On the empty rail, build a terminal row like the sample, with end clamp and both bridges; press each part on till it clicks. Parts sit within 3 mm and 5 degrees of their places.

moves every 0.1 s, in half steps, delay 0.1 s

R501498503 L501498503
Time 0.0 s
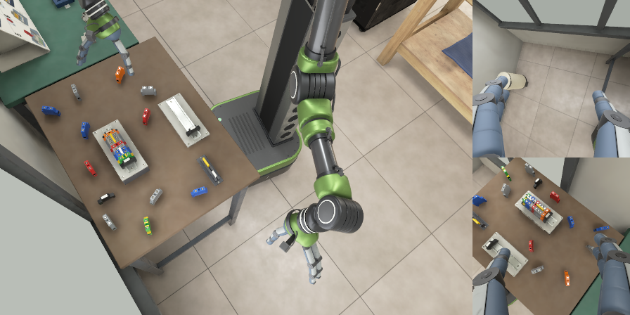C567 R423714410487588454402494517126t500425646i512574647m488574647e485674485 L559726275498586450431535563126t500575645i512426647m488426647e567679378

B501500503
B504499512
B508497524
B512495536
B516494547
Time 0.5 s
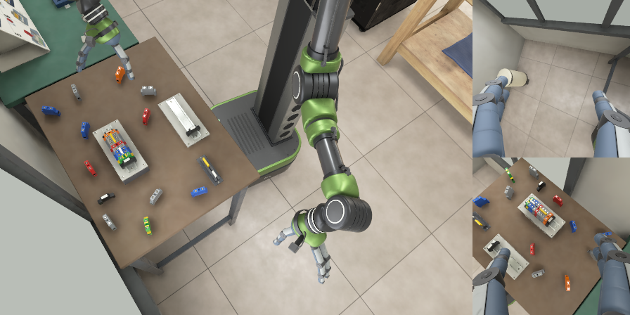C567 R424714401490588453401494510126t500425646i512574647m488574647e481674480 L569726275501587450427535559126t500575645i512426647m488426647e570679378

B519494557
B522493565
B524492572
B525492577
B526492579
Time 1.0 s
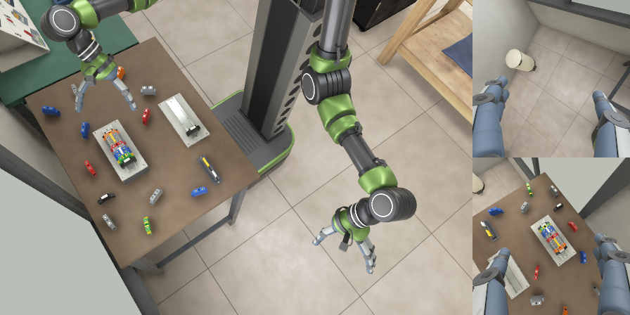C567 R430714371500588452401494489126t500425646i512574647m488574647e470674464 L598726279512587451416535542126t500575645i512426647m488426647e576679380

B526492579
B526492578
B525492576
B523493571
B521493564
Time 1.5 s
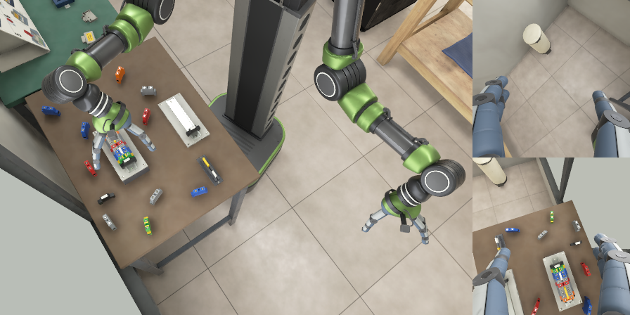C567 R450714333515588455409494459126t500425646i512574647m488574647e460674430 L638726296526587457407535514126t500575645i512426647m488426647e588679386

B518494554
B515495545
B511496534
B507497522
B503499509
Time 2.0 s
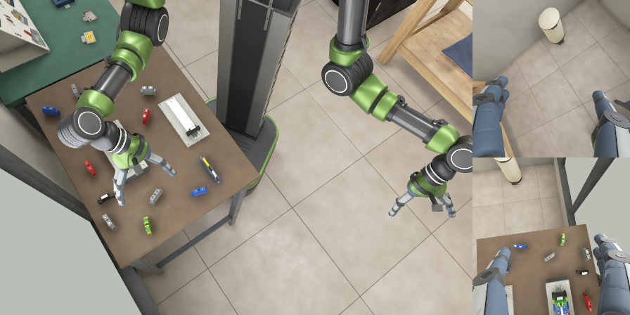C567 R464714317521588457416494446126t500425646i512574647m488574647e459674416 L655726309532587462406535501126t500575645i512426647m488426647e592679390

hold
hold
hold
hold
hold
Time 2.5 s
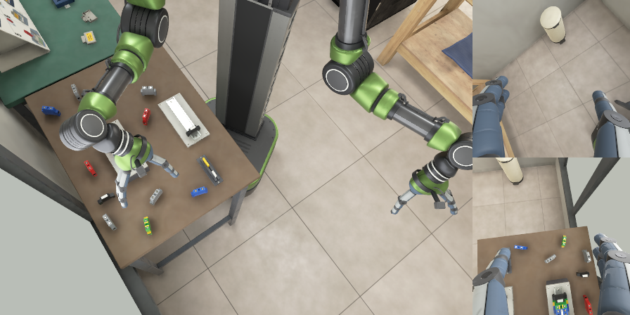C567 R465714317522588457416494446126t500425646i512574647m488574647e459674414 L656726310532587462406535500126t500575645i512426647m488426647e592679390

R496508499503514497500t500507500i500493500m500493500
R495514495505530495500t500512500i500488500m500488500
R495520495509542494500t500511500i500489500m500489500
R494522493509546494500t500511499i500490499m500490499
R494524491509548494500t500511500i500489500m500489500
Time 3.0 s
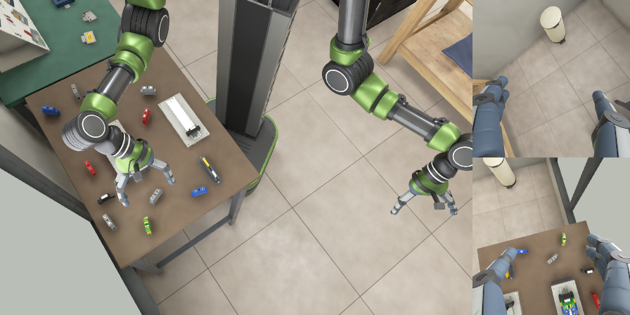C567 R464717315517589458409498459108t500437646i512562647m488562647e459675415 L656726309532587462406535500126t500575645i512426647m488426647e592679390

R494524491509548494500t500511500i500489500m500489500
R492524492509548494500t500512500i500488500m500488500
R492524492509546494500t500511500i500489500m500489500
R492524492507546494500t500511500i500489500m500489500
R492524492506546492500t500511500i500488500m500488500
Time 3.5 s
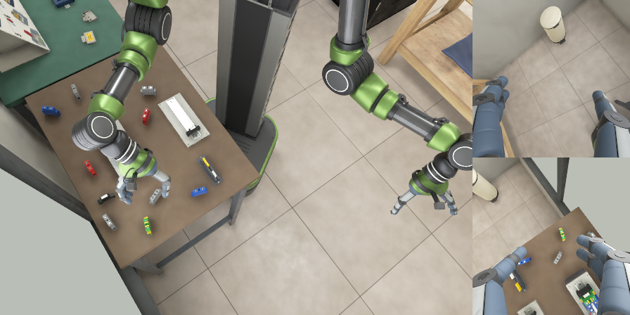C567 R462722313507591460400504492075t500454646i512545647m488545647e460676418 L656726309532587462406535500126t500575645i512426647m488426647e592679390

R494524491508548492500t500512500i500488500m500488500
R494524491508548492500t500504500i500497500m500497500
R494524491509548494500t500516497i500488498m500488498
R493522489509546494500t500503499i500497499m500497499
R491522490509546494500t500517496i500486498m500486498
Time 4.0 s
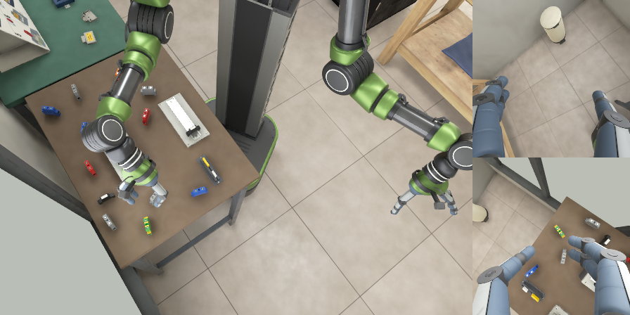C567 R461727311499594465404508526045t500469645i512532646m488532646e462677420 L656726309532587462406535500126t500575645i512426647m488426647e592679390

R491522490509546494500t500496501i500501501m500501501
R492524492509546494500
R493524489507546494500t500492502
R493524489507548494500
R493522489507548494500
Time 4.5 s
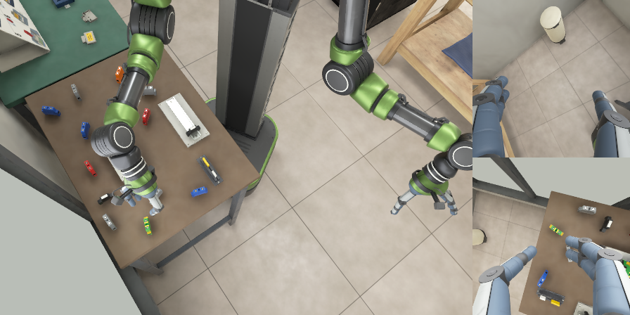C567 R459733308493596473418510557045t500468645i512530647m488530647e463677419 L656726309532587462406535500126t500575645i512426647m488426647e592679390

R491522490509548494500
R491522490509546494500
R491522490509546494500
R491524490509546494500
R492524492509546494500
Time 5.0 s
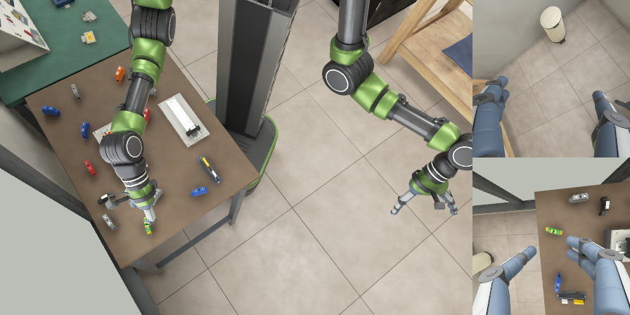C567 R457738306489598482442508581046t500468645i512531647m488531647e464676416 L656726309532587462406535500126t500575645i512426647m488426647e592679390

R493524489508546492500
R493522489507548494500
R491524490509548494500
R491522490509548494500
R491522490509544494500
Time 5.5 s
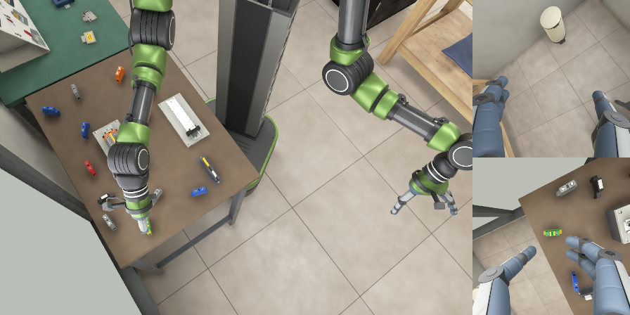C567 R456743303490599492473505596046t500468645i512531647m488531647e465673410 L656726309532587462406535500126t500575645i512426647m488426647e592679390

R494522493505532495500
R496522499503520497500
R499516502
hold
hold
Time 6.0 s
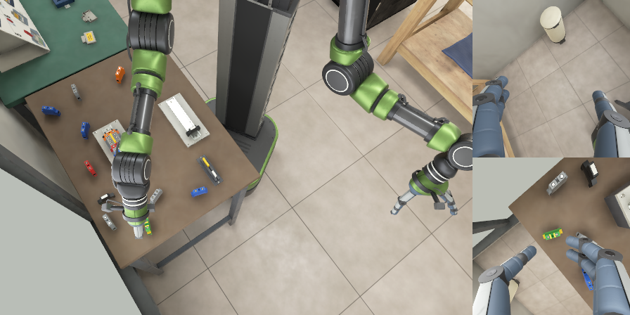C567 R455748302492600498491501600046t500468645i512531647m488531647e465670405 L656726309532587462406535500126t500575645i512426647m488426647e592679390

hold
hold
hold
R497498503
hold
R497498505
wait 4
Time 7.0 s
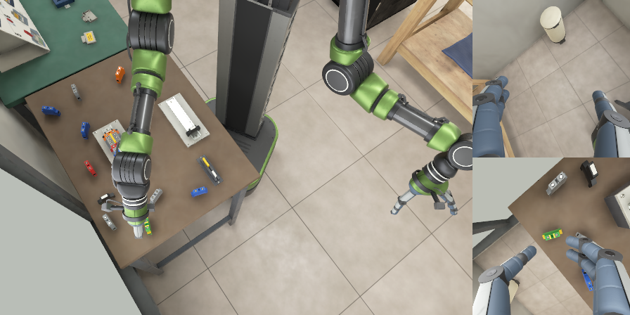C567 R455748302492600498491502600046t500468645i512531647m488531647e465670405 L656726309532587462406535500126t500575645i512426647m488426647e592679390

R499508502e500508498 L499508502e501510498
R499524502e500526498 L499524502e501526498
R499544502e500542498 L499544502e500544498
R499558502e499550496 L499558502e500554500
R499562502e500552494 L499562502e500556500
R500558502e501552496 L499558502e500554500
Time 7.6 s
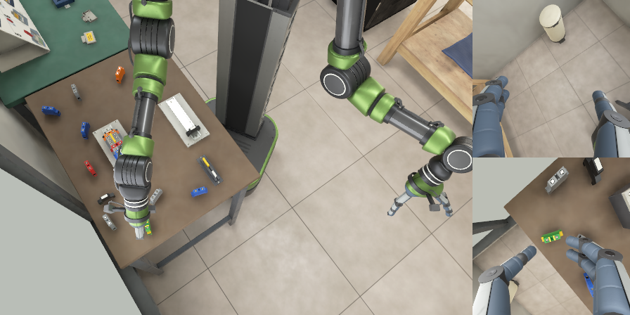C567 R455755302492600498491502600046t500468645i512531647m488531647e465678404 L656734309532587462406535500126t500575645i512426647m488426647e592687390

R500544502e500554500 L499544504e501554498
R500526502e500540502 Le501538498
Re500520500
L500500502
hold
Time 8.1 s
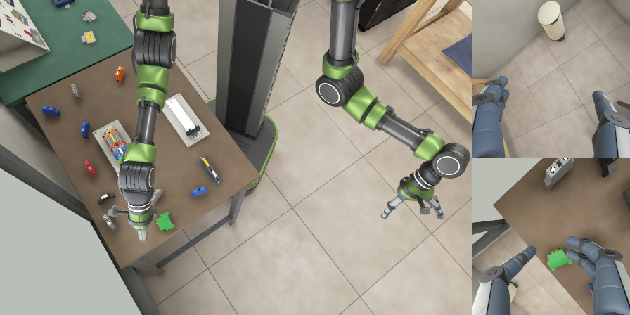C567 R455763302492600498491502600046t500468645i512531647m488531647e465685405 L656741310533586462406535500126t500575645i512426647m488426647e592694390

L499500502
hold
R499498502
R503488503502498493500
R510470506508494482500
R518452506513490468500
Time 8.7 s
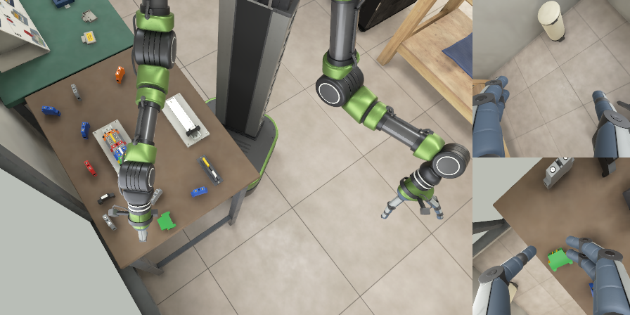C567 R455762302492600498491501600046t500468645i512531647m488531647e465685405 L656741309532587462406535500126t500575645i512426647m488426647e592694390

R522440505515488461500
R524438506516488459500
R524438506518488458500
R526438506518488458500
R526438506518488456500
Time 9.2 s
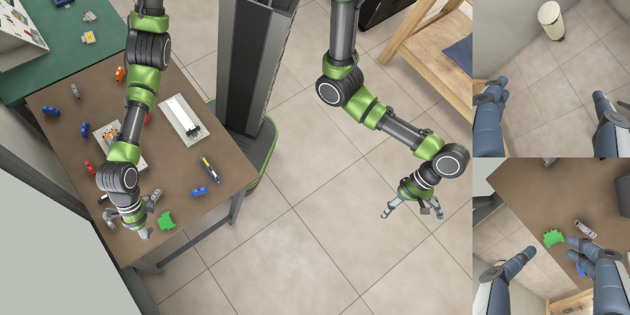C567 R461751303519598510482493598046t500468645i512531647m488531647e460681399 L656741310532587462406535500126t500575645i512426647m488426647e592694390

R524438506518486456500
R524438506518488456500
R520452507514490466500
R512478505509494477500
R505498505
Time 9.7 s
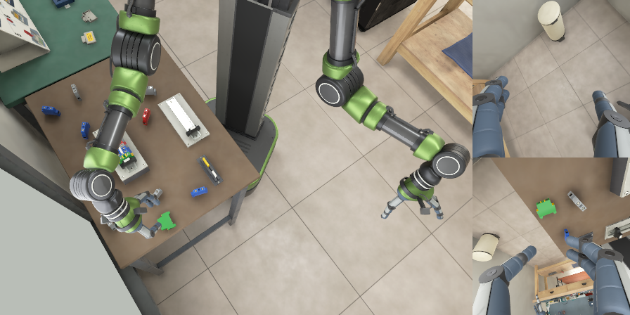C567 R466740304543587523472489595046t500468645i512531647m488531647e455674392 L656741310532587462406535500126t500575645i512426647m488426647e592694390

R501504504
hold
hold
hold
R499502502 L499502502
R499512502e499508496 L499512502e501512498
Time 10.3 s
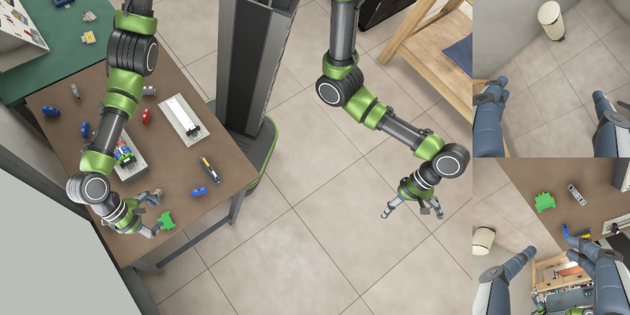C567 R467739304547585525470488595046t500468645i512531647m488531647e454673390 L656741310532587462406535500126t500575645i512426647m488426647e592694390

R499528504e499526496 L499528502e501530498
R499546504e499542496 L499544502e501544498
R501560504e499546494 L500558502e500552498
R500564502e498546492 L500562502e500554498
R500560502e499548494 L500558502e500554498
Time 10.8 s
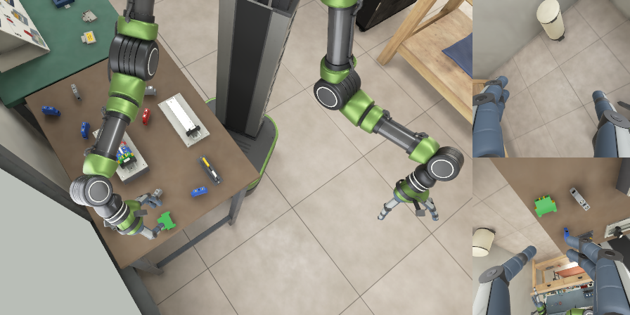C567 R467746305547585525470488595046t500468645i512531647m488531647e454678390 L656748310532587462406535500126t500575645i512426647m488426647e592700390

R499552502e499550496 L499554502e500554498
R499550502e499550496 L499550502e500554498
R499552504e499550496 L499552502e500554498
R499552502e499550496 L499552502e500554498
R499552502e499550496 L499552502e501554498
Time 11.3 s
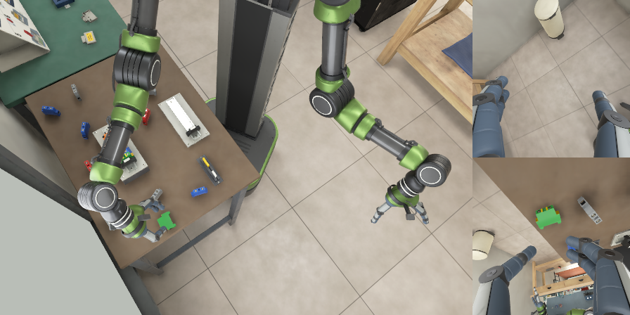C567 R467758304547585525470488595046t500468645i512531647m488531647e454689390 L656760309533586462406535500126t500575645i512426647m488426647e592711390

R499550502e499552496 L499550502e501554498
R499546504e500554498 L499544502e501554498
R499534504e500552500 L499534504e501550498
hold
hold
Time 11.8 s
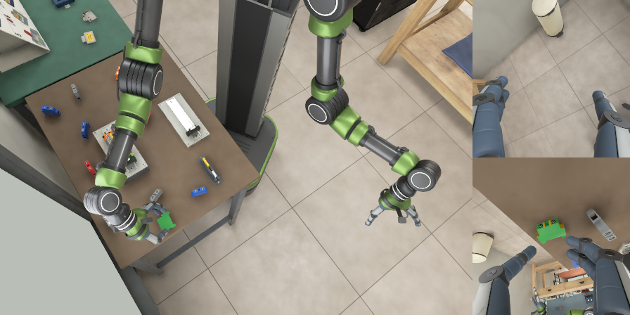C567 R467769304547585525470488595046t500468645i512531647m488531647e454702390 L656771310532587462406535500126t500575645i512426647m488426647e592724390

hold
hold
R497518503500498500500
R495534503
R494542501
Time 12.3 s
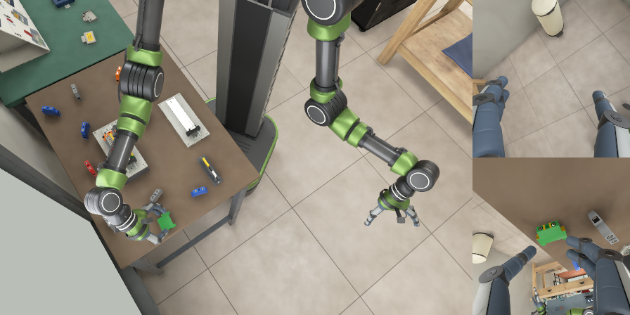C567 R467770304546585525470488595046t500468645i512531647m488531647e454702390 L656771310532587462406535500126t500575645i512426647m488426647e592724390

R496538501
R499528502
R499520504
R499516504
R498516507t500503501i500496500m500496500
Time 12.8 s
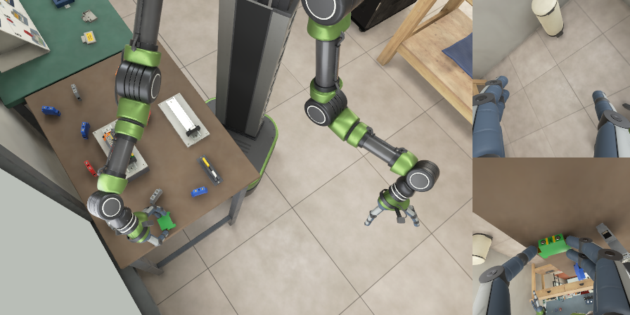C567 R467776304547585525469489595044t500469645i512531647m488531647e453698386 L656771310532586462406535500126t500575645i512426647m488426647e592724391

R498516507t500504501i500495500m500495500 L498498499
hold
Rt500504500i500494500m500495500
Rt500506499i500494499m500494499
Rt500520493i500483495m500483495
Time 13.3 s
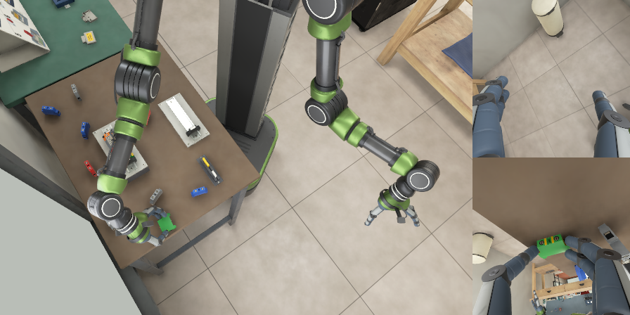C567 R467776303547585524469490595040t500472645i512529647m488529647e453697385 L656771310532587462406535500126t500575645i512426647m488426647e592724390

Rt500532486i500473491m500473491
Rt500534484i500471490m500473490
R499514511t500530486m500485494
R499510513t500523490i500470491m500498500
R500502515498498500500t500516494i500473493m500508504
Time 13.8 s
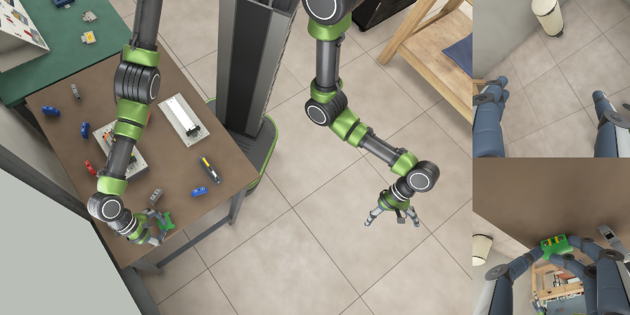C567 R466777303546585526470488595020t500481642i512534647m488502638e453696384 L656771309532587462406535500126t500575645i512426647m488426647e592724390

R501488514492494502500t500511497i500478495m500512506
R501470512485490506500t500506499i500481496m500512505
R503458514475484508500t500504500i500483497m500510504
R505450519468480512500t500499501i500487498m500511504
R507456529463476516500t500499501i500489498m500508502
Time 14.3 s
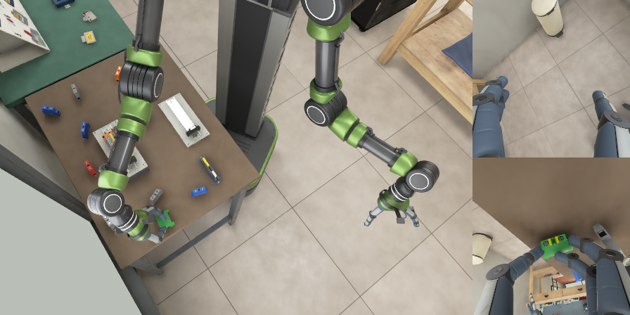C567 R466773305541589521464495593027t500480644i512533648m488514644e456707395 L656771309533586462406535500126t500575645i512426647m488426647e592724390

R507462535461474516500t500499500i500492498m500506501
R506470542461474516500m500504501
R507476546463474516500t500504499m500502500
R508482548463474517500t500508498i500492499m500498500
R508486549461474518500t500513496i500489498m500494498
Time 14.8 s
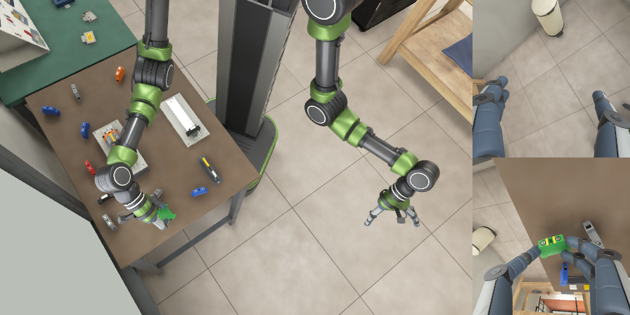C567 R467766311529596503449513585033t500476645i512530647m488522646e459717409 L656771310532587462406535500126t500575645i512426647m488426647e592724390

R506490550461474516500t500514495i500486497m500493498
R507494552461474516500t500511496i500484496m500494498
R506496550463474516500t500506498i500484496m500499500
R507498552463474516500t500501500i500487497m500504501
R506500550461474516500t500500501m500505502
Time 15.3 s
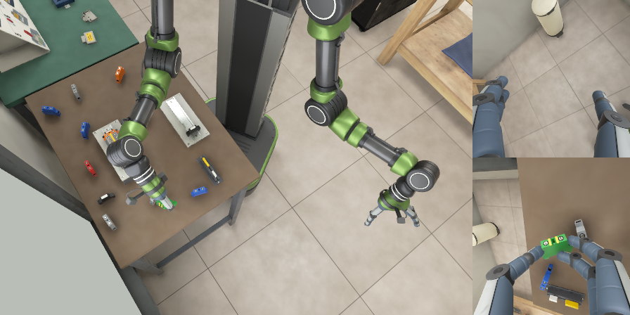C567 R469764320519596481432527569027t500480643i512533648m488515644e463725427 L656771310532587462406535500126t500575645i512426647m488426647e592724390

R507500552461474516500t500499501i500490498m500506502
R506500550461474518500
R506500550461474518500i500492499
R506500550461474518500t500503499i500493499
R506500550461474516500
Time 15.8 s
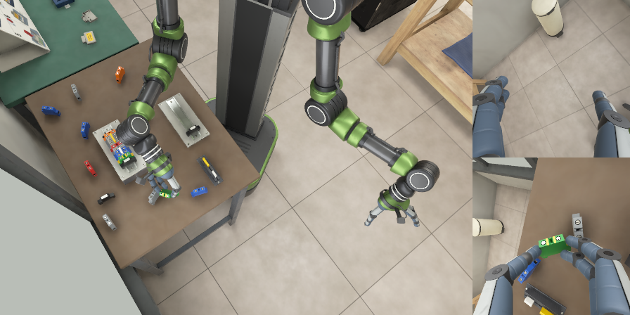C567 R470764329513590458418533546033t500476645i512530648m488522646e467728445 L656771310532587462406535500126t500575645i512426647m488426647e592724390

R506502550461474516500
R506504550461474516500
R506506550461474516500
R506508550461474516500
R504512549461474518500
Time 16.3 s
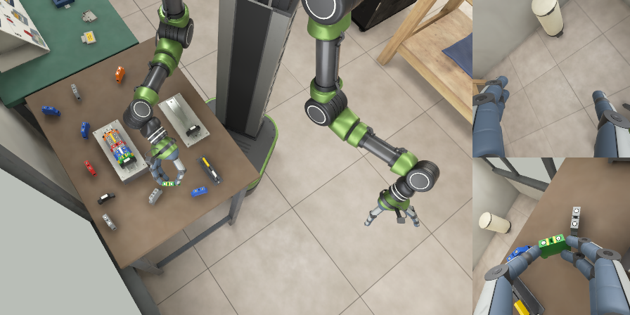C567 R472765339513577437407532520033t500477645i512531648m488522646e471728461 L656771310532587462406535500126t500575645i512426647m488426647e592724390

R505518546461474518500
R503526538461474518500
R504532532463476516500
R501532520472482511500
R499530513483488506500
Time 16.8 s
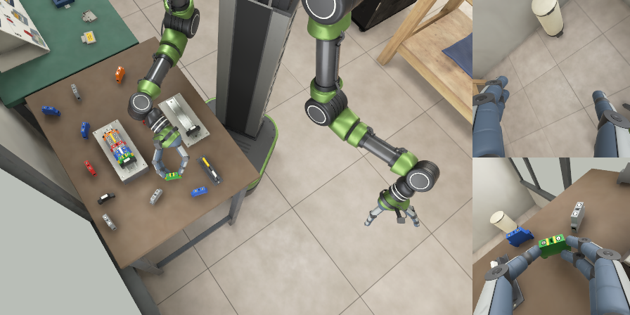C567 R473768347517559421403522495033t500477645i512531648m488522646e475727470 L656771310532587462406535500126t500575645i512426647m488426647e592724390

R497520505
R499510502496498501500
hold
hold
Rt500504499
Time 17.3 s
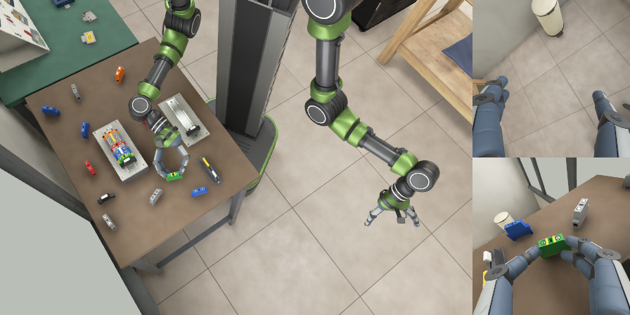C567 R473772348520553417402519489033t500476645i512530648m488522646e475727470 L656771310532587462406535500126t500575645i512426647m488426647e592724390

Rt500505499m500499500
Rt500506499
Rt500507498m500498499
R499506502502500500500t500505499
R498512500t500503499m500500499
R498514500t500502499i500496499m500501500
R498514500t500501500i500501500m500501501
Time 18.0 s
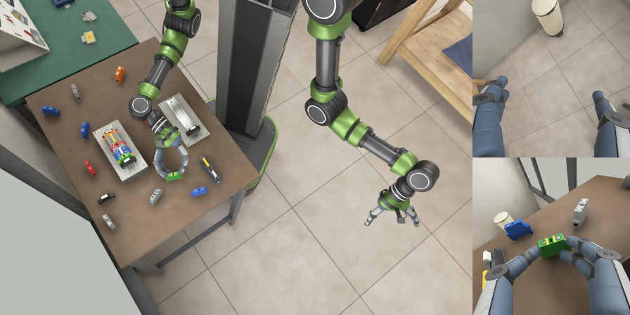C567 R473772348520553417402518488031t500477645i512531648m488520645e475727470 L656771310532587462406535500126t500575645i512426647m488426647e592724390

Rt500499500i500502500m500502501
Rt500498500i500504500m500503500
Rt500497500i500506500m500505500
R500512502t500491500i500510500m500512500
Rt500490501m500511501
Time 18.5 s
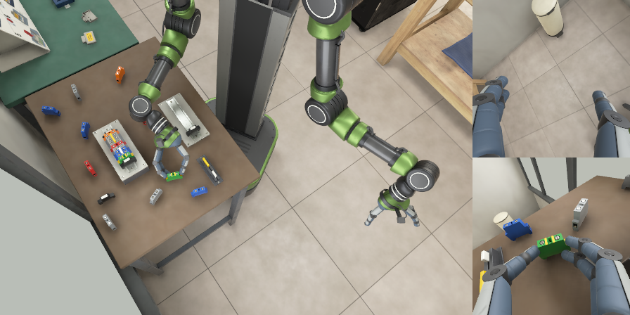C567 R473773348519552417402518488036t500474645i512530646m488524646e475727470 L656771310532587462406535500126t500575645i512426647m488426647e592724390

Rt500490501i500512501m500509501
Rt500495501i500510501m500504501
Rt500499500m500501500
R501500504t500502500
R501488504i500500501
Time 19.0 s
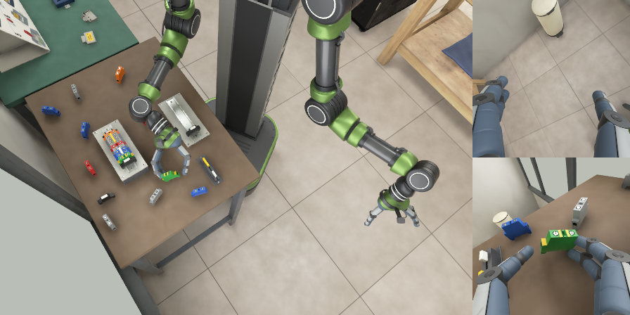C567 R473773348519552417402518488057t500464646i512543646m488534647e475727470 L656771310532586462406535500126t500575645i512426647m488426647e592724390

R500466502i500498500
R500442502i500495500
R499440502i500493500
R499456502i500492500
hold
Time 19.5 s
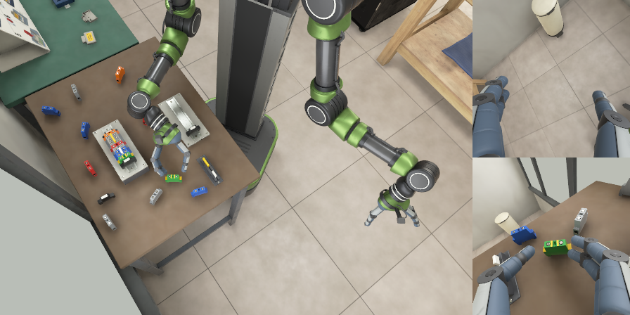C567 R473766348520553418402519489053t500465646i512538647m488533646e476727471 L656771310532587462406535500126t500575645i512426647m488426647e592724390

hold
hold
hold
R500496502513500503500t500503499i500498499m500498500
R500492500526500506500t500510498i500492499m500493499
R501486498537500509500t500504499i500497499m500497499
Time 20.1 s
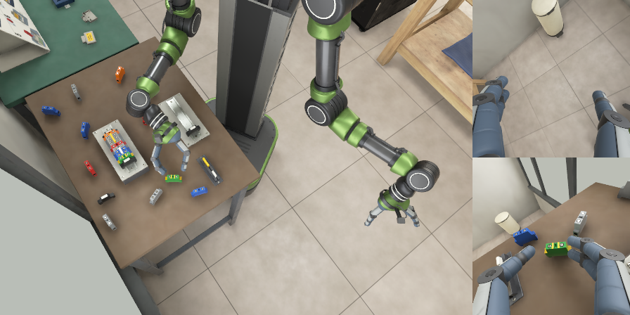C567 R473764348519556420402518489049t500467645i512532646m488533646e476727471 L656771310532587462406535500126t500575645i512426647m488426647e592724390

R499486496542500510500t500499500i500500501m500500501
R500486498542500510500t500496501i500502501m500502501
R499486496542500510500
R500488498542502510500
R500490498537502509500
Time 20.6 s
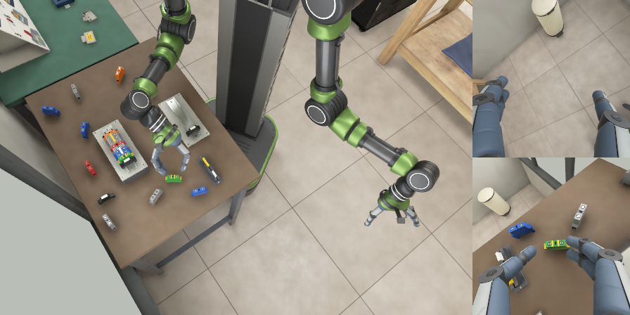C567 R473762347515578439401514494046t500468645i512531647m488531647e472728464 L656771309532587462406535500126t500575645i512426647m488426647e592724390

R500500500526500506500
R498508500
R499510502
hold
R499502502500500500500
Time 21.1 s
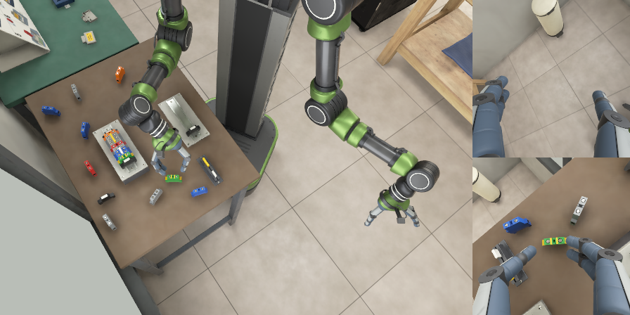C567 R473763347512587451401511496046t500468645i512531647m488531647e470729457 L656771309532587462406535500126t500575645i512426647m488426647e592724390

R500500502
hold
hold
hold
R500502498500512500500
R499504494500522500500
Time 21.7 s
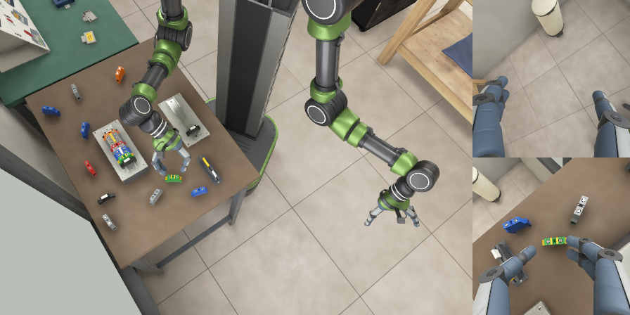C567 R473763347512587451401511496046t500468645i512531647m488531647e470729457 L656771310532587462406535500126t500575645i512426647m488426647e592724390

R500506490500532500500
R499508488500532500500
R500516492500524500500
R499526496
R498532500
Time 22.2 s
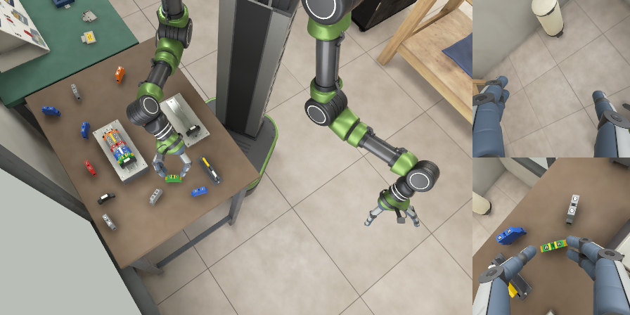C567 R473765345502587451402511515046t500468645i512531647m488531647e470728459 L656771310532587462406535500126t500575645i512426647m488426647e592724390

R499532502i500499500m500499500
R499524502t500504499i500496499m500496499
R499514502t500501500i500499500m500499500
hold
Ri500501500
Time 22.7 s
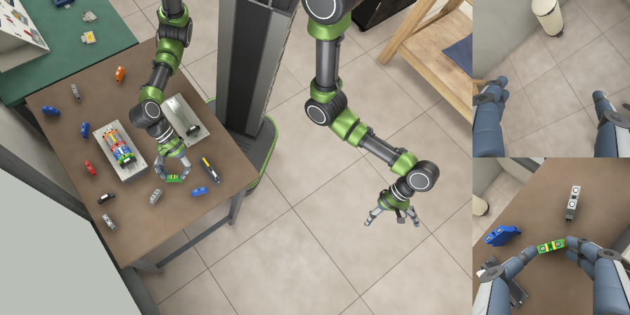C567 R473771344502587450402511516043t500469645i512529647m488530647e470728460 L656771310532587462406535500126t500575645i512426647m488426647e592724390

hold
Rt500504500i500495500m500495500
hold
Rt500504500i500495500m500495500
Rt500506499i500495499m500496499
Rt500519494i500484495m500486496
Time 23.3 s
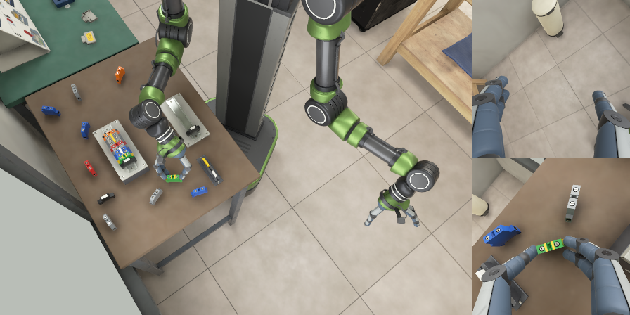C567 R473771344502587450402511516037t500472645i512527647m488525647e470728460 L656771310532587462406535500126t500575645i512426647m488426647e592724390

Rt500530487i500475491m500478492
R500496502t500524490i500478492m500483494
R500490502t500518493i500478493m500492497
R499484502t500509498i500480495m500504502
R499480502t500503500i500483496m500509504
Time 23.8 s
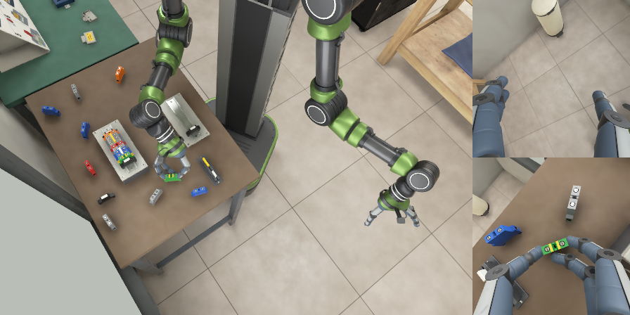C567 R473770344502587450402511516020t500481643i512530647m488506640e470728460 L656771310532587462406535500126t500575645i512426647m488426647e592724390

R499480502t500500502i500487498m500511505
Rt500499501i500489498m500510503
Ri500492498m500507502
Rt500501500i500493499m500505501
Ri500494499
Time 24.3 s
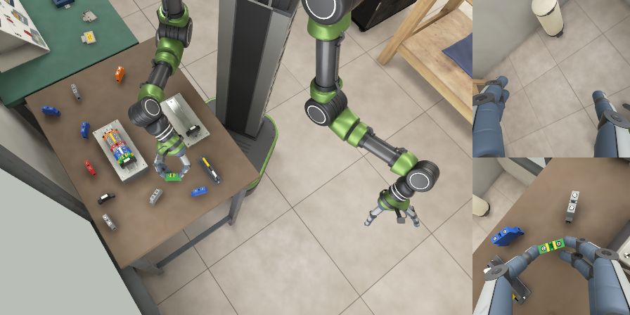C567 R473767344502587450402511516031t500475645i512527647m488519645e470728460 L656771310532587462406535500126t500575645i512426647m488426647e592724390

Rt500501500i500495499m500502501
R499498502i500496499m500502500
R499490502e500492500 L499490502e500492500
R499478502m500502500e500480500 L499476502e500480500
R499460502t500501499e500464500 L500460502e500462500
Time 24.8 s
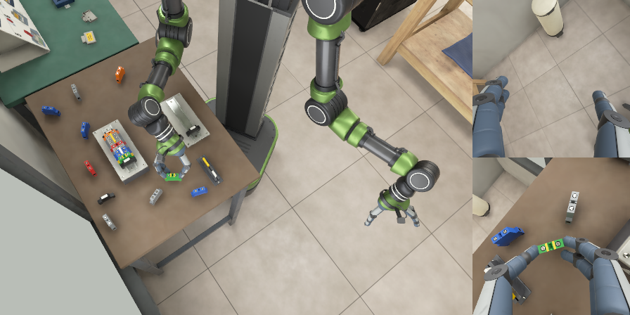C567 R473766344502587450402511516033t500474646i512526647m488522646e470728460 L656770310532587462406535500126t500575645i512426647m488426647e592724390

R499444502t500502499m500500501e500452500 L500444502e502452500
R499434502t500504499i500495499m500499500e500446500 L500432502e502446500
R500436502t500506499i500493499m500497500e500446500 L499434504e500444500
R500442502t500509498i500491498m500495499e500446500 L499440502e500444500
R500442502t500508498e500446500 L499444502e500446500
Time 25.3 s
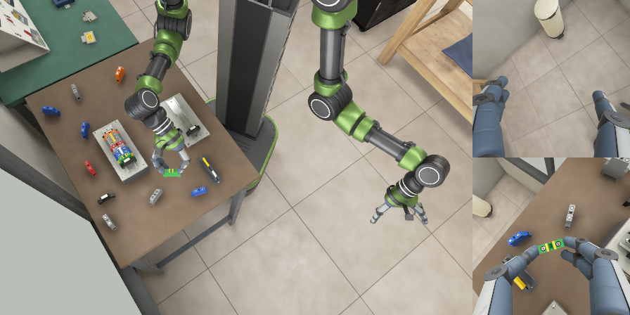C567 R473755344502587450402511516032t500475645i512526647m488521646e470719460 L656759310532586462406535500126t500575645i512426647m488426647e592715390

R499444502t500506498i500491498e500446500 L499444502e500446500
R499444502t500504499i500493498m500501500e500446500 L499444502e500446500
R499446502t500503499e500446500 L499444502e500446500
R499446502t500502500i500494499e500446500 L499444502e500446500
R499448502t500501500m500502501e500446500 L499446502e500446500
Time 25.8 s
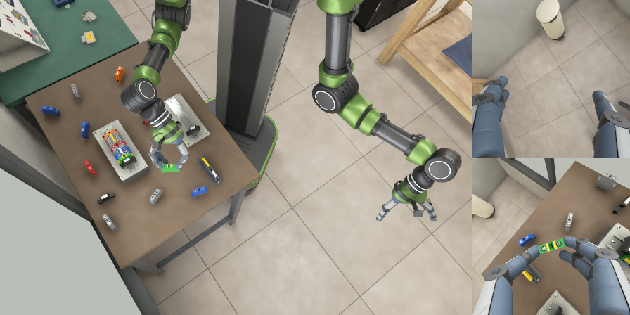C567 R473744344502587450402511516031t500475645i512527647m488519646e470708459 L656748310532587462406535500126t500575645i512426647m488426647e592703390

R499456502i500495499e500446502 L499456502e500446500
R499472502m500502501e500458502 L499472502e500460500
hold
Ri500496499
Rt500502500m500501500
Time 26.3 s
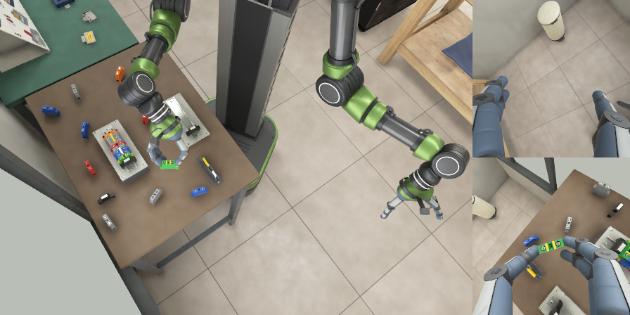C567 R473737344502587450402511516033t500474646i512526647m488521647e470699460 L656741310532587462406535500126t500575645i512426647m488426647e592694390

hold
hold
R505508538498490500500
R510518574498480500500t500502499
R514526606499470502500
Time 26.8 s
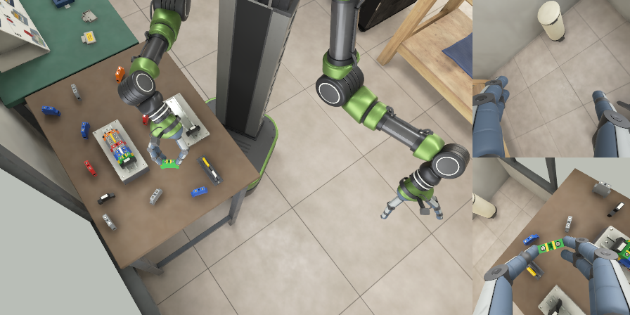C567 R473738347503587450402511513033t500474646i512526647m488522647e470698460 L656741309532587462406535500126t500575645i512426647m488426647e592694390

R515528618499466502500
R516530624500464502500 L501496504
R518532623500464500500
R518534623500464500500
R518536621500464500500
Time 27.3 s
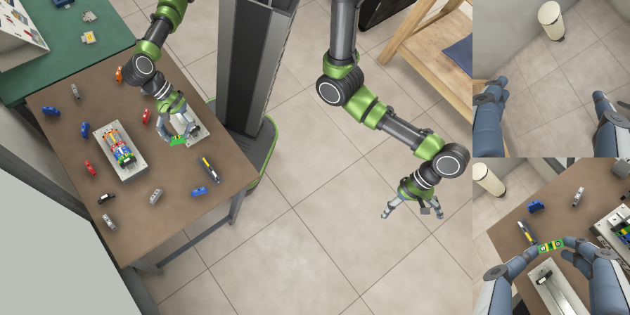C567 R477744371514586452401510489033t500474646i512526647m488522647e475695477 L656741310532587462406535500126t500575645i512426647m488426647e592694390

R517546617500464502500 L499498502
R515556610500464502500t500503499
R512570588500466502500
R507576562500470500500
R502564534500480500500i500495499m500499500
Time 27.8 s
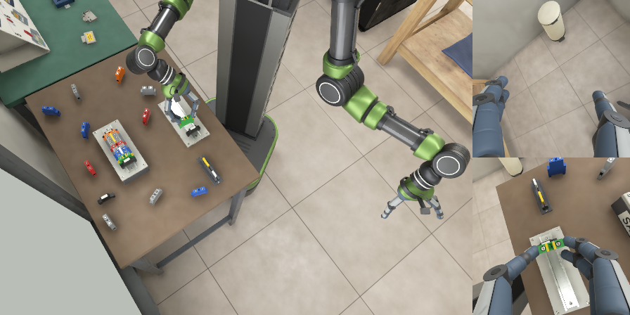C567 R481755392524586456407508465033t500474645i512526647m488522647e483691488 L656741310532586462406535500126t500575645i512426647m488426647e592694390

R500546515500488500500t500504499m500499499
R499524504i500494498m500498499
hold
hold
Rt500506499i500493499m500498500
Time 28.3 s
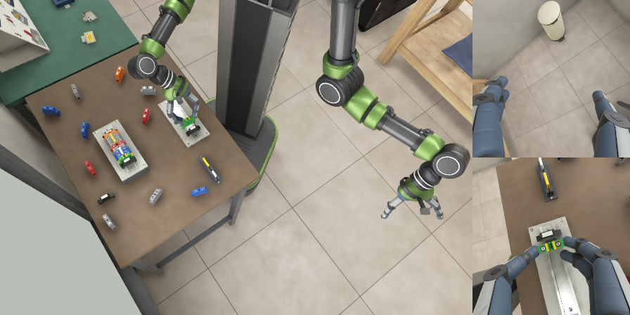C567 R481763395528586458410509458032t500474645i512526647m488521646e484691487 L656741310532587462406535500126t500575645i512426647m488426647e592694390

Rt500507498i500492498
Rm500498499
Rt500505499i500492499
Rt500503500i500493499m500501500
R504500499502502500500t500502500i500494499m500503501
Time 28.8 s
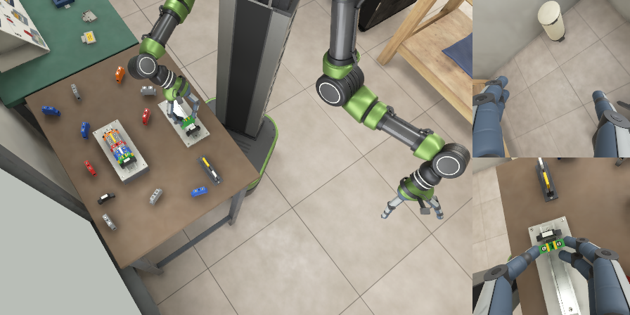C567 R481763395527586458409508458030t500476645i512527647m488518645e484691487 L656741310532587462406535500126t500575645i512426647m488426647e592694390

R514504490503504497500t500501500
R517510487503504495500i500495499
R514518490m500502501
R507522494
R502522500i500496499
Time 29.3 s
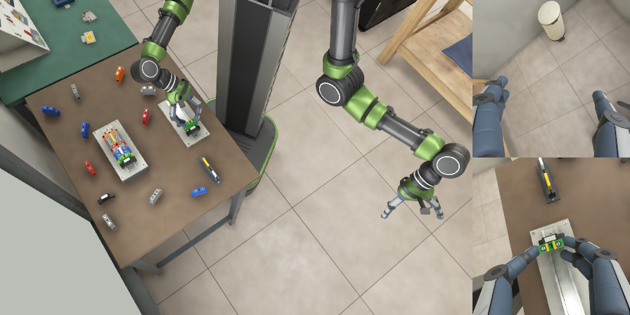C567 R484765393528587459409511460033t500474645i512526647m488521646e481692486 L656741310532587462406535500126t500575645i512426647m488426647e592694390

R500524500t500501500m500501500
R499524502
R499528502
R499530504
R501532504t500504499i500495499m500499499
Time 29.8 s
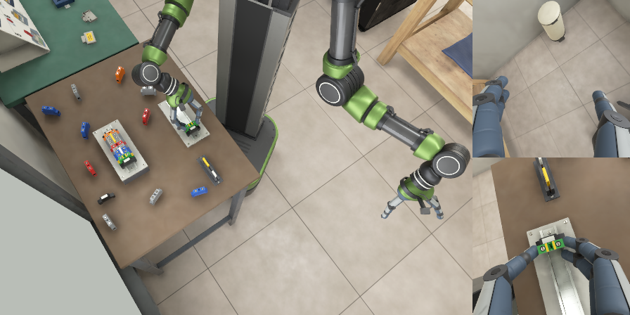C567 R484769393528586457409510460034t500472646i512525645m488523647e481693484 L656741310532586462406535500126t500575645i512426647m488426647e592694390

Rt500508498i500494500m500496499
R501520506t500513497i500491500m500493498
R501506506t500520494i500485499m500489497
R501494506t500526491i500480496m500486495
R501490504t500523491i500481496m500490496
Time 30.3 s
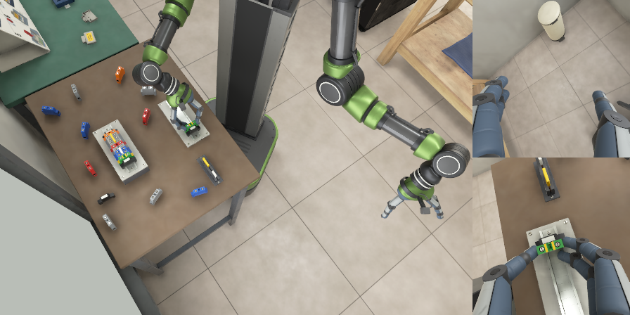C567 R484769393528586457409510460028t500474645i512525645m488514644e481693485 L656741310532587462406535500126t500575645i512426647m488426647e592694390

R499488502t500517494i500484496m500498499
Rt500511497i500487498m500506503
Rt500507498i500489498m500509503
Rt500505499i500491498m500509503
Rt500503499i500492498m500507502
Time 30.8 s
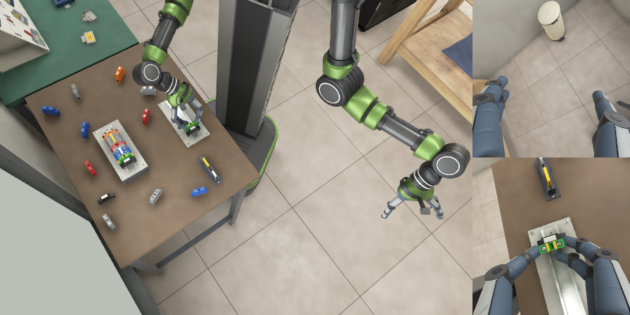C567 R484768393528587459409511460028t500476645i512527647m488515644e481693485 L656741310532587462406535500126t500575645i512426647m488426647e592694390

Rt500502500i500493499m500505502
R498494500t500502500i500495499m500502501
R499486502500500500500t500501500i500499500m500499500
R500474500t500500499i500501500m500498499
R502456483502504501500t500499500i500503500m500500499
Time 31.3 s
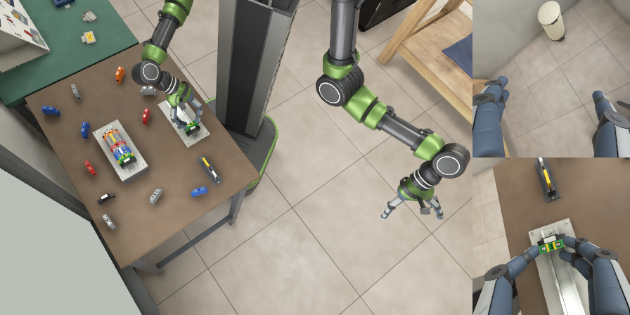C567 R484767393528587459409511460031t500474646i512526647m488519646e481692485 L656741310532587462406535500126t500575645i512426647m488426647e592694390

R506442459502508501500t500497500i500505500m500502499
R512450425505512503500t500493500i500507499m500511500
R516466393507514502500i500504499m500512501
R520486375507514502500
R520498367507516502500
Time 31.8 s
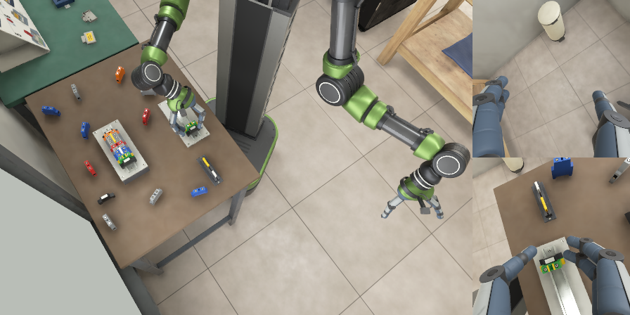C567 R486758380524589460406510467044t500468645i512532646m488527646e476694481 L656741310532586462406535500126t500575645i512426647m488426647e592694390

R520502365507516504500i500499500
R520504365507516504500
R520502367507516504500
R521502369507516502500
R520502375505514503500
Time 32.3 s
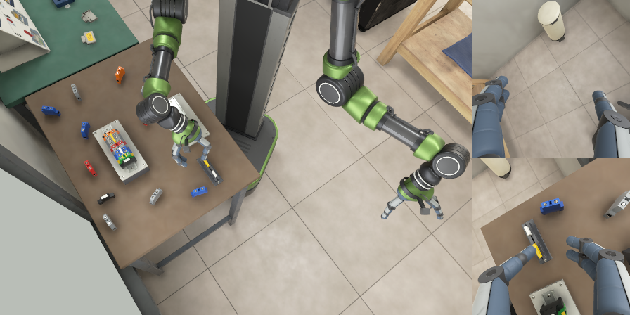C567 R490759352517591463403509478046t500467645i512531646m488531646e469699457 L656741309533587462406535500126t500575645i512426647m488426647e592694390

R517504386505514503500
R511510421
R506514457
R501512487500502500500
hold
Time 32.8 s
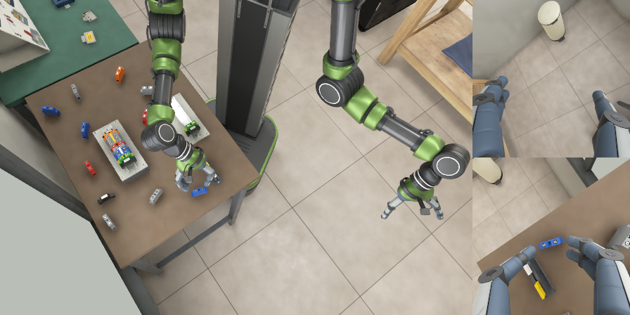C567 R493761333513593465401508486046t500467645i512531646m488531646e469697437 L656741309532587462406535500126t500575645i512426647m488426647e592694390

hold
hold
hold
R505506503
R511512503
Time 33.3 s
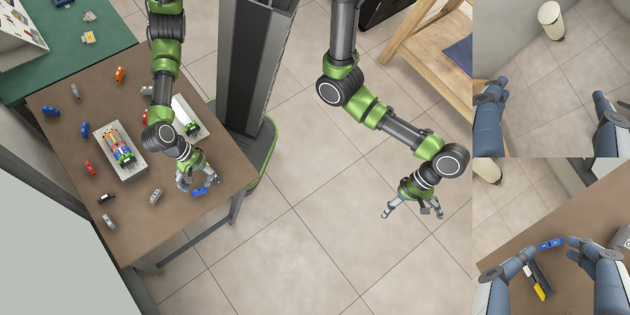C567 R493761333513593465401508486046t500467645i512531646m488531646e469697436 L656741310532587462406535500126t500575645i512426647m488426647e592694390

R512524505
R507534504
R501540504
R499538502
R499528502t500505499i500496500m500497500
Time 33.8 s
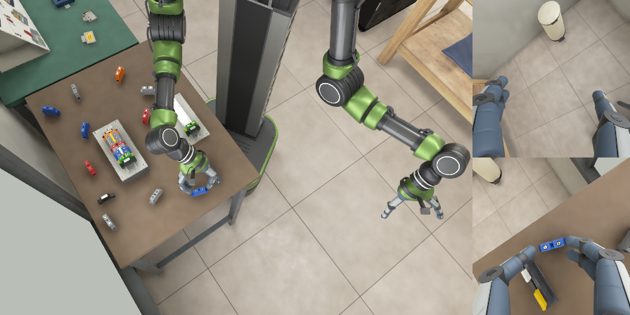C567 R495768334513593465401508486046t500467645i512531646m488531646e469697435 L656741310532587462406535500126t500575645i512426647m488426647e592694390

Rt500502500i500499500m500499500
Rt500508498i500494499m500495499
Rt500499500i500501500m500501500
R499500502t500498501m500501501
Rt500502501i500496501m500497501
Ri500496501
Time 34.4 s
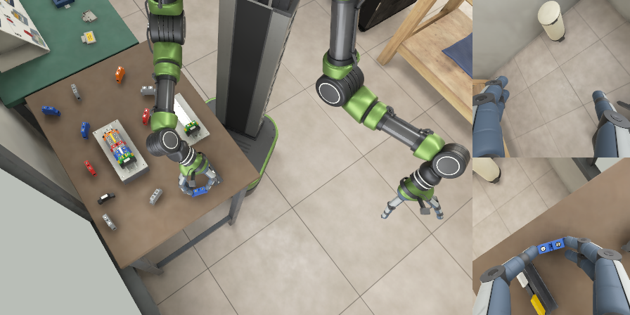C567 R495770334513593465401508486041t500471645i512529646m488529646e469697434 L656741310532587462406535500126t500575645i512426647m488426647e592694390

Ri500496500m500495500
Rt500512497i500491498m500491498
Rt500524491i500482494m500483494
Rt500527488i500479492m500481493
R499486502t500518493i500482495m500491497
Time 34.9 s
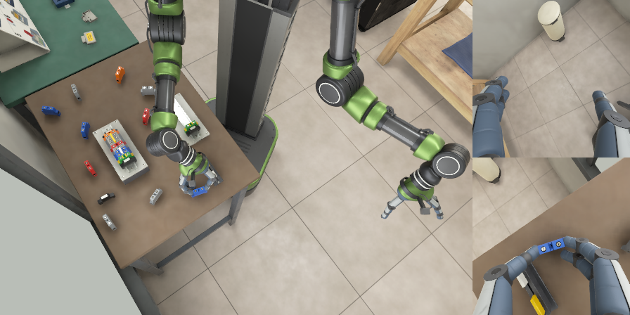C567 R495770334513593465401508486029t500477644i512527647m488518645e469697434 L656741310532587462406535500126t500575645i512426647m488426647e592694390

R497462505500498500500t500511497i500481496m500499501
R486432510500496500500t500504500i500484497m500507504
R468406522500494500500t500499501i500489498m500511504
R448396538500492500500t500498501i500492498m500511503
R429402553500490500500
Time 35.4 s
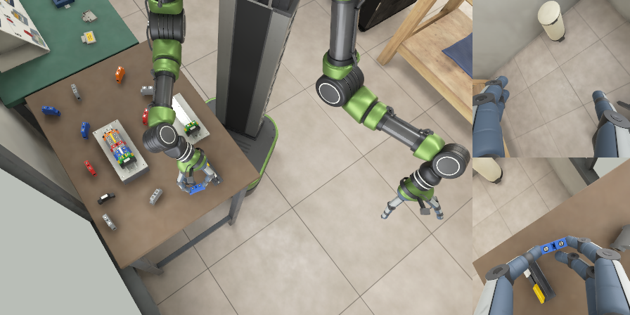C567 R493762335513593465402508484026t500478644i512529647m488514644e469697437 L656741309532587462406535500126t500575645i512426647m488426647e592694390

R416416568500490500500
R408430579500490500500i500493499
R410442593500490502500t500504499i500491499m500499500
R419452603500490502500t500507498i500490498m500497499
R438458616499490502500
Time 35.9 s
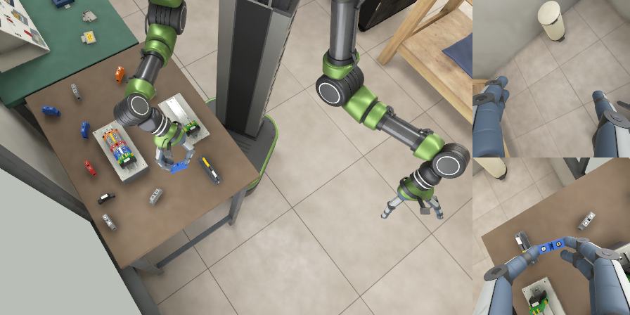C567 R477745348516593465403508477032t500475645i512527647m488521646e468698448 L656741310532587462406535500126t500575645i512426647m488426647e592694390

R464464627496492501500t500506499i500492498m500499500
R492472634494494501500t500504499i500493498
R517484634496494501500i500494499m500502501
R537504631499492502500t500502500i500495499m500502501
R549526622504486501500m500503501
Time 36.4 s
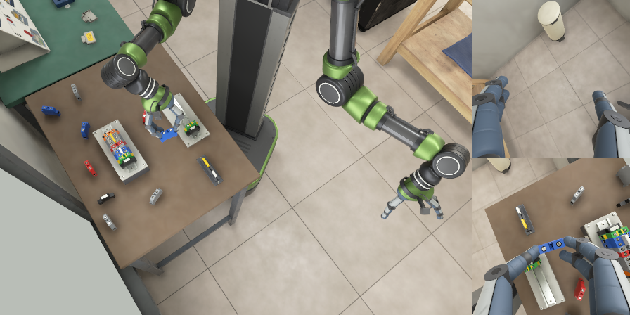C567 R470738373517592464404506472031t500475645i512527647m488520645e474697468 L656741310532587462406535500126t500575645i512426647m488426647e592694390

R553554606506484500500t500501500i500495499
R549582589504484501500i500496499
R537602567502488500500
R524612546500488500500t500501500m500501500
R513600526500492500500
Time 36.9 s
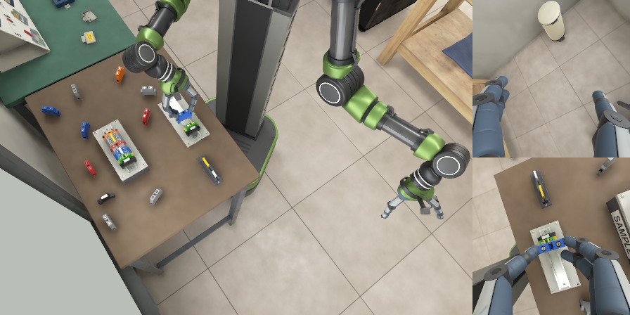C567 R480749394519593467407506463033t500474646i512527647m488522646e480692487 L656741310532587462406535500126t500575645i512426647m488426647e592694390

R505574511
R501544504t500502499
R499520502t500503499i500496499
hold
Rt500504499i500495499m500499500
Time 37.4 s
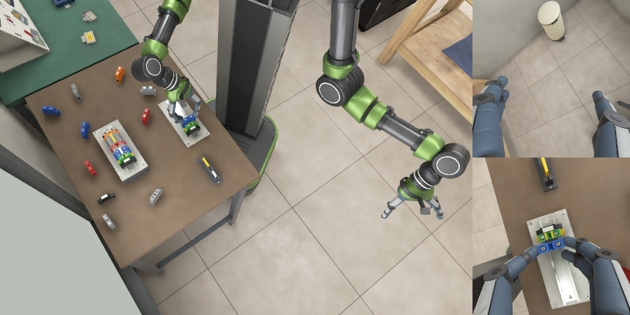C567 R482764397520593468409506460033t500474646i512526647m488523646e479692487 L656741310532587462406535500126t500575645i512426647m488426647e592694390

hold
hold
R500502500501500498500
R501506496
R501510496501500498500
R501514498501500498500
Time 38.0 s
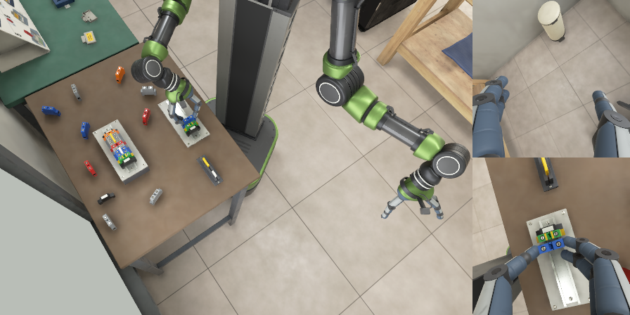C567 R482765396521593469409507460033t500474645i512526647m488522646e479692486 L656741310532587462406535500126t500575645i512426647m488426647e592694390

R502518500
R500520500
R500524500
R498526500
R499528502
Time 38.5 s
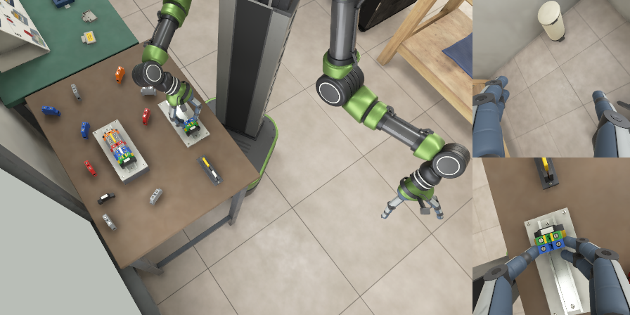C567 R482768395522593469409508460032t500475645i512526646m488522646e478693484 L656741310532586462406535500126t500575645i512426647m488426647e592694390

R499534504
Rt500507499i500494500m500498499
Rt500511497i500492500m500495498
R500516506t500516495i500488499m500491497
R499502504t500523492i500482497m500487496
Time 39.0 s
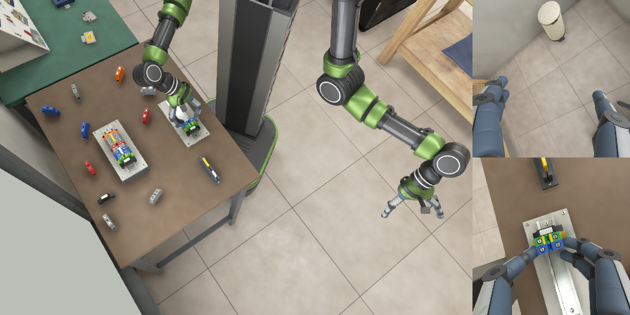C567 R482769395521592467409507459032t500474645i512526644m488519645e479693484 L656741310532586462406535500126t500575645i512426647m488426647e592694390

R499494504t500525491i500480496m500488496
R499490502t500523492m500493498
R497490503t500517494i500483496m500501500
Rt500511497i500486498m500506503
Rt500507498i500489498m500509503
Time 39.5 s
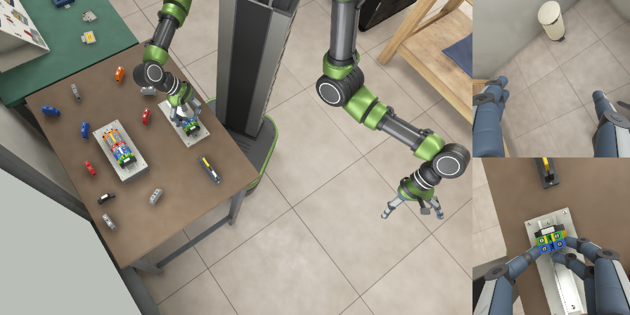C567 R483768396521593469409507460024t500477644i512527646m488509642e478693485 L656741310532587462406535500126t500575645i512426647m488426647e592694390

Rt500505499i500491499m500509503
Rt500504499i500492498m500507502
Rt500503499i500494498m500506501
R499490502t500502499i500497499m500501500
R499480502t500501500i500501500m500497499
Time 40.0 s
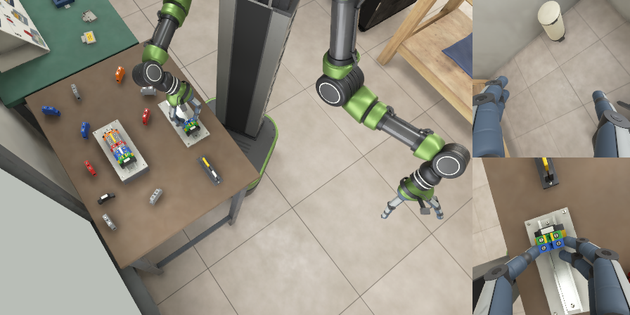C567 R482768396521593469409508460031t500475645i512527647m488519645e479693485 L656741310532587462406535500126t500575645i512426647m488426647e592694390

R493458498499496502500t500499500i500502500m500497499
R483434490498488507500t500498500i500503500m500500499
R465420474493484512500t500496500i500504500m500504500
R439422453486484518500t500488500i500512500m500517502
R416436436479488522500t500487500m500519502
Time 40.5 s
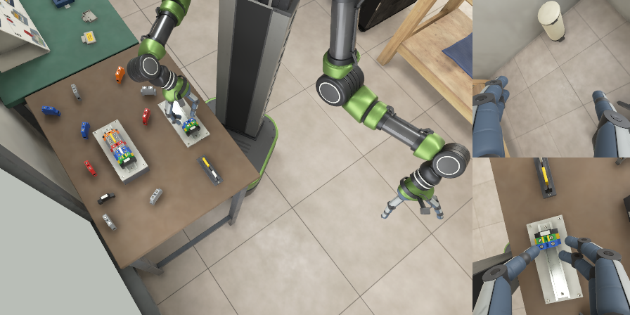C567 R479757393519593468411503454035t500472645i512530647m488519645e479693484 L656741310532586462406535500126t500575645i512426647m488426647e592694390

R402452430473492525500i500507499m500516501
R394464430470492528500
R388472433471490532500m500504500
R387474442472486536500
R385476452474484537500
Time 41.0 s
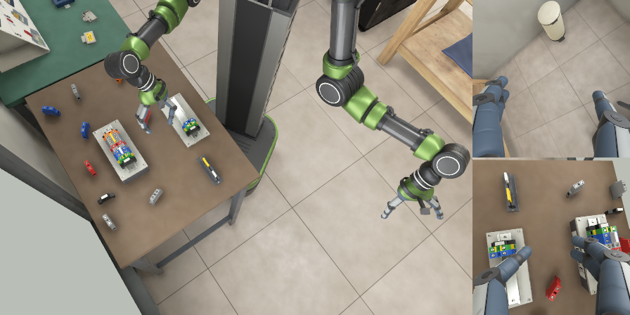C567 R458748378505588452417477449060t500461645i512539646m488537646e479696475 L656741310532587462406535500126t500575645i512426647m488426647e592694390

R386476467479482540500
R390478480484480541500m500501500
R392478490487476540500
R395478501492474541500
R396478512498474540500
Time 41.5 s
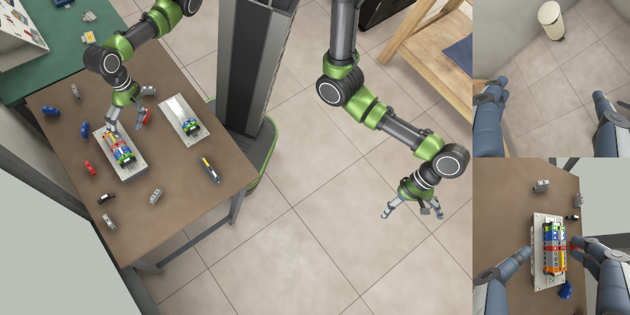C567 R435743372490579440435449443061t500460645i512539646m488538646e477697467 L656741310532587462406535500126t500575645i512426647m488426647e592694390

R398480521501472539500
R396482528505472538500
R393486535511470534500
R389496544518470531500
R385510551524468523500
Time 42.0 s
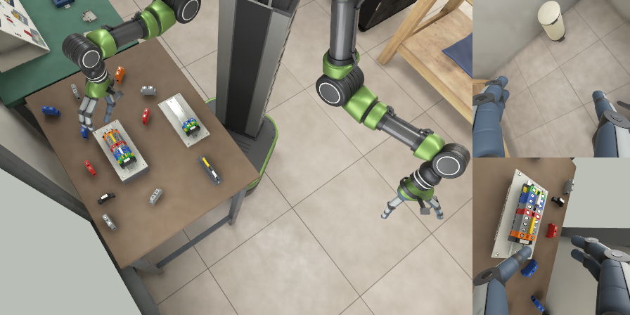C567 R413739376483577439463437431061t500460645i512539646m488538646e475698461 L656741310532587462406535500126t500575645i512426647m488426647e592694390

R390534554528470514500
R399560550531470500500
R421584540533474490500
R445596528532478480500
R469588518526484481500
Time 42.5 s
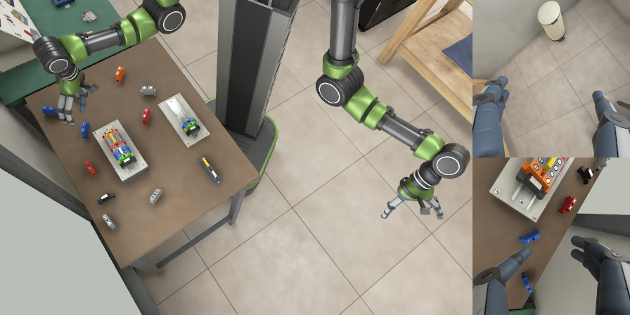C567 R392752386494589454483454413061t500460645i512539646m488538646e462698448 L656741310532587462406535500126t500575645i512426647m488426647e592694390

R486566510517492485500
R497540505509496494500
hold
hold
R500502502
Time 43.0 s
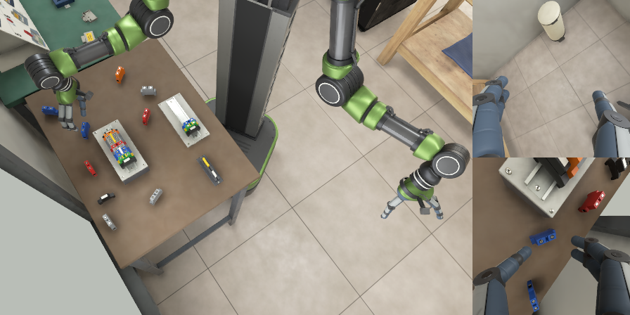C567 R391761387501592461484462409061t500460645i512539646m488538646e456697444 L656741310533586462406535500126t500575645i512426647m488426647e592694390

hold
hold
hold
hold
R500526502
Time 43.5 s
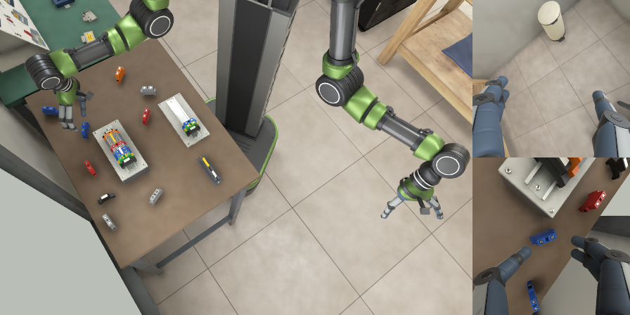C567 R391761387501592461484462409061t500460645i512539646m488538646e456697444 L656741310533586462406535500126t500575645i512426647m488426647e592694390

R502552501500502498500
R502566500
R500560500t500501500m500499500
R498540500t500505500i500497500m500497500
R499522502t500501500i500500501m500500501
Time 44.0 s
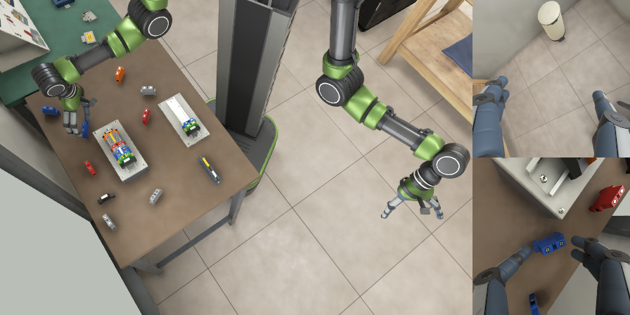C567 R391771387501592461483462409061t500461645i512539646m488538646e455697444 L656741310533586462406535500126t500575645i512426647m488426647e592694390

Ri500499500m500499500
hold
Ri500499500
Rt500505500i500495500m500495500
hold
Ri500495500m500495500
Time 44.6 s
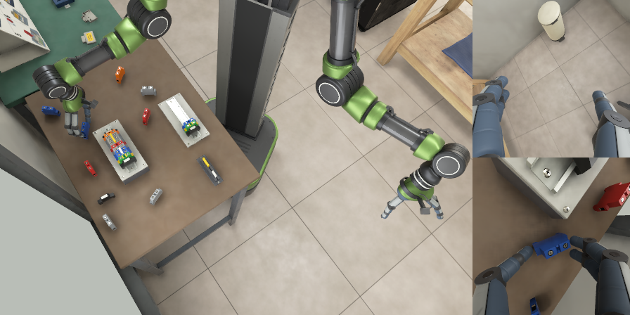C567 R391773387501592461483462409054t500464645i512535646m488535646e455697443 L656741310533586462406535500126t500575645i512426647m488426647e592694390

Rt500501500i500499500m500499500
Rt500511498i500492499m500492499
Rt500524493i500482496m500482496
Rt500535486i500472492m500473492
Rt500526490i500474493m500482495
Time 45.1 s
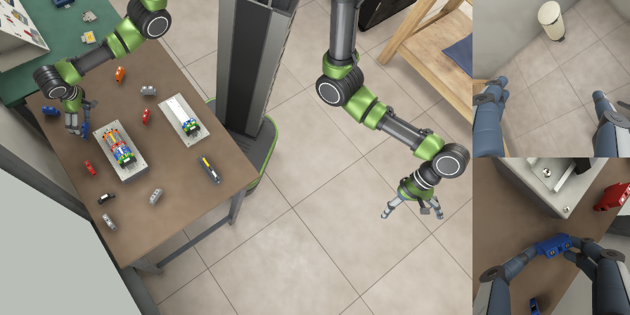C567 R391773387501592461483462409039t500472644i512534646m488522645e455697443 L656741310533586462406535500126t500575645i512426647m488426647e592694390

R500486502500502500500t500519494i500474494m500493498
R502462501500506500500t500509499i500477496m500505503
R508430498497512503500t500503500i500482497m500511504
R517404494494516508500t500502501i500485498m500512504
R532390488487520514500t500502500i500488498m500510502
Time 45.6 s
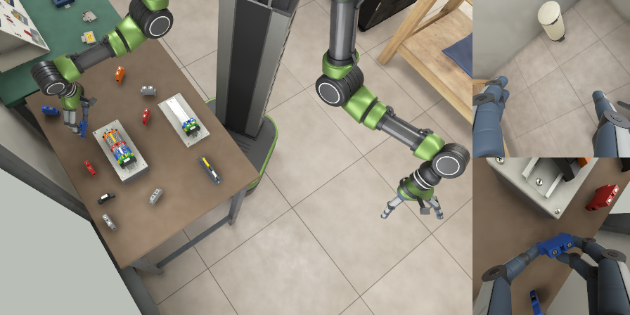C567 R392764386498592460479460411037t500472645i512535647m488518644e458698445 L656741310533586462406535500126t500575645i512426647m488426647e592694390

R549388484481522521500t500502500i500490499m500507502
R568396475473524523500t500502500i500492499m500505501
R587408468470526520500t500502500m500504501
R602422462468526512500t500502499i500494499
R614438459470528503500t500502499m500502500
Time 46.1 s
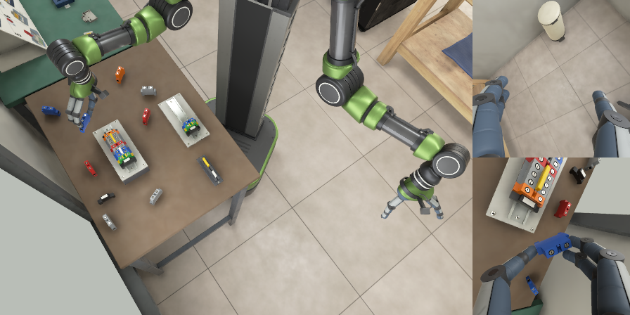C567 R403745381479583449472445421043t500470646i512533647m488525646e469699454 L656741310533586462406535500126t500575645i512426647m488426647e592694390

R620454462471528493500m500502500
R628468468476530485500t500502500
R633478479482532478500
R636486493489532474500t500503499i500494499
R636488507495530472500t500505499m500499500
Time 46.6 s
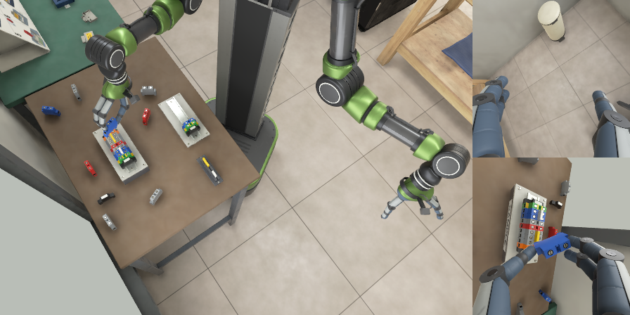C567 R429736374471576441453435440045t500468646i512532647m488527646e478697469 L656741309533587462406535500126t500575645i512426647m488426647e592694390

R633490522501528471500
R630494540507528471500i500493499
R625500553514526474500i500494499m500499500
R619508565521522478500
R613520573531518484500t500504499i500495499
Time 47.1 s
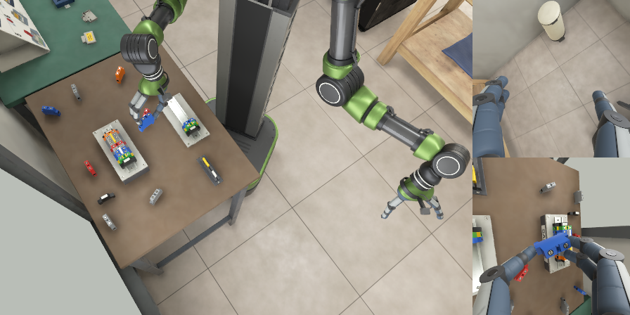C567 R456735380474583450431448450043t500469645i512532647m488526646e475694481 L656741310532587462406535500126t500575645i512426647m488426647e592694390

R603536575534516489500t500503500i500495500m500501501
R593556574535514493500i500496500
R579576569528516497500t500502500m500501500
R565596560518520498500
R549610548508524498500m500501500
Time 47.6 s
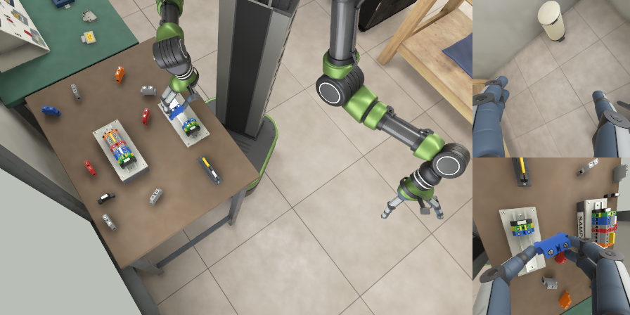C567 R476745394474593472422463449044t500469646i512532647m488527647e465693486 L656741310532587462406535500126t500575645i512426647m488426647e592694390

R531616533501526498500
R517604520501522498500
R507576511
R503546503500506498500
hold
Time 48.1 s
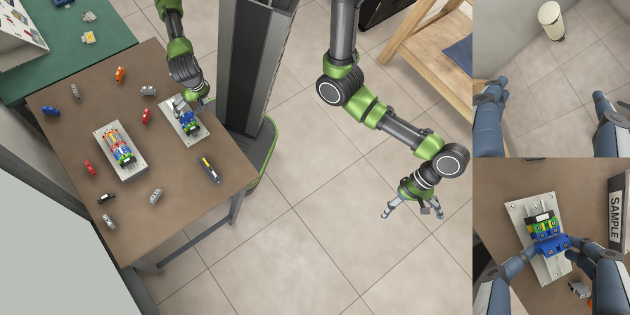C567 R481765400471593479415465461045t500468646i512532647m488528647e460692487 L656741310532586462406535500126t500575645i512426647m488426647e592694390

hold
hold
hold
R500502500
R501506496502500500500
R503510495
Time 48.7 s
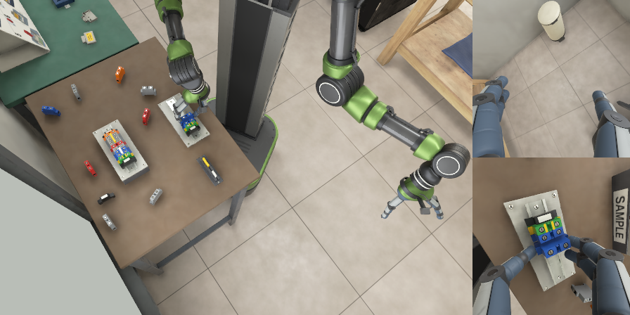C567 R481767400471593479415465461045t500468646i512532647m488528647e460692486 L656741310532587462406535500126t500575645i512426647m488426647e592694390

R503514495
R501516498
R500516500
R499512502
R499508502t500502500i500497500
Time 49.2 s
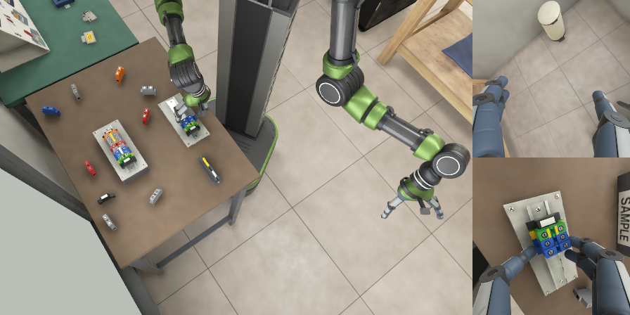C567 R482770399471594480415465461045t500468646i512532647m488528647e460693484 L656741310532587462406535500126t500575645i512426647m488426647e592694390

Rt500501500i500499500
R499504502t500499500i500501500m500501500
Rt500497500i500502500m500503500
Rt500496500i500504500m500504500
Rt500495500i500504500m500505500
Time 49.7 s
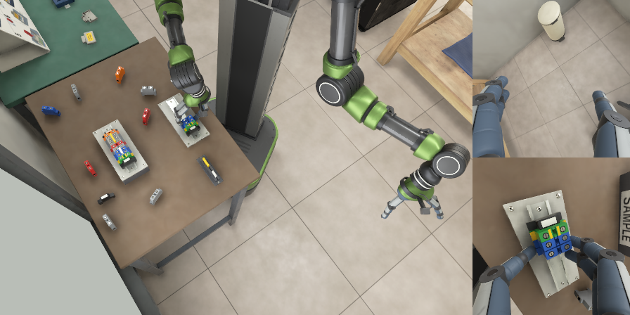C567 R482771399471594479415465461047t500468646i512534647m488529647e460693484 L656741310532587462406535500126t500575645i512426647m488426647e592694390

Rt500493500i500506500m500509500
Rt500495500i500503500
hold
hold
R499496502501500498500
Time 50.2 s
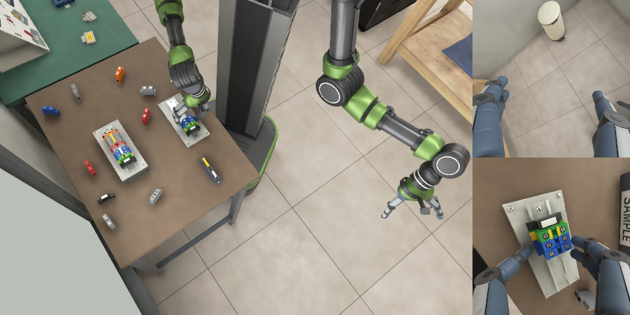C567 R482771399471594479415465461061t500460646i512539647m488538647e460693484 L656741310532587462406535500126t500575645i512426647m488426647e592694390

R499482502508500490500
R500466502514500480500
R510458508520500472500
R520458516523500468500
R531466523524500465500
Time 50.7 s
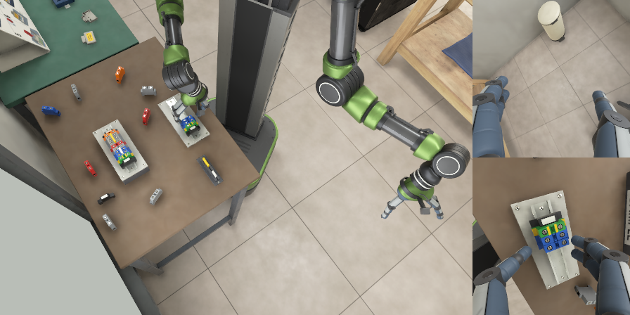C567 R484765400484598489411481458061t500460646i512539647m488539647e465694483 L656741310532587462406535500126t500575645i512426647m488426647e592694390

R532476523524500465500
R523490517522500472500
R510502508516500480500
R501516504
R499526502
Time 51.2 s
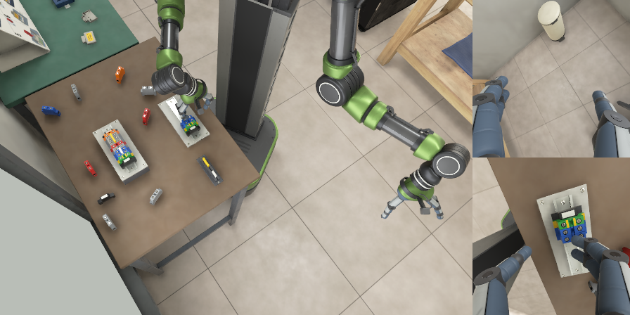C567 R488763403502600502410502457061t500460646i512539647m488539647e468695480 L656741310532587462406535500126t500575645i512426647m488426647e592694390

R499534504501500498500
R499538504i500500501
hold
R501530504i500500504
R501512504i500500506
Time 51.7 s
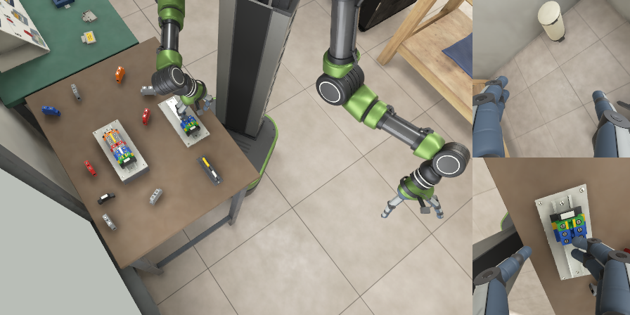C567 R488764402501600500409501458061t500460646i512539642m488539647e468695480 L656741310532586462406535500126t500575645i512426647m488426647e592694390

R501496504
R501488504505498497500i500500507
R497486503500498502500
R482486492489500515500
R465488482482500525500
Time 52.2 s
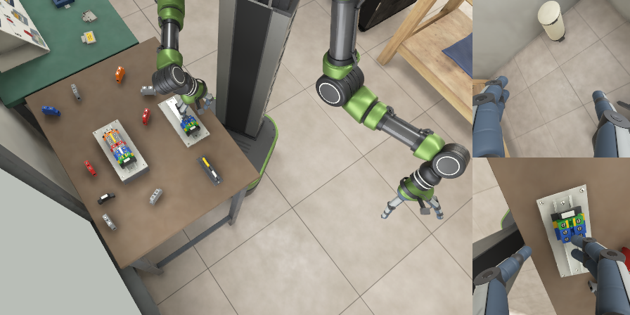C567 R488762403500600500410500457061t500460646i512539649m488539647e467695480 L656741310532587462406535500126t500575645i512426647m488426647e592694390

R467490482481500523500i500500498
R479494489487500516500i500500497
R491496496494500508500
hold
hold
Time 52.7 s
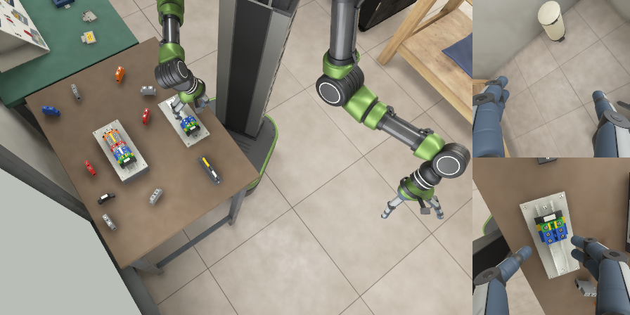C567 R483761399488599491410485458061t500460646i512539647m488539647e466694482 L656741310532586462406535500126t500575645i512426647m488426647e592694390

hold
hold
hold
R499502504
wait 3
R488488470497494503500
R476476436495488505500
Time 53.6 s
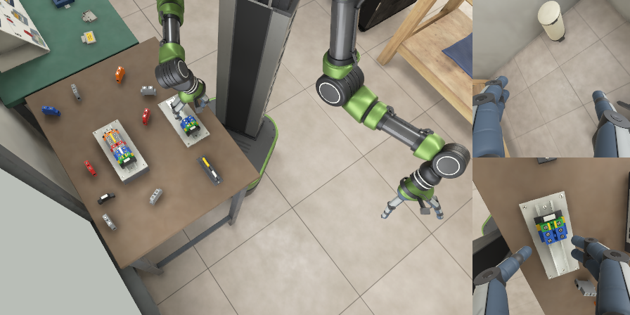C567 R483761400487599491411485458061t500460646i512539647m488539647e466694483 L656741310532587462406535500126t500575645i512426647m488426647e592694390

R465476400491482506500
R458484383492478508500
R456492375490478509500
R453494371490478509500
R454494373490478509500
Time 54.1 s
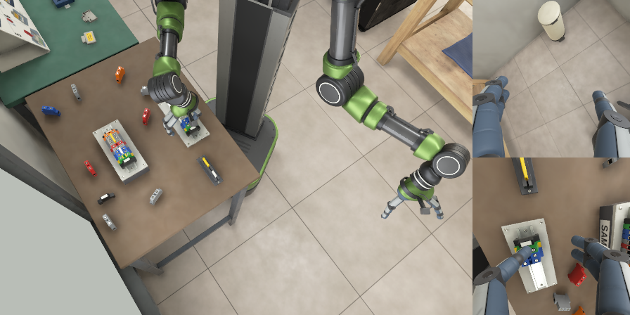C567 R477758381485598484417479449061t500460646i512539647m488539647e468698467 L656741310532587462406535500126t500575645i512426647m488426647e592694390

R454494373490478509500
R454494373490478509500
R454496373490478509500
R456496373490478509500
R454498375490478509500
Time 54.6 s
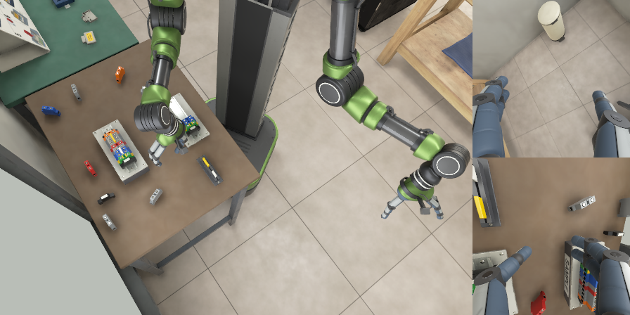C567 R467757351482595474429469437061t500460646i512539647m488539647e468697438 L656741310532586462406535500126t500575645i512426647m488426647e592694390

R458504383490478509500
R462514398490480509500
R475522432
R485524467
R496518491
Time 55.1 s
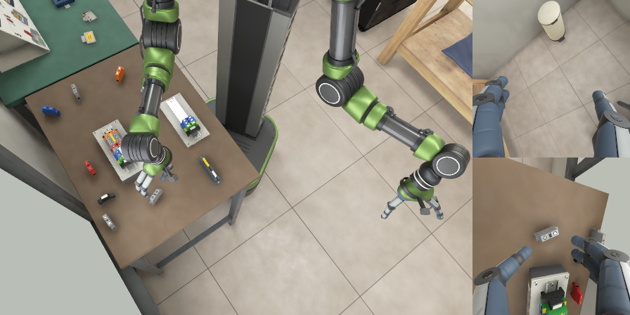C567 R459759330481592467439462430061t500460646i512539647m488539647e466693423 L656741309532587462406535500126t500575645i512426647m488426647e592694390

hold
R499502504
hold
hold
hold
R500526502500498500500
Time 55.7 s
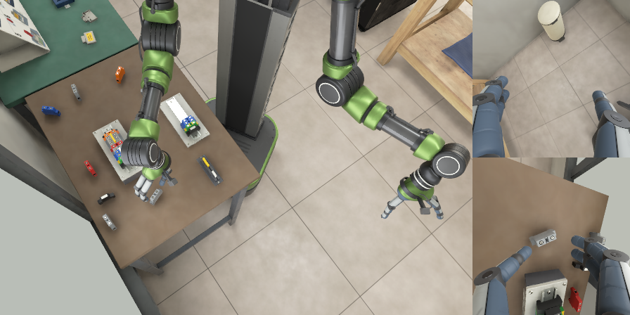C567 R459761329481592466439461430061t500460646i512539647m488539647e466693421 L656741310532587462406535500126t500575645i512426647m488426647e592694390

R501552504
R501564504
R499558502t500501500i500499500m500499500
R499538502t500505499i500496499m500496499
R499522502t500501500i500499500m500499500
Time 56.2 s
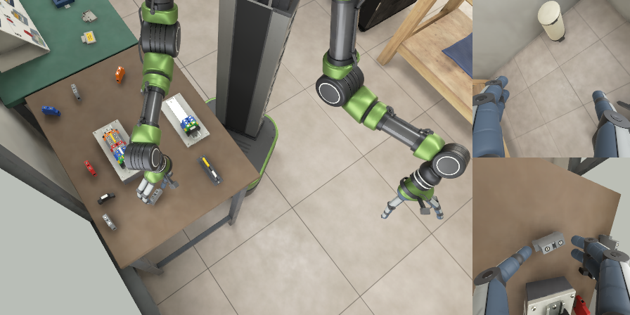C567 R459770329481592466440462430061t500460646i512539647m488539647e466692420 L656741310532587462406535500126t500575645i512426647m488426647e592694390

Ri500499500
hold
hold
Rt500504500i500496500m500496500
Rt500505500i500495500m500495500
Rt500505500i500495500m500495500
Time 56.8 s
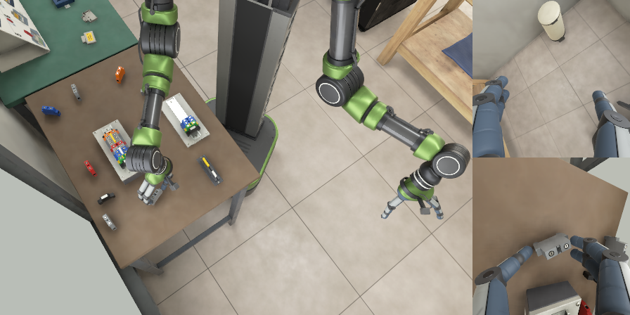C567 R459773329481592466440461430058t500462646i512537646m488537647e466692419 L656741310532587462406535500126t500575645i512426647m488426647e592694390

Rt500505500i500495500m500495500
Rt500511498i500492499m500492499
Rt500524493i500482496m500483496
R499494502t500531488i500475493m500477493
R499472502500502500500t500522492i500479495m500487496
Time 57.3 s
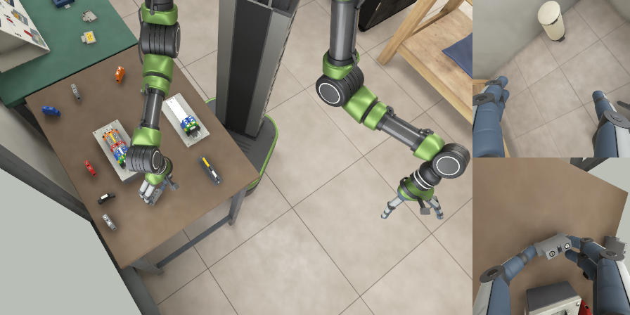C567 R459773329481592466440462430042t500470645i512533647m488526646e466692419 L656741310532587462406535500126t500575645i512426647m488426647e592694390

R498442507500506500500t500515496i500478496m500496500
R494410516500510500500t500506499i500481497m500507503
R485388532500514498500t500503500i500484497m500509503
R476386560496516499500t500502500i500486498m500509502
R467396582490518500500t500502500i500489498m500507502
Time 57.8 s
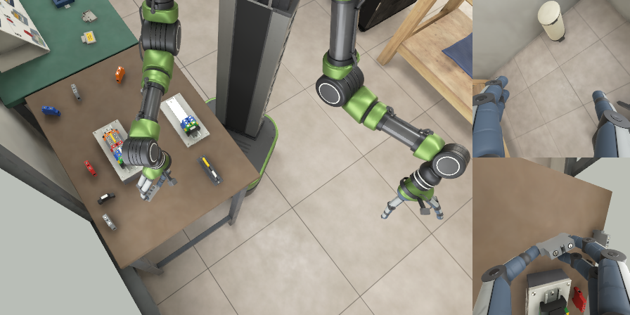C567 R458761331480592467437462433037t500473644i512536647m488518644e466694423 L656741309532587462406535500126t500575645i512426647m488426647e592694390

R461422609485520500500t500502500i500491499m500506501
R459446624484520500500t500502500m500504501
R464472635488520501500t500502500i500493500m500503501
R475490640494518501500t500502500m500502501
R494508640504518499500i500494499m500502500
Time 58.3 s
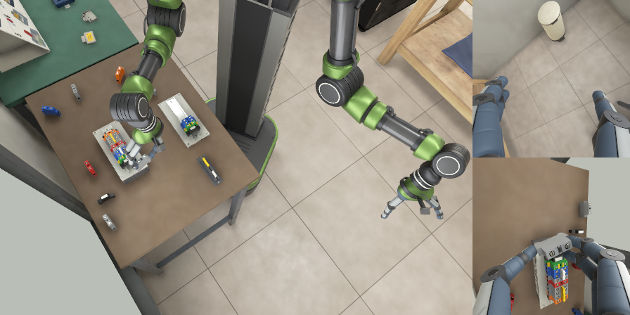C567 R451745351475589462429457445043t500469646i512533647m488526646e468698447 L656741310532587462406535500126t500575645i512426647m488426647e592694390

R514520637510516498500i500495499
R537526631516514496500
R558528624519512495500t500502499m500501500
R578528613516512496500
R590530605510514498500
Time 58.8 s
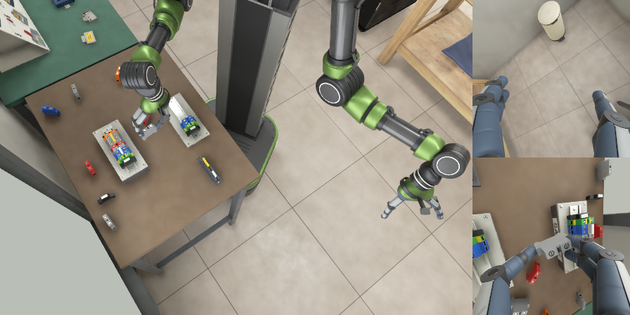C567 R455749379473592470422461451045t500469646i512533647m488528646e472697471 L656741310532587462406535500126t500575645i512426647m488426647e592694390

R598536595504514499500t500503499
R600544586501514498500t500507499i500492499m500498500
R588562571501514498500t500508499i500491499m500497500
R571576554501514498500m500496500
R544570534t500506499i500492499m500498500
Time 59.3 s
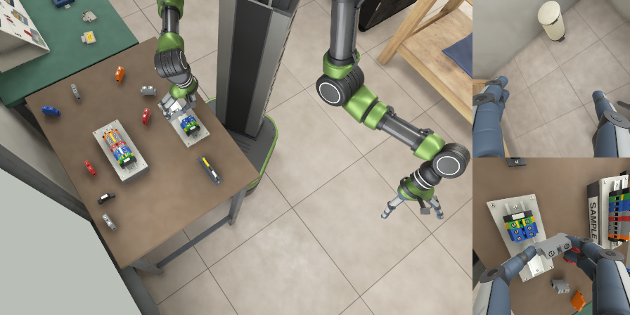C567 R476759399471593478417464458043t500470645i512533647m488526646e462692489 L656741310532586462406535500126t500575645i512426647m488426647e592694390

R521554517500506498500t500504499i500493499m500501500
R506530507t500503500
Ri500494499m500502500
Rt500502500m500502500
R500500502i500495499
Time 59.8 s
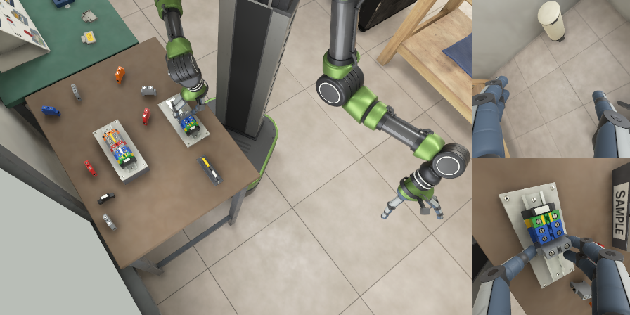C567 R480767402470593479415464461044t500469646i512533647m488526646e460691489 L656741310532587462406535500126t500575645i512426647m488426647e592694390

hold
Rm500501500
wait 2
Ri500496499
hold
R500500498500500498500
R501502496501502498500
R501506496
R501508496
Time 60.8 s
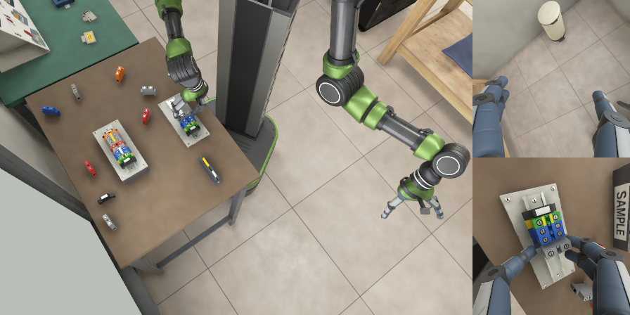C567 R480768401471593479415465461045t500469646i512533647m488528646e460692488 L656741310532586462406535500126t500575645i512426647m488426647e592694390

R500510498
R500512500
R500512502
R499510502t500502500i500497500
R499506502t500501500i500499500
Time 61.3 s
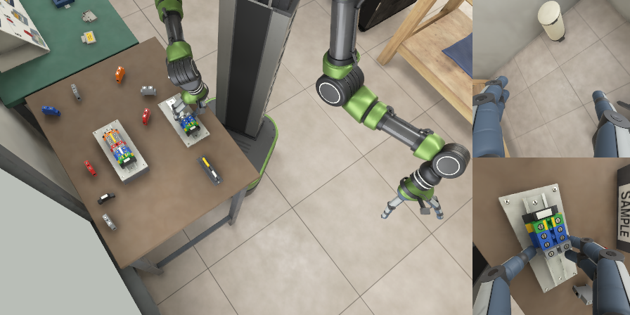C567 R480770401471594480414465461045t500469646i512533647m488528646e461692487 L656741310532587462406535500126t500575645i512426647m488426647e592694390

Rt500499500i500501500m500501500
Rt500498500i500502500m500503500
Rt500496500i500503500m500504500
Rt500495500i500505500m500505500
Rt500493500i500505500m500508501
Ri500503500
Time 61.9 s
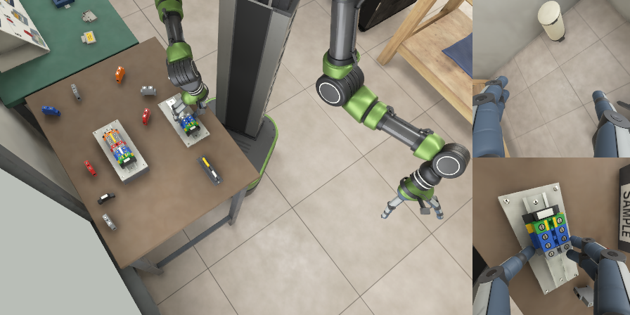C567 R480771401471594480414465461052t500465646i512536647m488531646e461692487 L656741310532587462406535500126t500575645i512426647m488426647e592694390

Rt500497499m500505500
hold
R499496502500500498500
R499482502506500490500
R500464502514500480500
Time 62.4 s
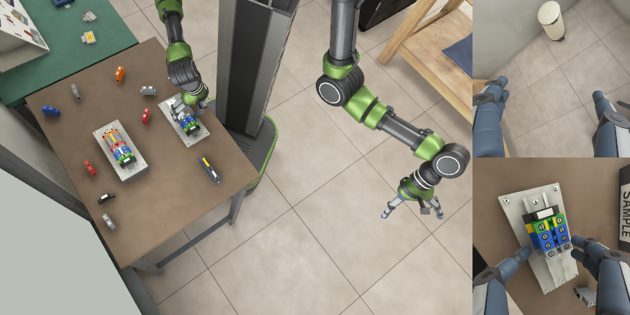C567 R480770401472594480414466461061t500460645i512539647m488538646e461692487 L656741310532587462406535500126t500575645i512426647m488426647e592694390

R510456508519500470500
R520456516525500467500
R531466523524500465500
R533476525524500465500
R523490519519500470500
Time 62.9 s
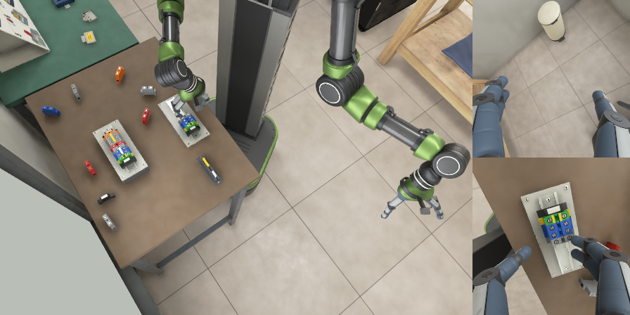C567 R484763404492599494410490458061t500460645i512539647m488538646e466693485 L656741310532587462406535500126t500575645i512426647m488426647e592694390

R509500510516500480500
R501516504509500487500
R498526500505500495500
R499530502
R499534502
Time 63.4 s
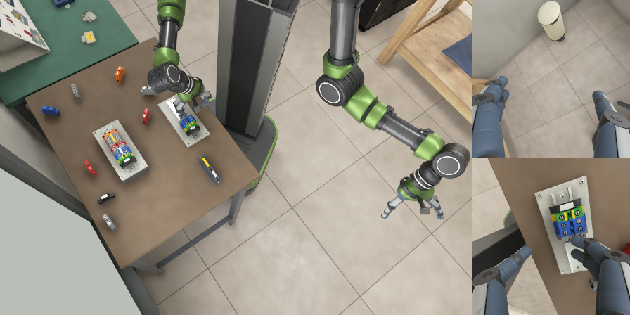C567 R486763405503600502409504458061t500460645i512538645m488538646e469694482 L656741310532586462406535500126t500575645i512426647m488426647e592694390

hold
R501526504
R501508504i500502505
R501492504
R501484504501498498500i500503505
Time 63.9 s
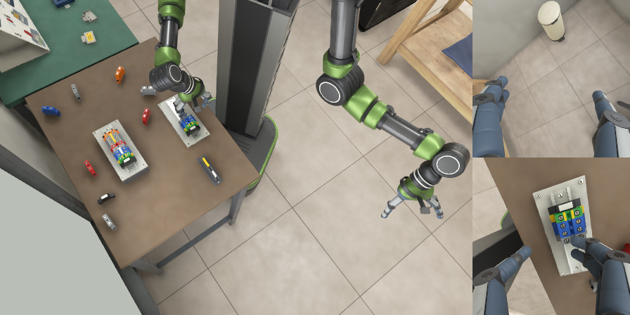C567 R486764405501600501409502458061t500460645i512538644m488538646e469694482 L656741310532586462406535500126t500575645i512426647m488426647e592694390

R498482500497500503500i500503504
R481482490489500515500
R466486480482500525500i500499499
R467490482483500525500i500498498
R479494489488500517500
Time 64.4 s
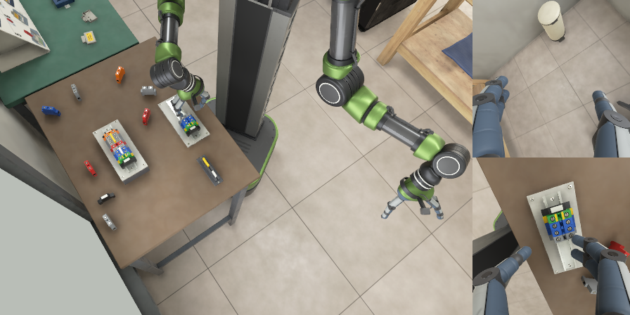C567 R483761403493600495410492458062t500460645i512540648m488538646e468694484 L656741310532587462406535500126t500575645i512426647m488426647e592694390

R491496496
hold
hold
R500500502498500500500
hold
hold
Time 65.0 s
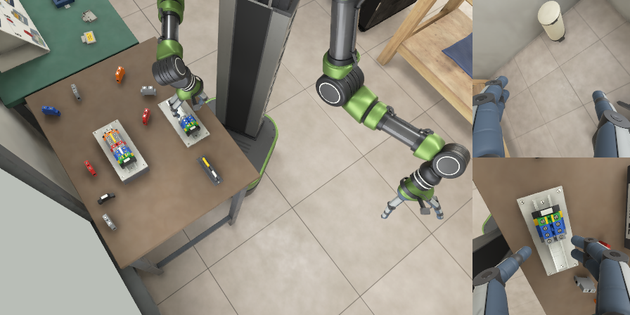C567 R481760402488599491410485459061t500460645i512539647m488538646e467693485 L656741310532587462406535500126t500575645i512426647m488426647e592694390

hold
R476482487496514499500t500505500i500495499m500495500
R452466473491528498500
R428460458489538497500t500505500i500495500m500495500
R418464451487542497500t500501500i500499500m500499500
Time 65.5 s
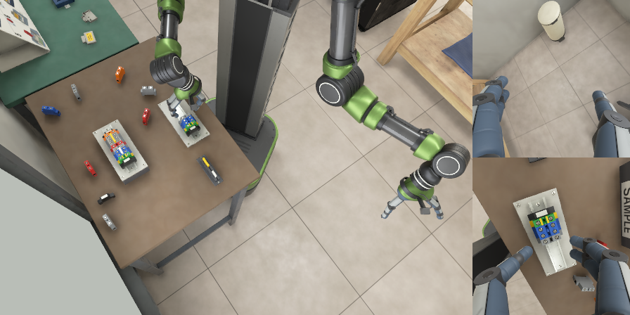C567 R479758400487599490408485465055t500463645i512536646m488535646e469693485 L656741310532587462406535500126t500575645i512426647m488426647e592694390

R410470446487544497500t500509498i500493499m500493499
R409474442487546499500t500503500i500497500m500498500
R407474443487546499500t500511498i500492499m500492499
R409476442487546497500t500498501i500501501m500501501
R407476443485544498500
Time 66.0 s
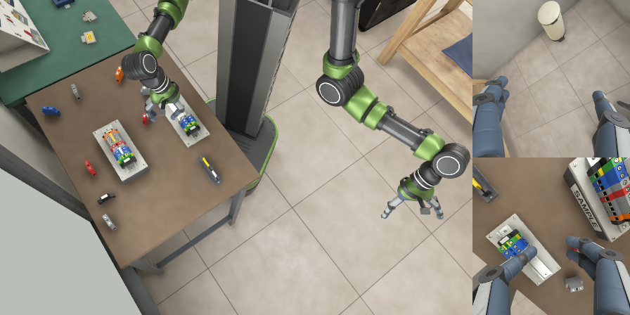C567 R461752388486598485401485496043t500470645i512530646m488530646e476695478 L656741310532587462406535500126t500575645i512426647m488426647e592694390

R407476443485544498500
R408474445487544499500m500501500
R410474444487546499500
R410474444487546497500
R410476444485546498500
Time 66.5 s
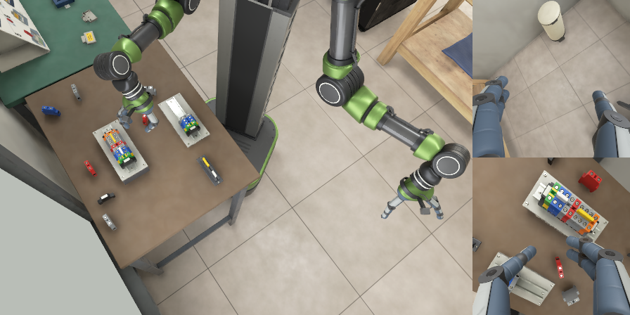C567 R441746375482597481406489532046t500468645i512531647m488531647e475698465 L656741310532587462406535500126t500575645i512426647m488426647e592694390

R410476444485544498500
R410478444485544498500
R409482442487544499500
R407492443487546497500
R410508444487546497500
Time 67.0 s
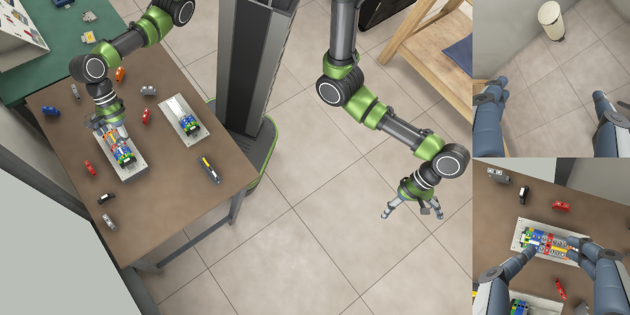C567 R424742364478595478419495558046t500468645i512531647m488531647e471699456 L656741310532587462406535500126t500575645i512426647m488426647e592694390

R415526447485546498500
R427550454485544500500
R442572465485544500500
R459588477487542499500
R477592489487540499500
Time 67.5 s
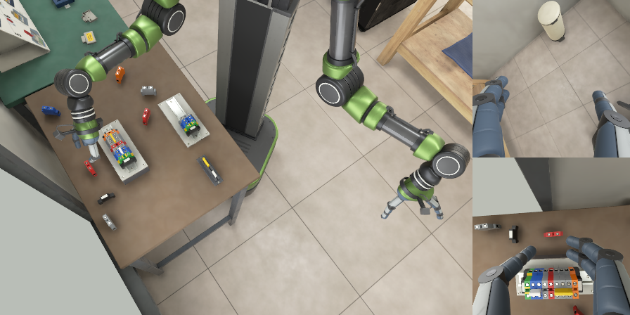C567 R407748353473594478442503581046t500468645i512531647m488531647e464698448 L656741310532587462406535500126t500575645i512426647m488426647e592694390

R489576497492528500500
R498554500494516500500
R500528502
hold
hold
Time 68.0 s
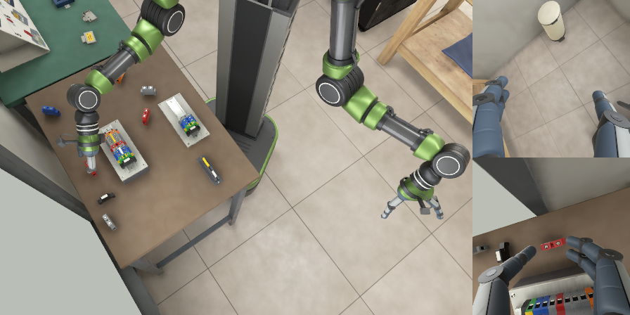C567 R404763351470593478458508590046t500468645i512531647m488531647e464698448 L656741310532587462406535500126t500575645i512426647m488426647e592694390

hold
R500518500500502500500
R502536500
R502544500
R500538500i500499500m500499500
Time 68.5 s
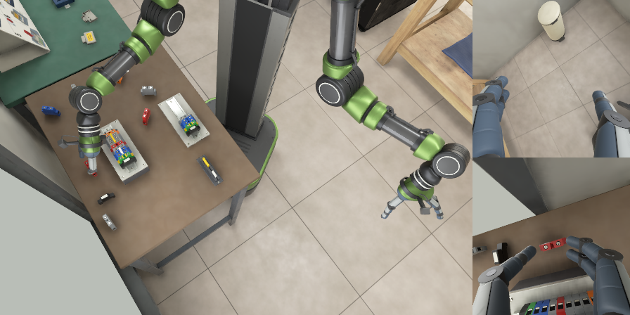C567 R404765351470593478459508591046t500468645i512531647m488531647e464698447 L656741310532587462406535500126t500575645i512426647m488426647e592694390

R500526502t500504499i500496499m500496499
R500516502t500501500i500499500m500499500
Rt500506499i500495499m500496499
Rt500499500i500501500m500501500
hold
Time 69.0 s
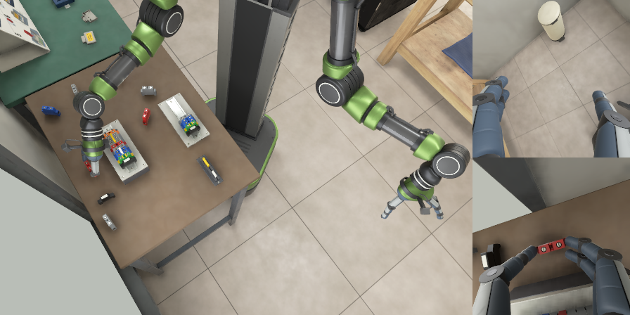C567 R404770350469593478459508591042t500470645i512529646m488529646e463698446 L656741310532586462406535500126t500575645i512426647m488426647e592694390

Rt500503501i500497501m500497501
Rt500504501
Rm500495500
Rt500505499i500496500m500496499
Rt500518493i500486496m500487495
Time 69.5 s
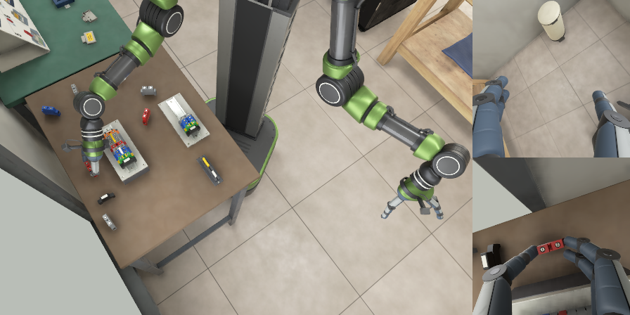C567 R404770350469593478459508591037t500472646i512528647m488526647e463698446 L656741310532587462406535500126t500575645i512426647m488426647e592694390

Rt500529487i500478492m500479492
R499498504t500523491i500481494m500485495
R501476504500494500500t500517494i500480495m500493499
R501448506502486501500t500510497i500481496m500502502
R508410508507474502500t500505500i500484497m500507504
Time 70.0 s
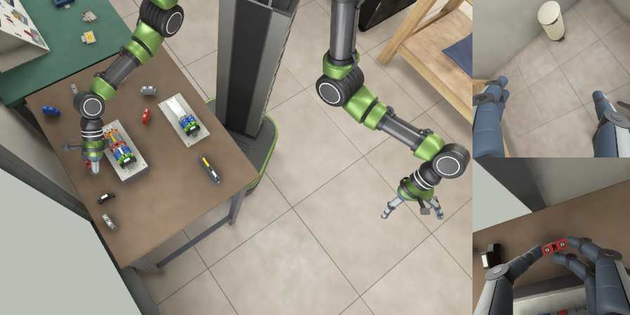C567 R405770350469593478458508591021t500481643i512530647m488507641e463698446 L656741309532587462406535500126t500575645i512426647m488426647e592694390

R518386514509464504500t500499501i500489498m500511504
R532376523512458505500t500497501i500493499m500512503
R548378533512454505500
R567394545512452505500m500505501
R582410556511452503500t500502500i500493499m500501501
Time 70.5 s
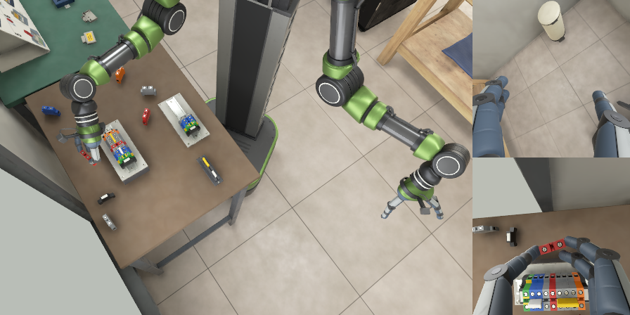C567 R409749353472593476438501578032t500475645i512528647m488520645e466699449 L656741310533586462406535500126t500575645i512426647m488426647e592694390

R594432563509452502500t500506499i500492498m500498500
R602450569507450502500t500510497i500489497m500494498
R607466574506450500500t500509497i500490497m500495498
R608478578506450500500t500507499i500492498m500498500
R611484581504450499500t500503500i500493499m500502501
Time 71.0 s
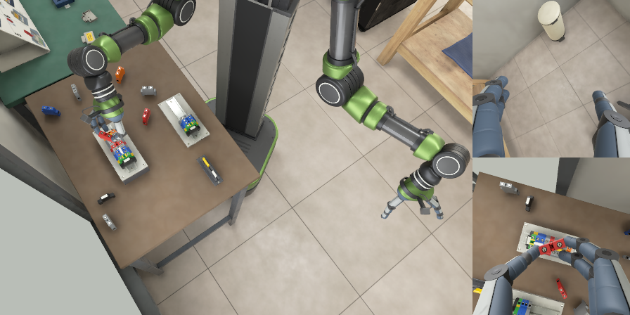C567 R428735365478594473415495552029t500476645i512527647m488517645e473698460 L656741310532587462406535500126t500575645i512426647m488426647e592694390

R612490583503450497500t500502500
R610492586501450496500t500502500i500494499m500503501
R609496588501452496500t500501500i500495499m500503501
R607506591500452494500
R603520592500452494500i500496499m500502500
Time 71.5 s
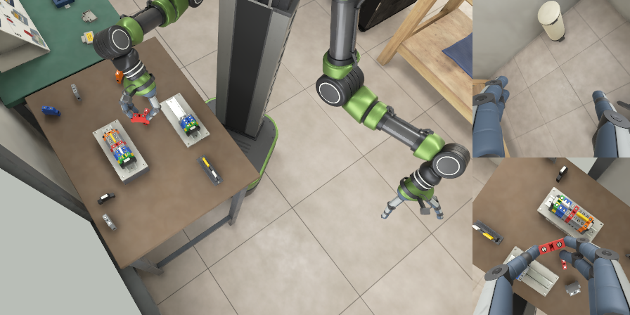C567 R451732381489594469402495520031t500475646i512527647m488520646e482695476 L656741310532587462406535500126t500575645i512426647m488426647e592694390

R597542589500452492500
R587562583498452492500t500501499
R572588573498452490500i500497499m500501500
R554606559497452488500
R535618541497454486500t500503499i500495499m500499500
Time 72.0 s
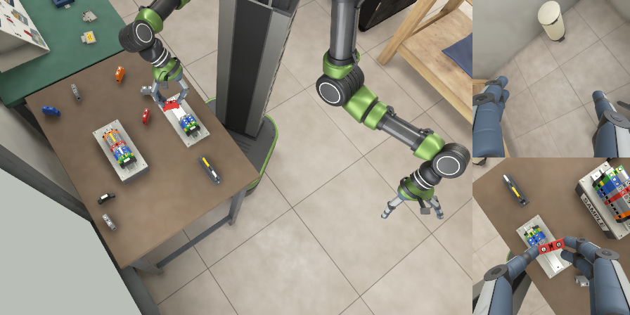C567 R471742399504594467401499486033t500474645i512527647m488522646e487688493 L656741310532587462406535500126t500575645i512426647m488426647e592694390

R519616526497458488500t500505499i500494499m500498500
R509592512496470491500t500507498i500492498m500496499
R501562506t500508498i500492498
R499532504
R499514502500498500500t500503500i500495499m500501500
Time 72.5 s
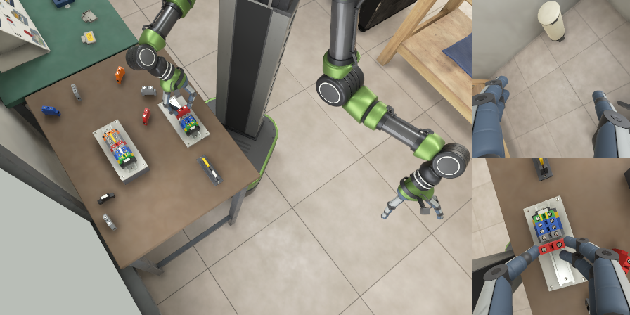C567 R477762404520593468408506461030t500475645i512527647m488519645e487690489 L656741310532587462406535500126t500575645i512426647m488426647e592694390

Rt500501500m500502501
hold
Rt500502500
hold
hold
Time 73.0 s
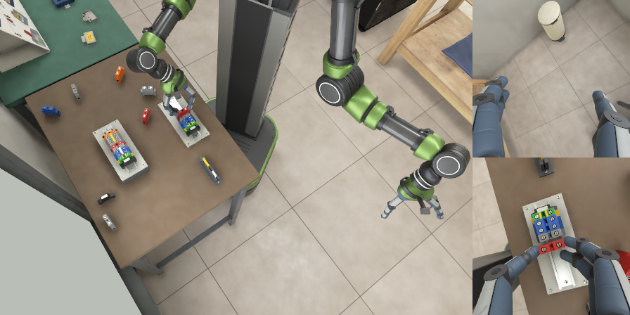C567 R477764404520593468409506460032t500474646i512527647m488520646e487690489 L656741310532587462406535500126t500575645i512426647m488426647e592694390

Ri500496499m500501500
Rt500502499m500502500
R500502500502502500500i500497499
R501506496502504500500
R502508493t500503500i500496499
R503512495i500495499m500499500
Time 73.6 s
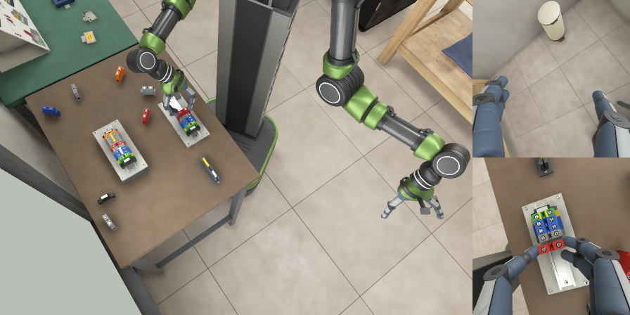C567 R477765404520593468408506461033t500474645i512527647m488522646e486690489 L656741310532587462406535500126t500575645i512426647m488426647e592694390

R501514498t500504499i500494499m500498500
R500518500
R498522500i500495499m500499500
R499526502
R499528502t500503500
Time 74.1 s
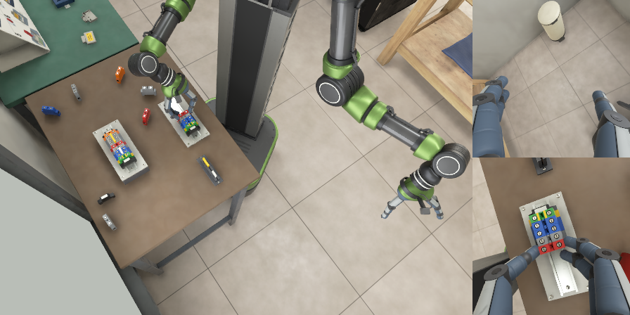C567 R477768403520593468408506461032t500475645i512527647m488521646e485691488 L656741310532587462406535500126t500575645i512426647m488426647e592694390

R499532504
R499532504t500505500
R499528504t500509498i500493500m500497499
R499516504t500512497i500490500m500495498
R499502504t500514496i500488499m500493498
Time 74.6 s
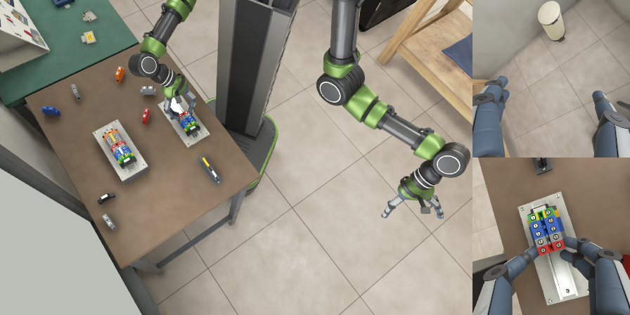C567 R477769403520592466408505461032t500475645i512527645m488520646e485691487 L656741310532586462406535500126t500575645i512426647m488426647e592694390

R499494502t500516495i500486498m500493497
R499490502t500515496i500487498m500496499
R499490502t500511497i500489498m500501500
Rt500507498i500491499m500504502
Rt500505499i500492499m500506502
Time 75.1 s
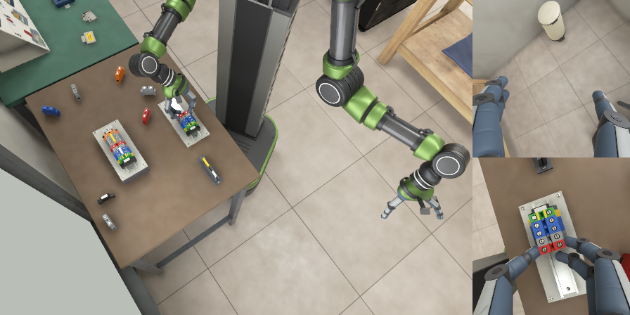C567 R477768403519593468408506461026t500477645i512527646m488513644e485691488 L656741310532587462406535500126t500575645i512426647m488426647e592694390

Rt500503499i500493499m500505502
Rt500502500i500494499m500504501
Rt500502500i500495499m500504501
R499490502t500501500i500497499m500501500
R499480502t500501500i500501500m500498500
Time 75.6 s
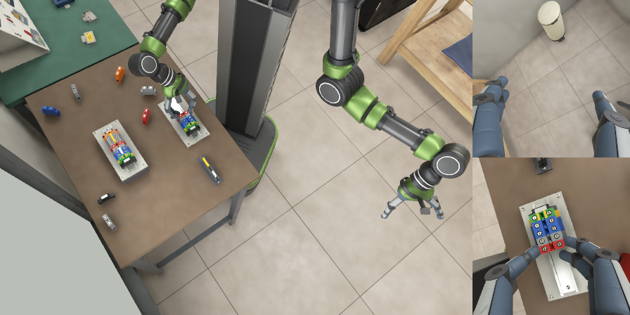C567 R477768403519593468408506461031t500475646i512527647m488520646e485691488 L656741310532587462406535500126t500575645i512426647m488426647e592694390

R497458497502506500500t500499499i500502500m500499499
R489432482502516500500t500498499i500504500m500501499
R477420458504528499500t500495500i500505500m500507500
R461426427504538499500t500493500m500511501
R447446402504546499500i500502499m500510501
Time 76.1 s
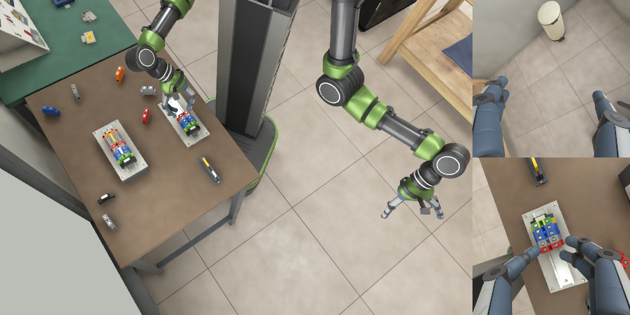C567 R476758400517593468405507468035t500473645i512530647m488521645e485690489 L656741310532586462406535500126t500575645i512426647m488426647e592694390

R438464384504548499500i500500499m500507501
R435476378503548497500
R434482376503548497500
R434484376503548497500
R434484376504548499500
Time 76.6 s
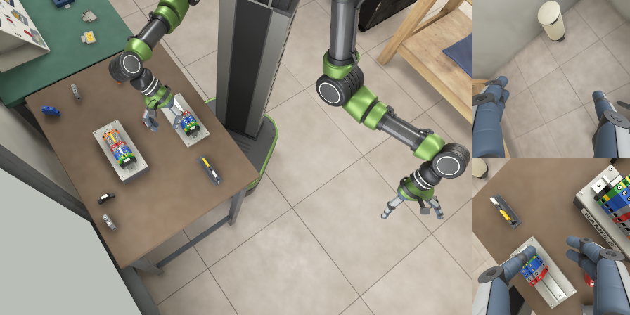C567 R464750377507594467400508501046t500468645i512532646m488531647e478696474 L656741310532587462406535500126t500575645i512426647m488426647e592694390

R436484376504548499500
R435484378504548499500
R435486378502548500500
R434484376502548500500
R436484376502548500500
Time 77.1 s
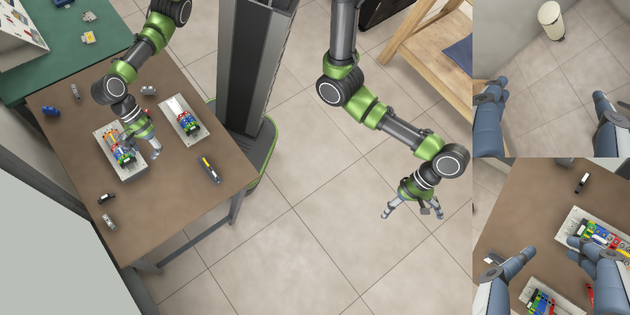C567 R449747349497595470408509538046t500468645i512532646m488531647e467699449 L656741309532587462406535500126t500575645i512426647m488426647e592694390

R436484376504548499500
R435488378504548499500
R434492376504548499500
R437508380502548500500
R438530386502548500500
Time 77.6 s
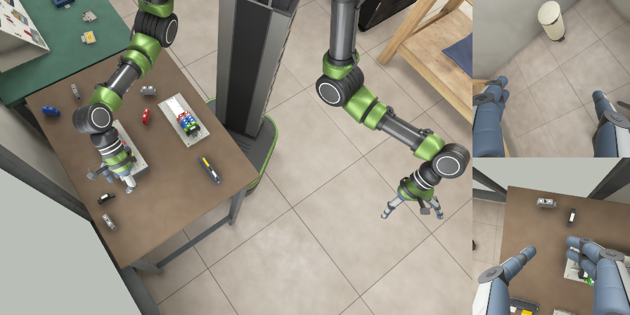C567 R437745325489596476424508564046t500468645i512532646m488531647e460695431 L656741310532587462406535500126t500575645i512426647m488426647e592694390

R449560403502548501500
R462586431504546501500
R478590460502536501500
R490572484500524500500
R496546499
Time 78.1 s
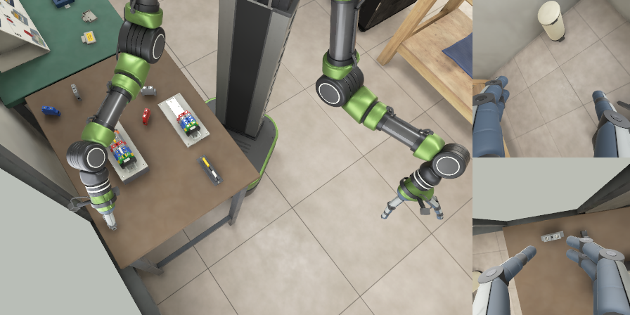C567 R427757306483597484449505586046t500468645i512532646m488531647e455687411 L656741309533587462406535500126t500575645i512426647m488426647e592694390

hold
hold
hold
hold
hold
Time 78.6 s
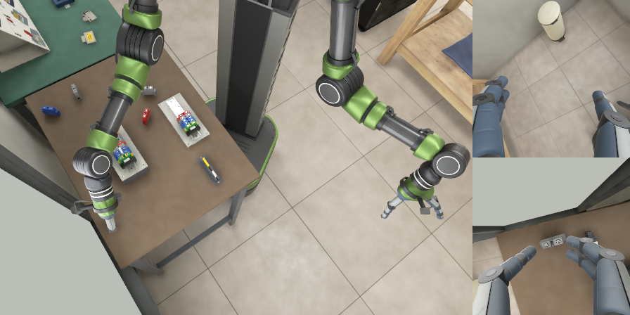C567 R426763306482597484453506588046t500468645i512532646m488531647e454686410 L656741310532587462406535500126t500575645i512426647m488426647e592694390

R499518502
R499534502502502500500
R499542502
R498536500
R499524502t500505499i500496499m500496499
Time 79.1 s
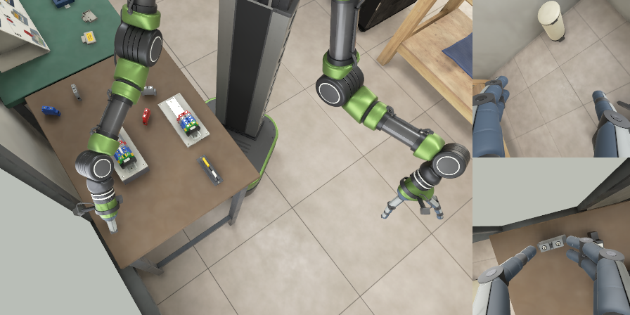C567 R426769306482597485454505589046t500468645i512532646m488531647e453685407 L656741310532587462406535500126t500575645i512426647m488426647e592694390

R500512502t500501500i500498500m500499500
Rt500507499i500495500m500494499
Rt500499501i500500501m500501501
hold
Rt500499500m500501500
Rt500514496i500489497m500489497
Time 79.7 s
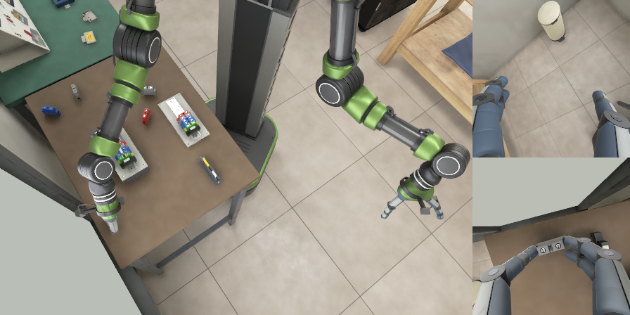C567 R426771306482597485454505589041t500471645i512529647m488529647e453684406 L656741310532587462406535500126t500575645i512426647m488426647e592694390

Rt500503500i500497500m500496500
Rt500508499i500493499m500494499
Rt500519493i500480494m500487496
R499500502t500531485i500471489m500477491
R499486504500496502500t500527488i500473491m500483494
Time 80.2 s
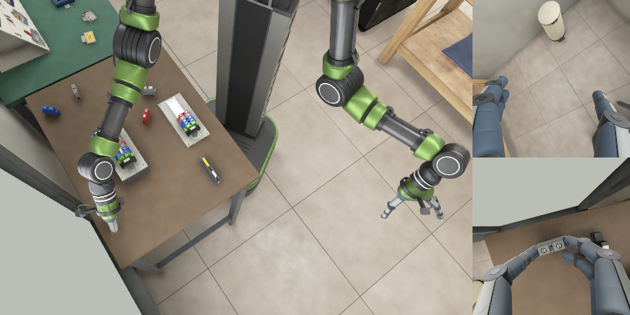C567 R426771305482597485454505589032t500475644i512529647m488520645e453684406 L656741310532587462406535500126t500575645i512426647m488426647e592694390

R500460506500492502500t500522491i500474492m500494498
R502430516503482505500t500514494i500474492m500504502
R508402533506472507500t500507498i500477494m500509504
R516400558511462510500t500503500i500480495m500511504
R524414579511456510500t500501501i500483496m500510504
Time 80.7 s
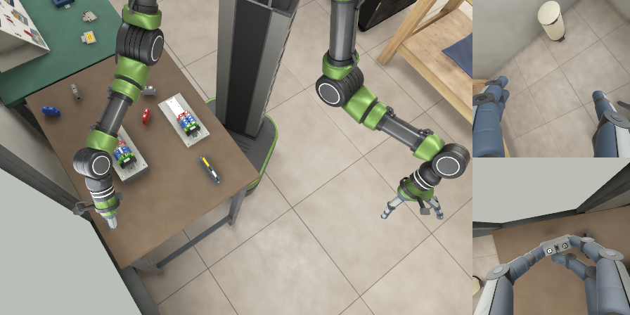C567 R427762307481597485447503585021t500483641i512535648m488509641e455687411 L656741309532587462406535500126t500575645i512426647m488426647e592694390

R530436596510452508500t500500501i500485496m500507502
R534452605510452508500m500505501
R540458610510452506500t500506498i500484497m500499500
R548462616507450504500t500509497m500497499
R553464621507450502500t500511496i500483497m500495499
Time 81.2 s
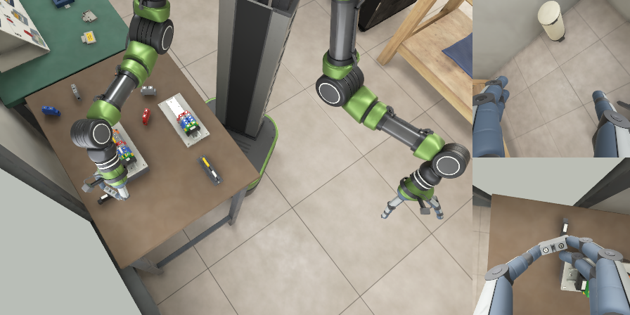C567 R433748325479597485423493563030t500478644i512532647m488519645e459694427 L656741310532587462406535500126t500575645i512426647m488426647e592694390

R556466626507452502500t500510497i500484496
R559468628506454500500t500507498i500484496m500499500
R559470630504456499500t500505499m500502501
R561472629503458497500t500503500i500485497m500504501
R563472629503460497500t500502500i500487497m500504501
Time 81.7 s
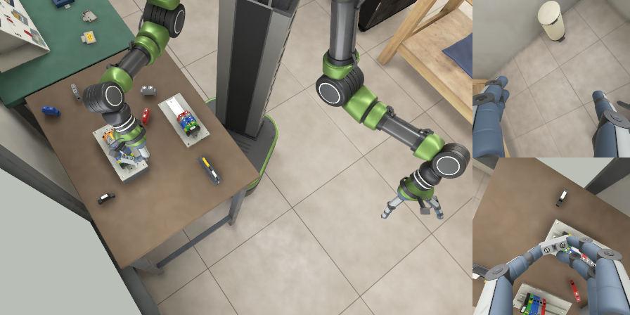C567 R445741350483597482406490534027t500479643i512532648m488515644e466698447 L656741310532587462406535500126t500575645i512426647m488426647e592694390

R565476628503460497500t500502500i500488498m500504501
R565480628503462495500t500502500i500490498m500503501
R565490628502462493500i500491498
R565500628500464494500t500502499i500492498
R564516626500464494500t500502499m500502500
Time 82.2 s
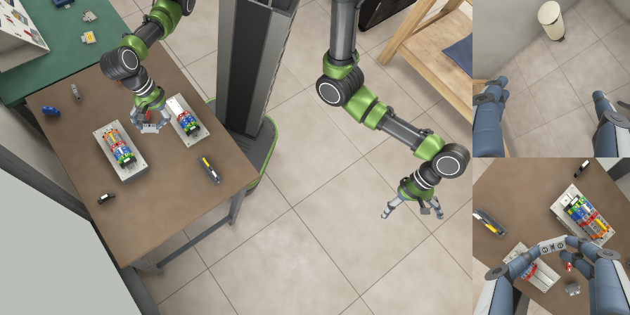C567 R458736376490597479401492507032t500477645i512530648m488520645e474697468 L656741310532587462406535500126t500575645i512426647m488426647e592694390

R564532622500464494500t500501500i500493499m500502501
R559556613500464492500t500504499m500501500
R551580598500462490500t500509497i500491498m500497499
R538602577501460487500t500511497i500490498m500496499
R523614552501460487500t500509498
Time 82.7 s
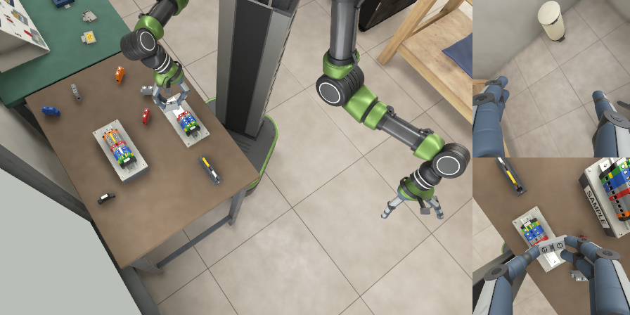C567 R471744400501598478402496481032t500476645i512530648m488521646e482690490 L656741310532587462406535500126t500575645i512426647m488426647e592694390

R512604530500466490500t500506499m500499500
R503580514498478492500t500503499m500501500
R501548506499488496500t500501500i500490498m500503501
Rt500501500i500491498
R499508502t500500501i500492498m500503501
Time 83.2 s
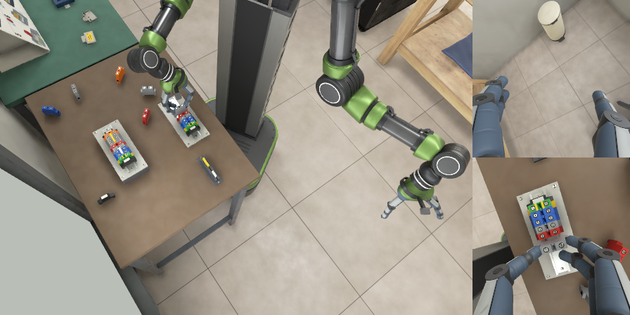C567 R475763406512597479408502460030t500478644i512531648m488519645e483690489 L656741310532587462406535500126t500575645i512426647m488426647e592694390

Rm500503501
R499500502t500500499i500494499
Rt500501499
Rt500501499
Rt500504499m500500499
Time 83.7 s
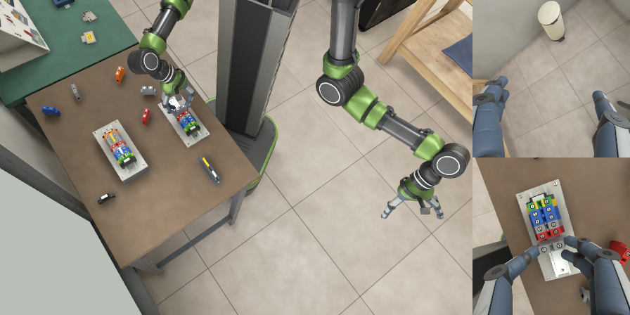C567 R475764407512597479408502460034t500475645i512529648m488522646e483691489 L656741310532587462406535500126t500575645i512426647m488426647e592694390

Rt500508498i500493498m500497499
R501502498503498495500t500512497i500491498m500494499
R502506493504496493500t500512496i500490497m500494498
R502510491t500509497i500488497m500496499
R501512496t500504499m500500499
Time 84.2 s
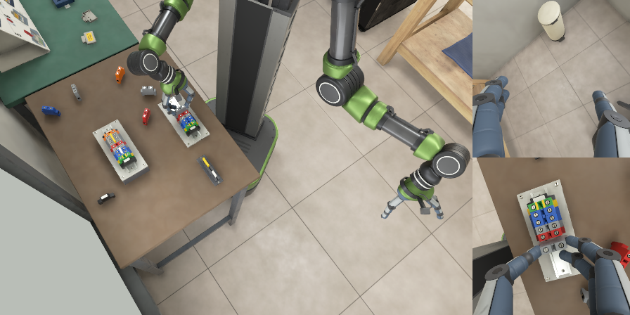C567 R475764406514597480409505459029t500479644i512532648m488518645e483691488 L656741310532586462406535500126t500575645i512426647m488426647e592694390

R501514498t500502500i500487498m500503501
R500516500t500501500i500488498
R500522502i500490498
R499526502t500502500i500492498m500502501
R499530502t500501500
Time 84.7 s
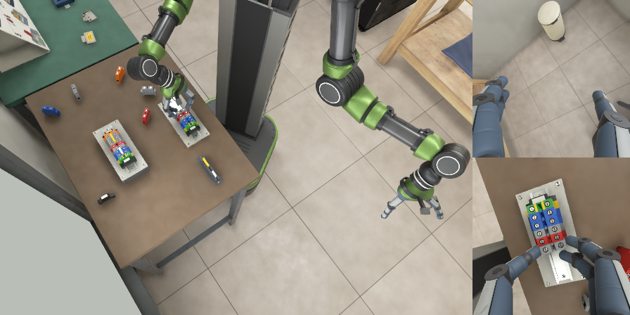C567 R475767405515597481409506458030t500477644i512529648m488519645e482692486 L656741310532587462406535500126t500575645i512426647m488426647e592694390

R499534502t500501500m500502500
R499534504t500504500i500492500m500500499
R501530504504500499500t500509498i500490500m500497499
R501514504t500516496i500486499m500491498
R501500504t500524491i500479496m500486495
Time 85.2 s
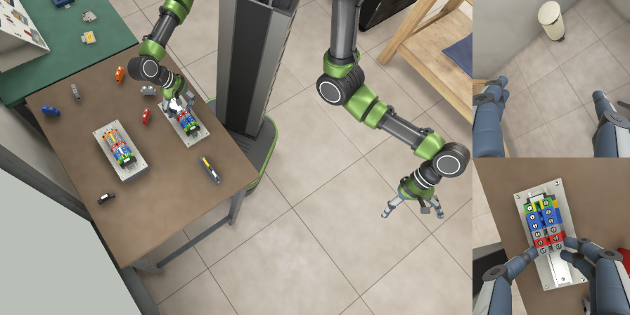C567 R475769405515597479409505458032t500474645i512527644m488520645e482692485 L656741310532586462406535500126t500575645i512426647m488426647e592694390

R501492504t500525491i500478496m500487496
R499488502t500520493i500481497m500494498
Rt500513496i500484498m500503502
Rt500506499i500489499m500510504
Rt500499500i500494499m500514504
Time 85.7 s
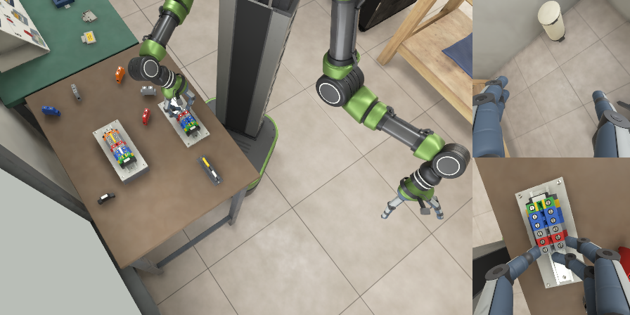C567 R476768405515597481409506458023t500478645i512528647m488508642e482692486 L656741310532587462406535500126t500575645i512426647m488426647e592694390

R498494500t500498500i500496499m500513503
Rt500499500
Rm500504501
R499494502i500498500m500499500
R499484502i500501500m500497499
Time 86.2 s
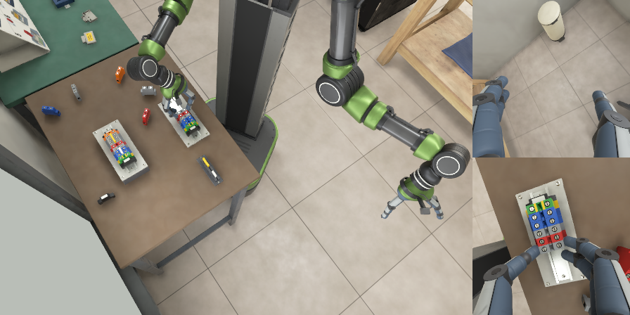C567 R475767405515597482409506458034t500474645i512527647m488523646e482692486 L656741310532587462406535500126t500575645i512426647m488426647e592694390

R494472491498504499500t500499500i500502500m500498499
R487462472495508497500t500497500i500504500m500501500
R474458447491514496500t500494500i500506500m500508500
R460458423486520493500t500494500i500504500m500509501
R446460408482526492500i500502500m500508501
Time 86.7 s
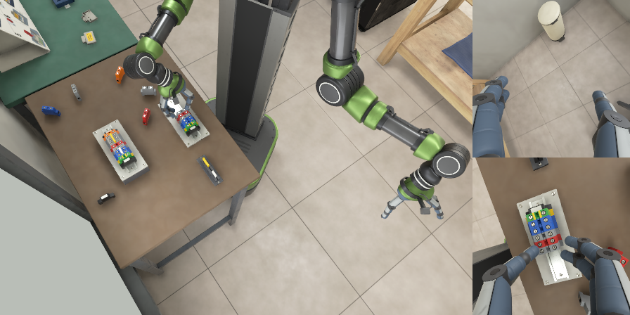C567 R474762401516596479408507461038t500472646i512530647m488523646e482693484 L656741310532586462406535500126t500575645i512426647m488426647e592694390

R433460405479528491500
R422462412479530491500m500503500
R413462423479528491500
R411464434479528491500i500499499m500501500
R415466447482524492500
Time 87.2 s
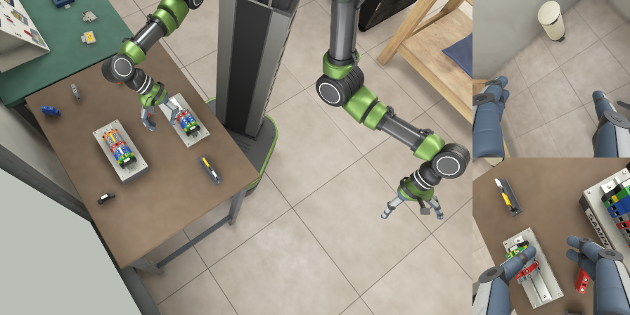C567 R461753382516592463403509479047t500468646i512532647m488531646e480696472 L656741309532587462406535500126t500575645i512426647m488426647e592694390

R431474462486520493500
R451482475491514496500
R470488487
hold
hold
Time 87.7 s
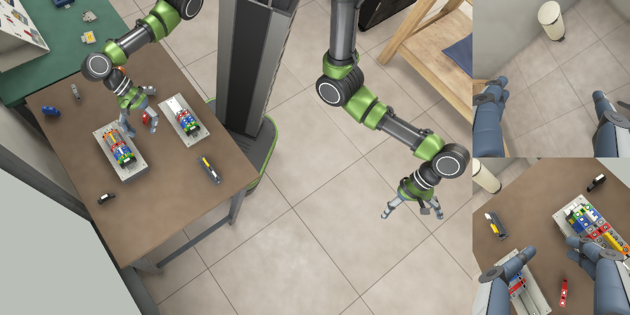C567 R447748373515587453401512491047t500467646i512531646m488531647e477698464 L656741309532587462406535500126t500575645i512426647m488426647e592694390

R499500502498500500500
hold
hold
hold
hold
B492498494
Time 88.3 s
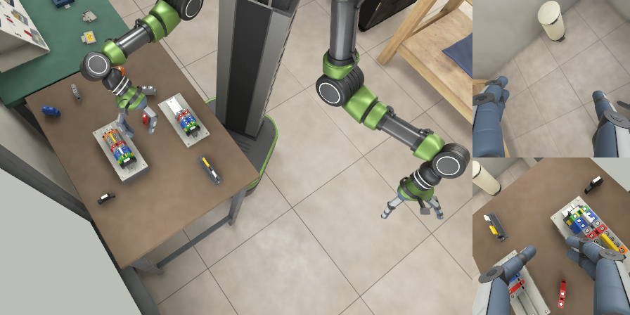C567 R447748373514587452401511491047t500467646i512531646m488531647e477698464 L656741310532587462406535500126t500575645i512426647m488426647e592694390

B478494485
B463491474
B452488467
B445487462
B443486461
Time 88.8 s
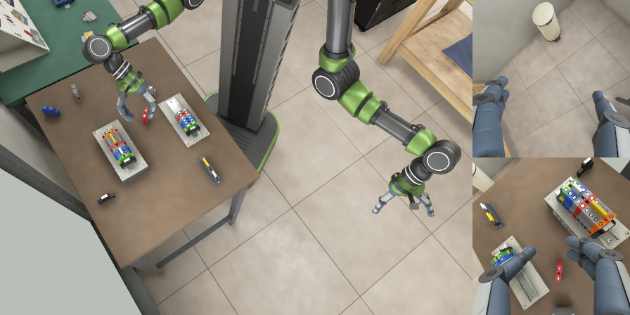C567 R444748392511587452401511498047t500467646i512531646m488531647e481698481 L648741314530587460407535506126t500575645i512426647m488426647e590694400

B447487463
B456489469
B469492477
B484496488
hold
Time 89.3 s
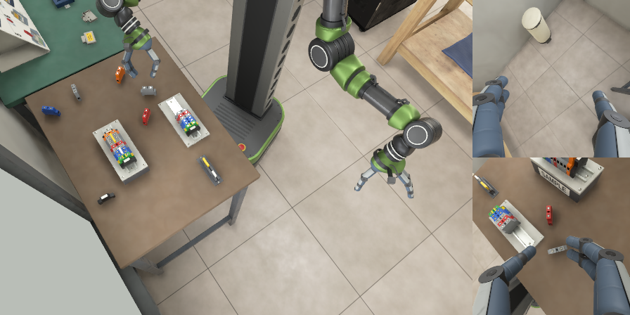C567 R443748430505586450401511510047t500467646i512531646m488531647e490698512 L636740328525586456408535517126t500575645i512426647m488426647e588694418

R497502493
hold
hold
hold
hold
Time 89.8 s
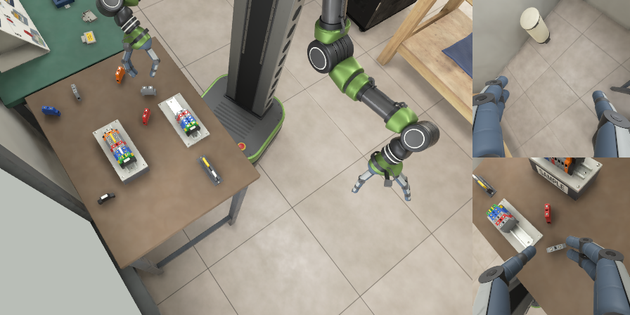C567 R442748429505587451401511510047t500467646i512531646m488531647e490698513 L635741326525587456408535518126t500575645i512426647m488426647e588694419

hold
hold
hold
R500532500
R500560500
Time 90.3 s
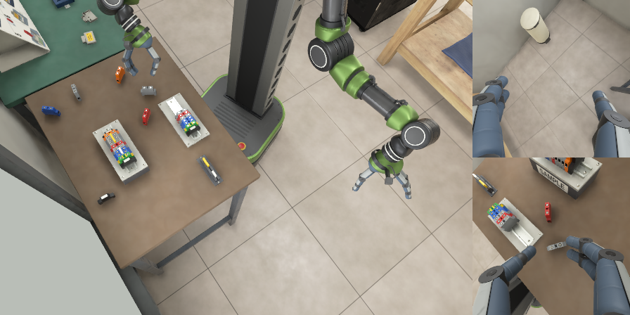C567 R442748430505587450401511510047t500467646i512531646m488531647e490698513 L636741327524587456408535518126t500575645i512426647m488426647e588694419

R501578502
R501572502
R501554502
R501536502
hold
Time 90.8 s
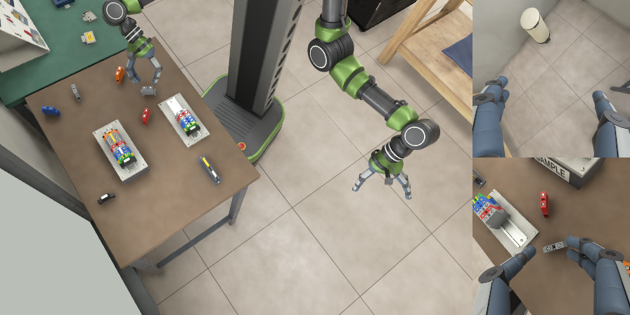C567 R443761430505587450401511510047t500467646i512531646m488531647e489698512 L636741327524586456408535518126t500575645i512426647m488426647e588694419

hold
hold
hold
R500518504
R500536504
R500546504
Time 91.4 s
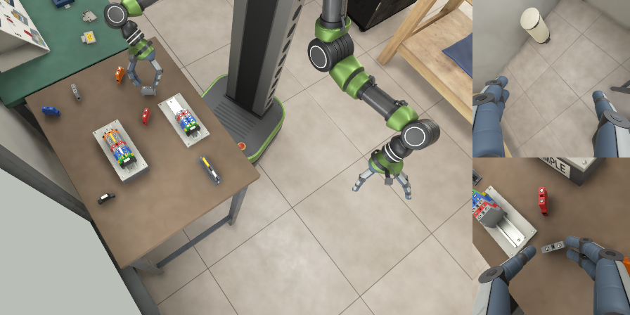C567 R443764430505587450401511510047t500467646i512531646m488531647e488698512 L636741327524587456408535518126t500575645i512426647m488426647e588694419

R500540504t500501500
R499526503t500506499i500497500m500496500
R499514503t500501500i500500501m500499500
Rt500507498i500495499m500495499
Rt500498500i500500501m500501500
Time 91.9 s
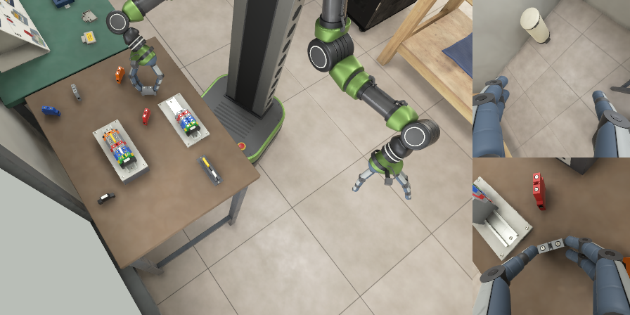C567 R443771430505587450401511510042t500471645i512530646m488529647e487698511 L635741327524587456408535518126t500575645i512426647m488426647e588694419

Ri500501500m500501500
Rt500499501i500500501m500501500
Rt500514497i500489498m500489498
Rt500503500i500496499m500497500
Rt500499501i500499500m500496501
R501500502t500511497i500486497m500494499
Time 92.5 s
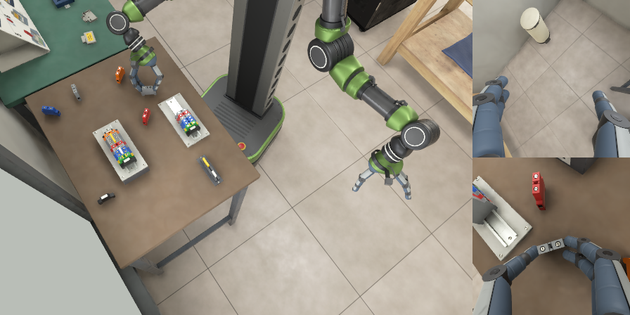C567 R443771430505587450401511510035t500474645i512529647m488524645e487698511 L636741327524587456408535518126t500575645i512426647m488426647e588694419

Rt500525490i500478493m500484494
Rt500531486i500473491m500480492
Rt500524490i500475492m500488496
R501490502500498500500t500517493i500475492m500499500
R504472498500492500500t500512496i500477493m500507503
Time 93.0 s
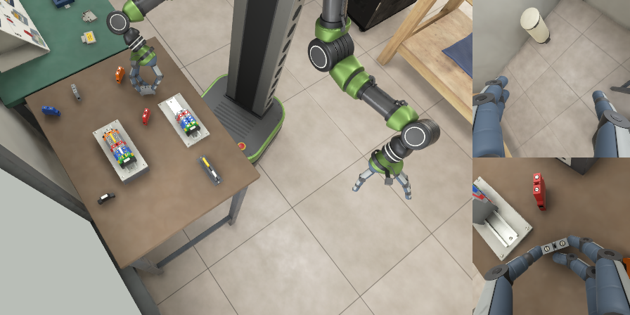C567 R443771430505587450401511510023t500480643i512533648m488507640e487698511 L636741327524587456408535518126t500575645i512426647m488426647e588694419

R520456486498482501500t500507498i500481495m500510504
R545452470499470503500t500500501i500486497m500513504
R571462453499462503500t500497501i500490497m500512503
R584476443499458503500i500490498
R590488438498456501500t500501500m500504501
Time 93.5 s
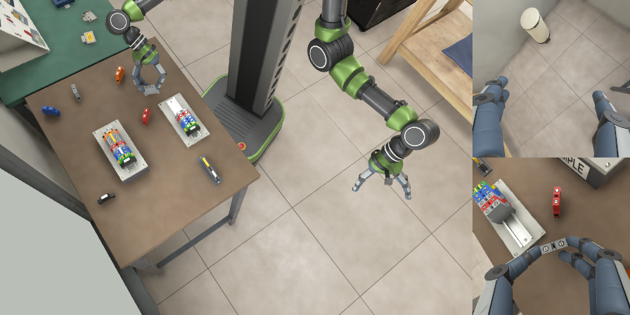C567 R449764426510587451401510496031t500477644i512531647m488520645e486698511 L635741327525586456408535518126t500575645i512426647m488426647e588694419

R590494438498456501500t500507498i500491498m500498499
R588496439498456501500t500514495i500487497m500493498
R582498444498458501500t500521492i500481495m500487496
R565502456500468500500t500520492i500477493m500488496
R541510474500480500500t500519492i500473492m500491497
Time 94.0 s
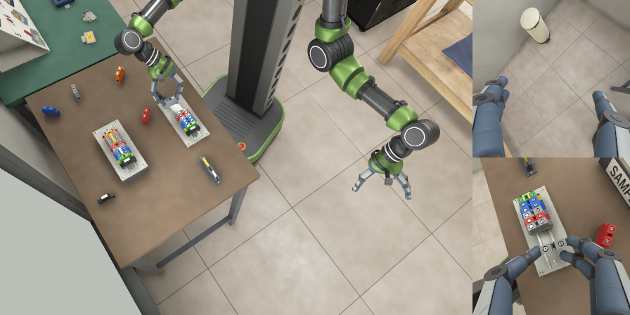C567 R467763413523587456406508466029t500479643i512532648m488518644e480699505 L635741327525587456408535518126t500575645i512426647m488426647e588694419

R518512491t500515495i500474493m500498500
Rt500511496i500477494m500503502
Rt500506499i500482495m500508503
R499500503499500498500t500499501i500487497m500512504
Rt500497502i500489498m500511503
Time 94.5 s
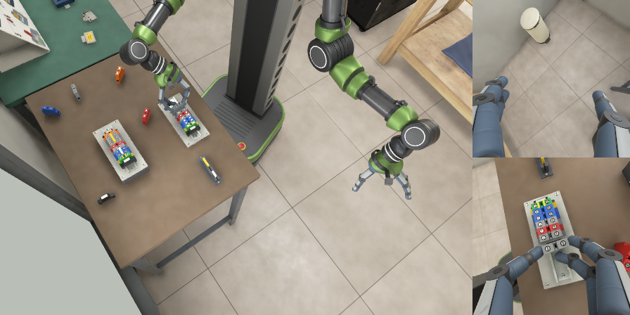C567 R473764409527587458410508458026t500480643i512533648m488513643e478699501 L636741327524587456408535518126t500575645i512426647m488426647e588694419

Rt500498501
Rt500501499i500493498
Rt500506498i500492498m500499499
R501500502t500509497i500491498m500497499
R504502500499504503500t500511497i500488498m500494499
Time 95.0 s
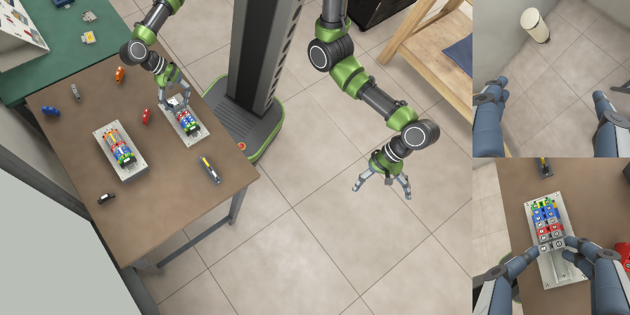C567 R473764409528587458410509458034t500475645i512530647m488523646e478699501 L636741327524587456408535518126t500575645i512426647m488426647e588694419

R510506498497508504500t500512497i500486497m500494499
R512512497i500484496
R508516498t500508498
R504520500498502501500t500505498i500485496m500501500
R500520500t500504499i500486497m500503501
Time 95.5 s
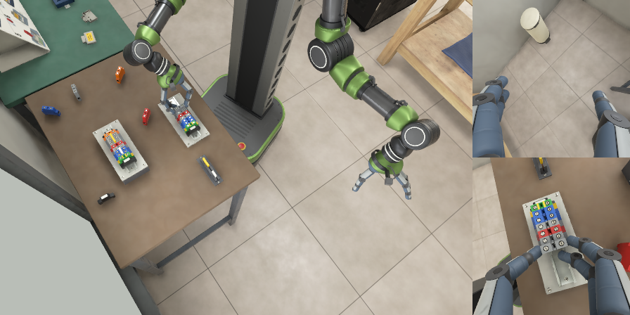C567 R474767408525587457408507461029t500479644i512532648m488517644e479699502 L636741327524587456408535518126t500575645i512426647m488426647e588694419

R499522503t500502500i500488497m500504501
R499526503m500504501
R501528502t500502500
R502536504t500504499m500501500
R502536504t500508498i500486497m500497499
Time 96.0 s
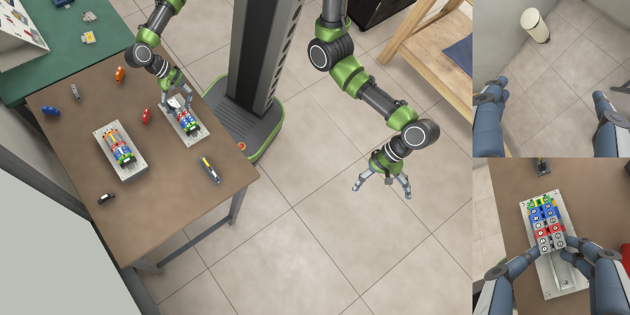C567 R474769408525586455408506461032t500477644i512531647m488521645e478698502 L636741328524586456408535518126t500575645i512426647m488426647e588694419

R502532504t500514496i500481496m500492498
R502518504t500521492i500474493m500486495
R502504504t500524491i500471492m500486495
R502496504t500523491i500472492m500491496
R499492503t500521493i500473493m500498500
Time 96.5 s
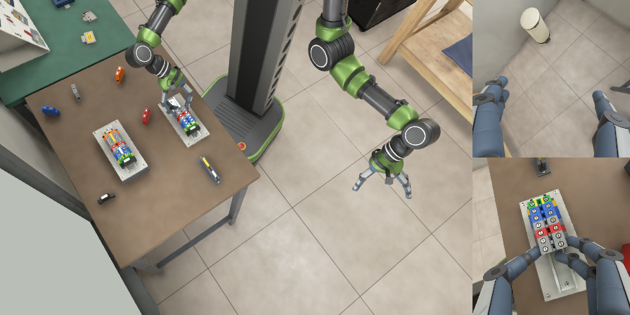C567 R475769408524586455408506462024t500479643i512532647m488508641e479699502 L636741328524587456408535518126t500575645i512426647m488426647e588694419

R498492501t500517495i500474494m500504502
R498492501t500513496i500477495m500507503
Rt500508498i500481496m500509503
Rt500505499i500484497m500509503 L500498504
Rt500502500i500486497m500508503
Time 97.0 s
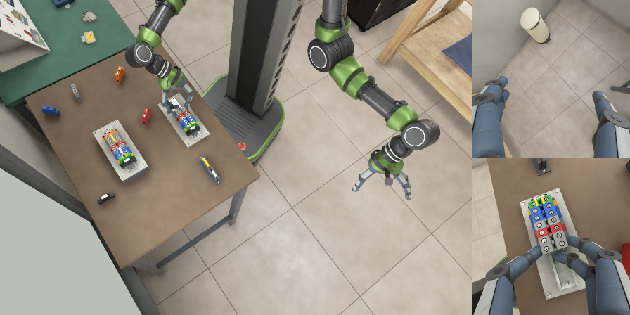C567 R475769408524587456408506462026t500480644i512532648m488512643e479699502 L636741327525586456408535518126t500575645i512426647m488426647e588694419

Rt500501500i500488497m500507502
R499490503t500500499i500490497m500505501
R502480504t500496500i500494498m500507501
R490468507500508500500t500492501i500500499m500509501
R470458512500520500500t500491501i500503500m500509501
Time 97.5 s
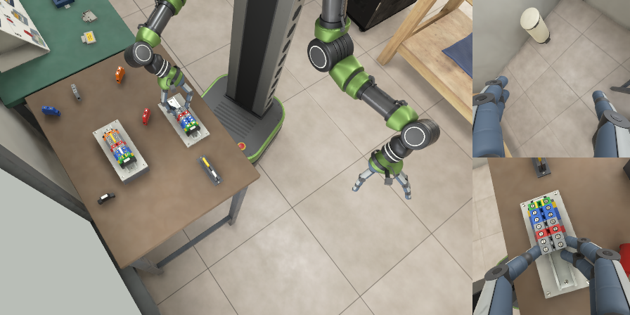C567 R474767408524586456408506462032t500476644i512529647m488522646e479699502 L635741327524587456408535518126t500575645i512426647m488426647e588694419

R445460515500532500500
R424470516500542500500m500504500
R409484518499546498500i500501500
R403490519499548498500
R401496520499550498500
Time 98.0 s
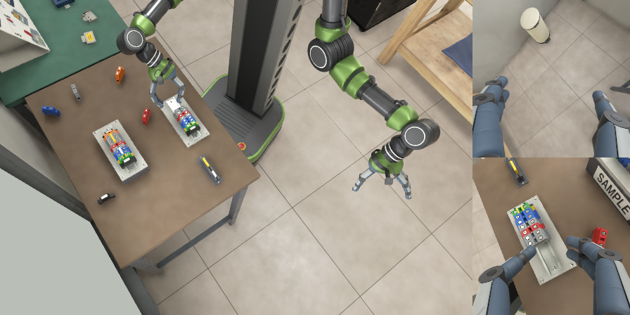C567 R463761410515586452402507482046t500468645i512531647m488531647e481699507 L636741327524586456408535518126t500575645i512426647m488426647e588694419

R403496519500550500500
R403496519500550500500
R403496519500550500500
R403496519499550498500
R403498519499550498500
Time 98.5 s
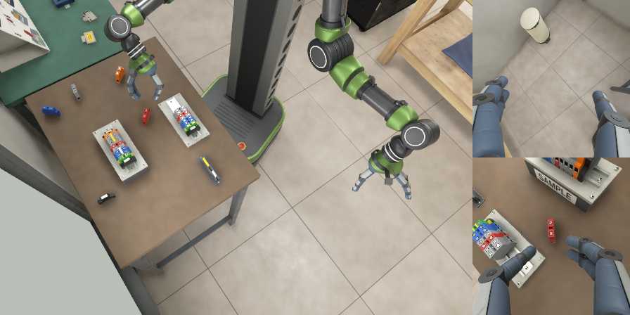C567 R443760413498586449402508517047t500468645i512531647m488532647e483699508 L636741327524587456408535518126t500575645i512426647m488426647e588694419

R403498519498550501500
R403498519498550501500
R403496519500550500500
R401496520500550500500
R400496518500550500500
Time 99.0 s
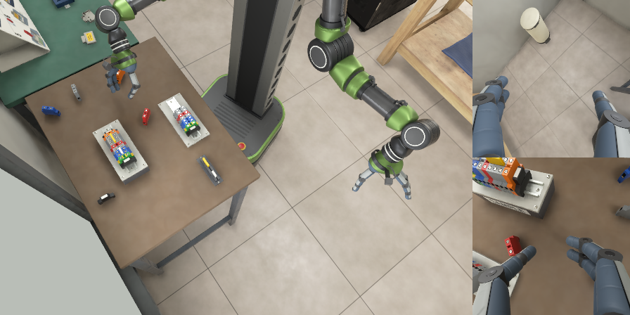C567 R422759417482586452414509550047t500468645i512531647m488532647e482699507 L636741327524587456408535518126t500575645i512426647m488426647e588694419

R402496517500550500500
R402496517499550498500
R402496517499550498500
R402496517499550498500
R402496517500550500500
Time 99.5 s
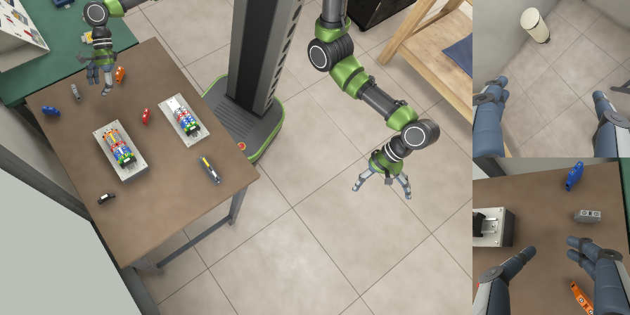C567 R402759420467586462437510577047t500468645i512531647m488532647e478699504 L636741327524587456408535518126t500575645i512426647m488426647e588694419

R404500516500550500500
R408510517500548500500
R425518513500540500500
R453524509498526501500
R478522506499514503500
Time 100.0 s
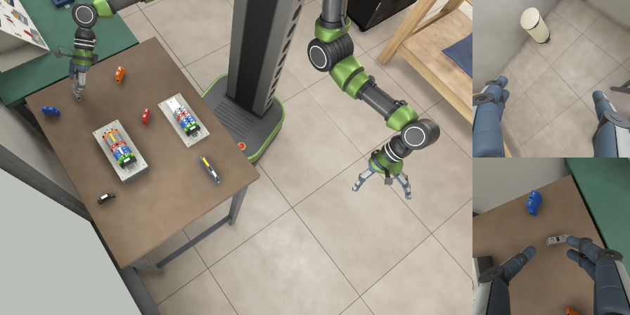C567 R381760424457587476468511594047t500468645i512531647m488532647e471698499 L635741327524587456408535518126t500575645i512426647m488426647e588694419

R495514504
hold
R501502502500500500500
hold
hold
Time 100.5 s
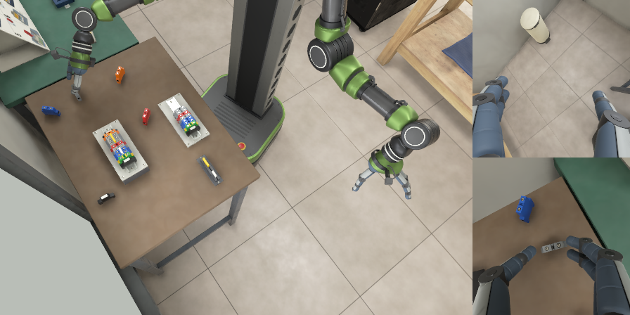C567 R379763424455586477472511595047t500468645i512531647m488532647e471698499 L636741327524586456408535518126t500575645i512426647m488426647e588694419

hold
hold
R501516502
R503534501499502498500
R502542499
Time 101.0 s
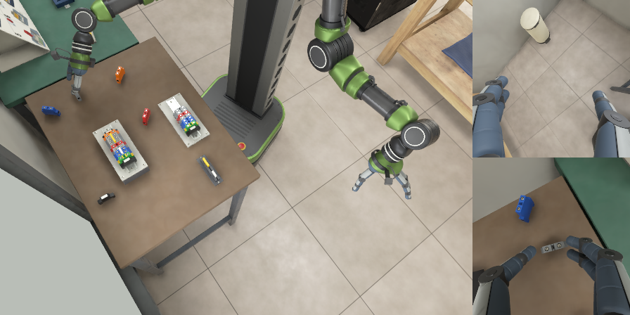C567 R379764424455587477472511595047t500468645i512531647m488532647e470698499 L635741327524587456408535518126t500575645i512426647m488426647e588694419

R500538500i500499500
R501526502t500505499i500496499m500497499
R501516502t500501500i500499500m500498500
Rt500506499i500495499m500496499
Rt500499500i500501500m500500501
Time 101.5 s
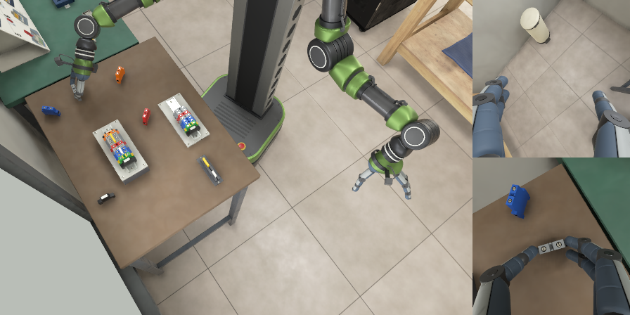C567 R379771423456587477473511596042t500470645i512529646m488530646e469698498 L635741327525586456408535518126t500575645i512426647m488426647e588694419

hold
R499500503t500503501i500496501m500496501
Rm500495500
Ri500496500
Rt500505499i500496499m500496499
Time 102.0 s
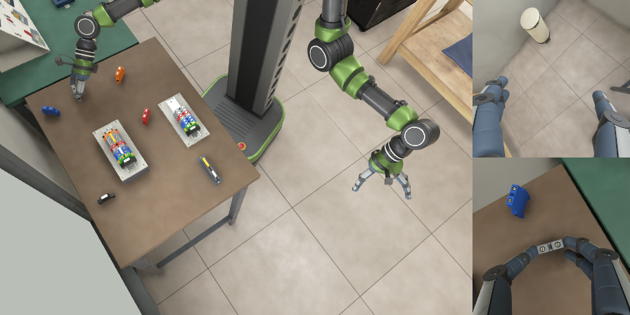C567 R380771424456587478473511596036t500473646i512526647m488526647e469698498 L636741327524587456408535518126t500575645i512426647m488426647e588694419

Rt500516494i500488496m500489496
Rt500522491i500484494m500484494
R505492502500496500500t500514495i500488496m500491497
R516474501500488500500t500509498i500487497m500497500
R535464499500478500500t500504500i500487498m500504503
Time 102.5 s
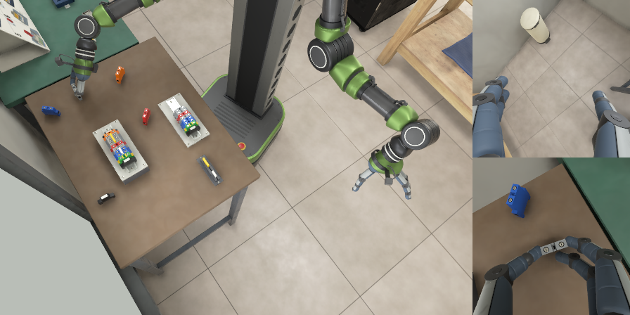C567 R380770424456587477472511595025t500479643i512529647m488513642e469698498 L636741327524587456408535518126t500575645i512426647m488426647e588694419

R558464497498466501500t500500501i500491499m500507503
R577474495498458501500t500499501i500492499m500507502
R587480492498454501500i500494499m500506501
R589486491500452500500t500501500
R589488491500452500500
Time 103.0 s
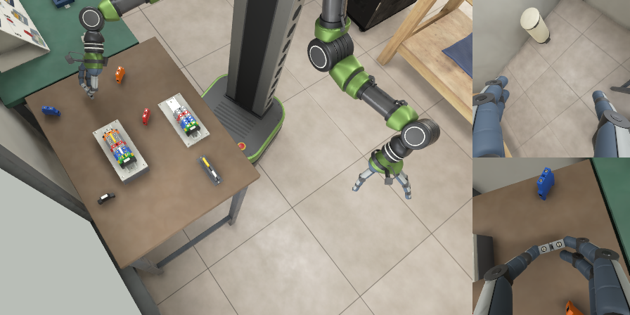C567 R393764422462586466449511585032t500475645i512527647m488521645e475698502 L636741327524586456408535518126t500575645i512426647m488426647e588694419

R589490491500450500500i500494499
R591490491500450500500
R591490491500452500500
R591490492500452500500
R589490491500452500500
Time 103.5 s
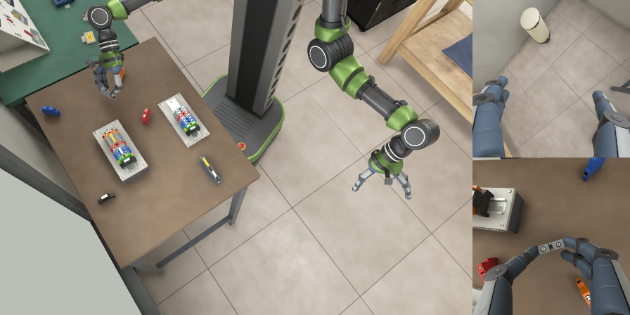C567 R412762419476586456423510563033t500474646i512526647m488522646e480699505 L635741327525587456408535518126t500575645i512426647m488426647e588694419

R589488491500452500500
R589488491500452500500
R589490491500452500500
R591490491500450500500
R589490491500452500500
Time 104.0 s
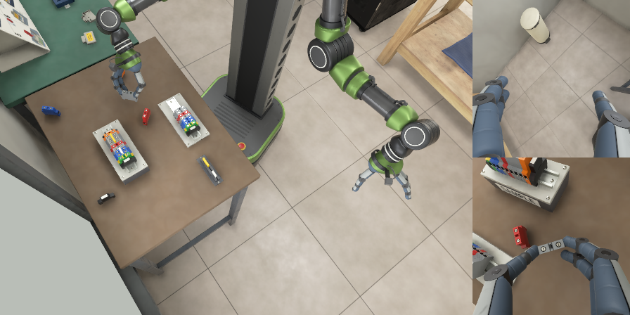C567 R431760417491586450406509533033t500474646i512526647m488522646e483699507 L636741327525587456408535518126t500575645i512426647m488426647e588694419

R589490491500452500500
R588490490500452500500
R590488489499452498500
R590488489499452498500
R590490489500450500500
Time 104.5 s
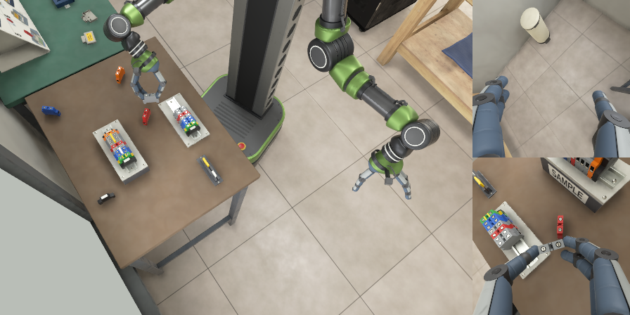C567 R450758414508586450400509500033t500474646i512526647m488522646e482699508 L636741327524587456408535518126t500575645i512426647m488426647e588694419

R588494490500450500500
R584506491500452500500
R576524493500454500500
R557536495500462500500
R532536498500474500500
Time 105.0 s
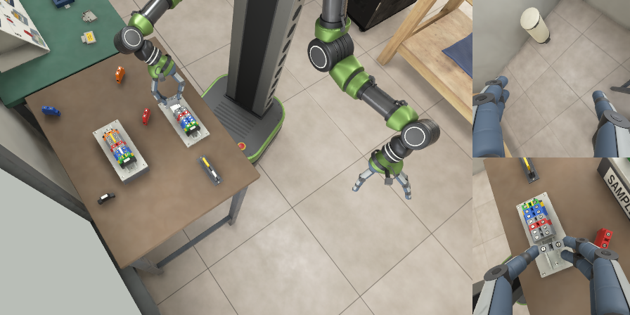C567 R468760412523587456406508466033t500474646i512526647m488522646e480699506 L636741327524587456408535518126t500575645i512426647m488426647e588694419

R513528500
hold
R501506502499498498500
hold
hold
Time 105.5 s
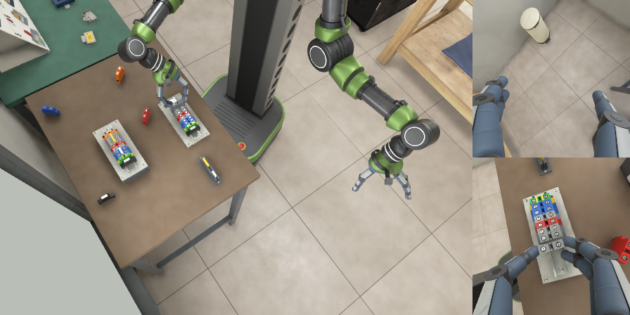C567 R471764412527587458410509458033t500474646i512526647m488522646e479699503 L636741327524587456408535518126t500575645i512426647m488426647e588694419

hold
R499502498502502499500
R502504495503502496500
R502510495
R503512496
R502516499
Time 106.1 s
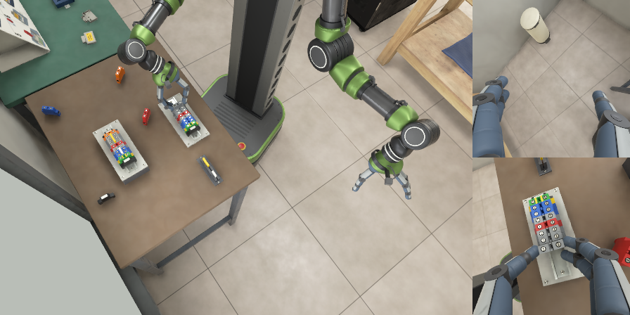C567 R471765411529587459409511459033t500474646i512526647m488522646e478699501 L636741327524587456408535518126t500575645i512426647m488426647e588694419

R500518500
R499522503
R499526503
R499528503
R502532504
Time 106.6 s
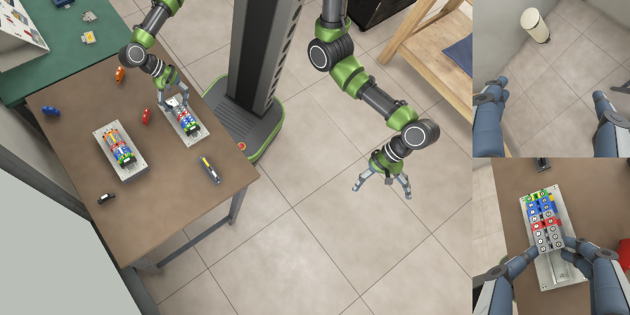C567 R471769410529586458409510459033t500473646i512525646m488522646e477698500 L636741327524586456408535518126t500575645i512426647m488426647e588694419

R503532505t500506499m500499500
R503528507t500511497i500494500m500496499
R503514507t500517495i500490499m500492498
R503500505t500523492i500484497m500487496
R503492505t500524491i500482496m500488496
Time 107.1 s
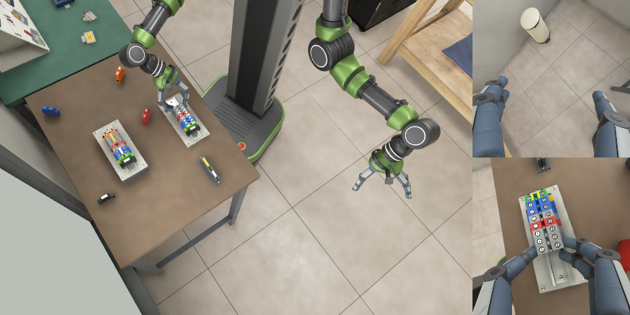C567 R471769410528586457409509459030t500474645i512525645m488517644e477698500 L636741328524586456408535518126t500575645i512426647m488426647e588694419

R500488504t500520493i500483497m500494498
Rt500514495i500485497m500502501
Rt500507498i500490498m500508503
Rt500500501i500495499m500513504
Rt500499500i500496499m500511503
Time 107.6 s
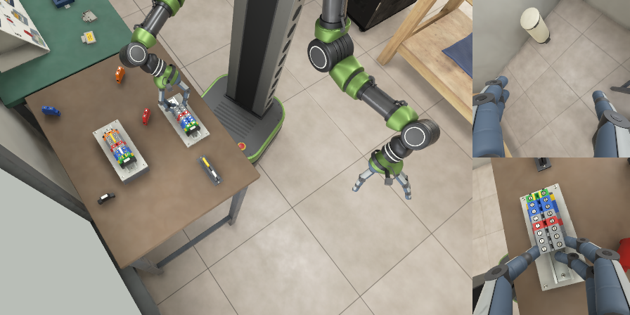C567 R472768410528587459409510459027t500476645i512527646m488513644e478699500 L636741327525587456408535518126t500575645i512426647m488426647e588694419

Rt500499500i500496500m500508502
Ri500497500m500505501
R499492503i500499500m500501500
R499482503t500501500i500500499m500497499
R489468510500496504500t500499500i500502499m500498499
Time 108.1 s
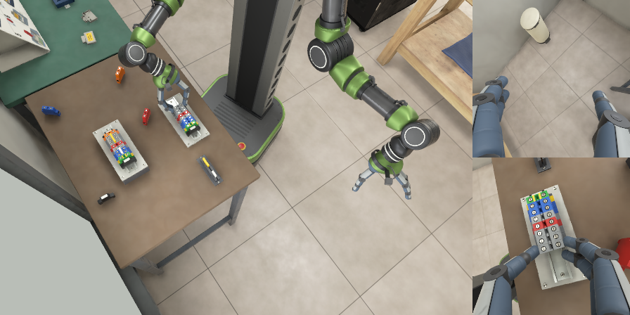C567 R471767410529587459409511459034t500474645i512526647m488523646e477699500 L635741327524587456408535518126t500575645i512426647m488426647e588694419

R469456523499490512500t500497500i500504500m500501500
R447458538497486521500t500494500i500507500m500508500
R428470549490484531500t500487500i500513500m500516501
R420484555487484537500t500489500i500509500m500515501
R414494558486484542500
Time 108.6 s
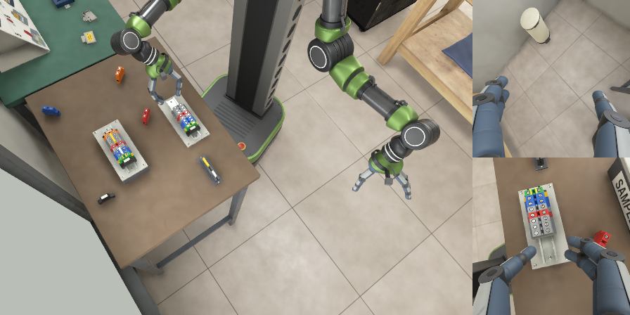C567 R463760416521588458412498452051t500465645i512535646m488531646e479699503 L636741327524587456408535518126t500575645i512426647m488426647e588694419

R415498560488482541500
R415498560491478542500
R414498558493476541500m500501500
R414498558496474539500
R414500556500472538500m500501500
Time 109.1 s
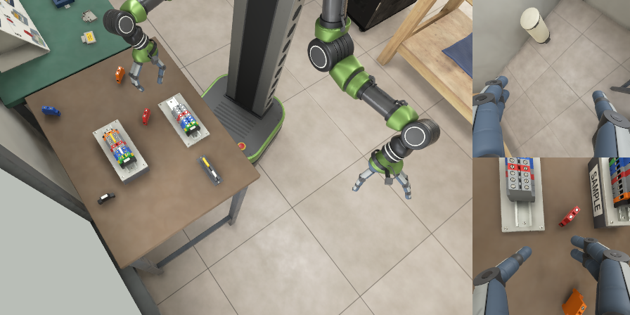C567 R443759428501588452427468440061t500460645i512538646m488538647e485698511 L636741327524587456408535518126t500575645i512426647m488426647e588694419

R412500557504468536500
R408498559507466534500
R404498563511464532500
R402498564515466528500
R402498564517468523500
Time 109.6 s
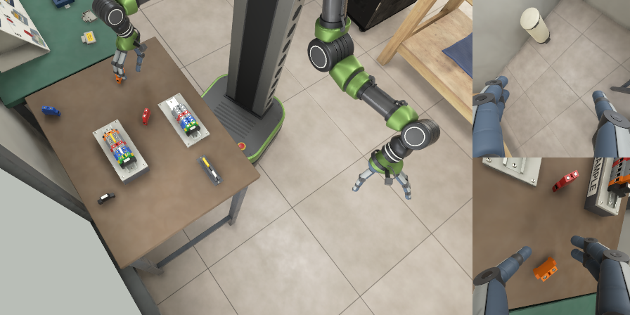C567 R426759439492589454449457425061t500460645i512538646m488538647e485698510 L636741327524587456408535518126t500575645i512426647m488426647e588694419

R416504553516474515500
R445512534511484506500
R473514517509492500500
hold
hold
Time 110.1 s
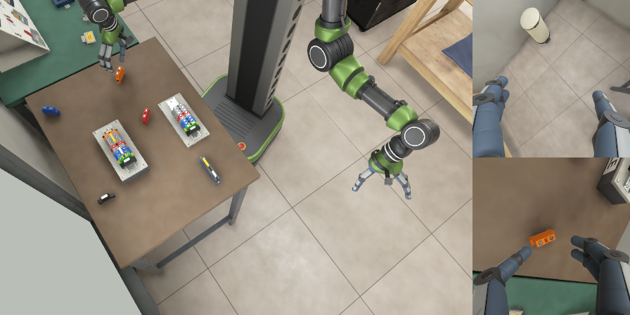C567 R413761447492592461464461415061t500460645i512538646m488538647e481699506 L635741327525586456408535518126t500575645i512426647m488426647e588694419

hold
hold
R497528504
R498554505497498499500
R498568505
R500562504t500501500i500499500m500499500
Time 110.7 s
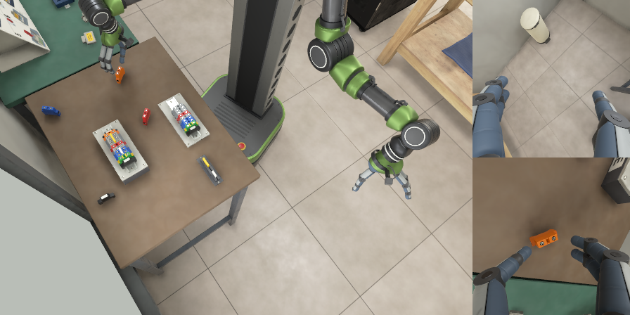C567 R413765447492592462464462415061t500460645i512538646m488538647e480699505 L636741327524587456408535518126t500575645i512426647m488426647e588694419

R499542503500500500500t500505500i500497500m500496500
R499524503t500501500i500499500m500499500
hold
hold
hold
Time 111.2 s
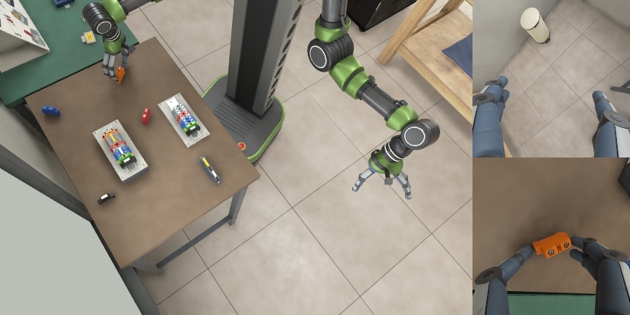C567 R413773447493592461464461415057t500462645i512537646m488537647e479699504 L635741327524587456408535518126t500575645i512426647m488426647e588694419

Rt500504500i500496500m500496500
Rt500505500i500495500m500495500
Rt500505500m500495500
Rt500501500i500499500m500499500
Rt500511498i500492499m500492499
Rt500524493i500481496m500482496
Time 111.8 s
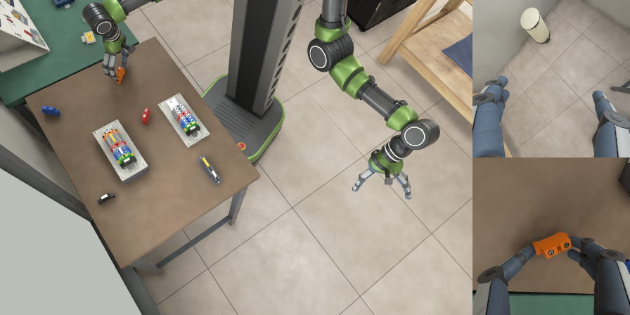C567 R412773447492592461464461415050t500466645i512533646m488533647e479699504 L636741327524587456408535518126t500575645i512426647m488426647e588694419

R503496501t500535485i500471491m500473491
R512482497500504500500t500527489i500473492m500482494
R525468488500512500500t500520494i500474494m500492498
R555466472500522500500t500509499i500476496m500505504
R583472456502532499500t500503501i500481497m500511505
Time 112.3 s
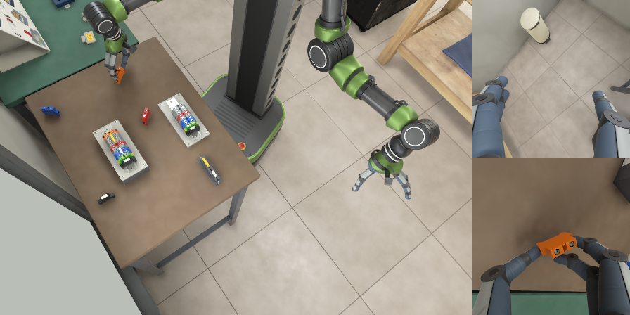C567 R415770446491592462461461416031t500476643i512537647m488510640e480699505 L635741327525586456408535518126t500575645i512426647m488426647e588694419

R604480444502538499500t500502501i500484498m500512504
R614486437501540497500t500502500i500488498m500510502
R616490437499542498500t500502500i500490499m500507502
R618494436501542497500t500502500i500492499m500505501
R616492437501542497500t500502500m500504501
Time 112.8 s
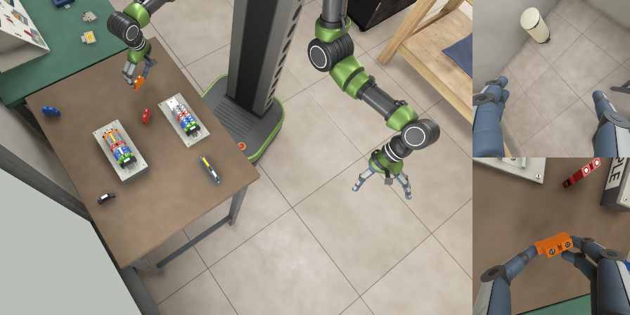C567 R436767434481592467440462429041t500470646i512533647m488524646e484698511 L636741327525587456408535518126t500575645i512426647m488426647e588694419

R618492436501542497500t500502499i500494499m500503500
R616492437498542496500
R616492437498542496500t500502499i500495499m500502500
R611494439498540496500t500502500
R600496444501536497500t500503500i500494499
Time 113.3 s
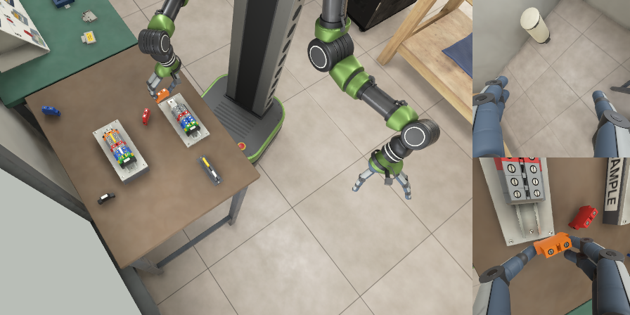C567 R459765421473593475422463450044t500468645i512533647m488527646e481698510 L636741327525586456408535518126t500575645i512426647m488426647e588694419

R571504462501524497500t500506499i500493499m500498500
R539510479499514498500t500507499i500493499
R513510494t500506499
Rt500504499i500494499m500501500
Rt500503499i500495499
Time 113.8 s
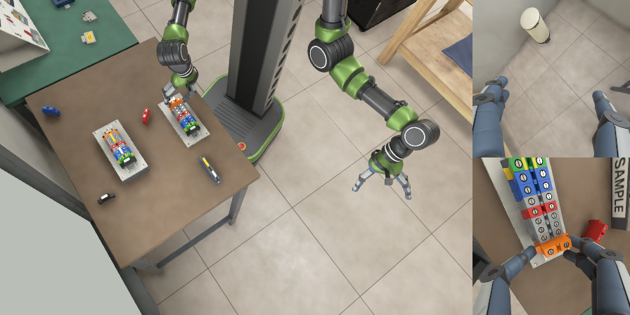C567 R471767414470593479415464461043t500469646i512532647m488526646e480699505 L636741327524587456408535518126t500575645i512426647m488426647e588694419

hold
R501500502t500503500
hold
Rt500504499i500494499
hold
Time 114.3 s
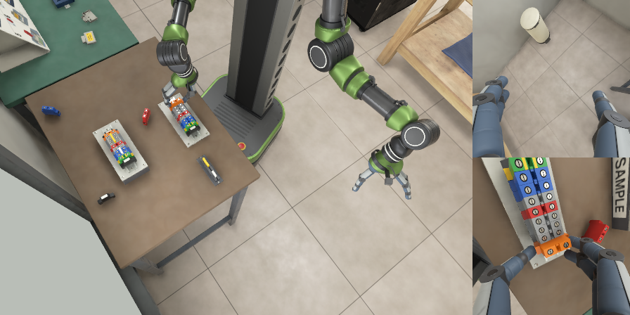C567 R471767414470593479415464461044t500468646i512532647m488527646e480699505 L636741327524587456408535518126t500575645i512426647m488426647e588694419

R499500503499498498500t500503499i500495499
R498502501501496497500i500495500
R498508501501496497500t500505499i500494499m500499500
R499512498t500506499i500492499m500498500
R500516500
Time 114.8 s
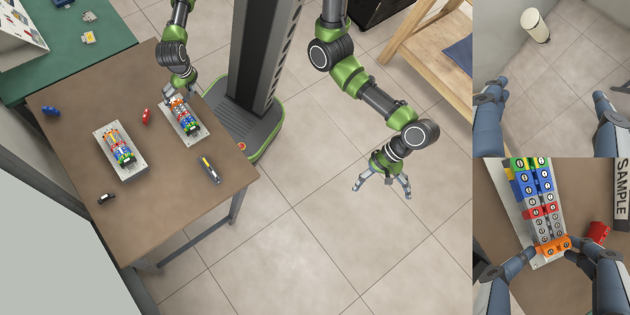C567 R471768414472594479415465460044t500469645i512532647m488527646e480699504 L636741327524587456408535518126t500575645i512426647m488426647e588694419

R500516500i500493499
R501512502t500504499i500494499m500501500
R501510502t500503500
Rt500502500i500497500m500501500
R499504503t500501500i500499500m500499500
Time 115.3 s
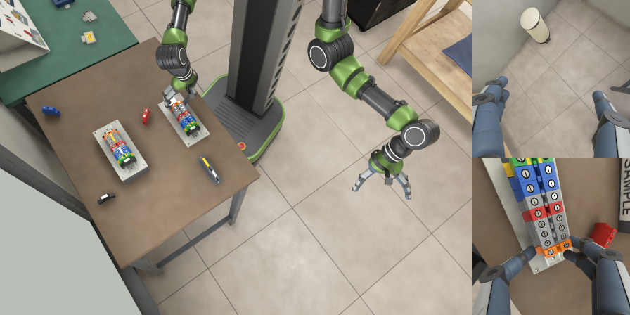C567 R471771414472594479415465460044t500468645i512532647m488526646e480699504 L636741327524587456408535518126t500575645i512426647m488426647e588694419

Rt500499500i500502500m500501500
Rt500497500i500503500m500502500
Rt500496500i500504500m500504500
Rt500492500i500507500m500511500
Rt500494500i500505500
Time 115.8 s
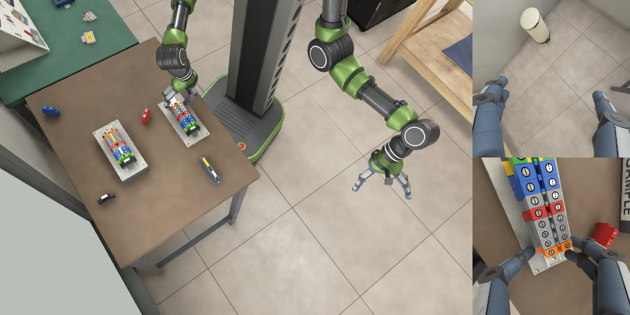C567 R471771414472594479415465460050t500465646i512536647m488529646e480699504 L636741327524587456408535518126t500575645i512426647m488426647e588694419

Ri500502500
Rm500504501
hold
R501488502504502494500
R500470500510506484500
R507456501517510474500
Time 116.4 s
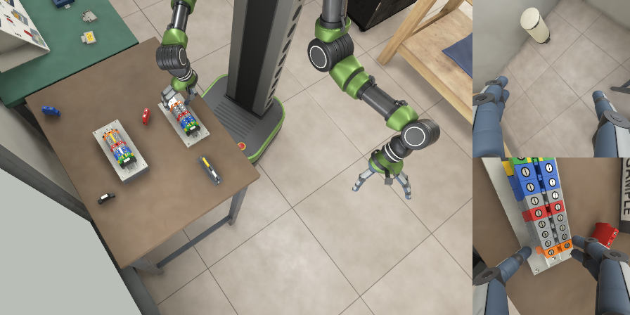C567 R471771414472594479415466460061t500460646i512539647m488538647e480699503 L636741327524587456408535518126t500575645i512426647m488426647e588694419

R519452509520512466500
R534458515522514463500
R540470519522514463500
R534482517520514468500
R519494511517510474500
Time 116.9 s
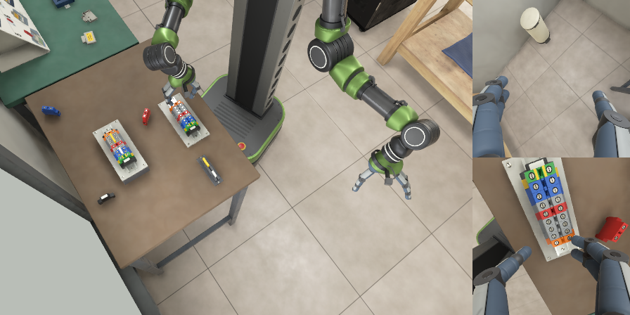C567 R476763415493600494407491464061t500460646i512539647m488538647e478698498 L636741327524587456408535518126t500575645i512426647m488426647e588694419

R506508504509506482500
R501522502
R499530503
R502532504
R503534505
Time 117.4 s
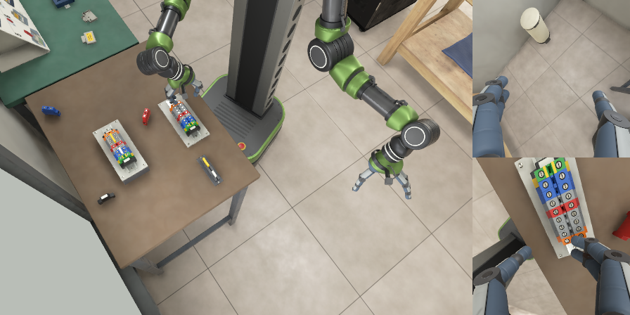C567 R478763416504600500405503469061t500460646i512538645m488538647e477698495 L636741328524586456408535518126t500575645i512426647m488426647e588694419

R502530504503500496500
R502518504i500501504
R502500504i500501505
R502488504505498496500
R500482504502496499500i500501505
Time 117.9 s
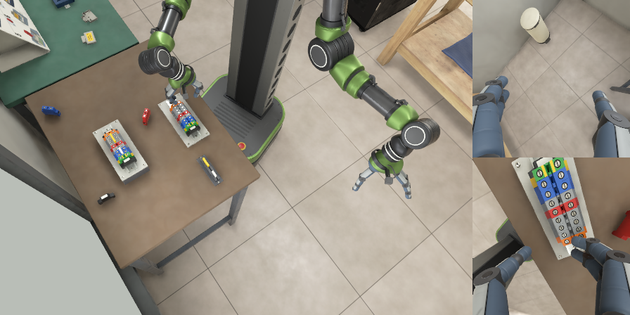C567 R478764416502600499405502469061t500460646i512538644m488538647e478698495 L636741328524586456408535518126t500575645i512426647m488426647e588694419

R495482503496494506500i500501503
R484486499491492513500i500500501
R475490494488492517500i500499498
R471494489487492519500
R473494489489492519500
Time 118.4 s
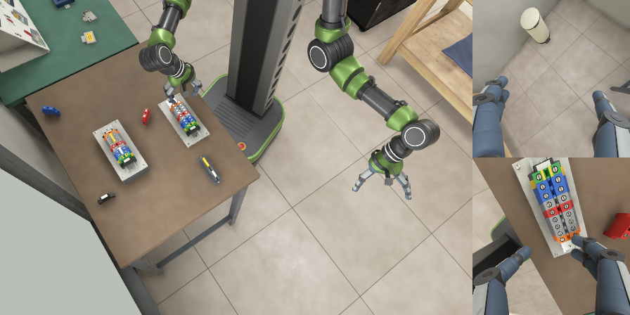C567 R476761416497600497406496466061t500460646i512539649m488538647e478698497 L636741327525586456408535518126t500575645i512426647m488426647e588694419

R481496493492494515500
hold
hold
R499498503
hold
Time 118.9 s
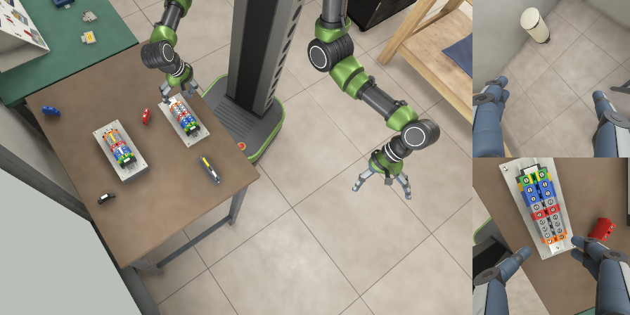C567 R473760414488599491408486463061t500460646i512539647m488538647e478698498 L636741327524587456408535518126t500575645i512426647m488426647e588694419

hold
R467484487492504497500t500508500i500492500m500491500
R435470469485508492500t500512500i500488500m500488500
R405456452479512488500t500508500i500492500m500493500
R393452446476516487500t500510498i500492498m500492498
R390450444474516488500t500503500i500496500m500497500
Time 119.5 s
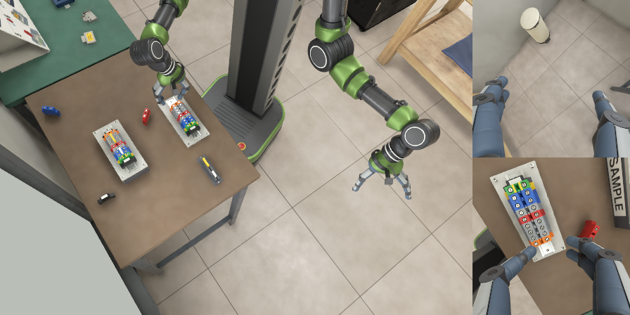C567 R465756410491598485407487467043t500469646i512530647m488530647e477698495 L636741327524587456408535518126t500575645i512426647m488426647e588694419

R388450444474516488500t500510497i500491498m500491498
R388448444474516488500t500520493i500483495m500483495
R389448446474516488500t500499501i500501500m500501500
R396452447477514489500
R405456452480514490500i500509503
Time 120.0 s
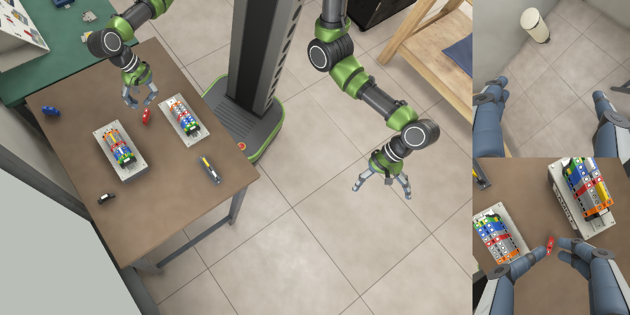C567 R442746397498595468402491480015t500485641i512517644m488517644e469696486 L636741327524587456408535518126t500575645i512426647m488426647e588694419

R428468465483510492500m500504501
R452478478t500498500
R476488491495504498500
hold
hold
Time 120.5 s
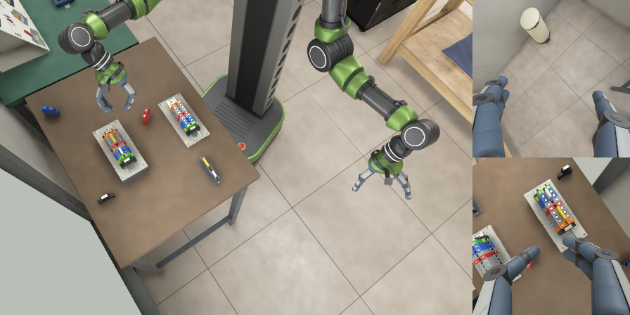C567 R428740389501591459401495487035t500473645i512526647m488526646e461693480 L635741327524587456408535518126t500575645i512426647m488426647e588694419

hold
hold
hold
B505500502
B515499507
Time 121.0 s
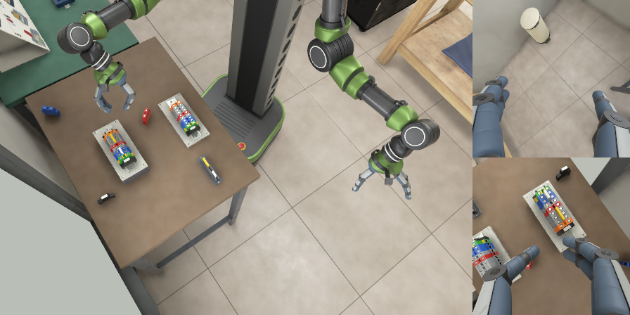C567 R428740389500591459401495488036t500473645i512526647m488526646e461693480 L636741327524587456408535518126t500575645i512426647m488426647e588694419

B527498512
B536498516
B544498519
B550498522
B554497524
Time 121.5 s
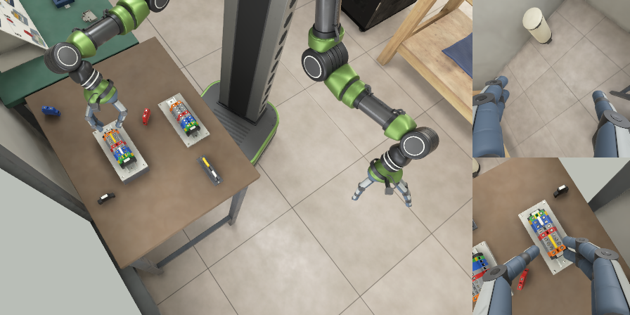C567 R423740370503591459402495483036t500473645i512526647m488526646e453693465 L634741319527586457407535513126t500575645i512426647m488426647e583694410

B555497524
B553497524
B549498522
B544498520
B536498516
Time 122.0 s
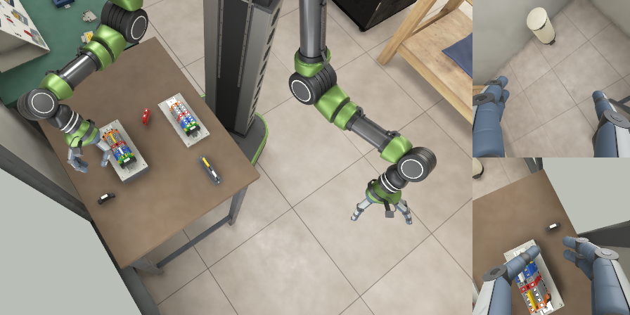C567 R417740338506591459404495474036t500473645i512526647m488526646e439693435 L632741305530587460407535505126t500575645i512426647m488426647e573694391

B527499512
B516499507
hold
hold
R500496506
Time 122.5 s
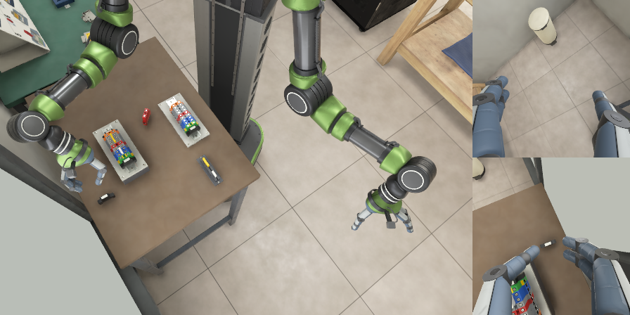C567 R416740326507591459404495471036t500473645i512526647m488526646e434694422 L632741300532587461406535502126t500575645i512426647m488426647e570694383

hold
hold
hold
hold
hold
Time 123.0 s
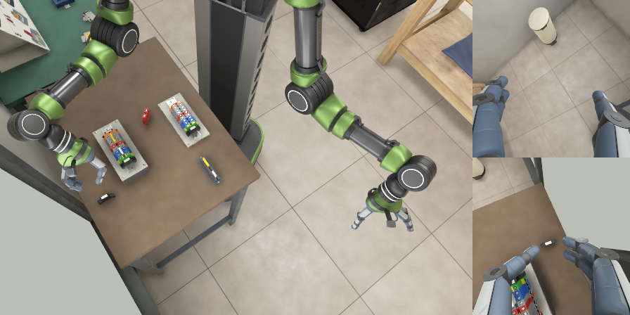C567 R416740326507591459404495471036t500473645i512526647m488526646e434693421 L632741300532587461406535502126t500575645i512426647m488426647e570694383

hold
hold
hold
hold
hold
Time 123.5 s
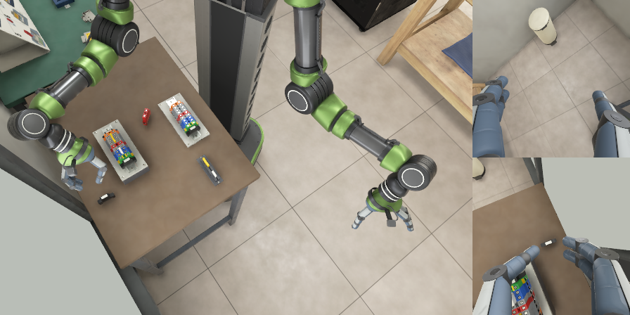C567 R417740327507591459404495471036t500473645i512526647m488526646e434693421 L632741301531586461406535502126t500575645i512426647m488426647e570694383

R501530502513500501500
R502560501528500503500
R506586498538500504500
R506594498542498503500
R506592498540498503500
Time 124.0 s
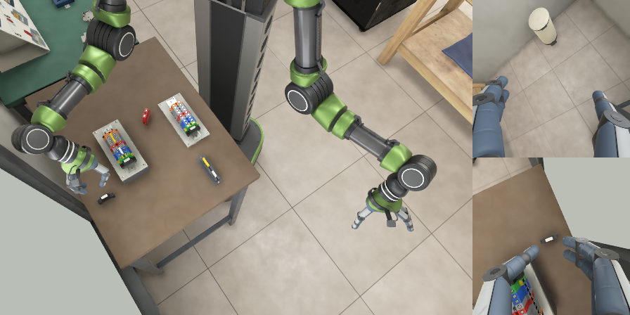C567 R417750326506596473404498471036t500473645i512526647m488526646e433691416 L632741301532586461406535502126t500575645i512426647m488426647e570694383

R504584501536500503500
R502562501523500502500
R501540504513500501500
R501520504
hold
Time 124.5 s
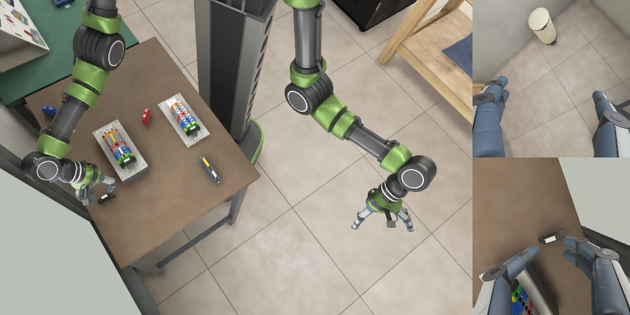C567 R418764326505600493405503470036t500473645i512526647m488526646e429684403 L632741300532587461406535502126t500575645i512426647m488426647e570694383

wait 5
R499498502
hold
hold
R499516502501502502500
R501530504
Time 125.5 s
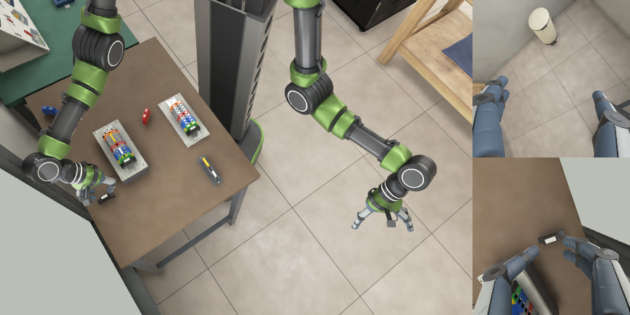C567 R418765326505600493405503470036t500473645i512526647m488526646e429684402 L632741301532587461406535502126t500575645i512426647m488426647e570694383

R501538504
R501534502
R499524502t500505499i500496499m500496499
Rt500501500i500499500m500500501
Rt500506498i500495499m500495499
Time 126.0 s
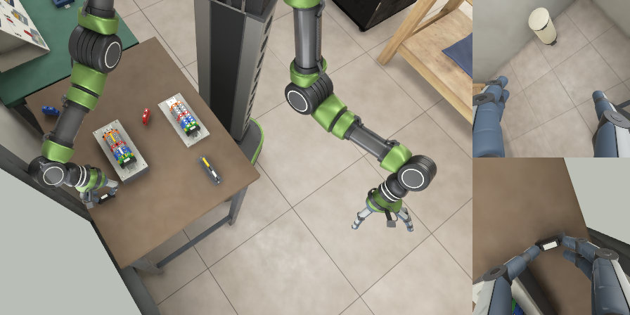C567 R418771326504600493404502471032t500475645i512524646m488524646e428682399 L632741300532587461406535502126t500575645i512426647m488426647e570694383

R499500502t500499501i500501501m500500501
Rt500503501i500497501m500496500
Rt500502501i500496500m500496500
Rt500503499i500497499m500497499
Rt500514495i500489496m500489497
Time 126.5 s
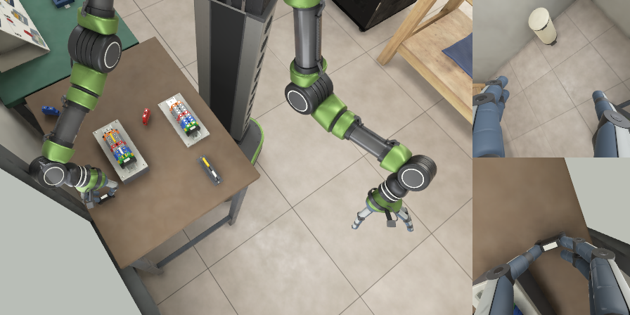C567 R418772326504600493404502471026t500478646i512522647m488521646e428681399 L632741301532587461406535502126t500575645i512426647m488426647e570694383

Rt500523489i500481493m500482493
Rt500526487i500477491m500480492
R501494504t500522490i500475491m500487495
R499474504t500517493i500476491m500496499
R500446506t500512496i500477493m500502502
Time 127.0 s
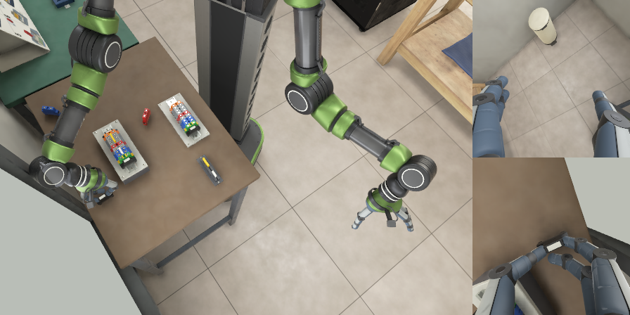C567 R418771326504600493404502471010t500486642i512525647m488501639e428682399 L632741301532587461406535502126t500575645i512426647m488426647e570694383

R502412514498502501500t500508498i500480494m500506503
R503390526494504502500t500505500i500483495m500508504
R508386543485510506500t500503500i500486496m500509503
R511394561475518509500t500501500i500489497m500508503
R516406587469522509500t500501500i500491497m500507502
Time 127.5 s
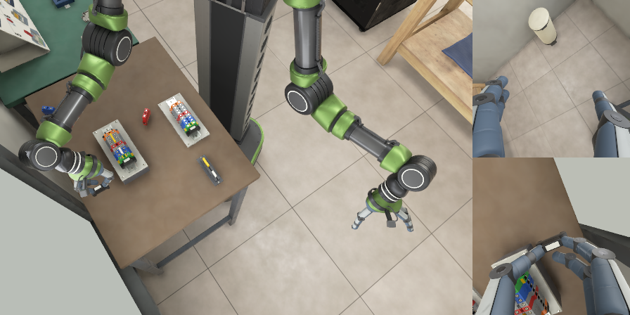C567 R419753330502599488403499474017t500482645i512523647m488509643e432689410 L632741300532587461406535502126t500575645i512426647m488426647e570694383

R521418606471522506500t500499500i500493498m500506502
R526436624474518503500t500501500
R530454633480514501500t500504499i500491498m500501501
R536472637t500508497i500490497m500497499
R542486638492504500500t500509497i500489497m500496499
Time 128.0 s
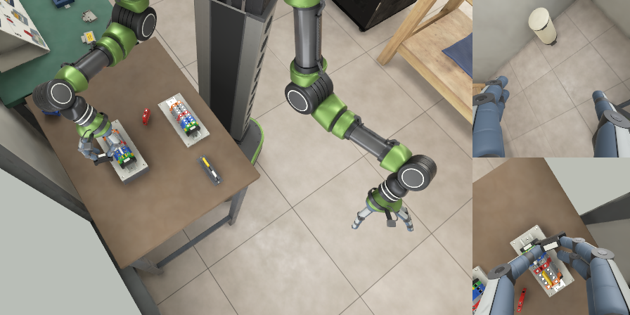C567 R423739352495595470401491488022t500479645i512521647m488516646e444698441 L632741301531587461406535502126t500575645i512426647m488426647e570694383

R549494634t500509497
R555500632500498500500t500508498
R562500628504496501500t500506498i500490497
R569502624508494500500t500505499i500491497m500501500
R577500620510490497500t500504499m500502500
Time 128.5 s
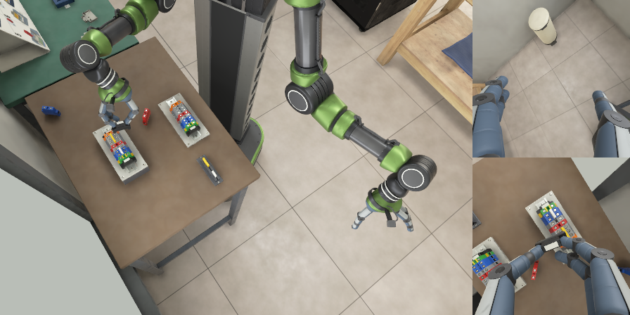C567 R434738379495595469401491488019t500481645i512521647m488512645e458696468 L632741301532587461406535502126t500575645i512426647m488426647e570694383

R581502614513488496500t500503500i500492498m500503501
R586506609517482495500i500493498
R589512604524480496500i500492498
R586524594528476496500t500503499i500493498
R582540585530474496500t500502499i500494498m500502500
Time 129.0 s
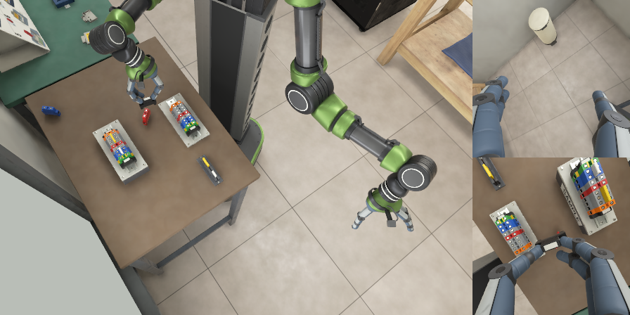C567 R452739402500598479403495477021t500480646i512521647m488515645e463688489 L632741301531587461406535502126t500575645i512426647m488426647e570694383

R574564573522480496500i500495498
R565586563i500496499m500502501
R549604549506496498500t500504499i500494499m500500501
R530610535502498499500t500508498i500492498m500497499
R516590520t500509497i500490497m500495498
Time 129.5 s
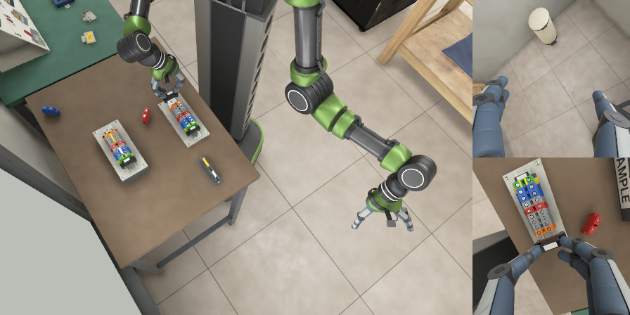C567 R466755415502600492406499466023t500479646i512521647m488517646e449685499 L632741301532587461406535502126t500575645i512426647m488426647e570694383

R507564509t500507498i500491498m500497499
R501534502t500505499i500492498
Rt500503499i500493498m500502501
Rt500502500i500493498
Rt500501500i500494499m500503501
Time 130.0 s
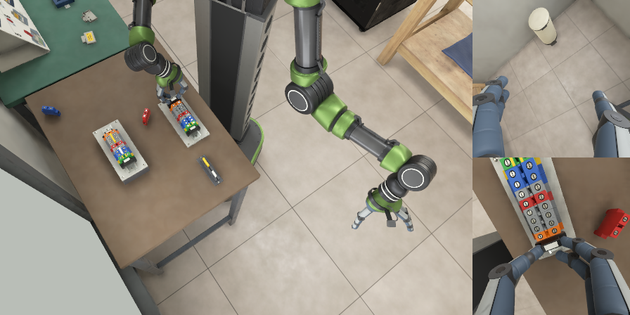C567 R467765417502600492406500466021t500480645i512522647m488514645e446685498 L632741301532587461406535502126t500575645i512426647m488426647e570694383

Ri500495499
Rm500502501
hold
Rt500502499i500496499m500502500
R500500500
R501504498501502498500
R503508495501502496500
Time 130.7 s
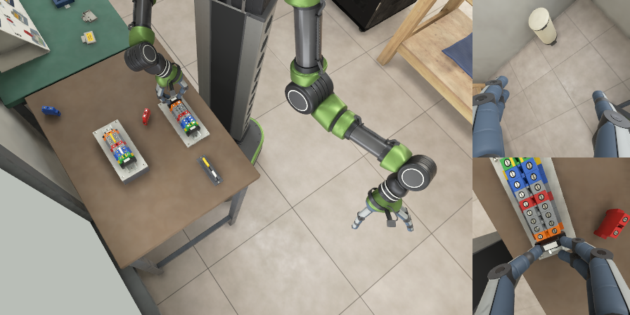C567 R467765417503600492406500466023t500479646i512521647m488517646e446685498 L632741301532586461406535502126t500575645i512426647m488426647e570694383

R503512495t500504499i500494498m500498500
R501514496t500506498i500493498m500497499
R499516498
R500514500
R501512502
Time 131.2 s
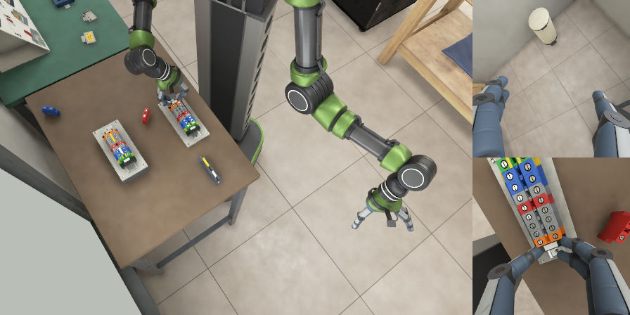C567 R468768415504600492406501467021t500480645i512521647m488515645e447686496 L632741301532587461406535502126t500575645i512426647m488426647e570694383

Rt500502499i500497499
R499504502t500499500i500499500
Rt500498500i500501500m500502500
Rt500497500i500502500m500504500
Rt500496500i500504499m500505500
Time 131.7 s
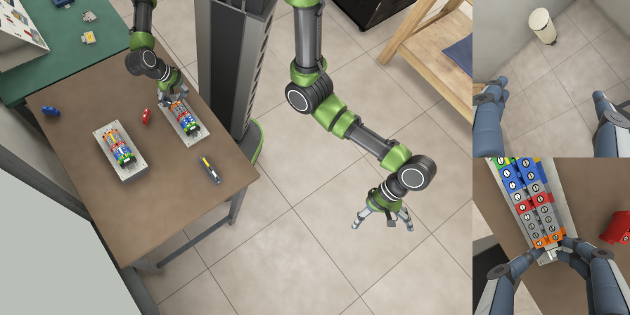C567 R468769415504600492406501467024t500478645i512523647m488516645e447686496 L632741301532586461406535502126t500575645i512426647m488426647e570694383

Rt500494500i500505499m500508500
Rt500496500i500503499m500507501
Ri500501500
R500494500t500498501m500503501
R500480500t500498501
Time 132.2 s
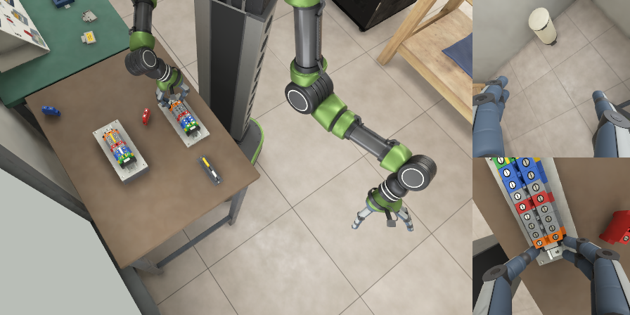C567 R468769416504600492406501467035t500474645i512527647m488524646e447686496 L632741301532586461406535502126t500575645i512426647m488426647e570694383

R505470505
R513468511m500501500
R524476518t500501500
R529488521
R526498520
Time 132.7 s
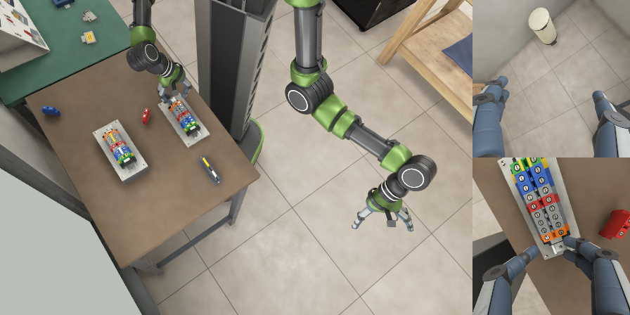C567 R471764417504600492406501467037t500472646i512527647m488526646e444685498 L632741301532587461406535502126t500575645i512426647m488426647e570694383

R516506512
R506516507
R501526502
R501530502
R501532502
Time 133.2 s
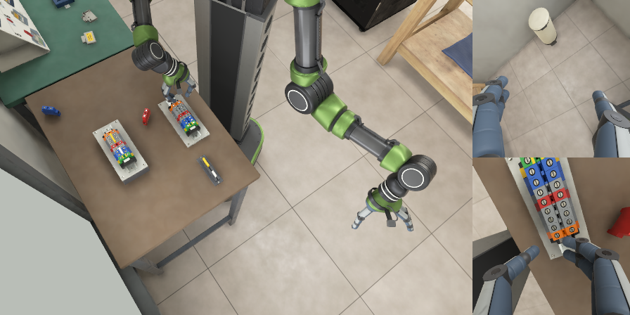C567 R473766419504600492406501467035t500473646i512525645m488526646e438684498 L632741301532586461406535502126t500575645i512426647m488426647e570694383

R501532504
Ri500502504
R501518504i500502506
R501498504i500502506
R501486504i500502507
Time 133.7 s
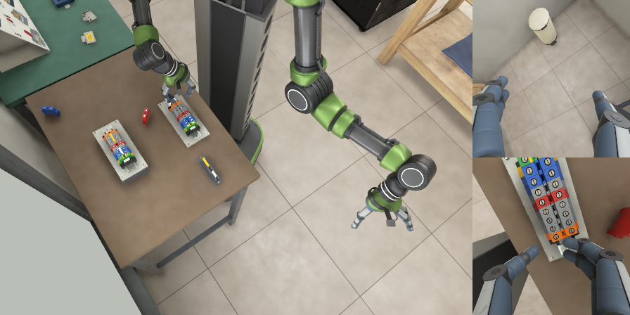C567 R473767418503599490405499467036t500473646i512526643m488526646e437684498 L631741301532586461406535502126t500575645i512426647m488426647e570694383

R501480504
R491476496503500497500i500502504
R473474487i500501500
R468476482i500499498
R475484486i500498497
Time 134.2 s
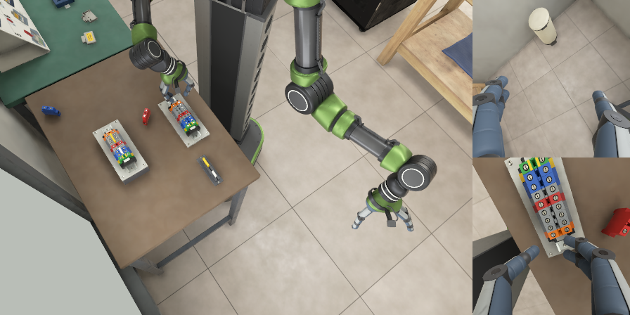C567 R471763417504600492406501467037t500473646i512528649m488526646e440684499 L632741301532586461406535502126t500575645i512426647m488426647e570694383

R488490493
hold
hold
hold
hold
R516512512
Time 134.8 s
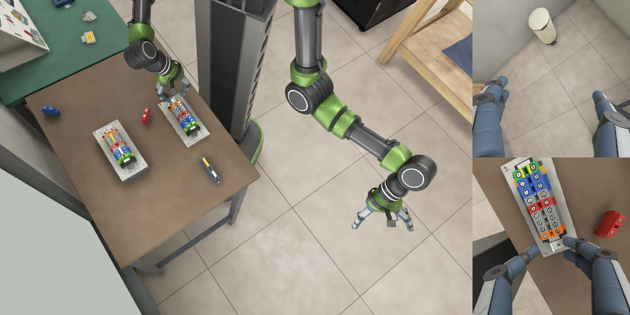C567 R469761416504600492406502467036t500473646i512526647m488526646e445685498 L632741301532586461406535502126t500575645i512426647m488426647e570694383

R529524523500502500500
R527528524
R514524515
R504528507
R501536502
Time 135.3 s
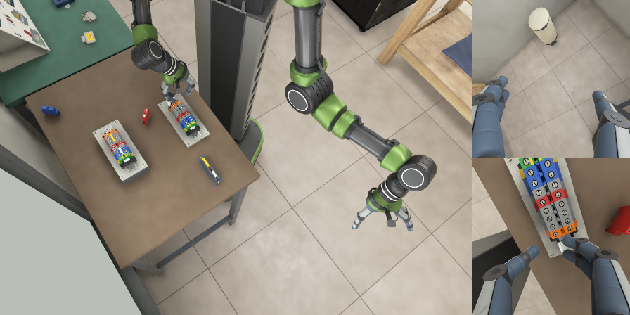C567 R473766419504600492405501468036t500473646i512526647m488526646e439684498 L632741301532586461406535502126t500575645i512426647m488426647e570694383

R501538502
R501540502
R503538503i500501504
R503530503i500501506
R503510503i500502508
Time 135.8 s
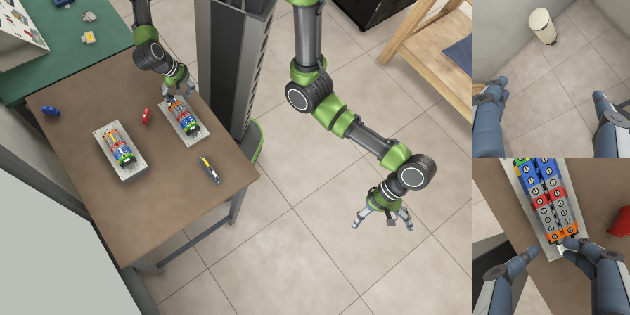C567 R473768419502599490405499469036t500473646i512525640m488526646e438684498 L631741301532586461406535502126t500575645i512426647m488426647e570694383

R503490503i500502509
R503480503i500503509
R498478501
R483476490
R468474482i500501500
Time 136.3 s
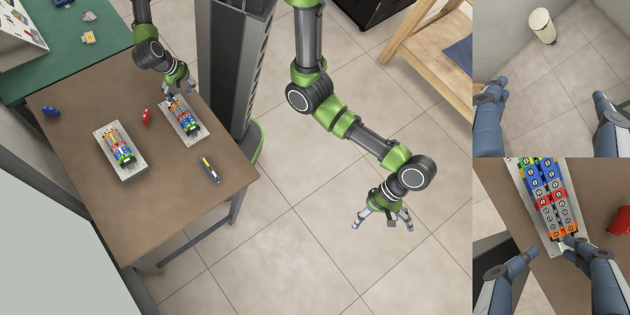C567 R473765419503600492405501468037t500473646i512528650m488526646e438684499 L632741301532587461406535502126t500575645i512426647m488426647e570694383

R470480483i500499497
R481486491
Ri500499497
hold
hold
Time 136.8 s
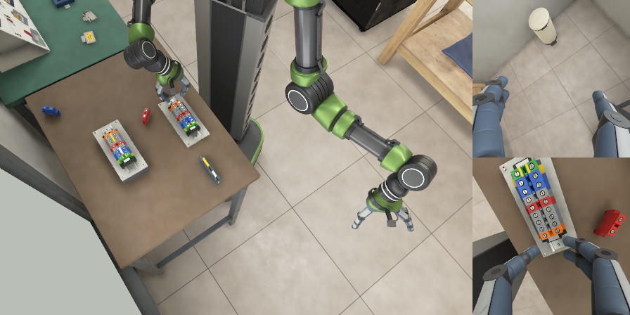C567 R469761416504600492405502468036t500473646i512526647m488526646e446685498 L632741301532586461406535502126t500575645i512426647m488426647e570694383

hold
R516488469501494502500t500506499i500495500m500496500
R534478435501490504500
R553476400502484506500t500506500m500496500
R561484384502484508500t500505500i500495500m500496500
R567490376502482508500i500495500m500496500
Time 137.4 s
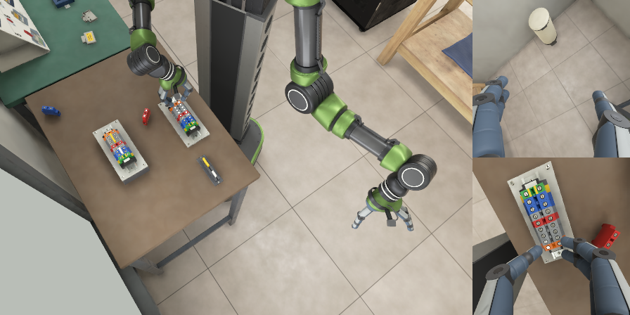C567 R473759408503600493407500464027t500478645i512522646m488522646e442689489 L632741301532586461406535502126t500575645i512426647m488426647e570694383

R569494373502482508500m500496500
R569494373502482508500t500504499
R569494373500482506500t500511496i500493498m500492498
R569496375500482506500t500503499i500498499m500498499
R566500378502482506500t500497501i500501500m500500501
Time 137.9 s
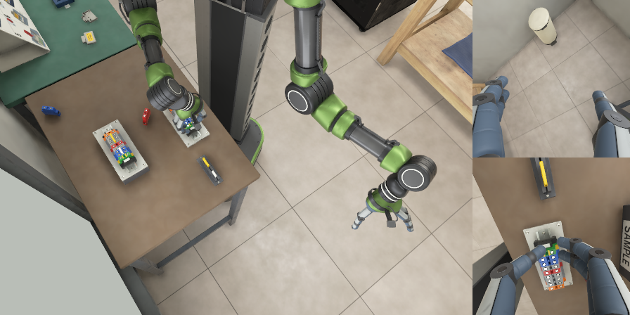C567 R487758382497600495412495452015t500485644i512516646m488517646e445698458 L632741300532587461406535502126t500575645i512426647m488426647e570694383

R560518388502484508500i500503501
R551534405502486506500
R533542439499490504500
R517536470
R505522495
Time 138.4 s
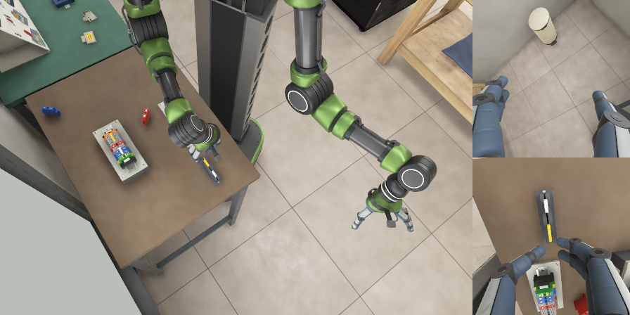C567 R499762359493600496419492443017t500482645i512517646m488517647e455697432 L632741300532587461406535502126t500575645i512426647m488426647e570694383

R501510502
hold
hold
hold
hold
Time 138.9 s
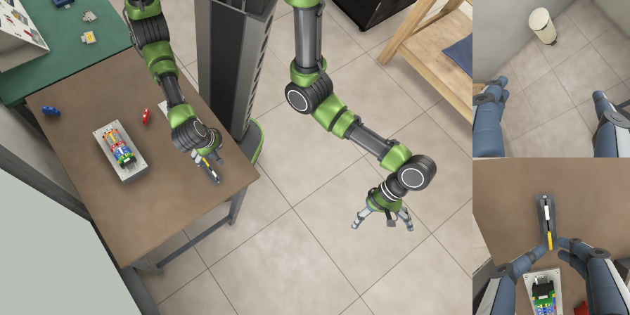C567 R499765358493600495419491442018t500482645i512517646m488517647e456696430 L632741301532586461406535502126t500575645i512426647m488426647e569694383

hold
hold
R499516502
R498532501
R500540500
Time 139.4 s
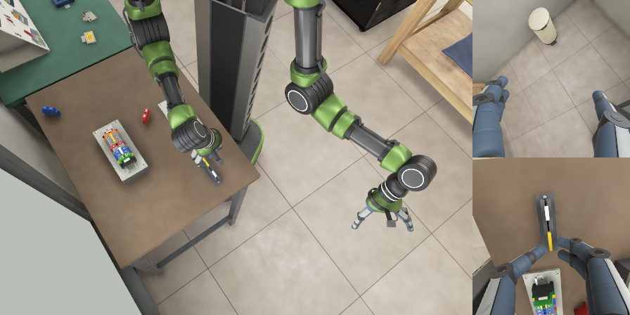C567 R499766358493600495419491442018t500482645i512517646m488517647e456696430 L632741301532586461406535502126t500575645i512426647m488426647e569694383

R500534500
R500522500
R499512502
R499506502
hold
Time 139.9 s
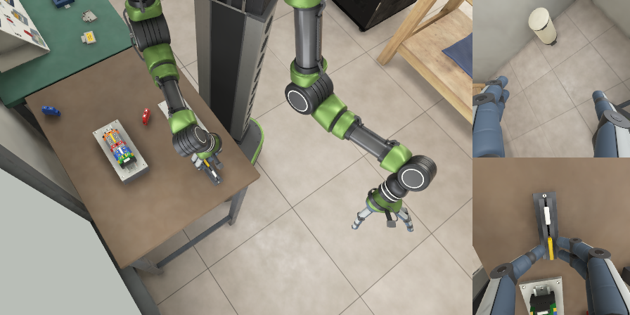C567 R499772358493600495419491442018t500482645i512517646m488517647e457696429 L632741300532587461406535502126t500575645i512426647m488426647e570694383

hold
Rt500503500i500497500m500495499
Rt500504500i500496500m500494499
Rt500504500i500496500
Rt500504500i500496500m500495500
Rt500504500i500496500m500496500
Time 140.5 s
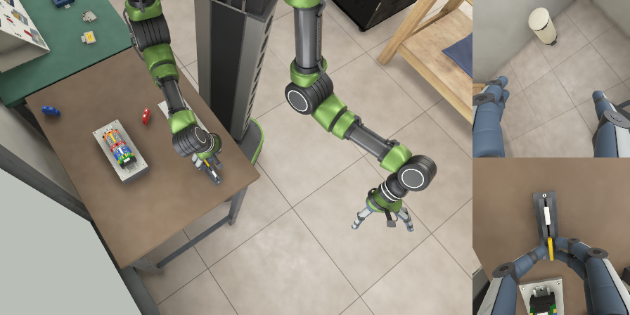C567 R499772358493600495419491442010t500486645i512513646m488512646e457696429 L632741301532587461406535502126t500575645i512426647m488426647e570694383

Rt500504500i500496500m500496500
Rt500504500i500496500m500495500
Rt500499500i500495500m500501500
Rt500502499i500499499m500498499
Rt500506497i500497498m500495498
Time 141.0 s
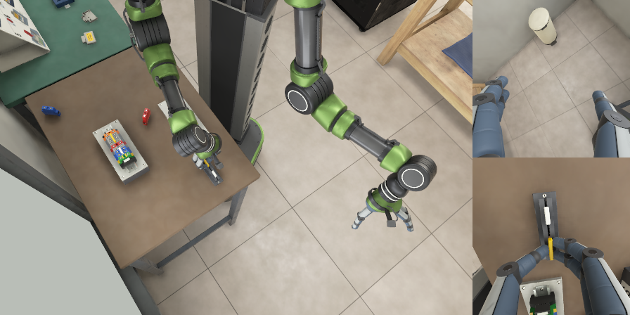C567 R499772358493600495419491442004t500489646i512510647m488509647e457696429 L632741301532587461406535502126t500575645i512426647m488426647e570694383

Rt500511496i500495497m500492497
Rt500511495i500493497m500492496
R499494502m500491496
R499472502t500509496
R496444507
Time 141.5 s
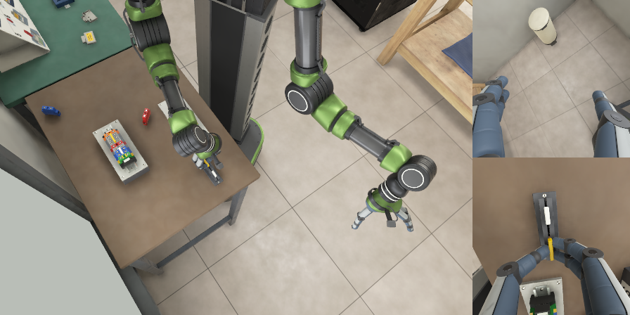C567 R499772358493600495419491442002t500490645i512509646m488509646e457696429 L632741301532587461406535502126t500575645i512426647m488426647e570694383

R484422533
R468416563
R449430595
R439450616501500502500
R434468628
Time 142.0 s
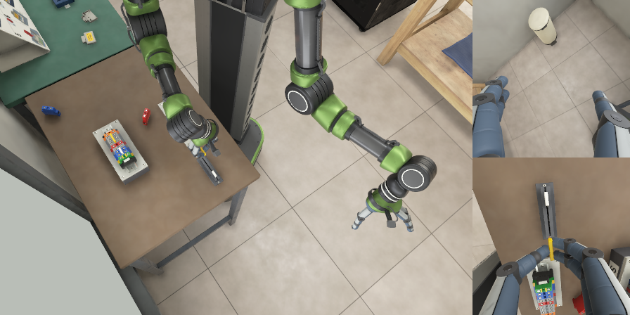C567 R496759365493600494419491442001t500490645i512509646m488509646e452698439 L632741300532587461406535502126t500575645i512426647m488426647e569694383

R432480631
R432484631501500502500
R432488629
R435498624
R442508612
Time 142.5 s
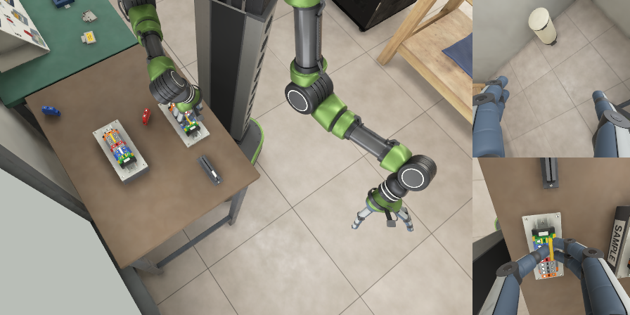C567 R482754391492600494419490442001t500490645i512509646m488509646e442697465 L632741301531587461406535502126t500575645i512426647m488426647e570694383

R459518578
R478524541499498502500
R492520515
hold
R499504502500500500500
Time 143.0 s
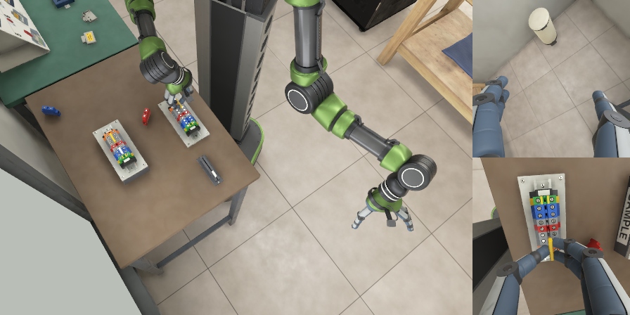C567 R474757406492599494420490441001t500490645i512509646m488509646e438693481 L632741301532586461406535502126t500575645i512426647m488426647e570694383

hold
hold
R500502500502500499500
R500506500
R499514498502498499500
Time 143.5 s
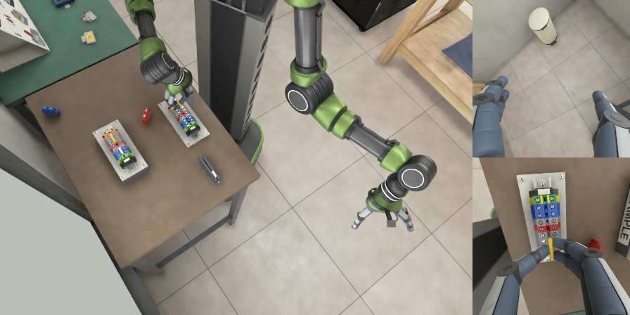C567 R474757406491599494420490441001t500490645i512509646m488509646e438693481 L632741301532586461406535502126t500575645i512426647m488426647e570694383

R500522500
R500524500
R499522502
R499518502
R499516502t500506498i500495498m500494498
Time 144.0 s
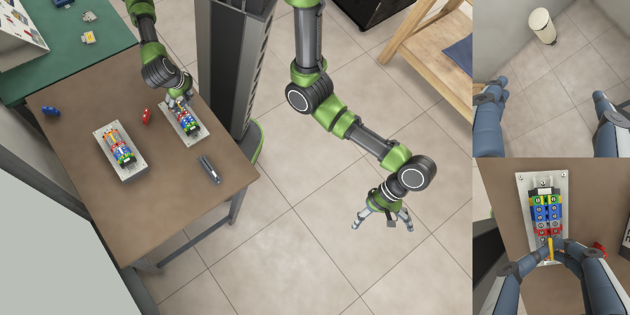C567 R474762406492600495420490440001t500490645i512509646m488509646e438693479 L632741301532587461406535502126t500575645i512426647m488426647e570694383

R499512502t500502499i500498499m500498499
Rt500499500i500501500m500501500
Rt500498500i500502500m500502500
Rt500496500i500503500m500503500
Rt500494501i500504500m500504500
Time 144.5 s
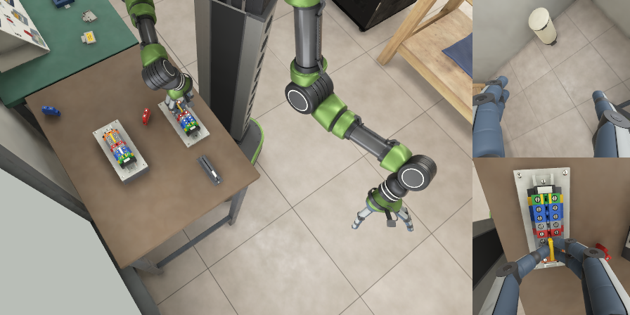C567 R474763406492600495420490440003t500490644i512511646m488510647e438693479 L632741301532586461406535502126t500575645i512426647m488426647e570694383

Rt500489501i500507500m500508500
Rt500487502
Rt500487502
Rt500488502
R501500504t500488503i500501500
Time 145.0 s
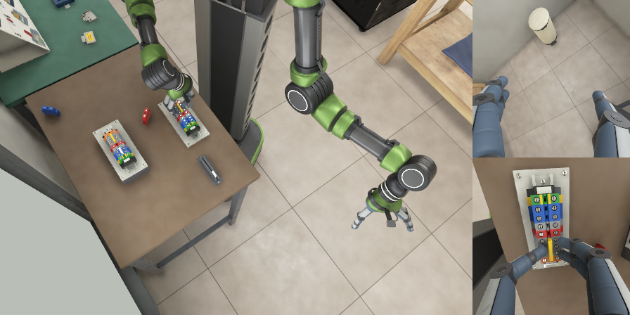C567 R474763406492600495420490440017t500484644i512518646m488518646e438693479 L632741301532587461406535502126t500575645i512426647m488426647e570694383

R501490504t500489503
R499478502t500490503
R491470496499500498500t500501501
R483472490t500506499
R478482487t500507499
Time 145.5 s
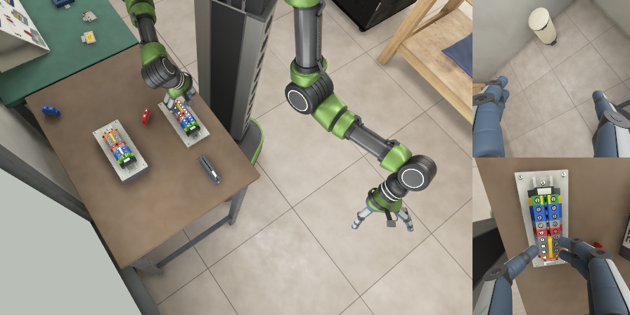C567 R474760405492600495420491440028t500473647i512518646m488519647e439693480 L632741301532587461406535502126t500575645i512426647m488426647e570694383

R475492486502500499500t500505499
R483502490
R491512496
R498522499
R498532501
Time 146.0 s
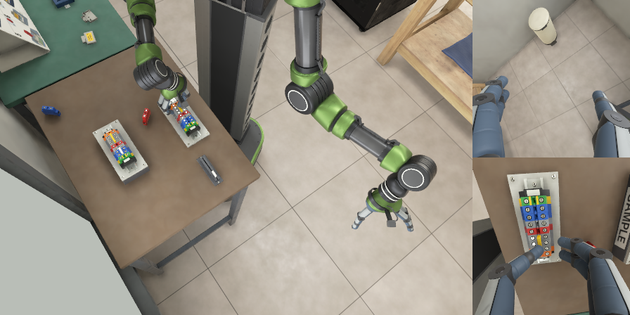C567 R470759403493600496420492440022t500480646i512518646m488519647e441694479 L632741301532587461406535502126t500575645i512426647m488426647e570694383

R498538501
R496542499
R493540498t500497503
R490534494t500494505
R488516495t500492506
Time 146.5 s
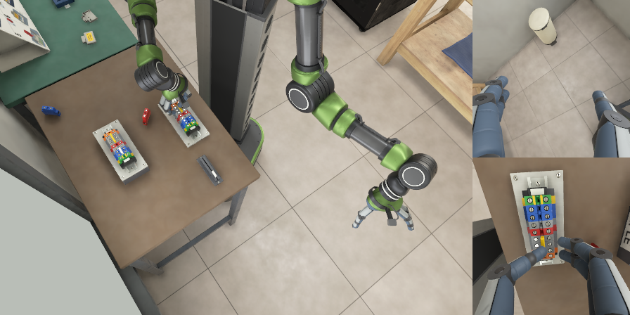C567 R472761404495600497420494440016t500485641i512518646m488519647e442694478 L632741301531586461406535502126t500575645i512426647m488426647e570694383

R488498493497502505500t500491507
R490490494t500490507
R496484499
R511480509t500493503
R522476519
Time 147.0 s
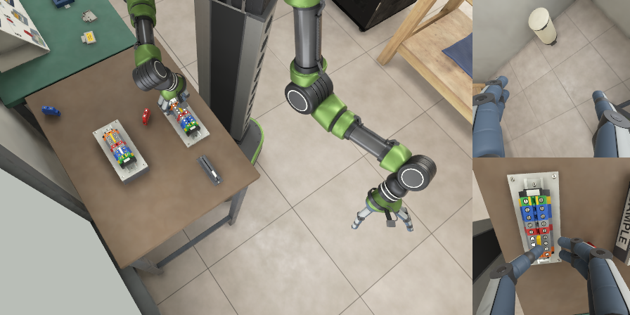C567 R470759403494600496420493440023t500478647i512518646m488519647e442694479 L631741300532586461406535502126t500575645i512426647m488426647e570694383

R522480519t500502498
R512486513t500505497
Rt500505497
hold
hold
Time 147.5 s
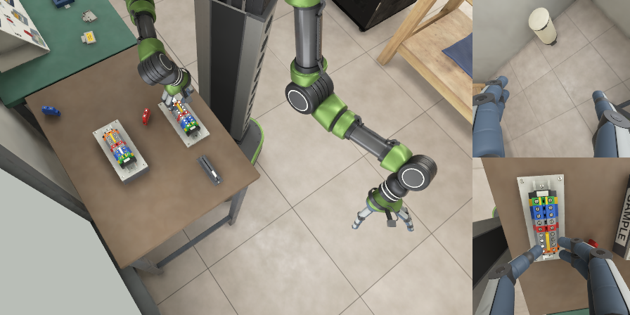C567 R473756405493600495420491441023t500479646i512518646m488519647e439693480 L632741301532586461406535502126t500575645i512426647m488426647e570694383

R520504467
R540508433t500507498i500496499m500495499
R560512401t500502500i500499500m500498500
R566514386t500509497i500494498m500493498
R569514381t500499501i500501501m500501501
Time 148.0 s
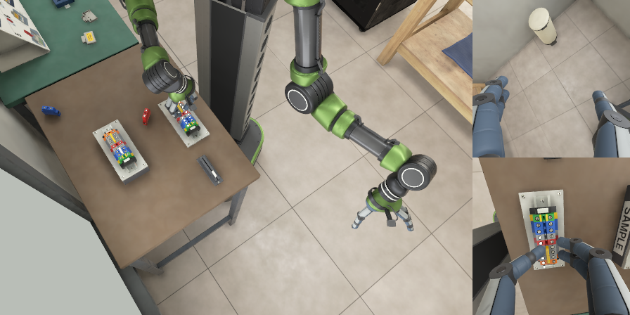C567 R478757397492600496420491441016t500483645i512517646m488516646e441696470 L632741301532586461406535502126t500575645i512426647m488426647e570694383

R568514379498502499500t500498501i500501501
R569514381
R569512381m500501500
R569512383
R569512381
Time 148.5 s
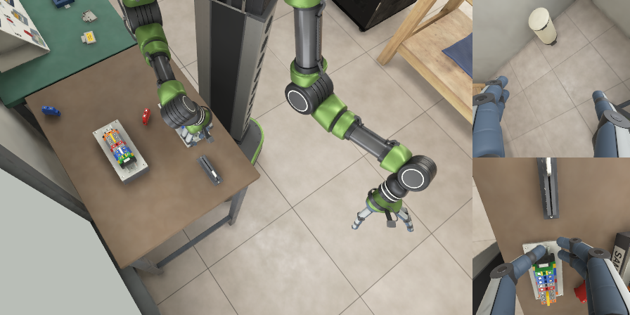C567 R493760372493600495420491441018t500482645i512517647m488517647e450699444 L632741300532587461406535502126t500575645i512426647m488426647e570694383

R564512387
R559512397
R541514431
R523516463
R508514490
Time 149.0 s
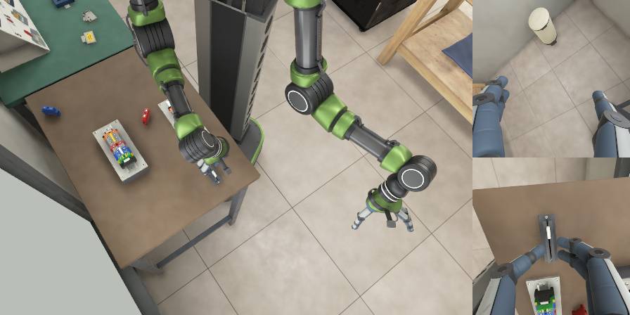C567 R506763349493600495420491441018t500482645i512517647m488517647e461693420 L632741300532587461406535502126t500575645i512426647m488426647e569694383

hold
hold
hold
hold
R502516499500502500500
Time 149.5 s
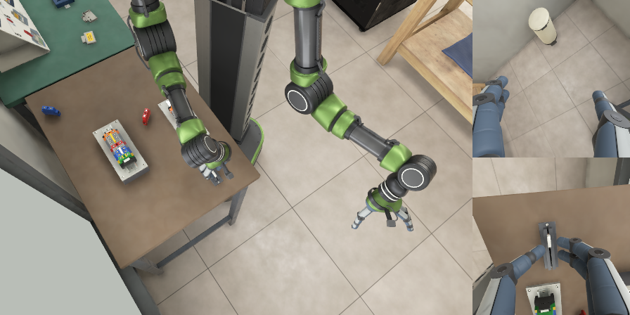C567 R507765348493600495420491441018t500482645i512517647m488517647e462692418 L632741301532586461406535502126t500575645i512426647m488426647e569694383

R502530501
R503538503
R499536504
R499524504
R499514502
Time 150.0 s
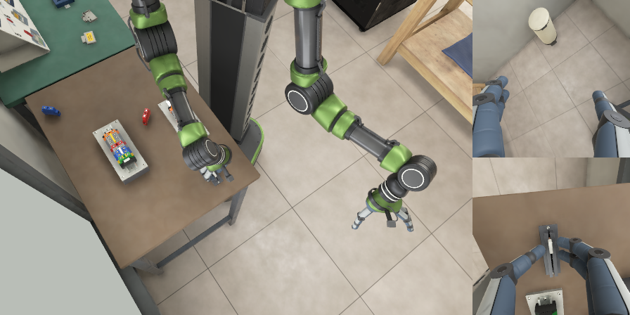C567 R507770347493600495419491442018t500482645i512517647m488517647e463692417 L632741300532587461406535502126t500575645i512426647m488426647e569694383

hold
hold
hold
Rt500504500i500496500m500496500
Rt500505500i500495500m500495500
Rt500505500i500495500
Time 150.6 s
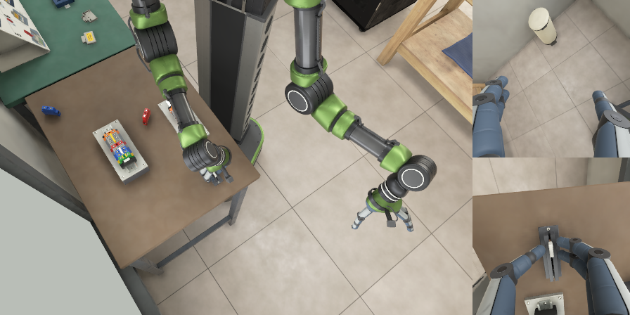C567 R507772347493600495419491442015t500484645i512516647m488515647e463691416 L632741301532587461406535502126t500575645i512426647m488426647e569694383

Rt500505500i500495500m500495500
Rt500505500i500495500m500495500
Rt500505500i500495500m500495500
Rt500501500i500494500m500495500
Rt500503499i500498499m500498499
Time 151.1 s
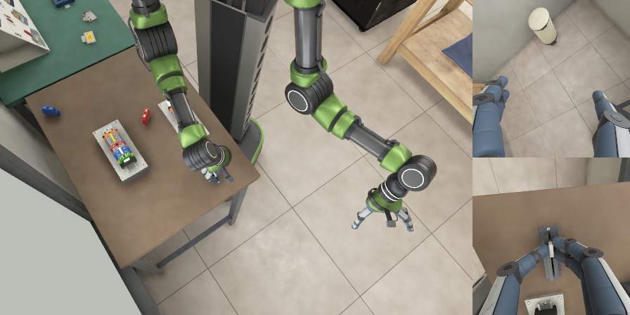C567 R507772347493600495419491442004t500489646i512510647m488510647e463691416 L632741301532587461406535502126t500575645i512426647m488426647e569694383

Rt500506497i500496498m500496498
hold
R499496502t500507497i500495498m500495498
R496478507i500494498
R492460517
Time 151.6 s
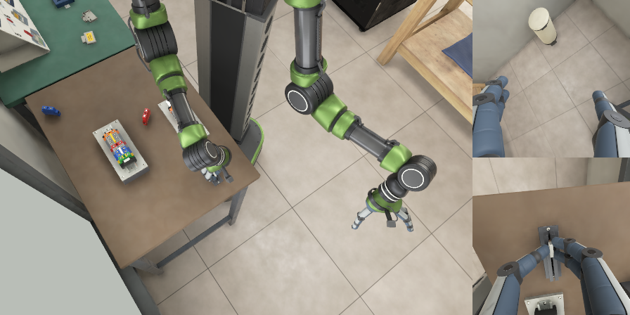C567 R507772347493600495419491442002t500490645i512509647m488509647e463692417 L632741300532587461406535502126t500575645i512426647m488426647e569694383

R476452548
R458456582
R444460607
R437462617
R437464619499500502500
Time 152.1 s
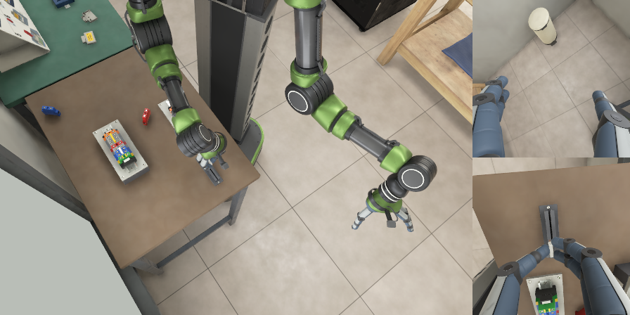C567 R501763360493600495419491442002t500490645i512509647m488509647e454697434 L632741301532587461406535502126t500575645i512426647m488426647e569694383

R437464619
R437466619
R437468617
R442478612
R449492599
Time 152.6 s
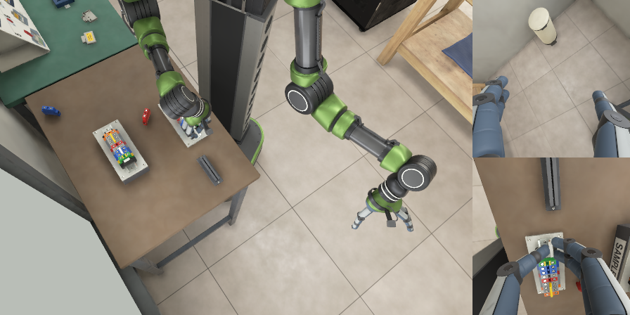C567 R489757381492600494419490442002t500490645i512509647m488509647e446698455 L632741301531587461406535502126t500575645i512426647m488426647e570694383

R465506568
R481516536
R493514512
hold
hold
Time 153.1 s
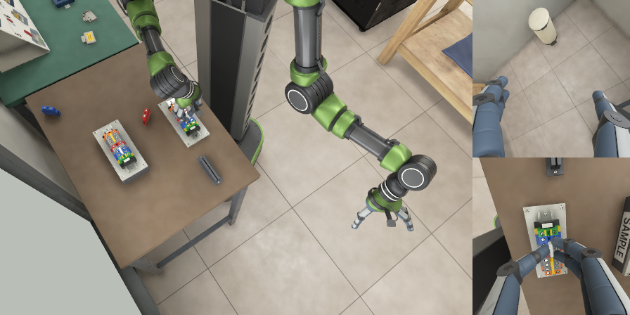C567 R482757394492600494419490442002t500490645i512509647m488509647e441697468 L632741301532586461406535502126t500575645i512426647m488426647e570694383

R499502502
hold
hold
hold
hold
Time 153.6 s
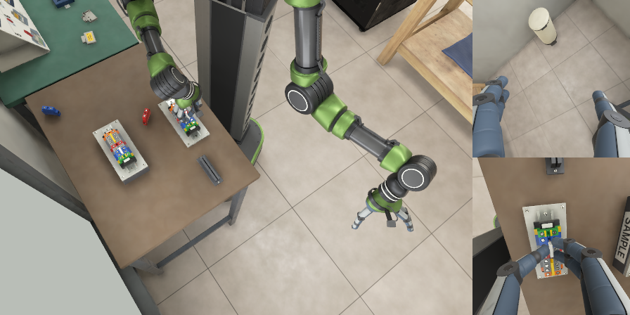C567 R482758394492600494419490442002t500490645i512509647m488509647e441697468 L632741301532586461406535502126t500575645i512426647m488426647e570694383

R499502502499498502500
R499506504
R499510504
R499514504500498500500
R499516504
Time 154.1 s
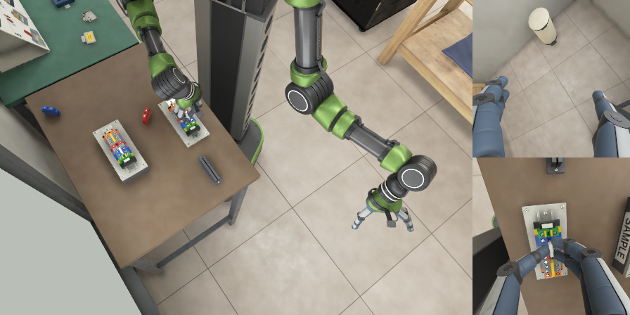C567 R482759395491599494420489441002t500490645i512509647m488509647e440697468 L632741301532587461406535502126t500575645i512426647m488426647e570694383

R499518502
R499518502
R499516502t500504498i500496498m500496498
R499512502t500501500i500499500m500499500
Rt500499500i500501500m500501500
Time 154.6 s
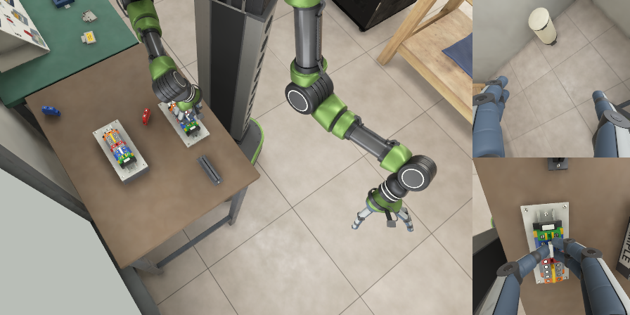C567 R482763395491599494420489441002t500490645i512509647m488509647e441697467 L632741301532587461406535502126t500575645i512426647m488426647e570694383

Rt500498500i500502500m500503500
Rt500496500i500503500m500503500
Rt500495501i500504500m500504500
Rt500488501i500509500m500508500
Rt500487501
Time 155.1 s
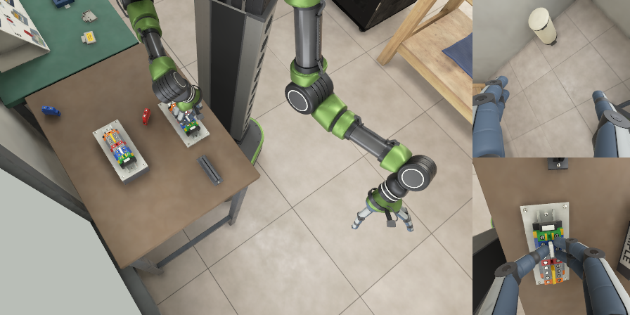C567 R482763395491599494420489441007t500489644i512513647m488513647e441697467 L632741301532587461406535502126t500575645i512426647m488426647e570694383

Rt500486501i500505499
Rt500488501
R499500504
R499488504t500498501
R499474502t500504500
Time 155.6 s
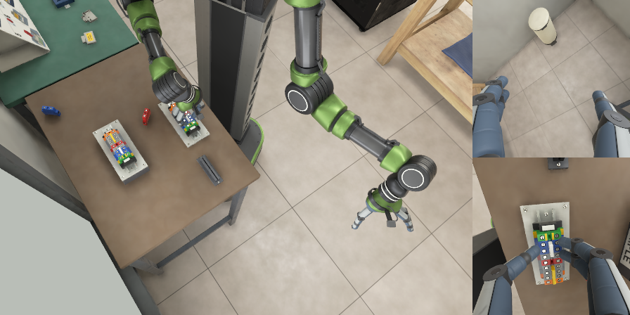C567 R482763395491599494420489441029t500473645i512519646m488519647e441697467 L632741301532587461406535502126t500575645i512426647m488426647e570694383

R491468496t500506500
R483472490499500498500
R477482486501500498500
R475492486
R483502490t500501500
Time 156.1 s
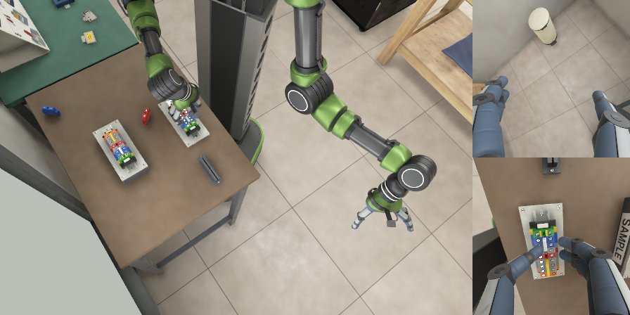C567 R480758393492600494420490441023t500479645i512519646m488519647e441697468 L632741301532587461406535502126t500575645i512426647m488426647e570694383

R491510496
R496522499
R499532502
R499536502
R496540501
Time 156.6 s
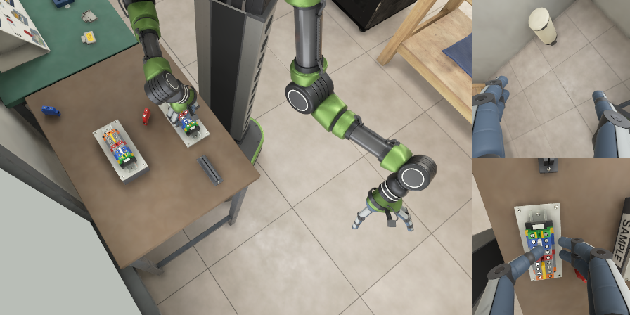C567 R479760392493600495420491441020t500482644i512519646m488519647e443697467 L632741301532586461406535502126t500575645i512426647m488426647e570694383

R493538498t500496503
R491532496t500494505
R488514495t500492506
R488496495t500491507
R491486496t500490506
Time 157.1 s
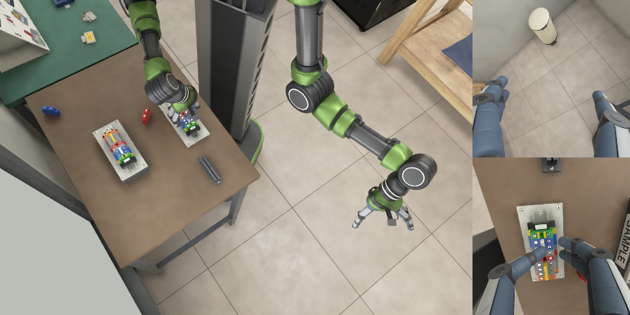C567 R479760393494600495420492440018t500484643i512519646m488519647e443697466 L632741301531586461406535502126t500575645i512426647m488426647e570694383

R496482501t500492505
R511478511t500494503
R522474521t500498501
R522478521t500503498
R514486513498500501500t500505497
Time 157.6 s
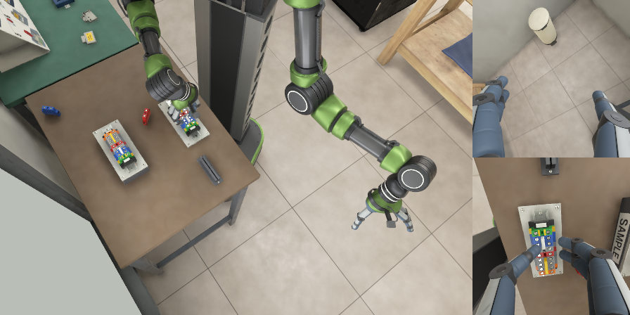C567 R480756393492600495420491441027t500475649i512519646m488519647e442697467 L632741300532587461406535502126t500575645i512426647m488426647e570694383

hold
hold
hold
hold
hold
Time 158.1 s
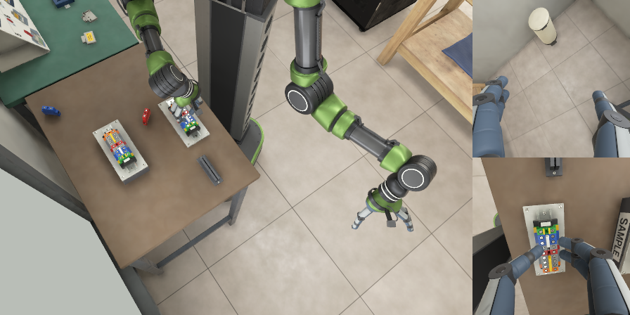C567 R482755394492600494420490441022t500480646i512519646m488519647e441697468 L632741300532587461406535502126t500575645i512426647m488426647e570694383

hold
R498480507t500492500i500508501m500508500
R493460512498500499500t500484500i500516501m500516500
R483434528491500496500t500477500i500524500m500523500
R473420545485500492500t500480499i500520499m500520499
R464408558480500489500i500513499
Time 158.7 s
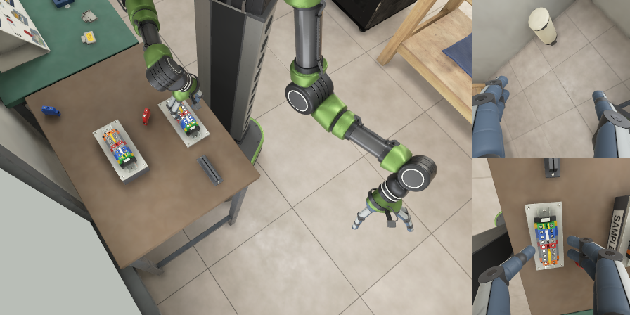C567 R480748396493599492420489441057t500462646i512536647m488536647e440696470 L632741300532587461406535502126t500575645i512426647m488426647e570694383

R462406564480500487500
R465414560480500489500t500498500
R471426552485500490500m500501500
R479446537488500493500
R486466523
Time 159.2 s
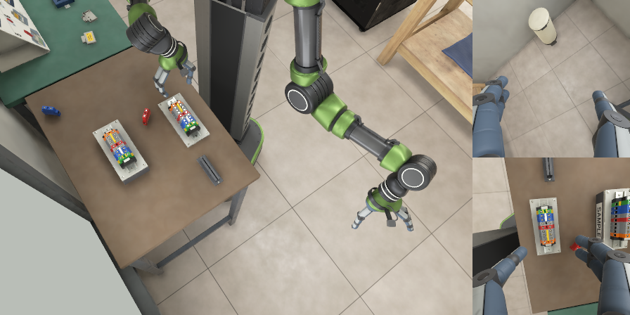C567 R473730408502597478419489443075t500453645i512545646m488545646e437687493 L632741301532586461406535502126t500575645i512426647m488426647e570694383

R493482512
hold
hold
hold
hold
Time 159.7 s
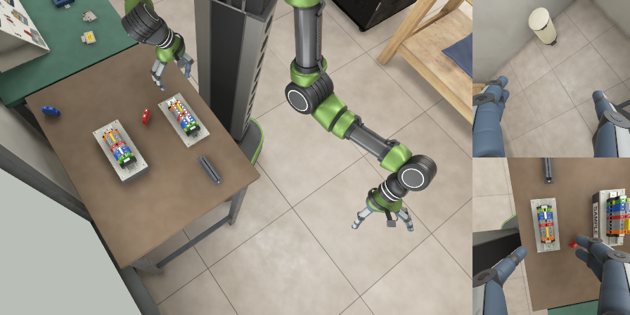C567 R473727409502597477419488443075t500453645i512545646m488545646e437686495 L632741301532586461406535502126t500575645i512426647m488426647e570694383

hold
hold
hold
hold
hold
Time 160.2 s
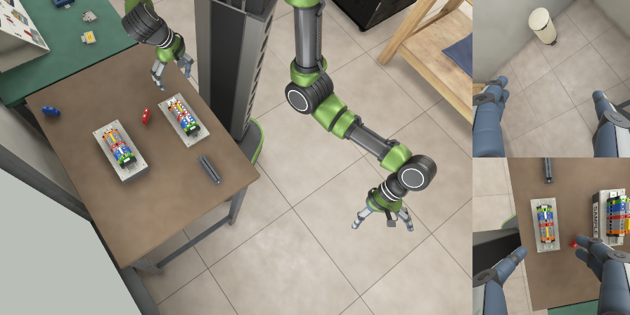C567 R473728409502597477419488443075t500453645i512545646m488545646e437686495 L632741301532586461406535502126t500575645i512426647m488426647e570694383

done
